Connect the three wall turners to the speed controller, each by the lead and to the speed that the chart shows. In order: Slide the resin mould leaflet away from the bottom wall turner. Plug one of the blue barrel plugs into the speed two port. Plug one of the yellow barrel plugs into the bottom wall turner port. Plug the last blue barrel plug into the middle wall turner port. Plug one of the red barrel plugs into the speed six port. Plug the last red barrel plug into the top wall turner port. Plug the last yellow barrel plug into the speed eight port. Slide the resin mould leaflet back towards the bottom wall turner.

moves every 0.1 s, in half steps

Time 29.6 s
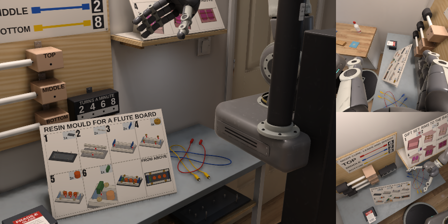C521 R499542551443561445430498571152t500408676i530590678m500590678r470590678e571459505

hold
R495500495500502500500
R488498487502506498500
R479496473503510496500
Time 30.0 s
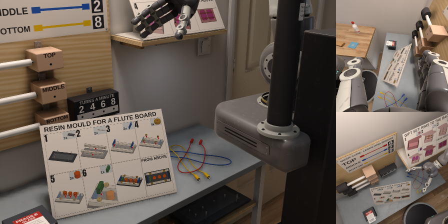C521 R497542549442562447432498573152t500408676i530590678m500590678r470590678e572459503

R466494456505516495500
R457496449506520493500
R457494449506520493500
R464494458505516495500
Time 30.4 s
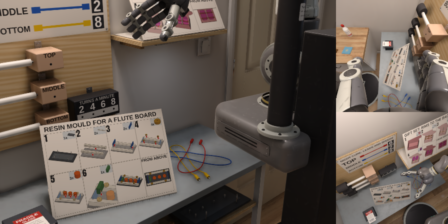C521 R488541538438566457442499581152t500408676i530590678m500590678r470590678e579457492

R475496472505512497500
R487498485502508498500
hold
hold
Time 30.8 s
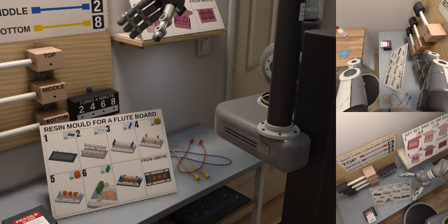C521 R485540536437567461446498584152t500408676i530590678m500590678r470590678e582457488

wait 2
Ri500501500r500501500
Ri500507497r500507497
Ri500517491r500517491
Ri500523487r500523487
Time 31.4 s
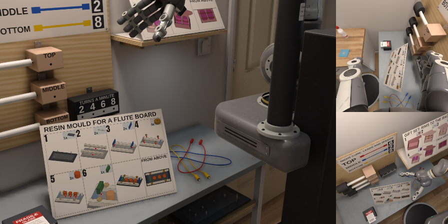C521 R486541536437567461446498584152t500407676i530601673m500590678r470601673e582457488

Ri500517490r500517490
Ri500516489r500516489
Ri500513490r500513490
hold
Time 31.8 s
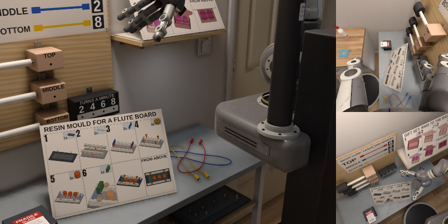C521 R486541536437567461446498584152t500407676i530620661m500590678r470620661e582457488

hold
R494504501502502500500t500505500m500495500
R484512501504504501500t500512500m500488500
R471520502506508501500t500511500m500489500
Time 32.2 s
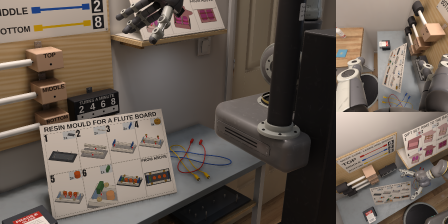C521 R484542536437568463447497585148t500413677i530625657m500584679r470625657e582457488

R460528506508512502500t500510499m500490499
R447534508510516502500t500508499m500490499
R441540510512520500500t500507500m500489500
R440544512514524501500t500507500m500488500
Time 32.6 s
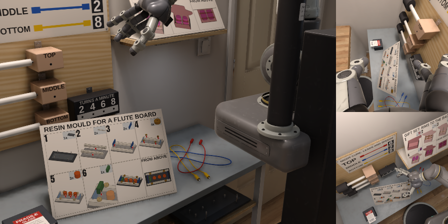C521 R471551539432570477459490591120t500425676i530625657m500568678r470625657e579457490

R444548515514526501500t500507500m500487500
R447550518512530500500t500507500m500488500
R451552523512532500500t500508500m500488500
R456554526513536498500t500508500m500488500
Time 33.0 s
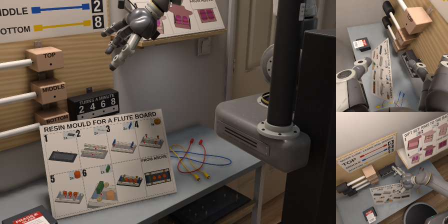C521 R460562544430571498479482596097t500433676i530625657m500553678r470625657e573458493

R462556527513538497500t500509500m500488495
R470556529513540497500t500509499m500488489
R476556530511540494500t500510499m500487483
R481552531512540492500t500510500m500489487
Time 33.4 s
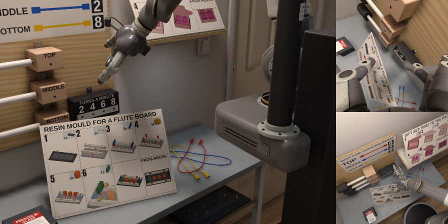C521 R454573550435573520503476597073t500442676i530625657m500538667r470625657e564459497

R485548532512540492500t500510500m500489493e454514527
R488546528510540492500t500512492m500490498e451518529
R490542529510542492500t500512488m500489499
R491538523510540490500t500512484m500495500
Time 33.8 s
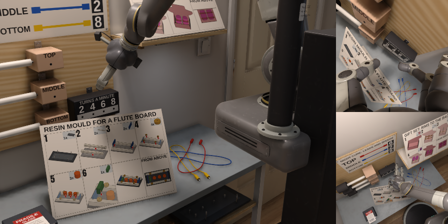C521 R451584557449575543530469590045t500456670i530625657m500525660r470625657e553463503

R494536519510540490500t500512488m500496500
R497534516508540489500t500509493
R499532514506540489500t500507498
R500530512507540487500t500505500
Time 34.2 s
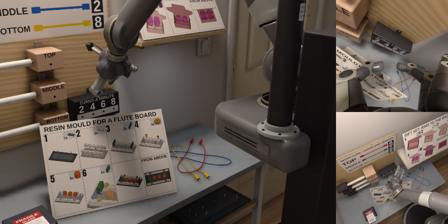C521 R451592561474575560555460574029t500469657i530625657m500521660r470625657e539469505

R500528510507540487500t500505501
R502526511505540487500t500503500m500499500
R506526511505540487500t500504499i500498501m500495498r500498501
R508526512505538487500t500501500i500500499m500499500r500500499
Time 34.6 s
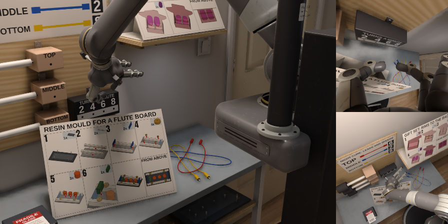C521 R453598564501574567570452553022t500474658i530623658m500519659r470623658e525478506

R508526510505538487500t500503499i500498501m500496498r500498501
R508528510505534487500t500503500i500502499m500502501r500502499
R508530512504528489500
R508530512502520492500
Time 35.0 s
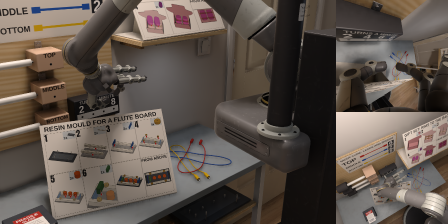C521 R455604566521572566575445536020t500476658i530625657m500519659r470625657e514489507

R506530509501514494500
R502532509
R499534506m500501500
R499534506
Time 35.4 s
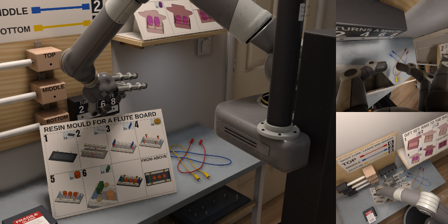C521 R455611568528571565576442531020t500476658i530625657m500520660r470625657e508495508

R499532506
R497528504
R497524504
R500518502
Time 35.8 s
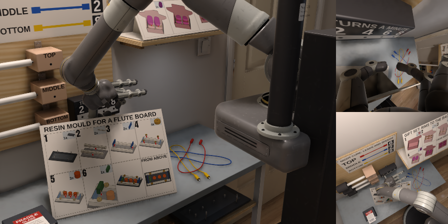C521 R455617569527571565576442531021t500476658i530625657m500521660r470625657e506499509

R502512502
hold
hold
hold
R503500496
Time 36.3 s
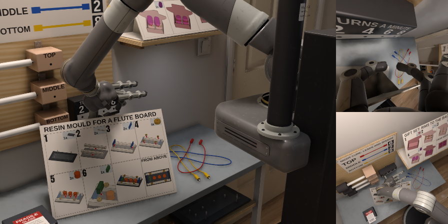C521 R455619569527571565576443531021t500476658i530625657m500521660r470625657e505500510

R504500493
R507500483
R513498476
R519498467
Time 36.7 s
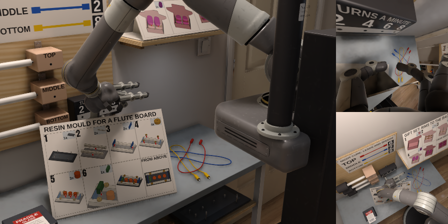C521 R457619566527571565576443531021t500476658i530625657m500521660r470625657e506499508

R524500460
R527502457
R527500457
R529500457
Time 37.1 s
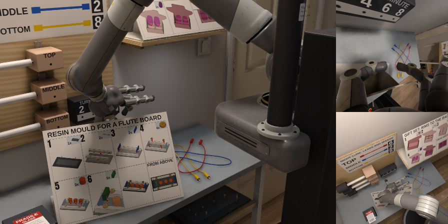C521 R463619555527571565576443531021t500476658i530625657m500521660r470625657e508495504

R529500457
R527500457
R525500458t500501500
R521500467
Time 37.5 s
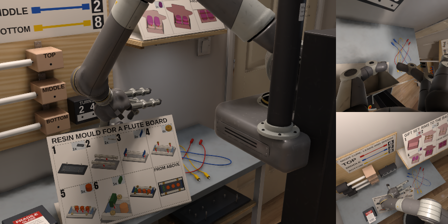C521 R469619546527571565576443531021t500477658i530625657m500521660r470625657e510491499

R517498477
R508496489t500501501
R502494500
R499494506t500500501
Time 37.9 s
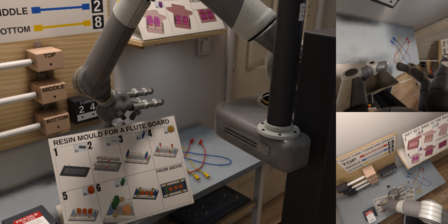C521 R470618544527571565576443531020t500478658i530625657m500521660r470625657e511490498

R499494506
R499496504t500499499
hold
hold
hold
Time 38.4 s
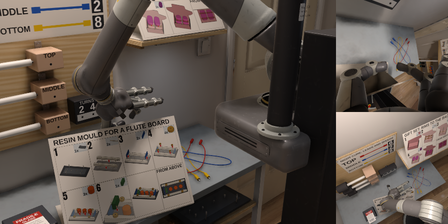C521 R470617545527571565576443531021t500477658i530625657m500521660r470625657e511489498

R500494500
R500486500
R502476502
R500470508
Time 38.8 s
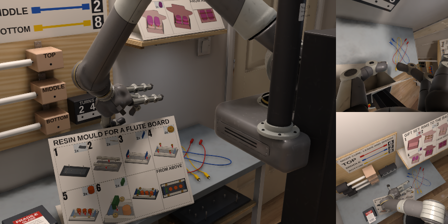C521 R470613545527571565576443531021t500477658i530625657m500521660r470625657e512488498

R499476524497496504500
R500492543497492505500
R503514566494490507500
R506536583492486509500
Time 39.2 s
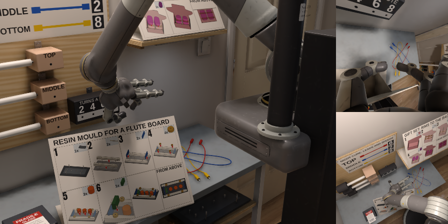C521 R470613554521573565576446536021t500477658i530625657m500521660r470625657e516485503

R510554590487478512500
R515566589485474511500
R522574584483470511500
R527576577481466513500
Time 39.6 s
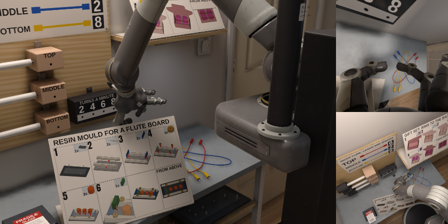C521 R473629576502582558570457558021t500477657i530625657m500521660r470625657e519487516

R529566559483470511500e510512543
R528552542488476510500e505512534
R526546534488476508500e518514553
R528546534488478508500e532518572
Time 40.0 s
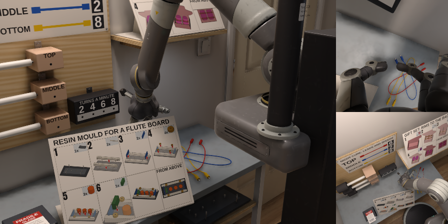C521 R478641585488587549559467574021t500477657i530625657m500521660r470625657e521491527

R530544533490480508500
R531540527492480509500
R528538524492480509500e563526590
R529540526492480511500e568532587
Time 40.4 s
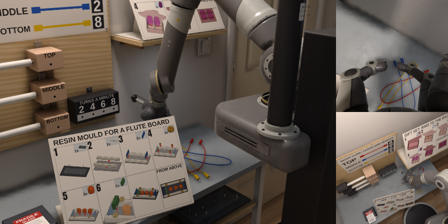C521 R485650591476588541549475584021t500477657i530625657m500521660r470625657e531496544

R535548528492478511500e581542594
R542554527492476511500e593552596
R542554527493476513500e598558589
R536552522495480513500e598562579
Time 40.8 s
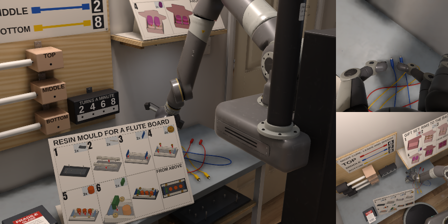C521 R492660596466588532537481591021t500477657i530625657m500521660r470625657e548506563

R525544515496486509500e580554559
R513528509e550538535
R505516503e523522517
R502506500500500502500e509510508
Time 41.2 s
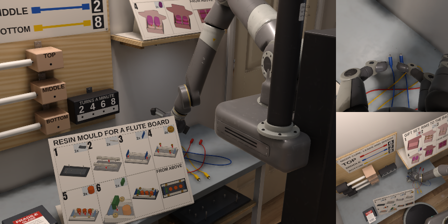C521 R496667598460587528532484594021t500477657i530625657m500521660r470625657e559515571

R500502500
hold
hold
R500510502
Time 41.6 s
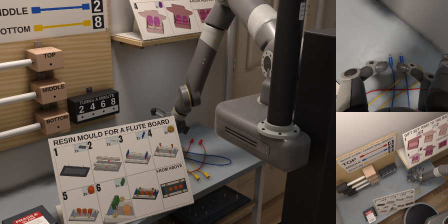C521 R496668598460587528532485594021t500477657i530625657m500521660r470625657e559515572

R501522504
R503534507
R502542509
R501540506
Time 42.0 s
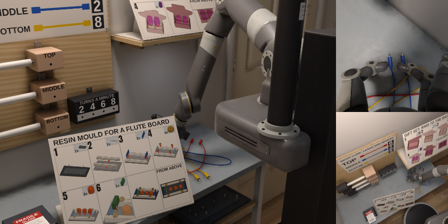C521 R496676600460587528532485594021t500477657i530625657m500521660r470625657e559522574

R500532502
R500520500
R500512500
Rt500500501
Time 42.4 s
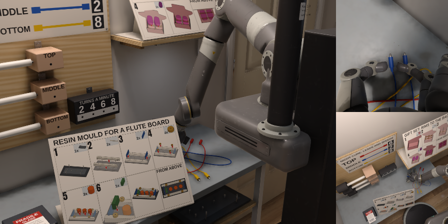C521 R496679600460587528532485594020t500477656i530625657m500521660r470625657e559527576

R502504500
hold
Rt500499502
Rt500503502m500496500
R502500502t500504501m500495500
R502498502
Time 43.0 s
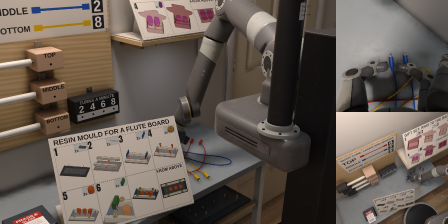C521 R496679600460587528532485594015t500480657i530625657m500518660r470625657e559526576

Rt500503500m500495500
Rt500503500m500495500
Rt500503500m500495500
Rt500504500m500495500
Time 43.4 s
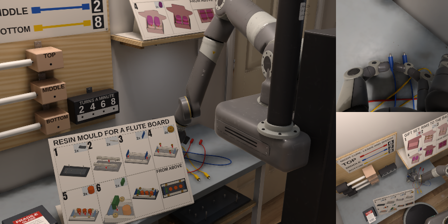C521 R496679600460587528532485594007t500483658i530625657m500513660r470625657e559526576

Rt500504500m500495500
Rt500502498m500496497
Rt500507495i500496503m500488492r500496503
Rt500512492i500493506m500480486r500493506
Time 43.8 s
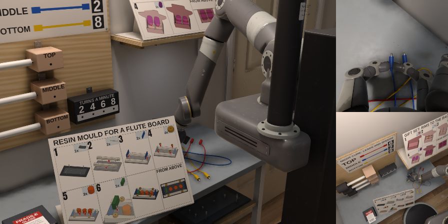C521 R496679600460587528532485594005t500484658i530623658m500512660r470623658e559526576

Rt500513491i500493506m500479486r500493506
Rt500515491i500492506m500478486r500492506
Rt500513492i500492506m500480488r500492506
R500496500t500510494i500492506m500485492r500492506
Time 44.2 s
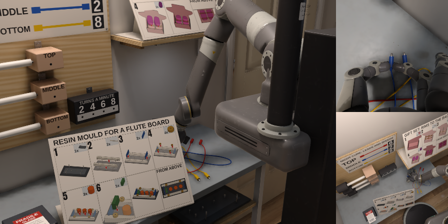C521 R496679600460587528532485594004t500484659i530614666m500511660r470614666e559526576

R500490500t500507495i500492505m500489494r500492505
R498478498i500492505r500492505
R497466495498500502500i500493504r500493504
R487450485493506505500i500493504r500493504
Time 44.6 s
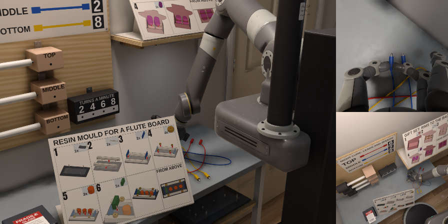C521 R495674599459587527532485594004t500483659i530605672m500511660r470605672e560522575

R477440473486512507500
R462434456477516512500t500508495i500496502m500488493r500496502
R446432444470520516500t500510494m500486492
R439430441465522520500t500511493i500498501m500484490r500498501
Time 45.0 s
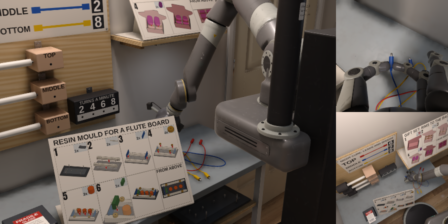C521 R489662592456587521542500591004t500483659i530599675m500511660r470599675e563512571

R433428437465524521500t500512492i500498501m500482489r500498501
R433428437465524521500t500514491m500480487
R433426437465520521500t500515490m500478485
R435424440467518522500i500499500r500499500
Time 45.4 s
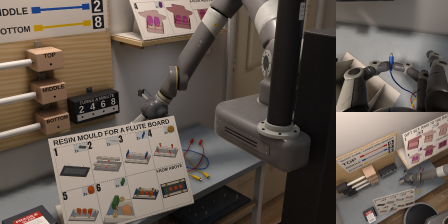C521 R472644576444582506556533576004t500484659i530598676m500511660r470598676e569507569

R439422439471518523500
R442420435473516523500i500499500m500478486r500499500
R446418436475512522500i500498501r500498501
R448416436480510520500
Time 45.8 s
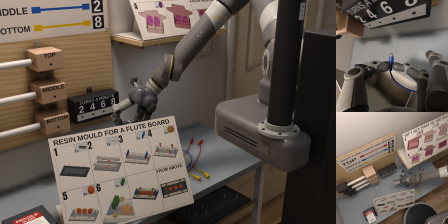C521 R459626562432573498558556560004t500484659i530596676m500511660r470596676e576506570

R445416440482510519500
R441414447480508520500
R440414455480504520500
R441418468482504521500
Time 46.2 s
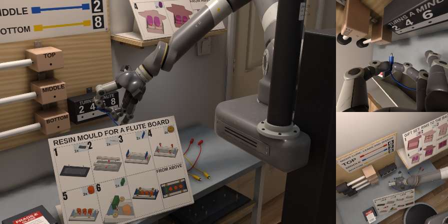C521 R446607550422562492552571547004t500484659i530595677m500511660r470595677e579506570

R441428478482502521500
R453456490484500517500
R469488504489500512500
R487522512494500509500
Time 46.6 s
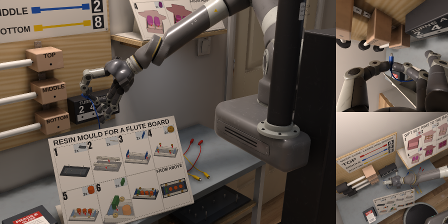C521 R436596547416552487544581537004t500484659i530595677m500511660r470595677e580514574

R501546515
R509560518
R511562518
R513564519
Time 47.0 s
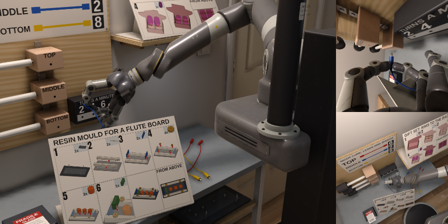C521 R437606550414550486543583537004t500484659i530595677m500511660r470595677e582529579

R513562519
R509556516
R507548514500502500500
R506534509
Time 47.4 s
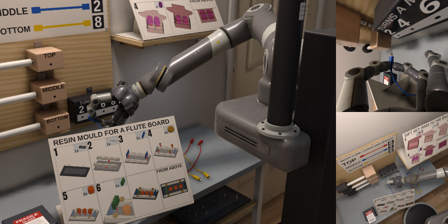C521 R439620554414550487542583537004t500484659i530595677m500511660r470595677e584541582

R505520505
R502508502
R500502502
hold
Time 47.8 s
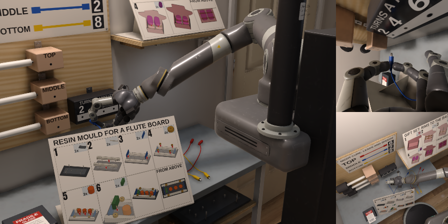C521 R439623555414550487543583536004t500484659i530595677m500511660r470595677e585544582

hold
hold
hold
hold
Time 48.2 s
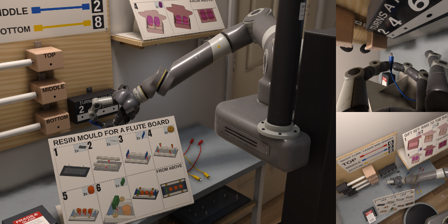C521 R439623555414550487543583536004t500484659i530595677m500511660r470595677e585544582

hold
hold
hold
R494500507
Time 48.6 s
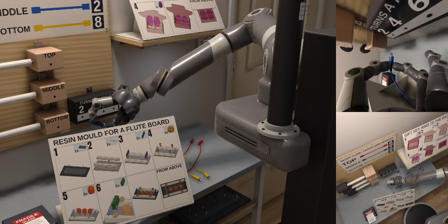C521 R439623555414550487543583536004t500484659i530595677m500511660r470595677e585544582

R489500514
R479502522
R474502529
R476500530
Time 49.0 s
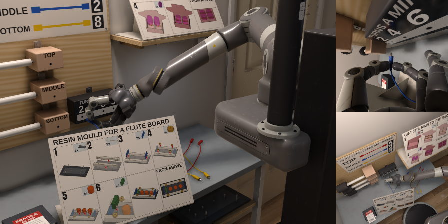C521 R435624560414550487543583536004t500484659i530595677m500511660r470595677e581543582

R481500525
R484500519
R487500516500500500500
R490500510
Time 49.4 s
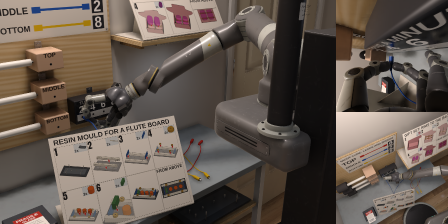C521 R431624565414550487542583536004t500484659i530595677m500511660r470595677e577542582

R492500511
R493500513t500516489m500479487
R491500514
hold
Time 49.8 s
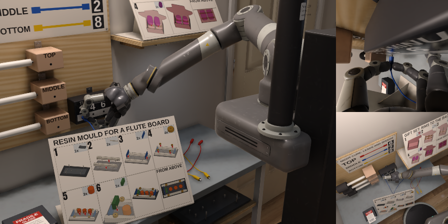C521 R430624566414550486542583536003t500484659i530595677m500511660r470595677e575541582

hold
R499498506
R499498504
R500500502
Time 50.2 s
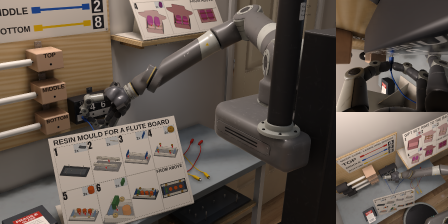C521 R430624566414550486542583536003t500484659i530595677m500511660r470595677e576541582

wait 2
Rt500508495m500488494
Rt500500499m500499500
Rt500498500m500501500
Rt500497500m500503500
Rt500496500m500505500
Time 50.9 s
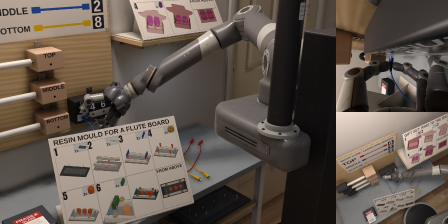C521 R430624566414550487543583536005t500483658i530595677m500511661r470595677e576541582

Rt500494500i500510495m500508500r500510495
Rt500497500i500517491r500517491
Ri500522486r500518489
Rt500500499i500518487r500515490
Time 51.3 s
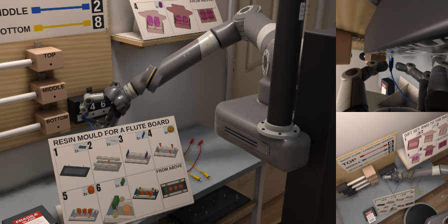C521 R430624566414550487543583536017t500478658i530607671m500518661r470607671e576541582

Ri500512491r500513490
R498500500i500508494r500511492
R493504496502504502500i500504496r500507494
R491506494504508503500i500502498
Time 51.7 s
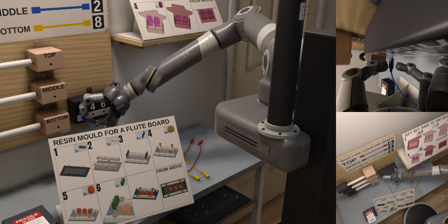C521 R430624566414550487542583536017t500479657i530623658m500519661r470623659e576543582

R491506494505508503500i500503497
R493504496504506503500r500503497
hold
hold
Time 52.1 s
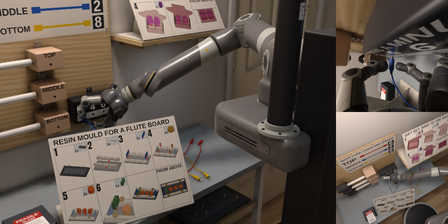C521 R428625565413548493543583536017t500479657i530622659m500519661r470622659e576548582

hold
Rt500505500i500502498m500494499r500503498
hold
hold
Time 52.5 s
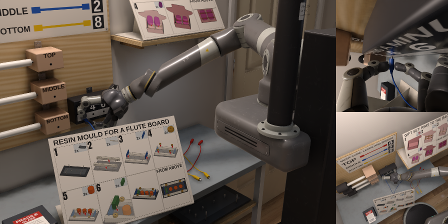C521 R428625565413548493543583536011t500481658i530622660m500515660r470623658e576548582

Rt500500501m500495500
Rt500501499m500496498r500500501
Rt500506496i500499500m500488493r500494505
Rt500512492i500496504m500481487r500493506
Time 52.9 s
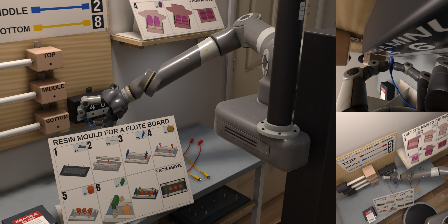C521 R428625565413548493543583536007t500483657i530619662m500512659r470620661e576548582

Rt500512492i500493505m500481487r500490508
R500498498t500513493i500493505m500480488r500494505
Ri500492506r500496503
Ri500492505r500498501
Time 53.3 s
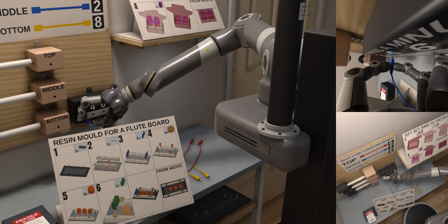C521 R428625565413548493543583536005t500484657i530611668m500512659r470610669e576548582

Ri500493504r500498501
hold
Ri500495503r500495503
R502498502i500494503r500494503
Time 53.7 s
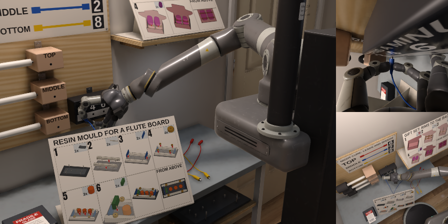C521 R428625565413548493543583536005t500484657i530604672m500512659r470608670e576548582

R501498504
R499498506i500496502r500495502
R494498507i500496502r500494503
R492498511
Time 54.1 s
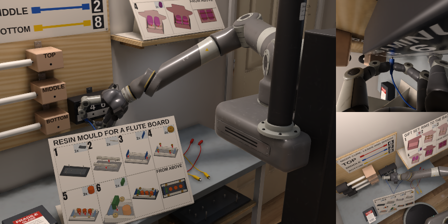C521 R428625565413548492543583536005t500484656i530597676m500513659r470599674e576548582

R491498514r500494503
R489498516
R488498518
R485500522
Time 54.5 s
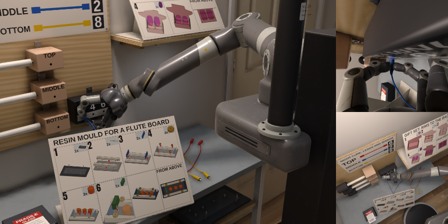C521 R427625567413548492543583536005t500484656i530596676m500513659r470595677e575547582

R486500518
R500500502
hold
hold
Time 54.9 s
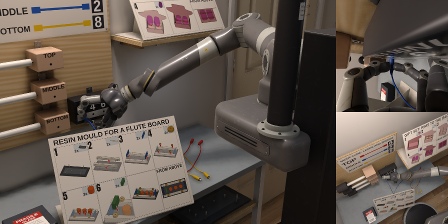C521 R427625567413548493543583536005t500484656i530596676m500513659r470595677e575548582

hold
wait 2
R502500502
R504500499
hold
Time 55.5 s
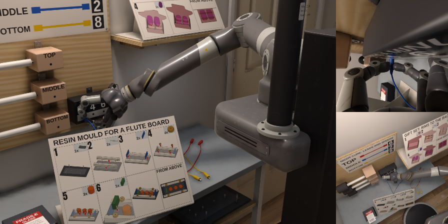C521 R427625567413548493543583536005t500484657i530596676m500512659r470595677e576548582

hold
Rt500509495i500499500m500484491
Rt500503498m500494497
Rt500499500i500501500m500501500
Rt500498500i500501500m500502500
Rt500497500m500503500
Rt500496500m500503500
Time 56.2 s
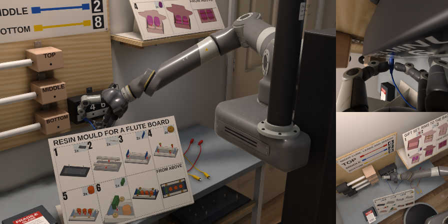C521 R427625566413548493543583536011t500481657i530596676m500515660r470595677e576547582

Rt500494501i500514492m500506500r500515492
Rt500496500i500521487r500522487
R500498500t500498500i500520487r500522486
Ri500514489r500515489
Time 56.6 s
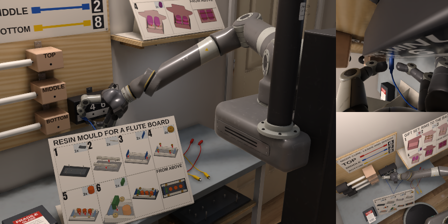C521 R427625566413548493543583536020t500477657i530616664m500521660r470616664e576548582

Ri500509492r500510492
R504498501t500500501i500507495
R512494500r500504497
R526488495
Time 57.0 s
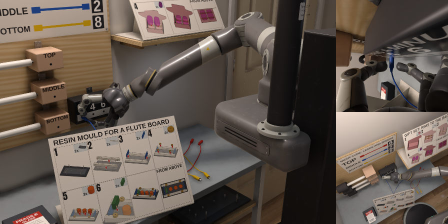C521 R429624566413548493543583536021t500477658i530624657m500521660r470624657e577547582

R538484491
R552488486502496500500
R561496482507488497500
R565510483513478497500
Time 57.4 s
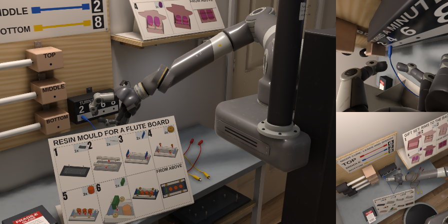C521 R439622563413549491542582540021t500477658i530624657m500521660r470625657e587543582

R568526487518468493500
R572538496522456492500
R575544501524448491500
R577546501526444491500
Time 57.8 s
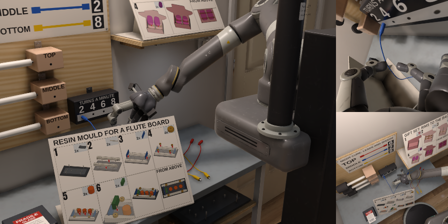C521 R458630561423557472527569567021t500477658i530624657m500521660r470625657e591534580

R577544501528442491500
R573540503530442494500
R569536502531442496500
R565532501531444498500
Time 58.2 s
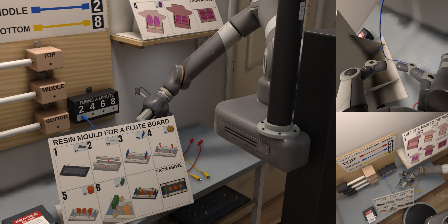C521 R472638561438566458500553585021t500477658i530624657m500521660r470625657e589528579

R563532503529444500500
R562530504528442502500
R562528508528442502500e494494499
R564524509526440503500
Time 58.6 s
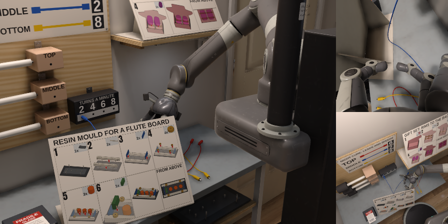C521 R488646562458576451457531585021t500477658i530624657m500521660r470625657e589527579

R565524509524440505500
R565522511521440506500
R567522512521440508500
R569520510519438508500
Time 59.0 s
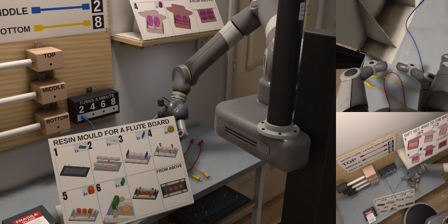C521 R501650564473581449426517565021t500477658i530624657m500521660r470625657e590527578

R569518510515438507500
R566518507511438508500
R562518504509438508500
R557516501506438509500
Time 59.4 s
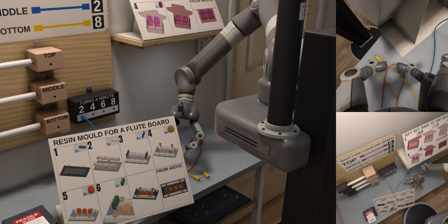C521 R516654565491585448404505526021t500477658i530624657m500521660r470625657e590526578

R549516498504438509500e493506503
R544518493502438511500
R537518489500438510500
R527518485498438510500
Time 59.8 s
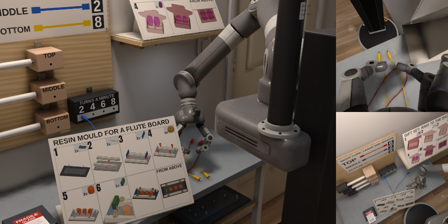C521 R528658563509586449404495474021t500477658i530624657m500521660r470625657e588528579

R520520482496438511500
R514522480494442511500
R508524481494448509500e468522506
R503528484494460507500
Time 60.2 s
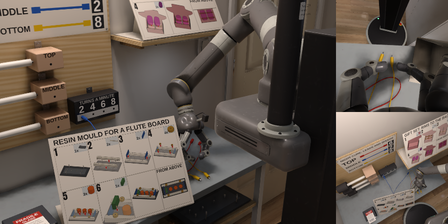C521 R531663559523585452424485437021t500477658i530624657m500521660r470625657e582531580

R500528488497472505500
R500522492498484502500
R499516496
hold
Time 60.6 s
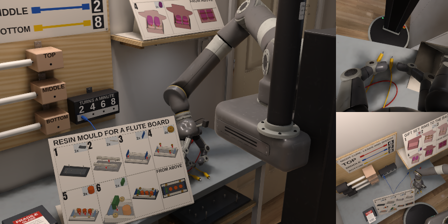C521 R531668558527584453431483430021t500477658i530624657m500521660r470625657e578536581

R500502498
hold
hold
R496510499
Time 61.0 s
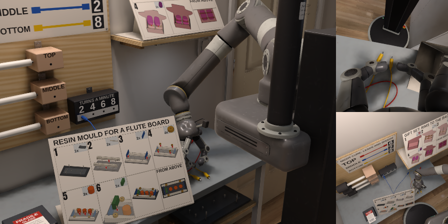C521 R531668558527584453431483430021t500477658i530624657m500521660r470625657e578536581

R494520499500498502500
R493532496
R493538496500498500500
R495538497
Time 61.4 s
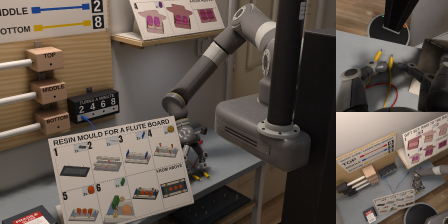C521 R529675557527584453432483429021t500477658i530624657m500521660r470625657e575541582

R496530499
R500518498
R502510500502500500500
R500506500
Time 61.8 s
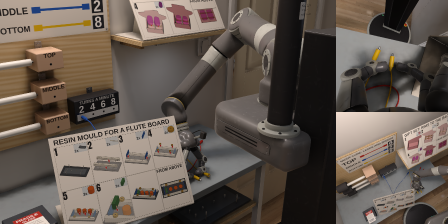C521 R529679557527584454432483429020t500477658i530624657m500521660r470625657e573544582

hold
hold
hold
hold
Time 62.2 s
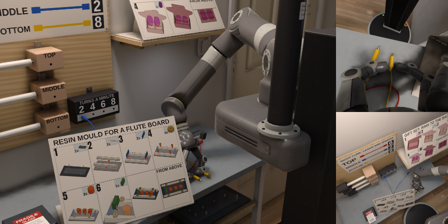C521 R529679557527585454432484429020t500477658i530624657m500521660r470625657e573544582

R500500500t500505500m500495500
hold
R500500500m500495500
Rt500504500m500495500
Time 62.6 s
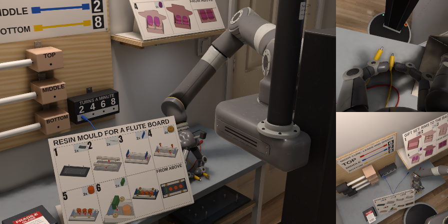C521 R529679557527585454432483429011t500481658i530624657m500516660r470625657e573544582

Rm500495500
Rt500503500m500495500
Rt500504500m500495500
Rt500504500m500495500
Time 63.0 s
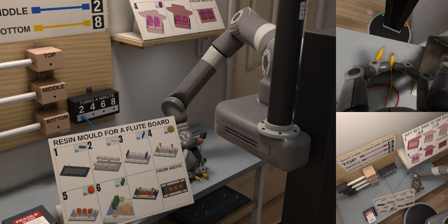C521 R529679557527585454432483429005t500483658i530624657m500512660r470625657e573544582

Rt500503498m500495497
Rt500509494i500494505m500486491r500496503
Rt500514491i500493506m500478485r500492506
Rt500515491i500492506m500476484r500493506
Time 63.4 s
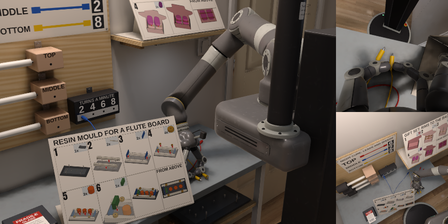C521 R529679557527585454432483429004t500484659i530620661m500512661r470620661e573544582

Ri500492506r500492506
Ri500492506r500492506
Ri500492505r500492506
Ri500492505r500492505
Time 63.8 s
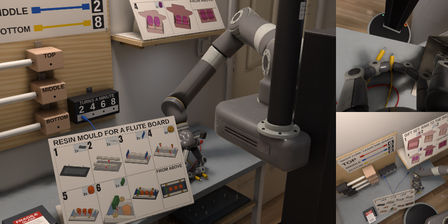C521 R529679557527585454432483429004t500484659i530609669m500511661r470611668e573544582

Ri500492505r500492505
R500498500i500492505r500493505
R500494500t500516490i500492505r500492505
R502488502i500494503r500495503
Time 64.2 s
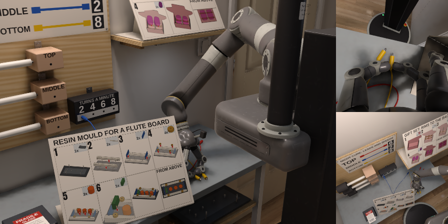C521 R529678557527585454432483429004t500484659i530600674m500511661r470604672e573544582

R505478507r500500499
R508468520r500499500e515482499
R511464535i500498501r500497501
R512466543500506500500i500497501r500494503
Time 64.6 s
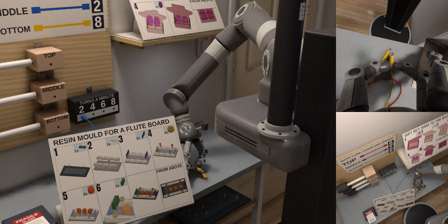C521 R531671563527585454432483429004t500484659i530597676m500511661r470601673e576539581

R507470546502514498500
R497478536507526497500r500495502
R483482521509540496500
R472484507511552496500
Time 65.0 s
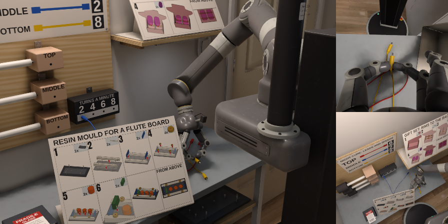C521 R530666569519586453419487443004t500484659i530594676m500511661r470596676e581535581

R462486498513558497500e531484496
R455486499513560495500e527482495
R453486501513562495500
R451488502513562497500
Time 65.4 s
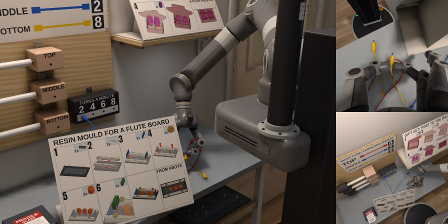C521 R518663569500591459401496490004t500484659i530594676m500511661r470595676e585531580

R449488502513562498500
R446488503513562497500
R446488505513562497500
R444486503513560497500
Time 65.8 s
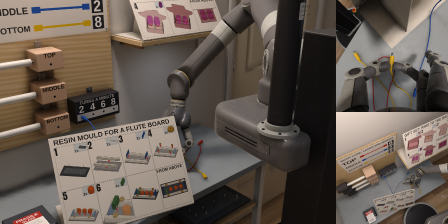C521 R508661570488594469405498531004t500484659i530594676m500511661r470595676e582523578

R443484501515560497500
R443482499515560497500
R444478495513560497500
R446476493513558497500
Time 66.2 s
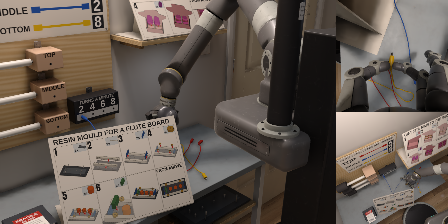C521 R495657571481597487429496570004t500484659i530594676m500511661r470595676e565510570

R449472492513554497500
R447468489511552496500
R446462485511552498500
R444456483511552498500e417450408
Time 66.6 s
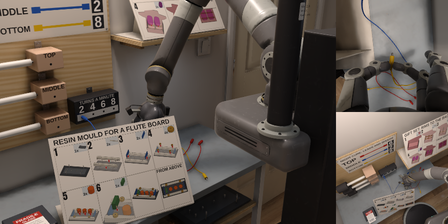C521 R483650569481598503462490592004t500484659i530594676m500511661r470595676e543496553

R439448477510552500500
R436444473508554500500
R433440468508554502500
R430440463510552502500
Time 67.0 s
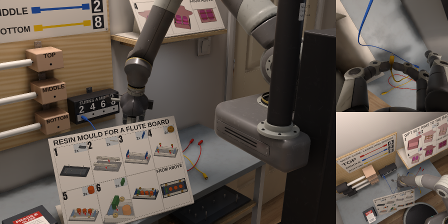C521 R469638563484597516502485599004t500484659i530594676m500511661r470595676e529487532

R431440459510550502500
R435446458512546502500
R439452459514542503500e461494409
R439456461516538503500e462502415
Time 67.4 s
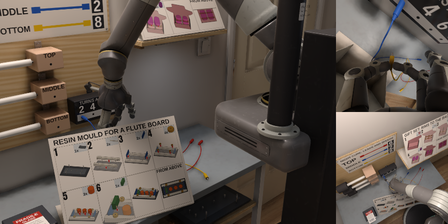C521 R453625554490595530541477588004t500484659i530594676m500511661r470595676e520484511

R437460459522534504500e459510410
R438466455526532503500e458520406
R436470452528528504500e456532405
R426474450531524506500
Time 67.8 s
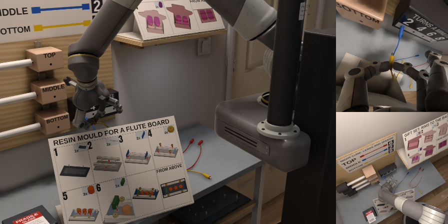C521 R439617544496587548561464571004t500484659i530594676m500511661r470595676e512487491

R422482450533520507500
R430500455528512504500
R439518469520506502500
R453532490
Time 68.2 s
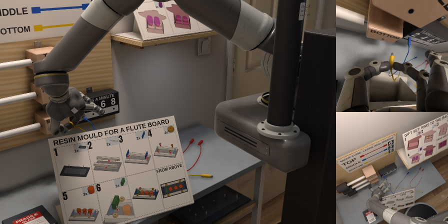C521 R424617536498578563568455558004t500484659i530594676m500511661r470595676e502500475

R464534499504500501500
R477526502
R486516499
hold
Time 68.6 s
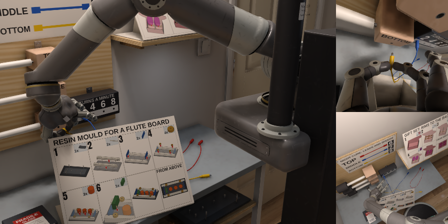C521 R419622536498577564568454557004t500484659i530594676m500511661r470595676e497508475

hold
R502500502
hold
hold
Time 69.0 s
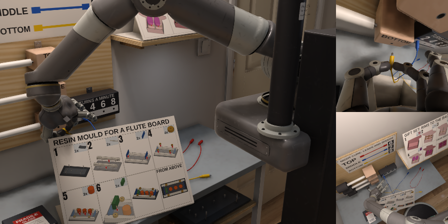C521 R419622536498577564568455557004t500484659i530594676m500511661r470595676e497508475

hold
R500500502500500502500
R494500507495498505500
R489498514490496508500
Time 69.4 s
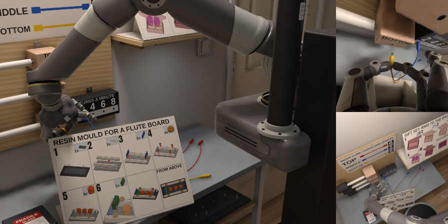C521 R419623536496578562568456559004t500484659i530594676m500511661r470595676e497508476

R486498518486494509500
R489498516486494509500
R494500511
hold
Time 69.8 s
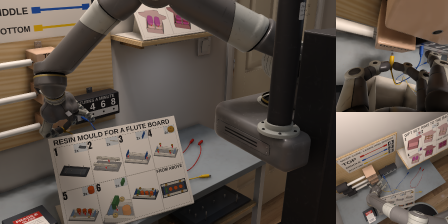C521 R416623540490582556569465564004t500484659i530594676m500511661r470595676e499504482

R498498498
R500498500500500502500
hold
hold
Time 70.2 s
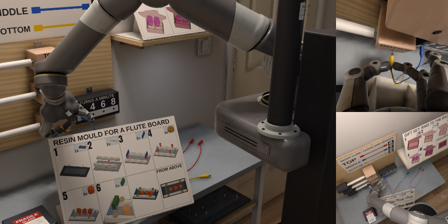C521 R416622540489582555569466564004t500484659i530594676m500511661r470595676e499504482

R498500502
R495500505
R492498509
R492498511
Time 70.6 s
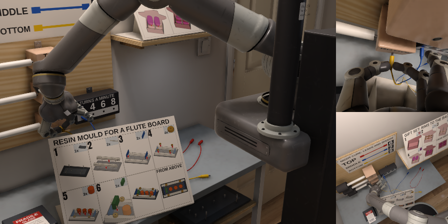C521 R415622541489583555569466564004t500484659i530594676m500511661r470595676e498505483

R491500513
R489500512
R491498513
R494500509
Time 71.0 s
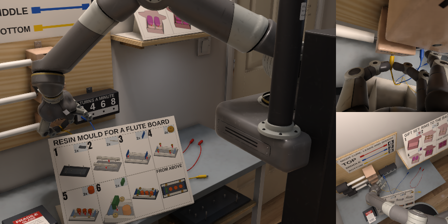C521 R414622541489583555569466564004t500484659i530594676m500511661r470595676e498506484

R497500505
R497500504
R500500502
hold
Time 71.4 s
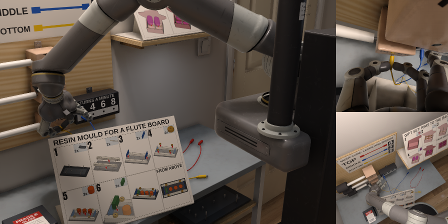C521 R414622541489583555569466564004t500484659i530594676m500511661r470595676e498506483

hold
Rt500508495m500487493
Rt500500501m500499500
Rt500498500m500501500
R497500504t500497500m500503500
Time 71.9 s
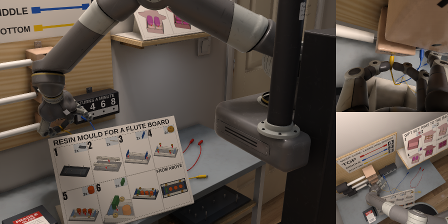C521 R414622542489582555569466564004t500484659i530594676m500511661r470595676e498506484

Rt500496500m500505500
Rt500495499i500514493m500508499r500513493
Ri500520489m500506499r500517491
Rt500498499i500520488r500517490
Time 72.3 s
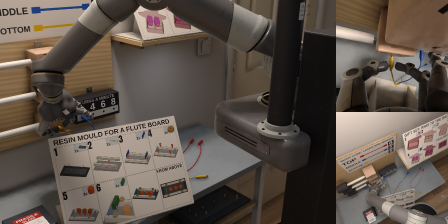C521 R413622542489582555569466564016t500479659i530606671m500518660r470606671e498506484

Ri500516489m500501500r500515489
Ri500511491r500513490
R502502502502500498500i500507494
R501508504507502495500i500503497r500505496
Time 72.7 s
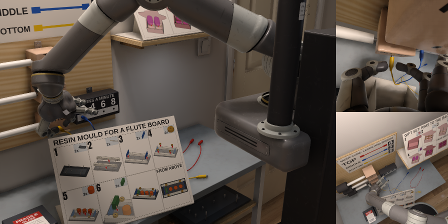C521 R413622542489582556569466564018t500478658i530621661m500519660r470621660e497506483

R501514506511504494500i500503497
R500514508514506493500r500501499
R501510504511504494500
Ri500503497
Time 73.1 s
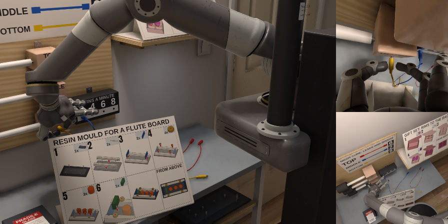C521 R414625543495578562569457559018t500478658i530619662m500519660r470624657e494513480

Ri500506494
hold
Ri500507494
Rt500505500m500495500
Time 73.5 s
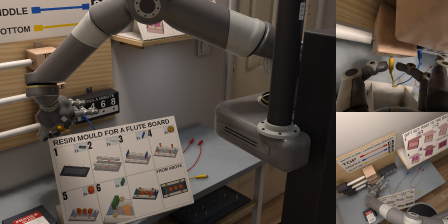C521 R414625544495577564569456558018t500478658i530620661m500519660r470624657e494513479

hold
Rt500505500m500495500
Rt500501500m500494500
Rt500501499m500496498
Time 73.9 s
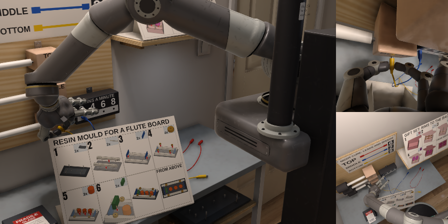C521 R414625543495577564569456558010t500482658i530624657m500515661r470624657e494513479

Rt500506496i500497502m500488493r500495504
Rt500512492i500493506m500482487r500493506
Rt500513492i500490508m500480487r500492506
Rt500514492i500492506m500479487r500492506
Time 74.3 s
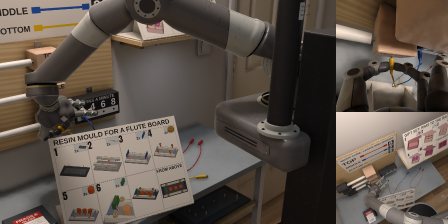C521 R414625544495577563569456558006t500483657i530615665m500512659r470618662e494513479

Rt500513493i500495504m500480488r500492506
Ri500498501r500492505
Rr500492505
Ri500499500r500492505
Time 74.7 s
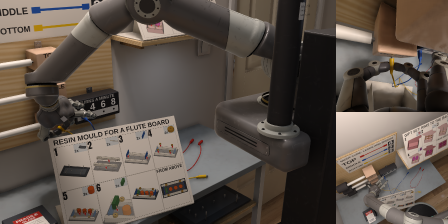C521 R414625544495577563569456558006t500484657i530609670m500512659r470608669e494513479

Ri500495503r500492505
Ri500493504r500492505
Ri500493504r500492504
R502498498
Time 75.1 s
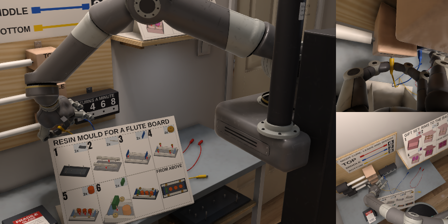C521 R414625544495577563569456558006t500484657i530602673m500512659r470599675e494513479

Ri500496502
Rr500498501
hold
R500498500i500498501
R498498502
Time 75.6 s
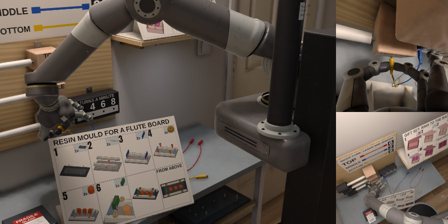C521 R414625544495577563569456558006t500484657i530598675m500513659r470595676e494513479

R495498505
R494498509
R491498513
R489500514
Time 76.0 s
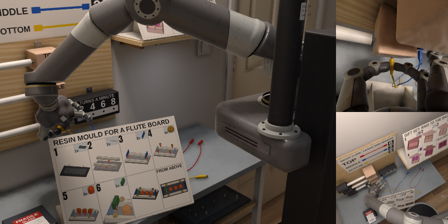C521 R413625544495577563569456558005t500484657i530598675m500513659r470595676e494514480

R488500518
R486498520
R486498520
R486498520
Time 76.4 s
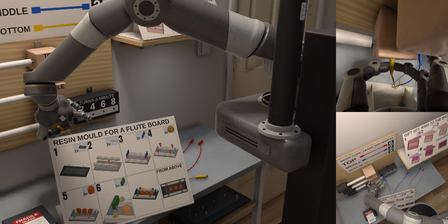C521 R412625545495577563569456558005t500484656i530598675m500513659r470595676e493515481

R500500502
hold
hold
hold
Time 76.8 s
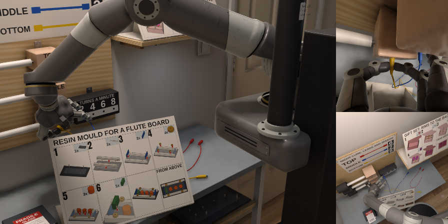C521 R413625545495577564569457558005t500484657i530598675m500513659r470595676e494514480

hold
R497500504
R499498504
R502498500
R502498498
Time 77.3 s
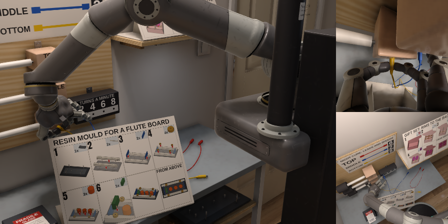C521 R413625545495577563569457558006t500484657i530598675m500513659r470595676e494514480

R504498501
hold
hold
Rt500511494i500499500m500482489
Rt500505498m500492496
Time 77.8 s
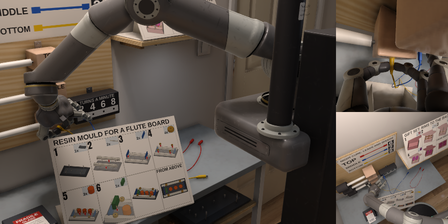C521 R413625545495577563569456558006t500484657i530597676m500513659r470595676e494514480

Rt500499500i500501500m500500501
R502500500t500498500i500501500m500501500
Rt500497499m500503499
Rt500496499m500504499
Rt500495501i500511494m500506500r500512494
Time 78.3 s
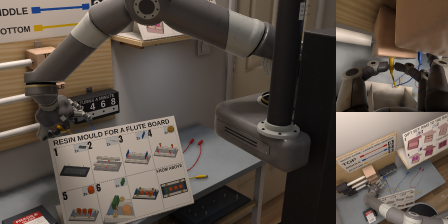C521 R413625545495577563569456558013t500480657i530598675m500516659r470595676e494514480

Rt500496501i500518488r500519490
Rt500498501i500519487r500519489
Ri500515488r500513491
Ri500510492
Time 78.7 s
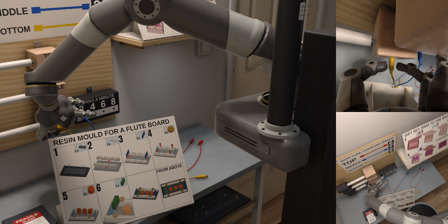C521 R413625545495577564569456558020t500477658i530618663m500520660r470615665e494514480

R501496496i500506495r500505496
R502490492i500504497r500505496
R506482483r500505496
R510474471r500505495
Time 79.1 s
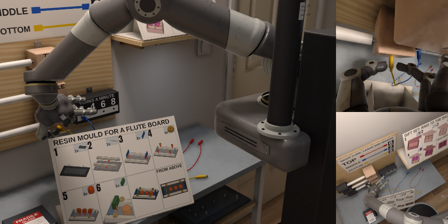C521 R413624543495577564569456558021t500477658i530624657m500521660r470620661e495512479

R524466464500504500500r500504496
R543464468498508500500r500504496
R562464486498516502500r500503497
R578466510495524503500
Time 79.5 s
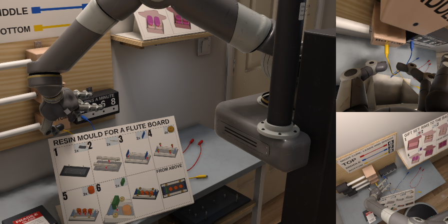C521 R420617536497578563571457556021t500477658i530625657m500521660r470620661e500502474

R587476534493530503500
R593488556493534503500r500503497
R594506568496532501500r500503497
R592522572496530501500r500503497
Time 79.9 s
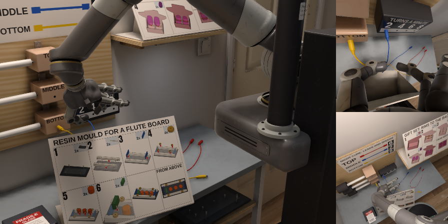C521 R442613547510580559584462538021t500477658i530625657m500521660r470618663e506494479

R585534574496528501500r500503497e499498545
R580546577498524500500r500503497e490510547
R576556577498522500500r500504496
R572560576500522502500
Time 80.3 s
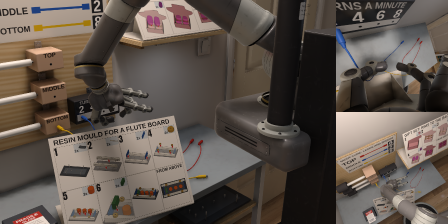C521 R461623564520582554590463522021t500477658i530625657m500521660r470615665e504496488

R566562575501522504500r500506495
R564566576501522506500
R560570577500520508500e473552533
R555572581500520510500r500505496e465566520
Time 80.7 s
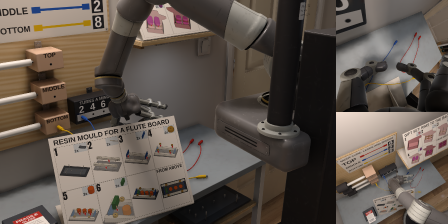C521 R475638580526582550594467506021t500477658i530625657m500521660r470618663e499505497

R546570583502520513500r500505496e465574523
R542570586503520515500r500505496e472574535
R540570586503518515500r500504496e482570549
R537570579503516513500r500503497
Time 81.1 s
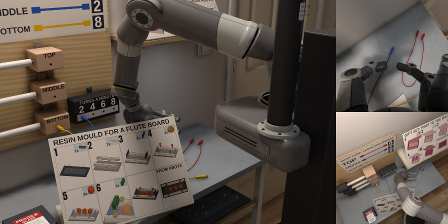C521 R485654599525584548597476490021t500477658i530625657m500521660r470622659e493522505

R528562563504512511500e493560545
R521554545504508509500e495552534
R513536525
R506522509502500502500
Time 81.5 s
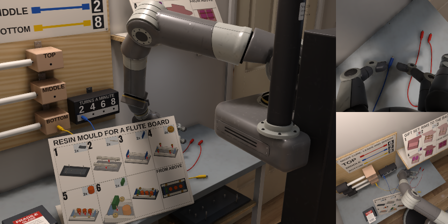C521 R490665609524584548597482483021t500477658i530625657m500521660r470624657e492533514

R502512500
hold
hold
hold
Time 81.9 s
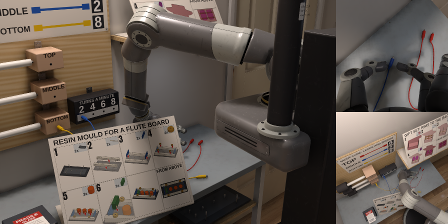C521 R490667610524584548597483483021t500477658i530625657m500521660r470625657e491534514

R504508501500504500500
R506520499500508500500e495524497
R506532499500510500500e491540494
R505540497500512500500
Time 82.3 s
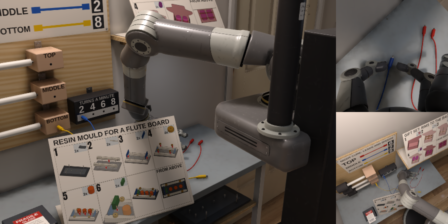C521 R491673610527584547596483477021t500477658i530625657m500521660r470625657e490539514

R505538497
R502532500
R500520500500500502500
R502512500
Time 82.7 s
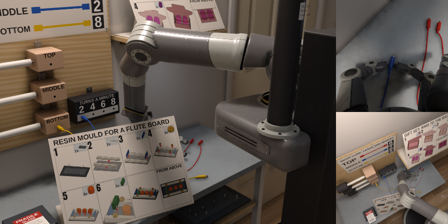C521 R492679610527584546595483474021t500477658i530625657m500521660r470625657e490546514

hold
hold
R500500500t500504500m500496500
R500498500m500495500
Rt500504500
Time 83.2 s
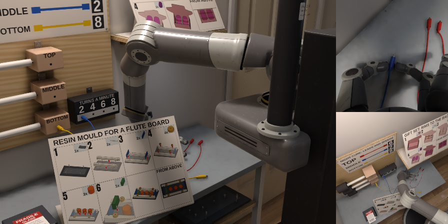C521 R492679610527585546595483475014t500480657i530625657m500517660r470625657e490546515

Rt500504500m500495500
Rm500495500
Rt500503500m500495500
Rt500504500m500495500
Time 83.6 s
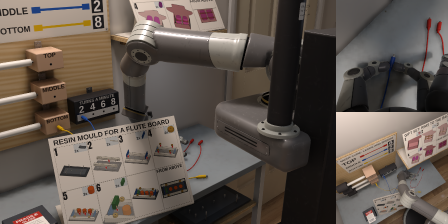C521 R492679610527585546595483475006t500483658i530625657m500512660r470625657e490546515

Rt500499500m500499500
Rt500504497i500497503m500492495r500497503
Rt500509494i500493506m500485490r500493506
Rt500513492i500493506m500479486
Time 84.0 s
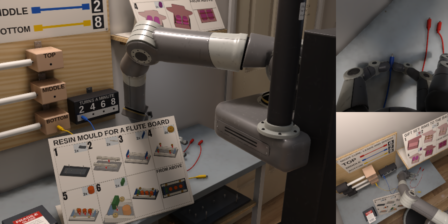C521 R492679610527585546595483475005t500483658i530620661m500511660r470620661e490546515

Ri500492506r500492506
R502498500t500515491i500492506m500478486r500492506
R502496500i500492506r500492506
R500490498i500492505r500492505
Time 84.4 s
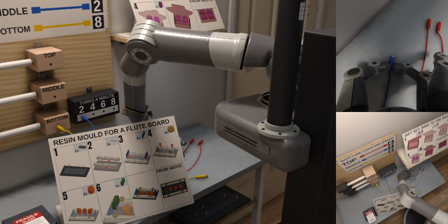C521 R492678610527585546595483475004t500483659i530612667m500511660r470612667e490546515

R495478495500498502500i500492505r500492505
R490462490497494504500i500493504m500479487r500492505
R478444477494484509500i500492504r500492505
R466434465493476515500
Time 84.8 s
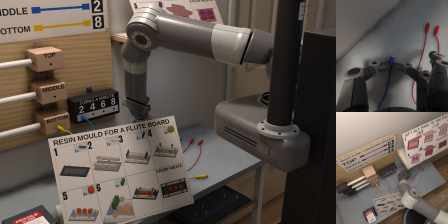C521 R488668606518587546598488483004t500483659i530601673m500511660r470601674e491535514

R455424452492470519500i500494503
R448420443490466520500i500494503
R443420437492466521500
R441422437494468521500
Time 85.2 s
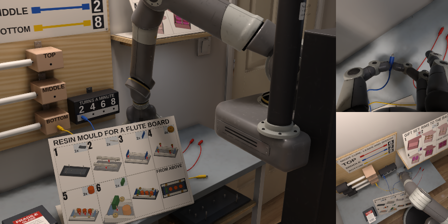C521 R477653595497590543600501506004t500483659i530596676m500511660r470600675e501509514

R439422437496470522500
R439422439498472522500
R439424439498476520500
R437424436498478518500
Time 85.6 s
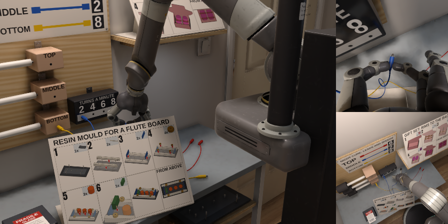C521 R462634579471588538594518529004t500483659i530595676m500511660r470599675e513491513

R438426432496480518500
R441428429497482516500
R443432427497482514500
R440434423497482514500
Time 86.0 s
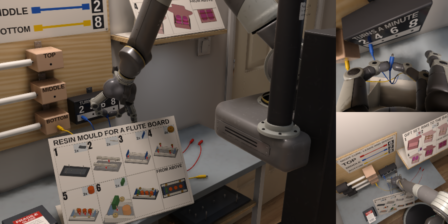C521 R448618563457584532586529541004t500483659i530595676m500511660r470599675e523480508

R443438419497482514500
R446440416496482511500
R448444412496482509500
R449446410496482509500
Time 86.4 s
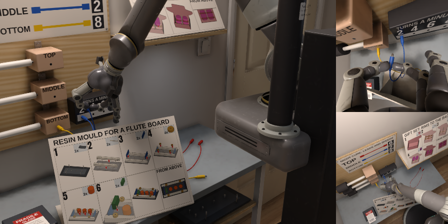C521 R436605544446581524578537552004t500483659i530595676m500511660r470599675e530473503

R451450419494482509500
R456456434494484507500
R461466461497488505500
R467478479497492504500
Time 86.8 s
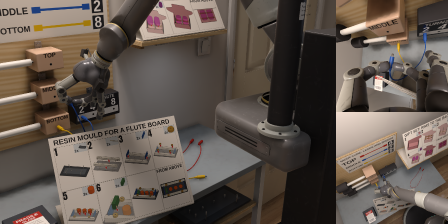C521 R427596531440579516570541558004t500483659i530595676m500511660r470599675e534471502

R476490497
R488498510t500516489m500480488
R494500507
hold
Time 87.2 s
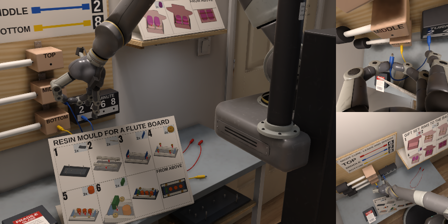C521 R424595532440579515569542558004t500483659i530595676m500511660r470599675e534472504

hold
Rm500478486
hold
hold
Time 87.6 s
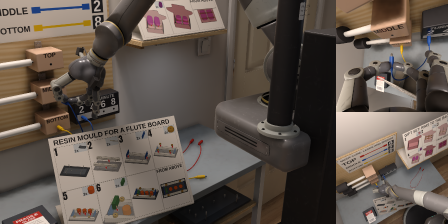C521 R424595532440579515569542558004t500485658i530595676m500512662r470599675e534472504

R500500502t500513491m500477484
R494500507
R487500514500502500500
R479498522498504500500
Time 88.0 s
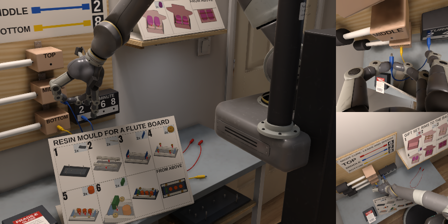C521 R422595533440579515570542558004t500485658i530595676m500512662r470599675e533472505

R472498529498504500500
R476500530
R478498526500502500500
R484498519
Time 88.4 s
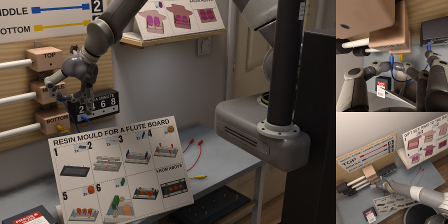C521 R416595540441579516571542556004t500485658i530595676m500512662r470599675e529475508

R487498514m500476483
R491500513
R491500513
R491498513
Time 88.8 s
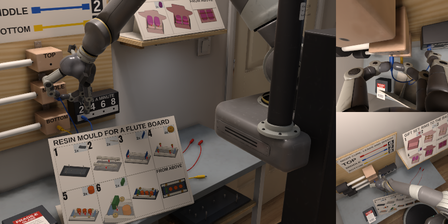C521 R415595542441579516571542556004t500485657i530595676m500512662r470599675e528477509

R489498512
hold
hold
R497498505
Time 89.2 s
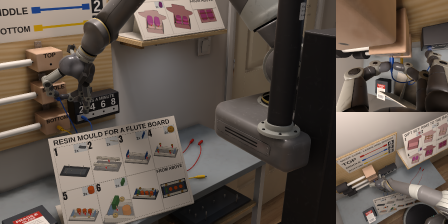C521 R414595543441579516571542556004t500485657i530595676m500512662r470599675e527477510

R500498502t500512492m500476482
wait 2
R500498502t500509495m500482488
Rt500503499m500494497
Rt500499500m500501500
Rt500497500m500503500
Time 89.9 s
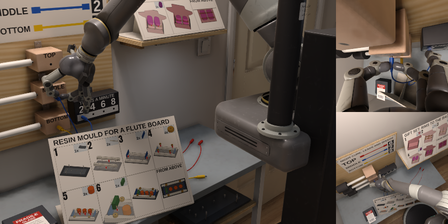C521 R414595543441579516571542556005t500484658i530595676m500512662r470599675e528477510

Rt500496500m500504500
Rt500495500i500502499m500506500r500502499
Rt500496500i500516492m500506499r500513492
Ri500520488r500519488
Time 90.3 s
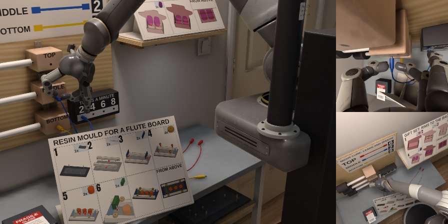C521 R414595543441579516571542556016t500480658i530605672m500519661r470606671e528477510

Ri500520487m500502498r500518487
Ri500511491m500500499r500511491
Ri500510492r500508493
R498504498502498500500i500509492
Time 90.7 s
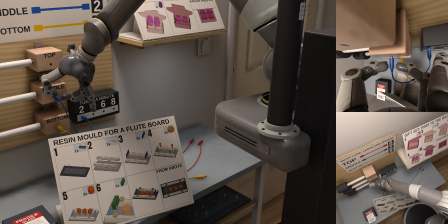C521 R414595543441579516571542556017t500479657i530617663m500519660r470622659e528477510

R496510497
R496512497502496502500i500505496
R496510497504496503500i500505496r500501499
R500506500i500505496
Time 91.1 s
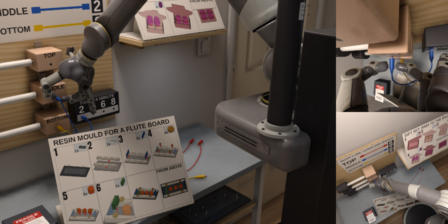C521 R413597542439578516569542559017t500479657i530623659m500519660r470624657e526478510

hold
hold
hold
Rt500505500m500495500
R500500498
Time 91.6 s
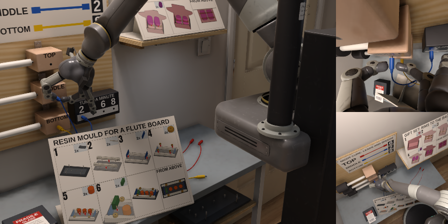C521 R413598542439578516569542559017t500479657i530624657m500519660r470624657e526478510

Rm500495500
Rt500504501m500495500
Rt500501499i500499500m500495497r500499501
Rt500506496i500496504m500488492r500495504
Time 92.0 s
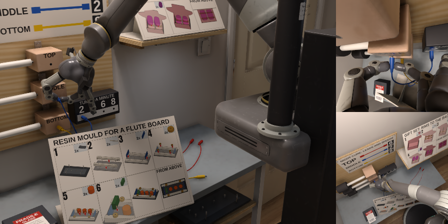C521 R413598542439578516569542559008t500483658i530624658m500515661r470624657e526478510

Rt500510492i500493506m500480487r500493506
Rt500512492i500492506m500480487r500492506
Rt500512493i500492506m500479488r500492506
Ri500492506r500492506
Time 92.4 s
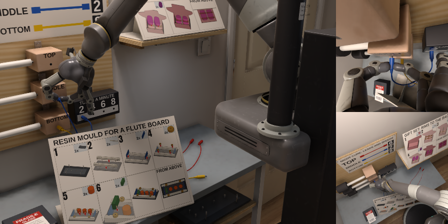C521 R413598542439578516569542559005t500484657i530615664m500513659r470616664e526478510

Ri500492505r500492505
Rt500512493i500492505r500492505
Ri500492505r500492505
Ri500492505r500492505
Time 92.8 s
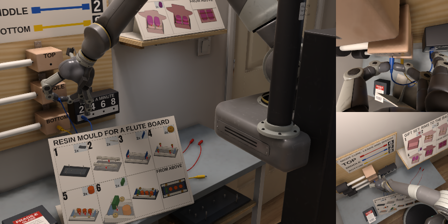C521 R413598542439578516569542559005t500484657i530607670m500512659r470607669e526478510

R500498500i500492505r500492504
R500498502i500494503r500491504
R499498504
R496498507
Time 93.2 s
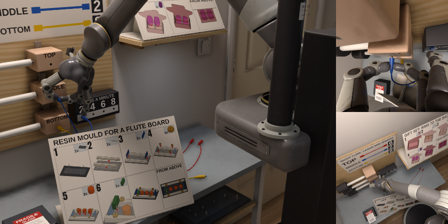C521 R413598542439578516569542559005t500484657i530598675m500512659r470596675e526478510

R494498509i500498501
R491498513
R489498516
R486496518
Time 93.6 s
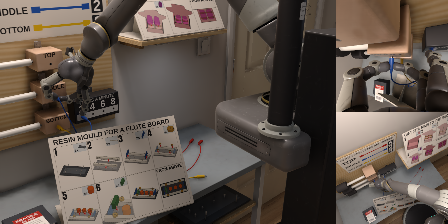C521 R412598543440578516569542559005t500484656i530596676m500513659r470595676e526479511

R486496520
R485498522
R486498520
R483498523
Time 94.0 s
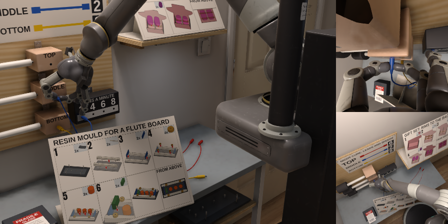C521 R412598543440578516569542559005t500484656i530596676m500513659r470595676e525480512

R498500502500500500500
R500500502
hold
hold
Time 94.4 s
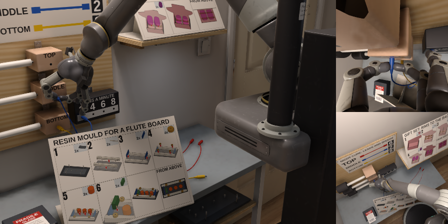C521 R412597543440578516569542559005t500484656i530596676m500513659r470595676e526479511

hold
R497500505
R497498504500500502500
R500498502
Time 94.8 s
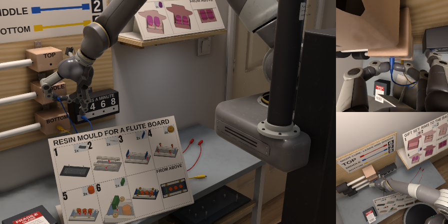C521 R412597543439578516569542559005t500484656i530596676m500513659r470595676e526479512

R502498500
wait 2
Rt500507496i500499500m500487493
Rt500501499i500499500m500497499
Rt500499500i500501500m500501500
Rt500498500i500501500m500502500
Rt500497500m500503500
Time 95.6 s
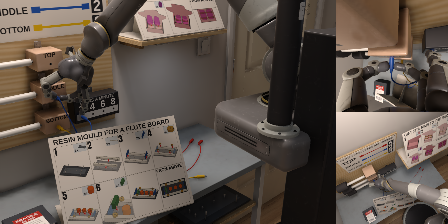C521 R412597543439578516569542559010t500482657i530596676m500515660r470595676e526479512

Rt500494501i500505497m500506500r500505498
Ri500515491m500506500r500515492
Ri500517490m500504500r500517491
Ri500516490r500516490
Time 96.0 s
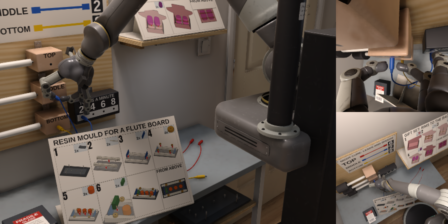C521 R412597543439578516569542559020t500477658i530611668m500521660r470610668e526479512

Ri500514489r500514490
R502498500i500511491r500512491
R504494499
R511488496i500504497r500504496
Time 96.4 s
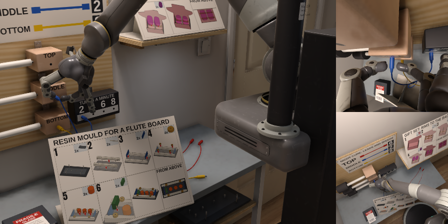C521 R413596543439578516569542559021t500477658i530623658m500521660r470624658e527478512

R523480488
R536476485r500501499
R550478486500502498500
R562488494503504496500
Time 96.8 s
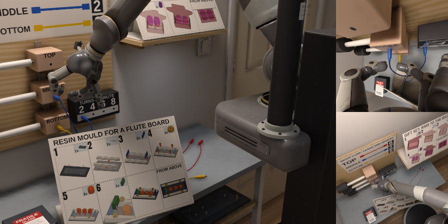C521 R422592540440578517570542558021t500476658i530624657m500521660r470625657e533473508

R571504512504508493500
R579522534504510491500
R583536552502512488500
R583546566502514488500
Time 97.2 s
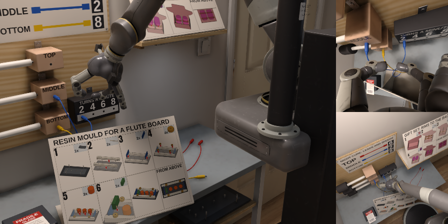C521 R440598549447581523577535553021t500476658i530624657m500521660r470625657e538469505

R578552567504514489500
R576560566504516489500
R572564568504516489500
R570566567505516487500
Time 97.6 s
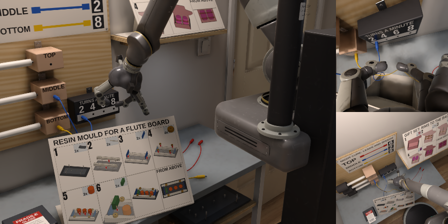C521 R456611564457585531585527545021t500476658i530624657m500521660r470625657e535472509

R568568569505516487500
R566568566504516489500
R566568566506516489500
R570568567507516487500
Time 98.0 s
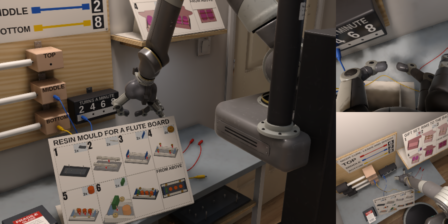C521 R471626579468587538592518535021t500476658i530624657m500521660r470625657e527479514

R570566565505516487500e452548517
R572562566505516487500e453550519
R574560566507516487500e455552521
R576558566505518485500e459554522
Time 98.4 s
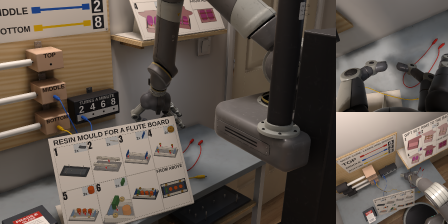C521 R486639592480588544596509526021t500476658i530624657m500521660r470625657e518490520

R579554565505518485500
R581552565505520485500
R580552567505520487500
R580552567505520487500
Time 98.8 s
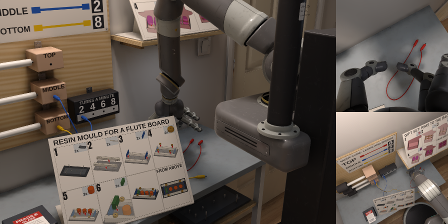C521 R506652609499588548599496510021t500476658i530624657m500521660r470625657e511503527

R580552567505518485500
R576550566505518485500
R570548567505516487500
R560544567504512489500
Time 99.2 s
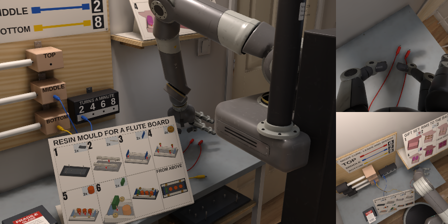C521 R523663624514585550599486497021t500476658i530624657m500521660r470625657e506519535

R545538560504508493500
R531528549503504496500
R518518534
R508508520
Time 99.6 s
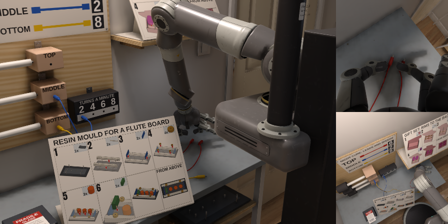C521 R529668633517585550598483494021t500476658i530624657m500521660r470625657e507529542

hold
R500500502
R500500500
hold
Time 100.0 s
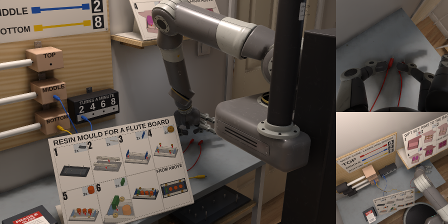C521 R529669634517584551598483494021t500476658i530624657m500521660r470625657e508530543

R500502500
R502510498
R504520499
R504532499
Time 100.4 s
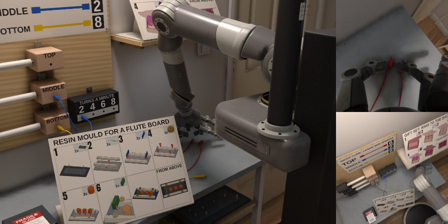C521 R530672634517584551598483494021t500476658i530624657m500521660r470625657e508532544

R504536501
R502532500
R500524500
R500514498
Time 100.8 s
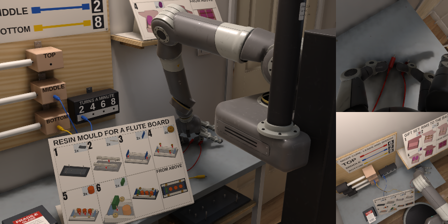C521 R530678634517584551598483494021t500476658i530624657m500521660r470625657e507538545

R500508500
hold
hold
R502500500t500502501m500498500
Rt500504501m500495500
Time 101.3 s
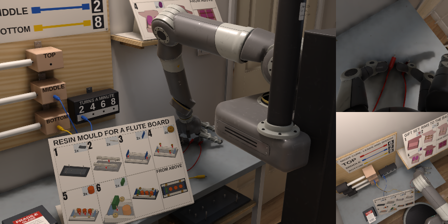C521 R530679634517584551598484494020t500477657i530624657m500521660r470625657e507538545

hold
R500498500t500504500m500495500
Rt500504500m500495500
R500500500m500495500
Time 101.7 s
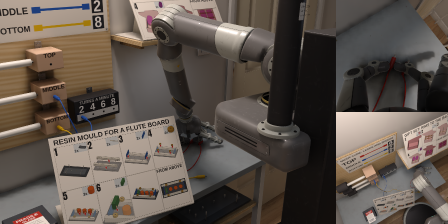C521 R530679634517584551598483494008t500482658i530624657m500514660r470625657e507538545

Rt500504500m500495500
Rt500499500m500499500
Rt500502498i500498501m500495497r500497502
Ri500497503m500494496r500494505
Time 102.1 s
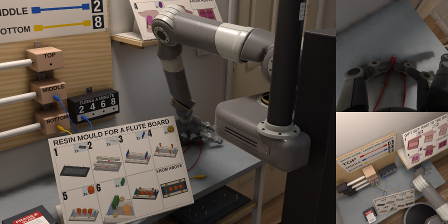C521 R530679634517584551598483494005t500483658i530623658m500512660r470623659e507538545

Rt500504498i500495504m500494497r500494505
Ri500494505r500495504
Rt500504498i500497503m500494498r500495504
Rt500505497m500493497r500496503
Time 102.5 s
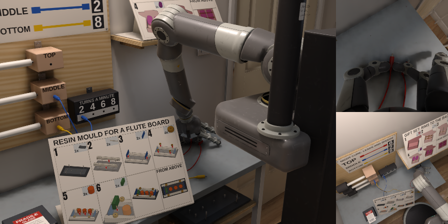C521 R530679634517584551598483494005t500483658i530615665m500511660r470616664e507538545

Ri500503497r500496503
Rt500506497m500492496r500496503
Ri500501499m500491495
Rt500507496m500490495r500497502
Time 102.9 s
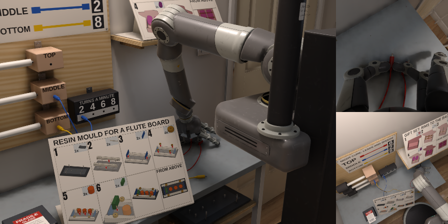C521 R530679634517584551598483494005t500483658i530613667m500512660r470612667e507538545

Ri500503498m500489494r500497502
hold
R500498502t500508495i500502498m500488493r500497502
R500496502
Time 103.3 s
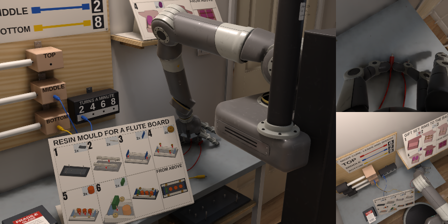C521 R530678634517584551598483494005t500484658i530614666m500511660r470609669e507538545

R498486500t500509495i500499500m500486493r500496502
R498472498t500510495i500495503m500485492
R492456488499496504500t500510494i500493505m500485491r500497502
R484446476498490510500t500511493i500492505m500484490r500498502
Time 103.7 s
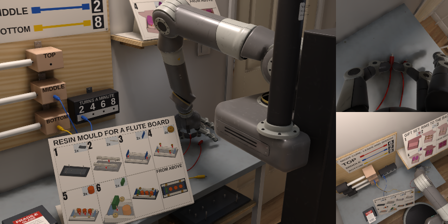C521 R529673633516585551599485495004t500484658i530611668m500511660r470606671e508532545

R469442463497484516500e543406509
R451442451496480522500t500512493i500496502m500482489r500497502
R431444445493476525500i500495503r500499500
R419448447492474527500t500513492i500495503m500481488r500499500
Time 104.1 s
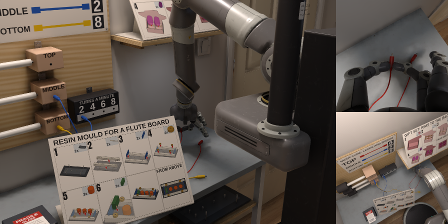C521 R516659622492587549599502513004t500484658i530603672m500511660r470603673e520511547

R408454449490474529500i500495502m500480487r500498501
R402462450486476530500t500514492i500497501m500479487r500496502
R402464450484478529500t500514491i500497501m500479486r500495502
R402462448481478531500e605482548
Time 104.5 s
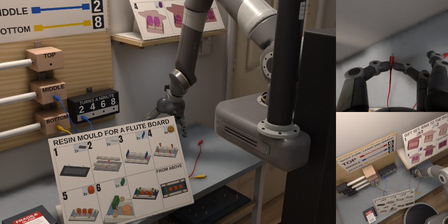C521 R497651612470587539594521526004t500484659i530599674m500511661r470599674e538499553

R410458441481478533500t500515490i500497502m500477485r500496502e612492551
R420456433483478533500
R430454425485478534500
R437454416485478532500
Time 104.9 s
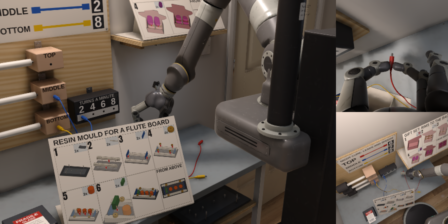C521 R477640594443580521580547537004t500484659i530596676m500511661r470596676e558498561

R445452409485476532500
R450452406485478534500
R452454413485480534500e591556543
R454454425485482532500e581566541
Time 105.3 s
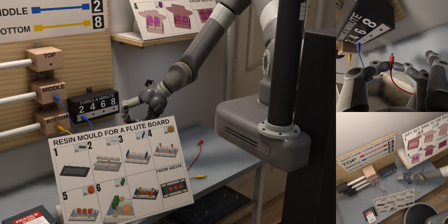C521 R465629574425566504561567543004t500484659i530596676m500511661r470596676e576505569

R456460444487486526500e574572539
R463470472490490520500
R473482494493494513500
R480492506496498507500
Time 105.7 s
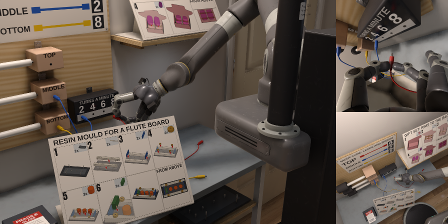C521 R458623569418557496550576542004t500484659i530596676m500511661r470596676e587516575

R488498508
hold
hold
hold
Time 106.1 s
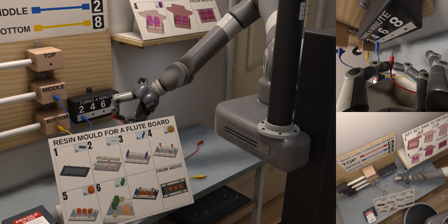C521 R457623570417556495549576542004t500484659i530596676m500511661r470596676e588519576

hold
R495500505
R492500511502500502500
R484500517502498502500
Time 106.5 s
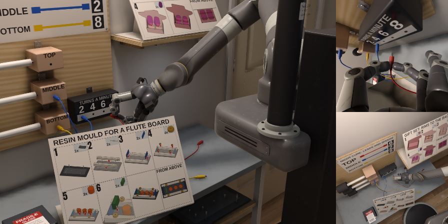C521 R455623571417555495548577542004t500484659i530596676m500511661r470596676e588520577

R479500524502498500500
R478500528504498503500
R478500526
R483500521502500502500
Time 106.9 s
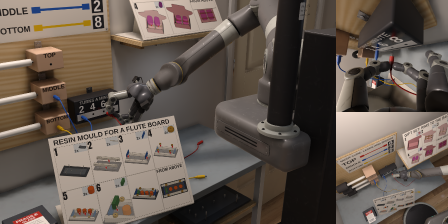C521 R451623577416554495547577544004t500484659i530596676m500511661r470596676e589527579

R487498514
R494500507502500500500
hold
hold
hold
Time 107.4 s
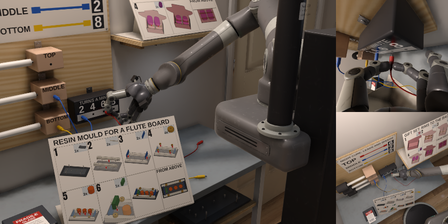C521 R450623578416554496546576545004t500484659i530596676m500511661r470596676e588529579

R496500501
R493500503
R493498507
R492498511
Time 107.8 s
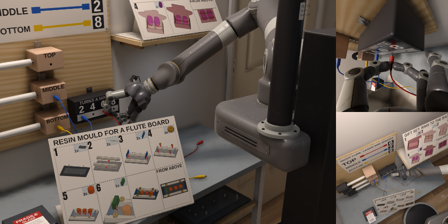C521 R448623579416554496546576545004t500484659i530596676m500511661r470596676e588530580

R491500513
R489498512
R492498511
hold
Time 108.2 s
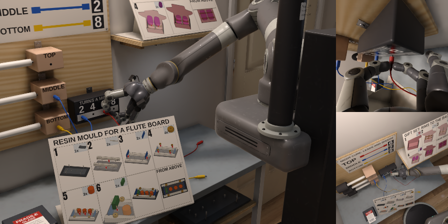C521 R447623580416554495546576545004t500484659i530596676m500511660r470596676e588532580

R495498505
R497498504
hold
hold
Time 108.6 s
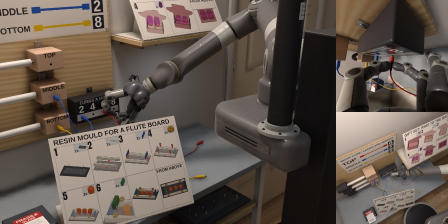C521 R447623580416554496546576545004t500484659i530596676m500511661r470596676e588531580

R500500500
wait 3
Rt500509495i500499500m500486492r500499500
Rt500502499i500499500m500497499r500499500
Rt500499500i500501500m500501500r500501500
Rt500497500i500501500m500503500r500501500
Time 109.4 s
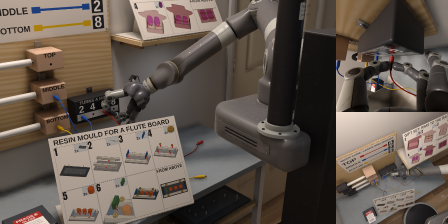C521 R448623580416554496546576545004t500484659i530595676m500511661r470595676e588531580

Rt500496500m500504500
Rt500493500i500505497m500507500r500505497
Rt500496499i500516491r500516491
Rt500498499i500517490r500517490
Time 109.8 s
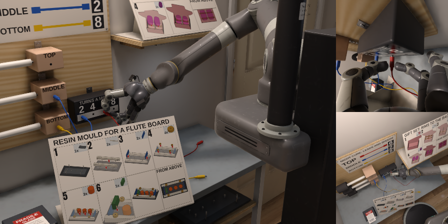C521 R447623580416554496546576545016t500478659i530602673m500517661r470601673e588531580

Rt500500499i500516489r500516490
R500500500i500514489r500514489
R498502500i500511491r500511491
R492504498500504500500t500501500m500500499
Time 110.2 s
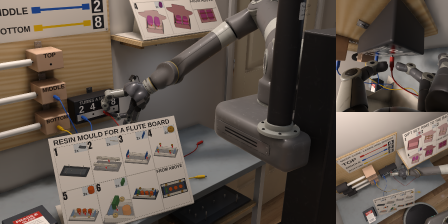C521 R447624580416554496546576545018t500478658i530621660m500519661r470621660e588531580

R488504498500508500500i500504497r500504497
R487506495500510500500
R491506496500508500500
hold
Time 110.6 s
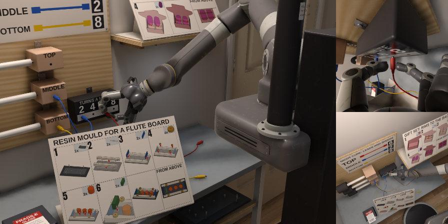C521 R445625580416554501549577542017t500479658i530625657m500519660r470625657e579524578

hold
hold
hold
Rt500505500m500495500
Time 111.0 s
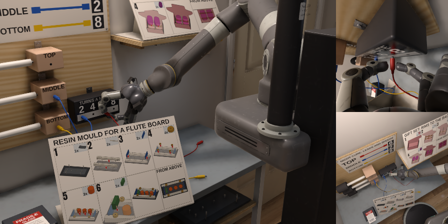C521 R445625580416554501549577542017t500479658i530625657m500519660r470625657e578524578

hold
hold
Rt500504500m500501500
Rt500502499i500498502m500494497r500499501
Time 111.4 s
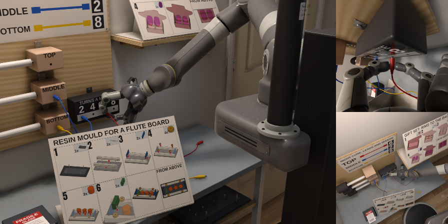C521 R445625580416554501549576542009t500483658i530625657m500516660r470625657e578523578

Rt500506496i500495505m500485492r500495504
Rt500511492i500493506m500477486r500493506
Ri500492507m500479487r500493506
Rt500512493i500492506m500479488r500492506
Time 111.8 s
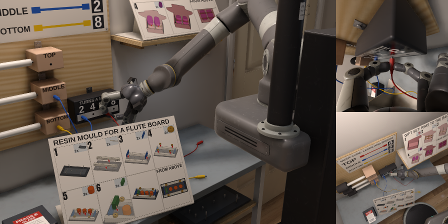C521 R445625580416554501549576542006t500484657i530618663m500513659r470619662e578524578

Ri500492506r500492506
Ri500492506r500492506
Rt500512493i500492505r500492505
hold
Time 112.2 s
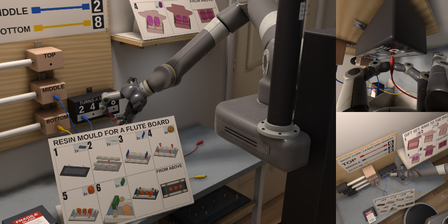C521 R445625580416554501549576542005t500484657i530610669m500513659r470611668e578524578

hold
R500498502i500496502r500495503
R499498504i500495503r500494503
R497498505
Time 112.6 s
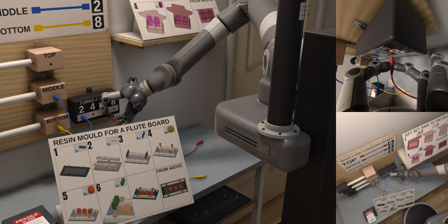C521 R445625580416554501549576542005t500485657i530602673m500513659r470601674e579524578

R494498509i500496502
R492498511r500496501
R489498514
R487498516i500498501r500496502
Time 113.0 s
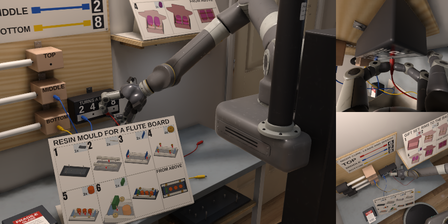C521 R444625580416554501549576542005t500485656i530599675m500513659r470596675e579525578

R486498518
R486498518
R486498518
R483498521
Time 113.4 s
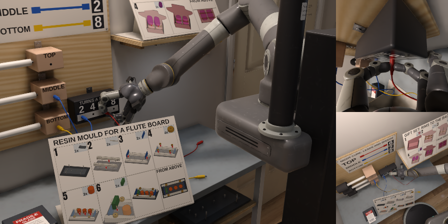C521 R444625581416554500549576542005t500485656i530597676m500513658r470594677e578526578

R500500502
hold
hold
hold
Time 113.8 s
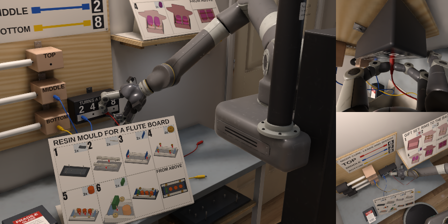C521 R444625581416554501549576542005t500485656i530597676m500513659r470594677e578525578

hold
hold
R500498502
R502498500
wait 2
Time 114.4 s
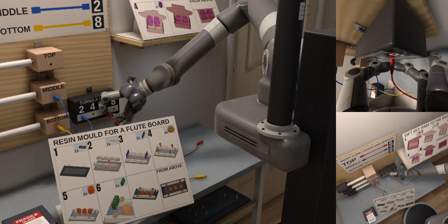C521 R444625581416554501549576542005t500485657i530597676m500513659r470594677e579525578

Rt500506497m500488494
Rt500500499m500499500
Rt500498500m500501500
Rt500497500m500502500
Rt500497499m500503499
Rt500494501i500508496m500506500r500509496
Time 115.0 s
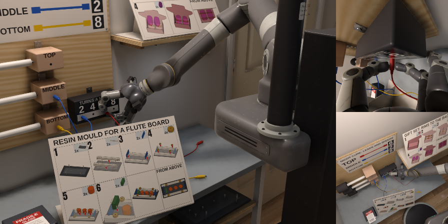C521 R444625581416554501549576542013t500481657i530597676m500517660r470595677e579525578

R500500498t500495501i500516491r500517491
Ri500520487r500517490
Ri500516488r500515490
Ri500510492r500513490
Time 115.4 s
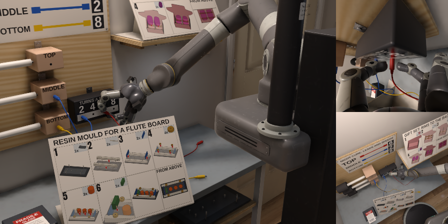C521 R444625581416554501549576542021t500477658i530615665m500521660r470612667e579525578

R502498500i500509492r500511491
R508494502i500509492r500508493
R519490498i500505496
R530484492i500505496
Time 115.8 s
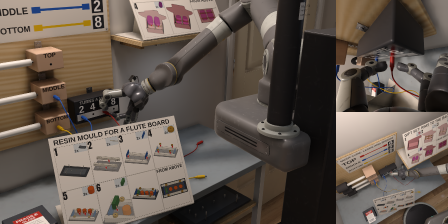C521 R446623581416554501549576542022t500476658i530622660m500521660r470624658e581524578

R545484491500502498500
R557492489501504494500
R567508499504506489500
R573524515506510481500
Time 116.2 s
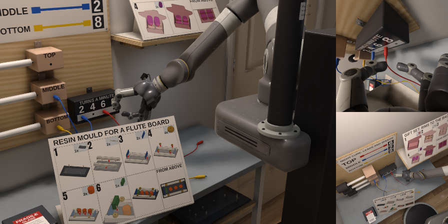C521 R461623580419559506556572541022t500476658i530623658m500521660r470624657e586513574

R577540532508514473500i500502498e457424461
R578550548506518469500e431426456
R574556558507522465500e411438453
R571558561508526463500e393452452
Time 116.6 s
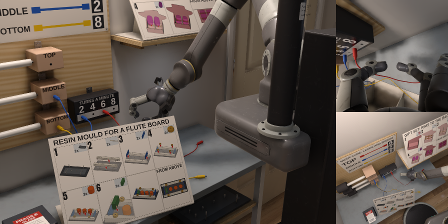C521 R478635591437575519576555535022t500476658i530623659m500521660r470624657e574499566

R570560557508528463500e383466452
R567562554508528463500e380484455
R565562550508530461500e377500455
R563556543508530463500e373510450
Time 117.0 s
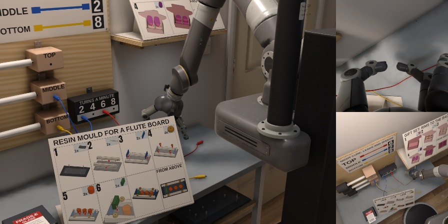C521 R494649602464587533593531519022t500476658i530623659m500521660r470624657e552497558

R560548539507530465500e371518443
R562542535507530465500e372528437
R565536534507528467500e371538431
R567532532508528471500e369552422
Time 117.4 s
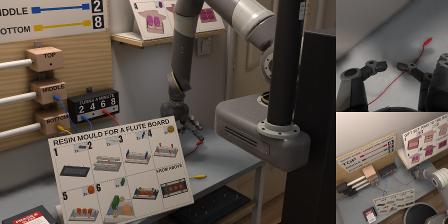C521 R507657609489591540599511502022t500476658i530623659m500521660r470624657e528502548

R579532534508532469500e366574416
R592532537506536469500e371600413
R592530547508534471500e387618424
R581526553509528475500
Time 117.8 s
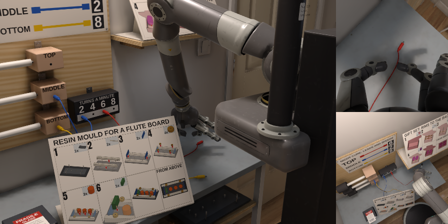C521 R529664619521588543596489475022t500476658i530623659m500521660r470624657e505520534

R564524556508520481500i500503497
R544524554504512489500
R527518540504506493500
R513512527
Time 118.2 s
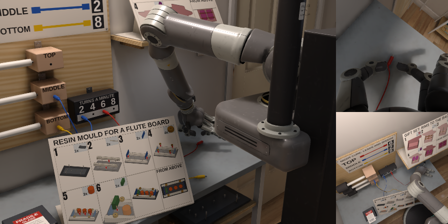C521 R538668630531585544593483467022t500476658i530622659m500521660r470624657e499537533

R503506513
R501504504500500500500
R500502500
hold
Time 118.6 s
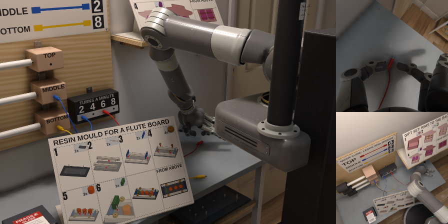C521 R538669631531584544593483467022t500476658i530622659m500521660r470624657e499539534

hold
R500506500500504500500
R502514498500508500500
R502526498500510500500
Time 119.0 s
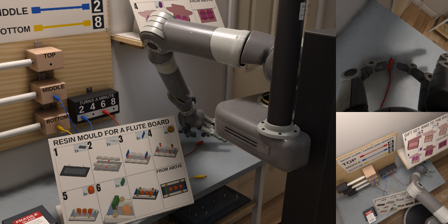C521 R538671630533584542591483463022t500476658i530622659m500521660r470624657e499542534

R503534496500512500500
R502534498500508500500
R502528500500504500500
R502518500
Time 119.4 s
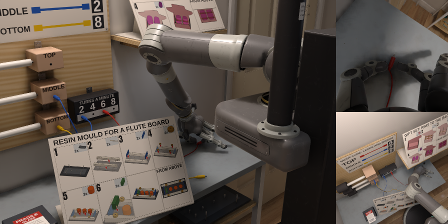C521 R538677630535585540589483458022t500476658i530622659m500521660r470624657e497551533

R502510500
R500504500
hold
hold
R500500500t500504501i500502498m500495500
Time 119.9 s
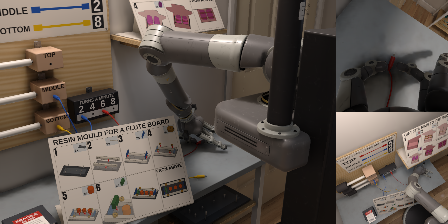C521 R539679630535585541589483458021t500477657i530622659m500521660r470624657e498551533

R500498500
Rt500504500m500495500
Rt500504500i500503497m500495500
Rt500504500m500495500
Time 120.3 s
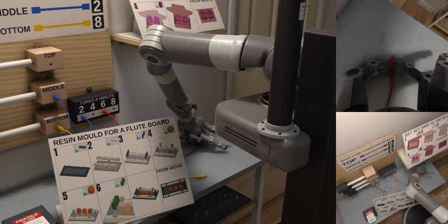C521 R539678630535585540589483458010t500481658i530621660m500515660r470624657e498551533

Rm500495500
Rt500504500m500495500
Rt500500499m500499499
Rt500503497i500502498m500494496r500498502
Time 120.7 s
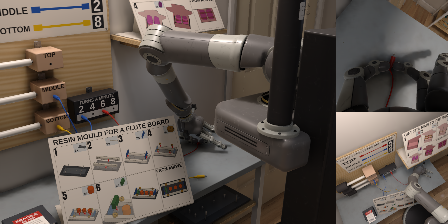C521 R539678630535585540589483458006t500483659i530621661m500512660r470624657e497551533

Ri500500499r500495504
Rt500505498i500499500m500493497r500494505
Rt500505498i500499500m500492497r500493505
Rt500506497m500492496r500495504
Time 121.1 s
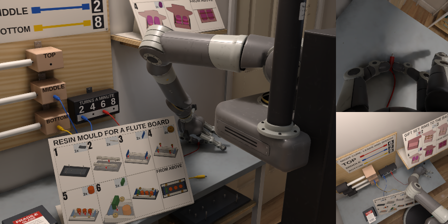C521 R539678630535585540589483458005t500483658i530615665m500511660r470618662e498551533

R500496500i500503498m500491495r500495504
R500490500t500507496i500503497m500490495r500496503
R498476498m500489494r500494504
R495466495500498500500
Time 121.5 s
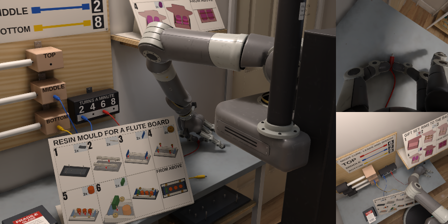C521 R538676630535585541589483458005t500483658i530613667m500511660r470613666e497549533

R481456484499494504500t500508495i500503498m500487493r500496503
R463452470498488508500t500509495i500503497r500497503
R444454452500482510500i500503498m500486492r500497502
R429458439500478512500t500510494i500501499m500485491r500496502
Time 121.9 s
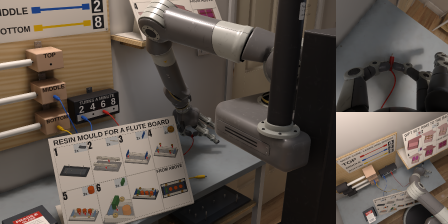C521 R528665622524586544594489469005t500483658i530615666m500511660r470608670e498532530

R421458429499474514500i500496503r500498501
R419456426499474514500t500511493i500497502m500484490r500497501
R419454426498476512500i500497502m500483490r500497502
R417450426498478510500
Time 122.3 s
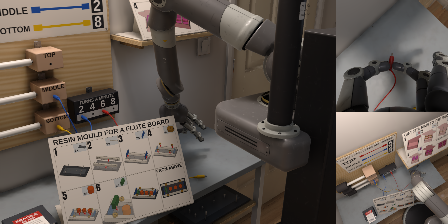C521 R510655606507588547599498488004t500483658i530611668m500511660r470604672e505510525

R417446426498478510500t500512493i500497502m500482489r500497502
R420442431496478509500t500513492i500496502m500481488r500497502
R423440435494480511500
R421438437494482511500i500496502m500480487r500497501
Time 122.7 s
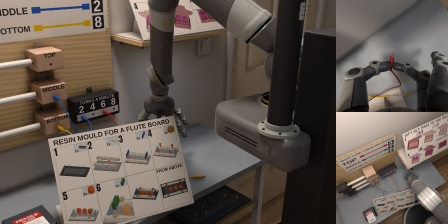C521 R492642590493589544600506504004t500484659i530606670m500511660r470601674e510495515

R421432437494480511500t500514491i500494503m500479486
R423430437493480513500i500493504r500497501
R426428440493480513500t500515490i500493504m500478485r500497501
R428426443493480513500i500494503r500497502
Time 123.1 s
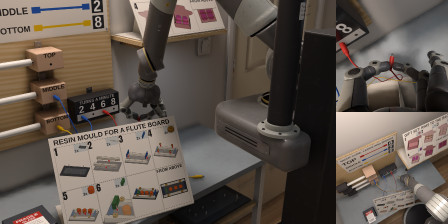C521 R475626576479590539597515519004t500484659i530599675m500511660r470597675e518483505

R429426439493480515500
R431424437493480515500
R433422437495480515500i500498501r500498501
R433422436494480517500
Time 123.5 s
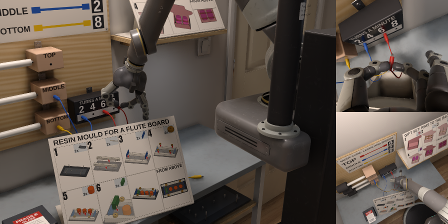C521 R461611564465588532592526530004t500484659i530596676m500511660r470596676e530473499

R434424434492480519500e563464513
R436422434492480519500e562470517
R439422437494480519500e555474509
R438420432494480519500e549480508
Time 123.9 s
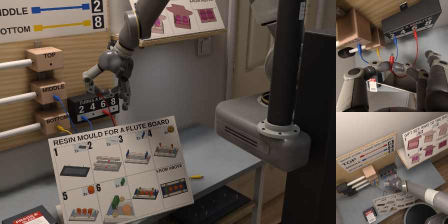C521 R447594549449583521582539542004t500484659i530595676m500511660r470595676e542466500

R439420430494482519500
R442420433494482519500
R444422442496484520500
R448430453496486518500
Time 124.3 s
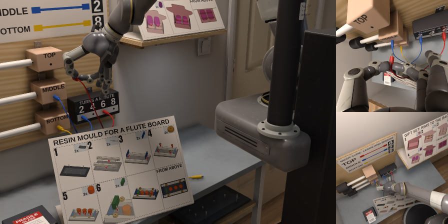C521 R433577534436576511570551550004t500484659i530595676m500511660r470595677e551463500

R455448470495490513500
R461462490496494509500
R473480505
R483494511500498502500
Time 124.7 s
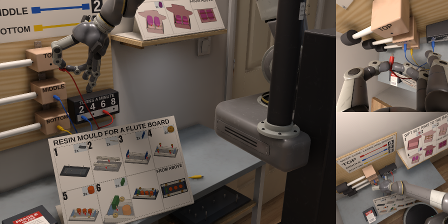C521 R425568531430572507563557553004t500484659i530595676m500511660r470595677e551463501

R493500507
R499498504500500502500
hold
hold
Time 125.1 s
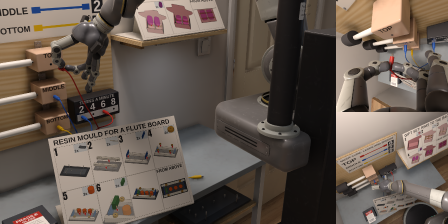C521 R424568532430571506563557553004t500484659i530595676m500511660r470595677e551463503

hold
hold
R500500500
hold
hold
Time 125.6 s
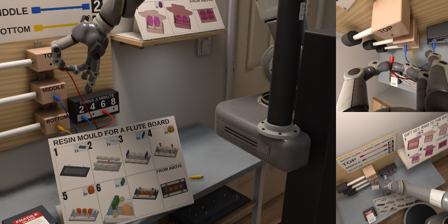C521 R424568532430571506563557553004t500484659i530595676m500511660r470595677e551463503

R495500505
R489500512502498502500
R484500519504496503500
R481500525504496503500
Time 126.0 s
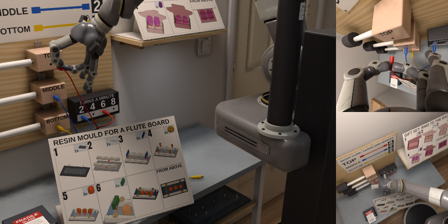C521 R422568534429570506561557555004t500484659i530595676m500511660r470595677e549464505

R476500526504494503500
R478500526504494503500
R483500523
R489498514502498502500
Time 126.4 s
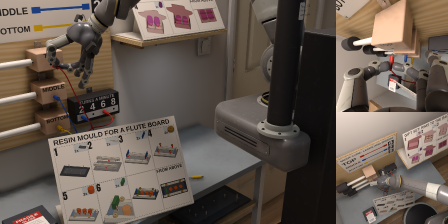C521 R418568539428569505558557558004t500484659i530595676m500511660r470595677e546467510

R494498507
hold
hold
hold
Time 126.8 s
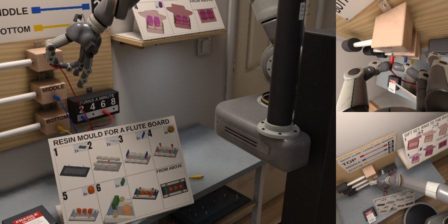C521 R417568541427568505558557559004t500484659i530595676m500511660r470595677e546467511

R498500502
R493500505
R490500508
R492498511
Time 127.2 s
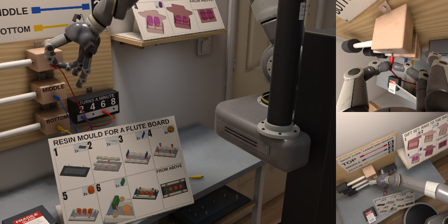C521 R415568542427568505558557559004t500484659i530595676m500511660r470595677e545468512

R492498511
R489498512
R491500513
hold
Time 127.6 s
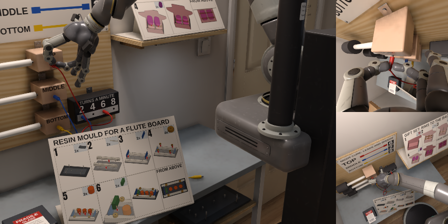C521 R414568542427569505558557559004t500483659i530595676m500511659r470595677e544469512

R498498508m500480488
R499498504
hold
R501500504
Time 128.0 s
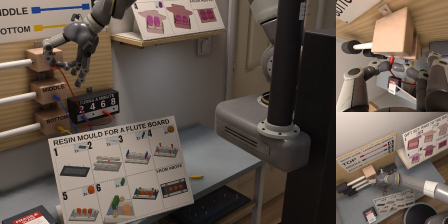C521 R414568542427568505558557559004t500483659i530595676m500510658r470595677e544468512

hold
hold
Rm500481490
Rt500508495m500491496
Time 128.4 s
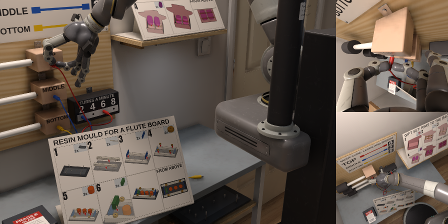C521 R414568542427568505557557559004t500483660i530595676m500510659r470595677e544468512

Rt500499500m500499500
Rt500498500m500501500
Rt500497500m500503500
Rt500496500m500505500
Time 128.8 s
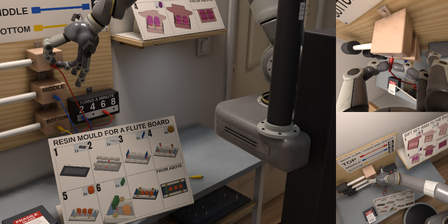C521 R414568543427568505558557559006t500481659i530595676m500511659r470595677e544468512

Rt500495499i500513493m500507500r500513493
Rt500497499i500519490m500506501r500519490
Rt500499499i500519489r500519489
Rt500501499i500514490r500514490
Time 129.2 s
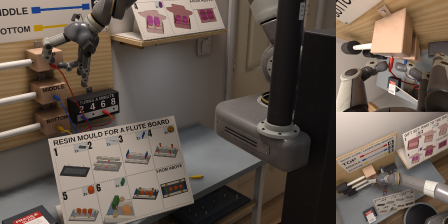C521 R414568543427568505558557559017t500478659i530613667m500518659r470613667e544468512

Ri500510491r500510491
R498502500500504500500i500509492r500509492
R494506499500508502500i500509492m500501500
R493510496500512502500i500509492
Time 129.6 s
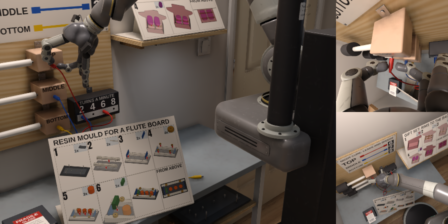C521 R414569543427568507559557557016t500479658i530620661m500518660r470619662e543469512

R495510497500512500500i500505496r500503497
R497506495500508500500i500504497r500503497
Ri500501499r500503497
R500502500500502500500r500506494
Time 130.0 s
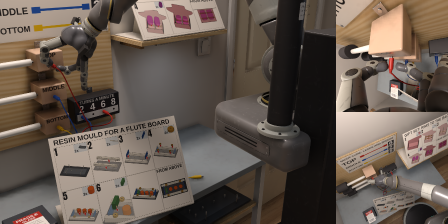C521 R413570542427568511562558553017t500479658i530625657m500519660r470618663e541469509

R500500502
hold
Rt500501500
Rt500505500m500495500
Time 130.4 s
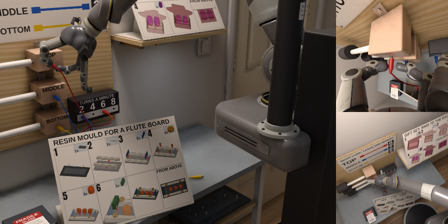C521 R413570543428568512562558553016t500479658i530623659m500519660r470619662e541469509

hold
Rt500505500
Rt500499500m500495500
Rt500501498i500501499m500495497r500505495
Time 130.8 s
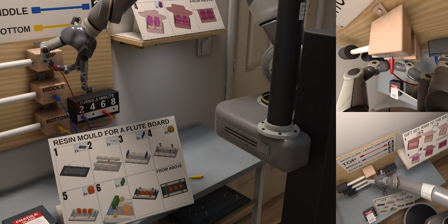C521 R413570543428568512562558553009t500482658i530623659m500514660r470619662e541469509

Rt500507495i500498502m500487492r500502498
Rt500513492i500494505m500481487r500498501
Ri500491507r500495504
Rt500513493i500491507m500481489r500495504
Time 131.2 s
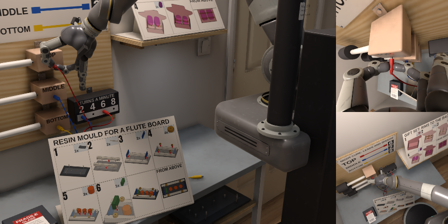C521 R412570543428568512562558553005t500484656i530613666m500512658r470612668e541469509

Ri500494504r500497502
Ri500497502m500480489r500498502
Rr500498501
hold
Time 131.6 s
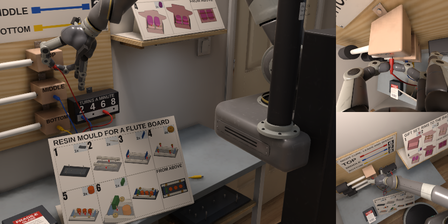C521 R412570543428568512562558553005t500484657i530606672m500512659r470608670e541469509

hold
hold
R502498500
R502496502
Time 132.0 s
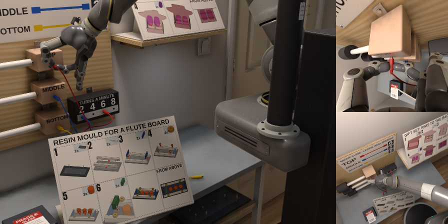C521 R413570543428568512562558553005t500484657i530606672m500512659r470604673e541469509

R499496506
R496498507
R494498511
R491498514
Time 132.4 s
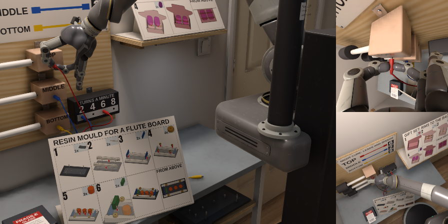C521 R412570543428568511562558553005t500484657i530606672m500512659r470604673e541469509

R489498516
R488498518
R485498522
R485498522
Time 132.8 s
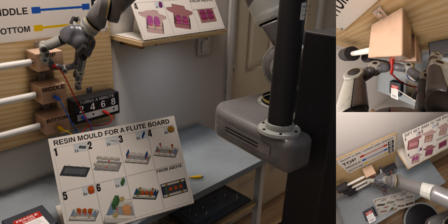C521 R411570544428568511562558553005t500484656i530606672m500513659r470604673e540470509

R498502502500500500500
R499500504
hold
hold
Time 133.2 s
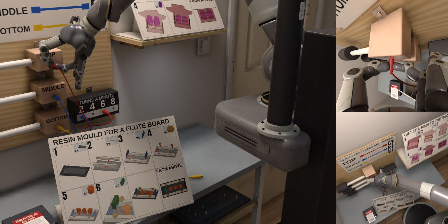C521 R412570544428568511562558552005t500484657i530606672m500513659r470604673e540469509

hold
hold
R499500506502500500500
R501500504
R504498501
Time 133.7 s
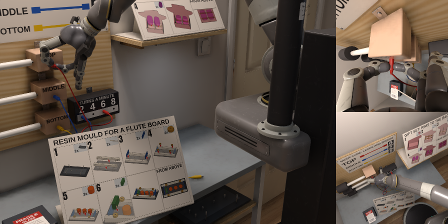C521 R412570544428568511562558553005t500484657i530606672m500512659r470604673e540469509

hold
R502500500
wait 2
Rt500507496i500501499m500489494r500502499
Rt500501500i500501500m500499500r500501500
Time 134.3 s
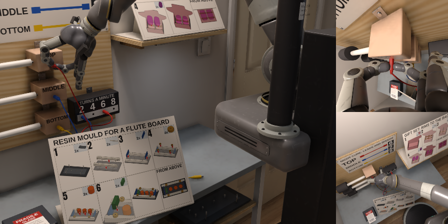C521 R412570544428568512562557553005t500484657i530605672m500512659r470603673e541469509

Rt500498500m500501500
Rt500497500i500502499m500502500
Rt500496499m500503499r500499501
Rt500494500i500505496m500507500r500506497
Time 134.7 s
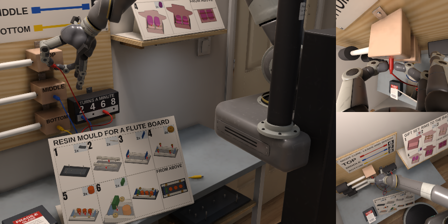C521 R412570544428568512562557553010t500481658i530606671m500514660r470604673e541469509

Ri500511492r500513491
Rt500498501i500511492r500510493
Ri500513490r500512490
Ri500509493r500509492
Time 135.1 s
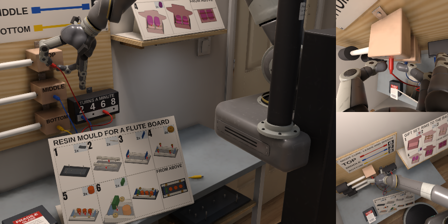C521 R412570544428568512562557553021t500476658i530616664m500521660r470613667e541469509

R502496500r500509492
R506492499i500503497
R515486495
R526480491i500503497r500507494
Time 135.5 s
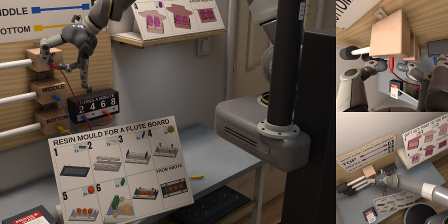C521 R413569544428568512562558553021t500477658i530622660m500521660r470617664e542468508

R542482486500502500500i500504496r500507494
R556488485500506498500r500507494
R566504495498514498500
R572524508498522498500i500503497r500504496
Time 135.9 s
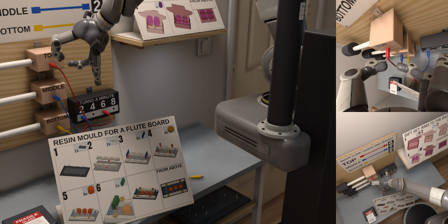C521 R425566541429568515565557549021t500477658i530622660m500521660r470622659e551463503

R574548527499530496500
R575564542497534493500r500502498
R571576551498538491500
R568582557500540490500i500503497
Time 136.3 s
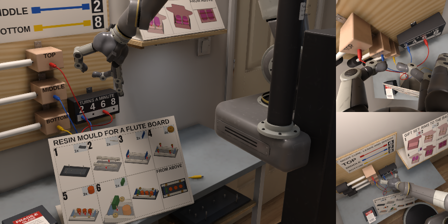C521 R441578550437571531578555530021t500477658i530621661m500521660r470622660e553463502

R562584555500540490500r500504496
R560588557500540488500
R556588558499542485500i500503497
R554590556497544485500r500504496
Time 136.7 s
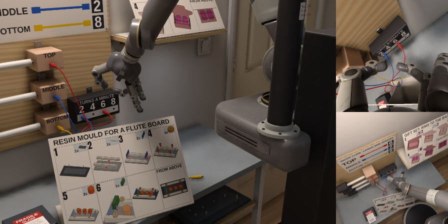C521 R455597563456576547587548504021t500477658i530619662m500521660r470622660e542467505

R555590550497542485500i500503497
R559588549497544485500i500503497
R564586546495544487500i500503497
R568584538493544486500i500503497
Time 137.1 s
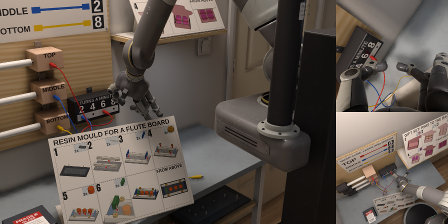C521 R469617574481582554588539473021t500477658i530617664m500521660r470622660e529477511

R575578534491546486500
R582574527489548485500i500505496
R588570520487548485500
R593564515484550487500
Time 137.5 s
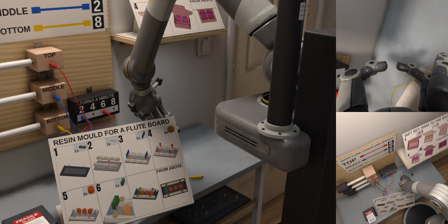C521 R487633580509587549576526440021t500477658i530619662m500521660r470622660e521487520

R596560507484550487500i500505496
R598558499484550487500i500505496
R600558492482552486500
R599556483480552486500
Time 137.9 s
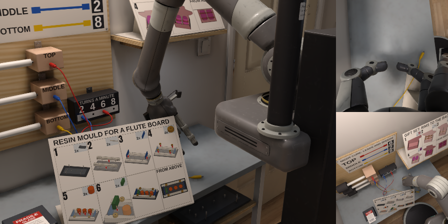C521 R507645580530589533553513416021t500477658i530623659m500521660r470622660e521496533

R595554472478552485500
R591554463477554485500
R581556455477550485500e531560578
R566556448478542485500e544564584
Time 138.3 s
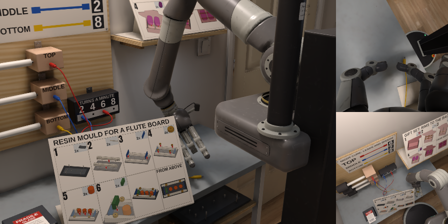C521 R530659571549587498511492401021t500477658i530625657m500521660r470622660e526507549

R543552448484530491500e550560577
R524546452489520494500e539556559
R510536461495510497500e523540535
R502524472498504500500e511526518
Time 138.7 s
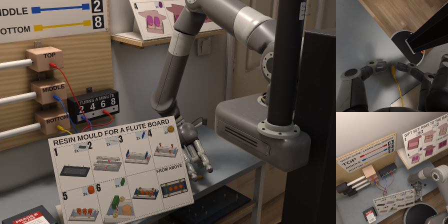C521 R536669560552583482494483402021t500477658i530625657m500521660r470622660e533519562

R497514483e506514509
hold
hold
hold
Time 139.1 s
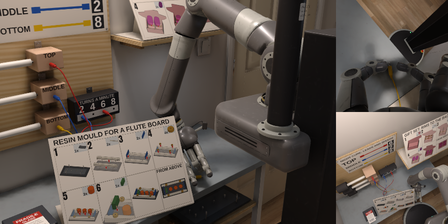C521 R536671558552583482493483402021t500477658i530625657m500521660r470622660e534521563

hold
R494506499
R486512497e500518508
R476520495e509530518
R474528497e505538517
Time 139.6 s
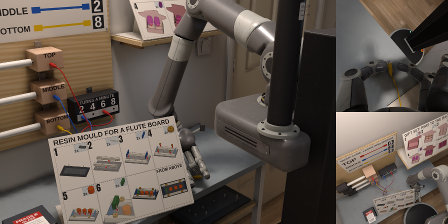C521 R533673557552583482493483402021t500477658i530625657m500521660r470622660e535524565

R478528498e503540515
R486524499e504530511
R494516499
R498508500
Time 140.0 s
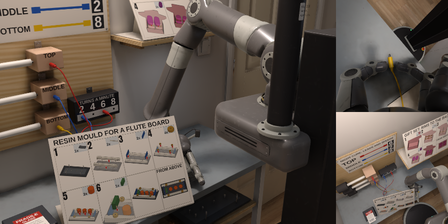C521 R530679557552583482493483402021t500477658i530625657m500521660r470622660e535531567

hold
hold
hold
Rt500504500m500495500r500503497
R500500500
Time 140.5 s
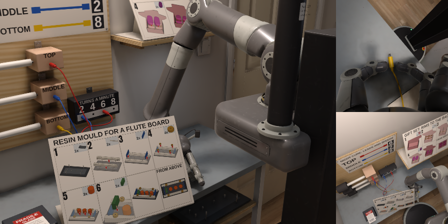C521 R529679557552584482493483402019t500478658i530625657m500520660r470622660e535531567

Rt500504500m500495500
Rt500504500m500495500
R502498498m500495500
Rt500503500m500495500
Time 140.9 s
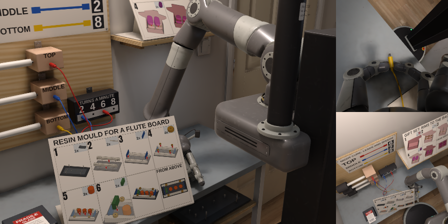C521 R529679557552584482493483402008t500482658i530625657m500514660r470621660e535531567

Rt500504500m500495500
R500500500500502500500t500504500m500495500
Rt500502498i500499501m500495497r500503497
Rt500507495i500495505m500487491r500500499
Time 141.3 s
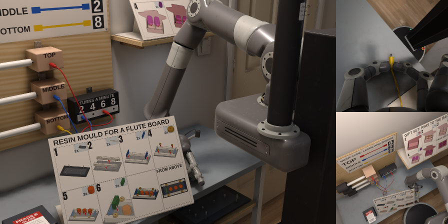C521 R529678557552584482493483402005t500484659i530625657m500512661r470621661e535531567

Rt500512491i500493506m500480485r500496503
Rt500513491i500492507m500479485r500494505
Rt500515491i500491507m500478486r500495504
Rt500515490i500493505r500496503
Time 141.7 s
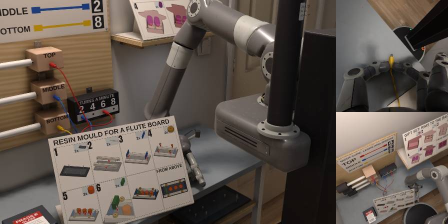C521 R530679557552584482493483402004t500483659i530615665m500511660r470613667e535531567

R500496500i500494504
R500492502i500495503r500497502
R502482509i500495503
R505470515i500494503r500498501
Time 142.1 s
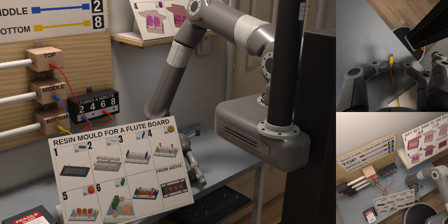C521 R530677557552584482493483402004t500483659i530608670m500511660r470609670e536529567

R509458526500498502500i500494503
R509452535500494502500i500495503r500498501
R504454540501484504500i500494503r500496502
R496462540501472506500
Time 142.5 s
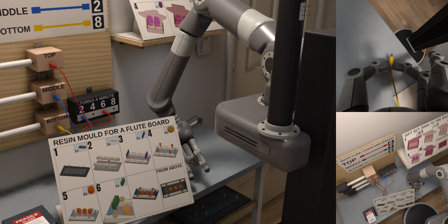C521 R531668564551584484497483402004t500483659i530602673m500511660r470607671e541520567

R480470537502458511500i500497501r500496502
R469476532503448513500i500497501r500495502e503466486
R460478529507444516500e503466484
R451476529507442518500t500516489i500498501r500495502
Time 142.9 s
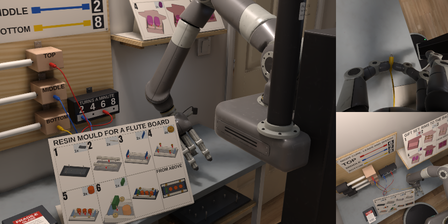C521 R526662572546589502531486406004t500483659i530596676m500511660r470600674e542513564

R445474528507440518500r500495502
R441472527506442520500
R440470525506442520500
R440468523506442522500e528466491
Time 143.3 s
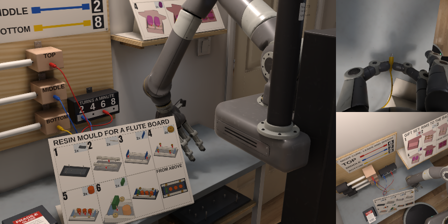C521 R513656579527593523570497429004t500483659i530595676m500511660r470595676e544505560

R441466521505442524500e539468498
R442466517505442526500e545470499
R443466511505444527500e551474502
R442464507504446529500e562482508
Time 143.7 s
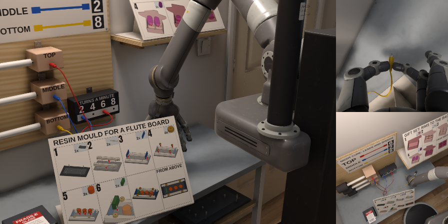C521 R498648583494594533595516471004t500483659i530595676m500511660r470595676e553498560

R443462501503448533500e576492519
R446462495503448535500e594508531
R447460487500450539500e614528541
R448460483500452543500e631556549
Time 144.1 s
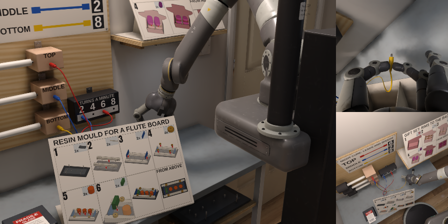C521 R484639581460588526592539510004t500483659i530595676m500511660r470595676e571499565

R451456478499454545500m500479487e644582554
R456454477499458547500e647604548
R459454480497464546500e633614537
R462458486498470542500
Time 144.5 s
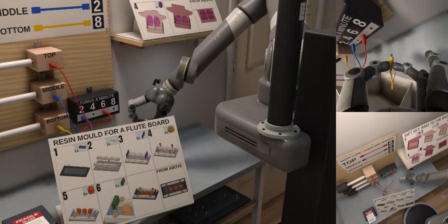C521 R473629575429570508567565536004t500483659i530595676m500511660r470595676e597517574

R466466497497478534500
R472476507497486526500
R479488512497492516500
R485496513
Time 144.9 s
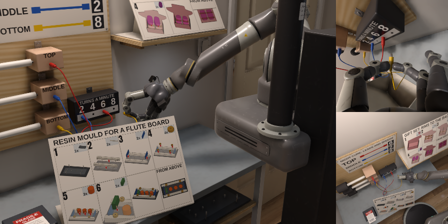C521 R467623575417556498550575542004t500483659i530595676m500511660r470595676e607531577

R490500508
R497500504
hold
hold
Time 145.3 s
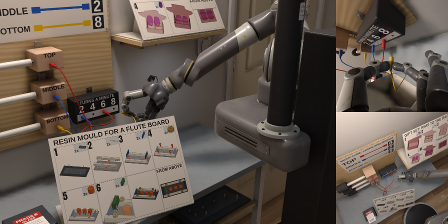C521 R466623577417555497549576542004t500483659i530595676m500511660r470595676e607532577

hold
R495500505
R489500512
R484502519
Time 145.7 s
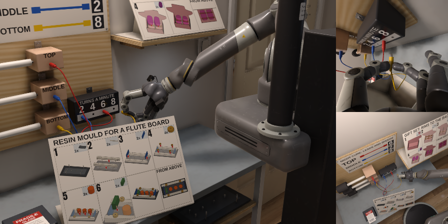C521 R465623578417555497549576542004t500483659i530595676m500511660r470595676e605532577

R479502524
R476500528
R476500528502498500500
R482500521
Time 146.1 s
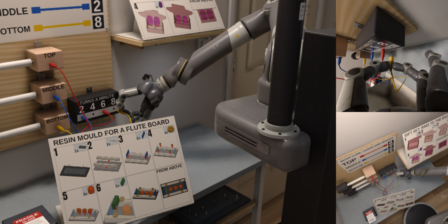C521 R460623583417555497549577542004t500483659i530595676m500511660r470595676e600531578

R487500514
R494498507
hold
hold
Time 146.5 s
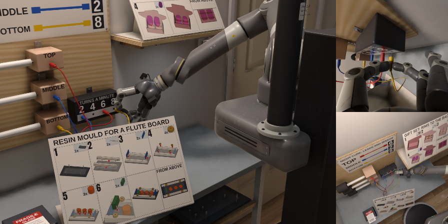C521 R458623586417555496548576543004t500483659i530595676m500511660r470595676e598531579

R500500500
hold
R498502502
R495502503t500516488m500479488
R493500507
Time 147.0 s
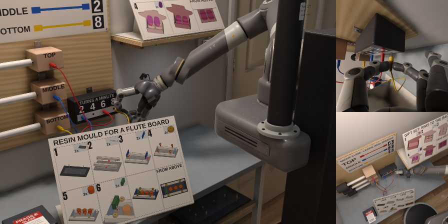C521 R457624586417555496548576543004t500483659i530595676m500511660r470595676e597532579

R490500510
R489500512
R489500512
R489498512t500514490m500477485
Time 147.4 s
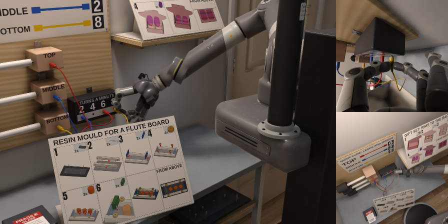C521 R456624588417555496548576543004t500485657i530595676m500512663r470595676e595532579

hold
R494498507
R498498502t500512493m500476483
hold
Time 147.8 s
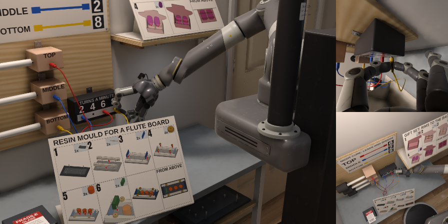C521 R456624588417555496549576543003t500486656i530595676m500513663r470595676e595531579

R498498502
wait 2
R500500500500500500500t500512494m500475482
hold
Rm500475481
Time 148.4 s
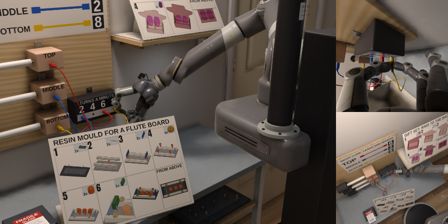C521 R456624588417555496549576542003t500486656i530595676m500513663r470595676e595531579

hold
Rt500510495m500477484
Rt500505498m500489493
Rt500499500m500501500
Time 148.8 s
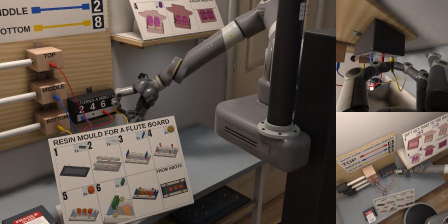C521 R456624588417555496549576543003t500486656i530595676m500512663r470595676e595531579

Rt500498500m500502500
Rt500497500m500504500
Rt500496500m500505500
Rt500494501i500511494m500508499r500511494
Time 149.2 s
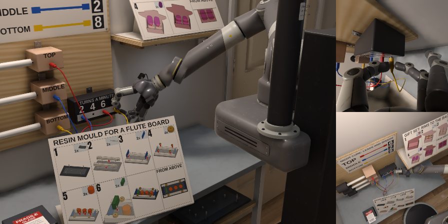C521 R456624588417555496549576543011t500482656i530595676m500517663r470595676e595531579

Rt500496501i500517491m500505498r500520489
Ri500520488m500502498r500520488
Ri500516489r500518488
Ri500513490m500499499r500511491
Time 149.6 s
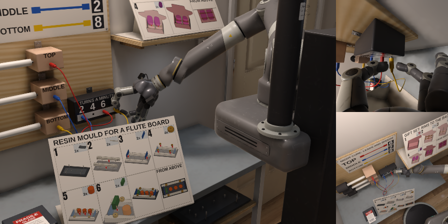C521 R456624588417555496549576543017t500479657i530615665m500520661r470617664e595531579

R496502497i500509493r500507494
R493502496500502500500i500505495r500502498
R491504494i500502498r500503497
R491506492500502500500i500501499r500503497
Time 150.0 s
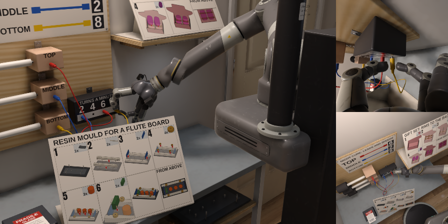C521 R454624587417555497549576542017t500479657i530622660m500520660r470620661e594532579

R493504494r500503497
Ri500505496r500503497
Rr500503497
Ri500501498r500503497
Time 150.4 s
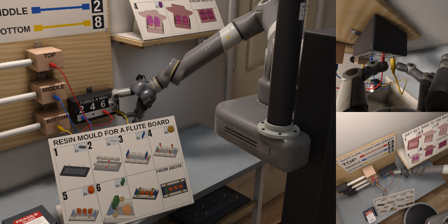C521 R453625587417555498549576542017t500479657i530625657m500520660r470617664e594533580

Rt500501501m500498500r500507493
Rt500505501m500495500
Ri500501500m500495500
Rt500505500m500499500
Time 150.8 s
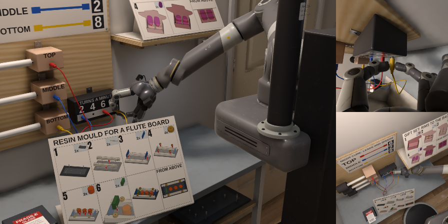C521 R453625587417555498549576542010t500483658i530626656m500516661r470619662e594533580

Rt500504500
Rt500502498i500498502m500493497r500505495
Rt500506495i500495504m500484491r500502498
Rt500510492i500492507m500477486r500498502
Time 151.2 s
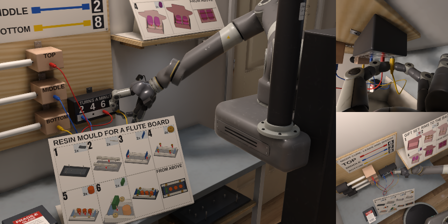C521 R453625587417555498549576542007t500484657i530622660m500514659r470617663e594533580

Rt500511492i500492506r500495504
Rt500512493i500492506m500479488r500494504
Ri500492506r500494504
Ri500492505r500495504
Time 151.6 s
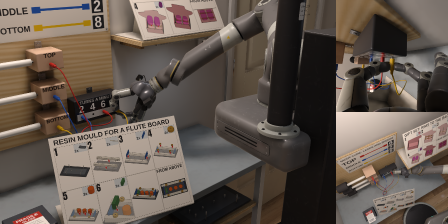C521 R453625587417555497549576542006t500484657i530612667m500514659r470610668e593533580

Ri500492505r500493504
Ri500492505
R500500502i500492505
R497500504i500493504r500495503
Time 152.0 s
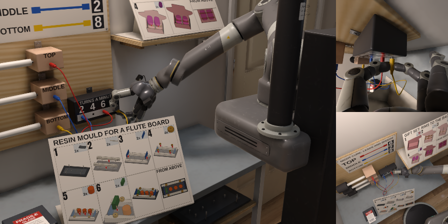C521 R453625587417555497549576542006t500484657i530602673m500513659r470604672e593533580

R494498507r500494503
R492498511
R489500514i500498501
R489500516i500498501r500497501
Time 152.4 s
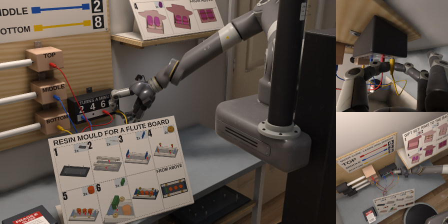C521 R453625587417555497549576542005t500485657i530599675m500514659r470598675e592533580

R488498518
R486498520
R486500518
R485500522
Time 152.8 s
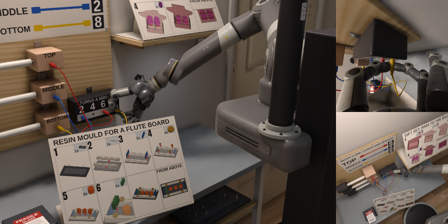C521 R452625588417555497549577542005t500485656i530598675m500514658r470596676e591533580

R500500502
hold
hold
hold
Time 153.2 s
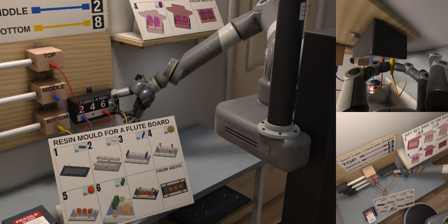C521 R452625588417555498549576542006t500485657i530598675m500514659r470596676e592533580

hold
hold
R500500502
R502500500
R502500498
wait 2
Rt500506497m500489495r500499500
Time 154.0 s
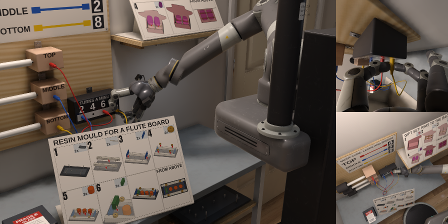C521 R452625588417555498549576542006t500485657i530598675m500513659r470596676e592533580

Rt500500499m500499500r500501500
Rt500499500m500501500r500501500
Rt500498500m500502500
Rt500497499m500503499r500499500
Rt500495500i500508496m500505499r500507496
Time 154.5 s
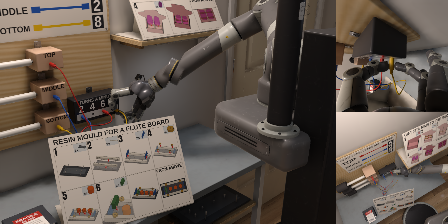C521 R453625588417555497549576542011t500482657i530598675m500516660r470596676e592533580

Rt500494500i500516491m500505500r500517490
Rt500496501i500516490r500520488
Rt500498501i500511492r500518488
Ri500505496r500513491
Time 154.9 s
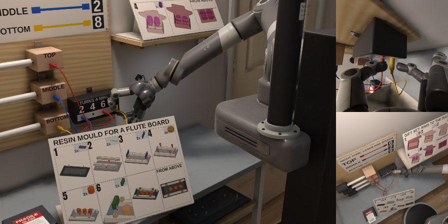C521 R453625588417555497549576542021t500477658i530612667m500521659r470618663e593533580

R502498500i500507495r500508493
R508494502r500504496
R516488499r500503497
R530484492i500507494r500503497
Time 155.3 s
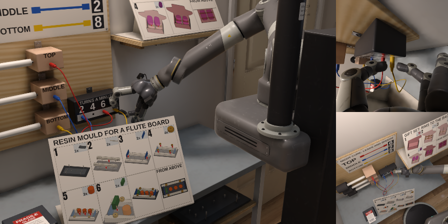C521 R455623588417555497549576542021t500476658i530619662m500521659r470620661e594532579

R539480479i500506494r500503497
R540474463500502498500i500505495r500503497
R530470443502504492500r500503497
R514468421505504487500r500503497
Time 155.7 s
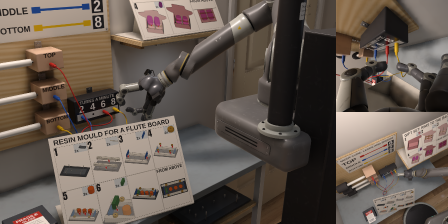C521 R463617578419558500553574542021t500476658i530624657m500521660r470618663e601524576

R497464412510506480500r500506494
R485460415515510475500r500507494e413378454
R479460420518512471500e396376438
R482462429520512469500r500504497e391380423
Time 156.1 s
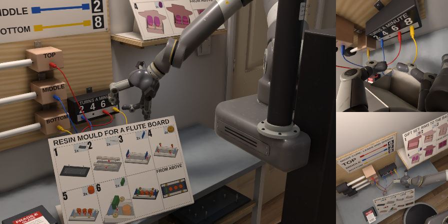C521 R461610562429570511567560544021t500477658i530625657m500521660r470622660e586501567

R484460440522510470500r500503497e396390410
R483460442522510472500e399398394
R484462436520510471500e403410382
R486464428518508471500e413428384
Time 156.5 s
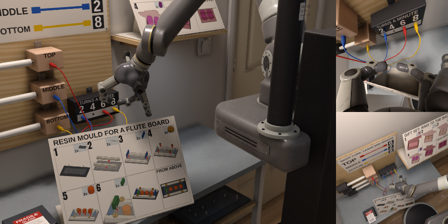C521 R458602547449581530582535546021t500477658i530625657m500521660r470625657e565479546

R488468418516508471500e424452403
R497486405514510470500e425480428
R505510395509512473500e418502451
R510538398505512476500e413520468
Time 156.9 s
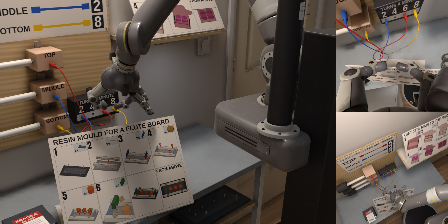C521 R459601527468586540590514542021t500477658i530625657m500521660r470625657e549474529

R513560407502512482500e406536479
R515580415501510486500e401548484
R514590423502510490500e400558482
R510596431501508494500e401566476
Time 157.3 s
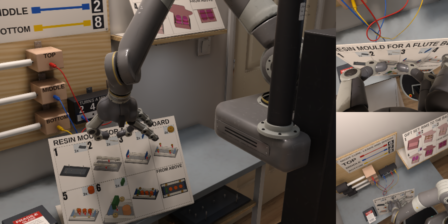C521 R462616511479588543593505535021t500477658i530625657m500521660r470625657e528484525

R509598436503506495500e404570470
R507596444505504497500e411574468
R504592452504502499500e421574466
R500580467502500498500e440566474
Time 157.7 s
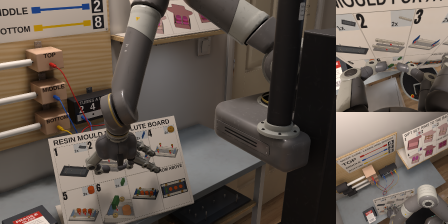C521 R463640497484587547595501532021t500477658i530625657m500521660r470625657e508500518

R499568484502500498500e455560483
R498552500
R496538507
R497526505
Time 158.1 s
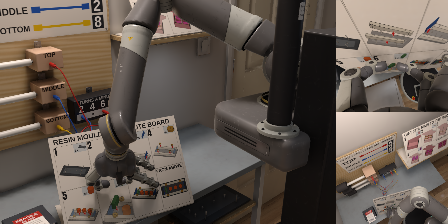C521 R463651497484587548595500532021t500477658i530625657m500521660r470625657e501510515

R499516504
hold
hold
hold
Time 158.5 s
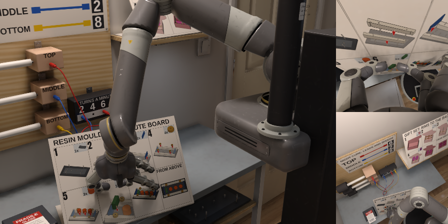C521 R462652498484587547595500532021t500477658i530625657m500521660r470625657e500512516

hold
R499500504
R496500507
R493500513
R488500518
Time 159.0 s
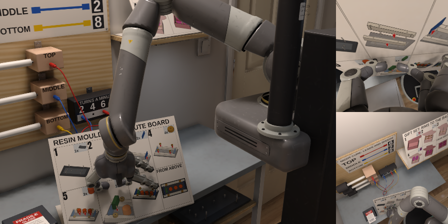C521 R462652499484587547595500532021t500477658i530625657m500521660r470625657e500512517

R485500523500498500500
R482500529
R477500532500498500500e507506526
R475500534500498500500i500499502e507508526
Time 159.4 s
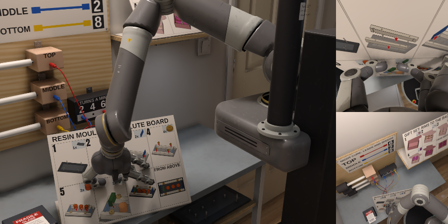C521 R457652505483587547594500533021t500477658i530625656m500521660r470625657e502512521

R475500534500498500500e507506524
R475500532
R478500528500496502500i500499501
R483500523
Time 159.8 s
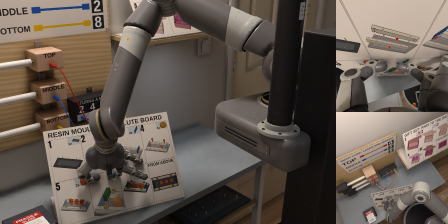C521 R452652512483587547594500535021t500477658i530625657m500521660r470625657e503514525

R489498514t500501500
R495494503
R505488487
R512480472
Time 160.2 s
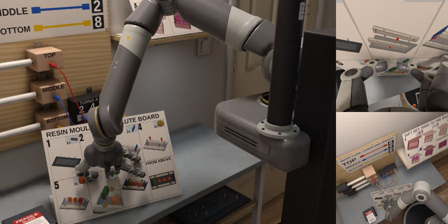C521 R451651513482587547594501535020t500477658i530625657m500521660r470625657e504512525

R513464464
R513448464e516460483
R515432466t500499500e524450484
R515422468e532442484
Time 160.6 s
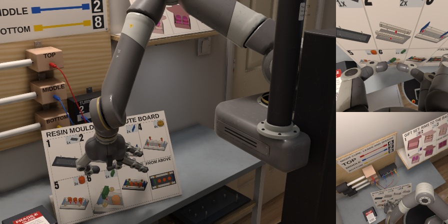C521 R454640505481587547594501535020t500477658i530624657m500521660r470625657e507504521

R512418470
R511426474
R508444481
R504466489
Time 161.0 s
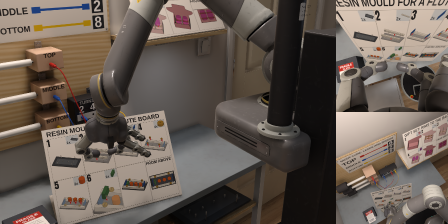C521 R457624499481587546593501535021t500477658i530624657m500521660r470625657e514492517

R501484496
hold
hold
hold
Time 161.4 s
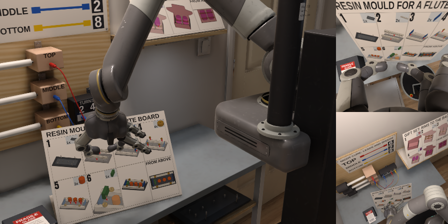C521 R457622498482587547594501535021t500477658i530624657m500521660r470625657e515491516

hold
hold
hold
hold
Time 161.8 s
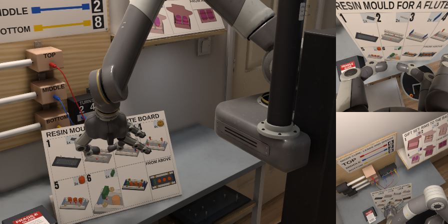C521 R457622498482587547594501535021t500477658i530624657m500521660r470625657e515491516

hold
hold
hold
hold
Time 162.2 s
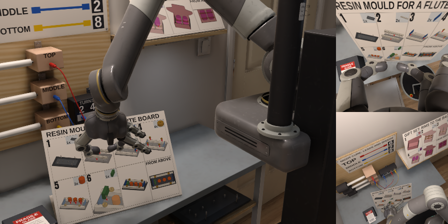C521 R457622498482587547594501535021t500477658i530624657m500521660r470625657e515491516

done
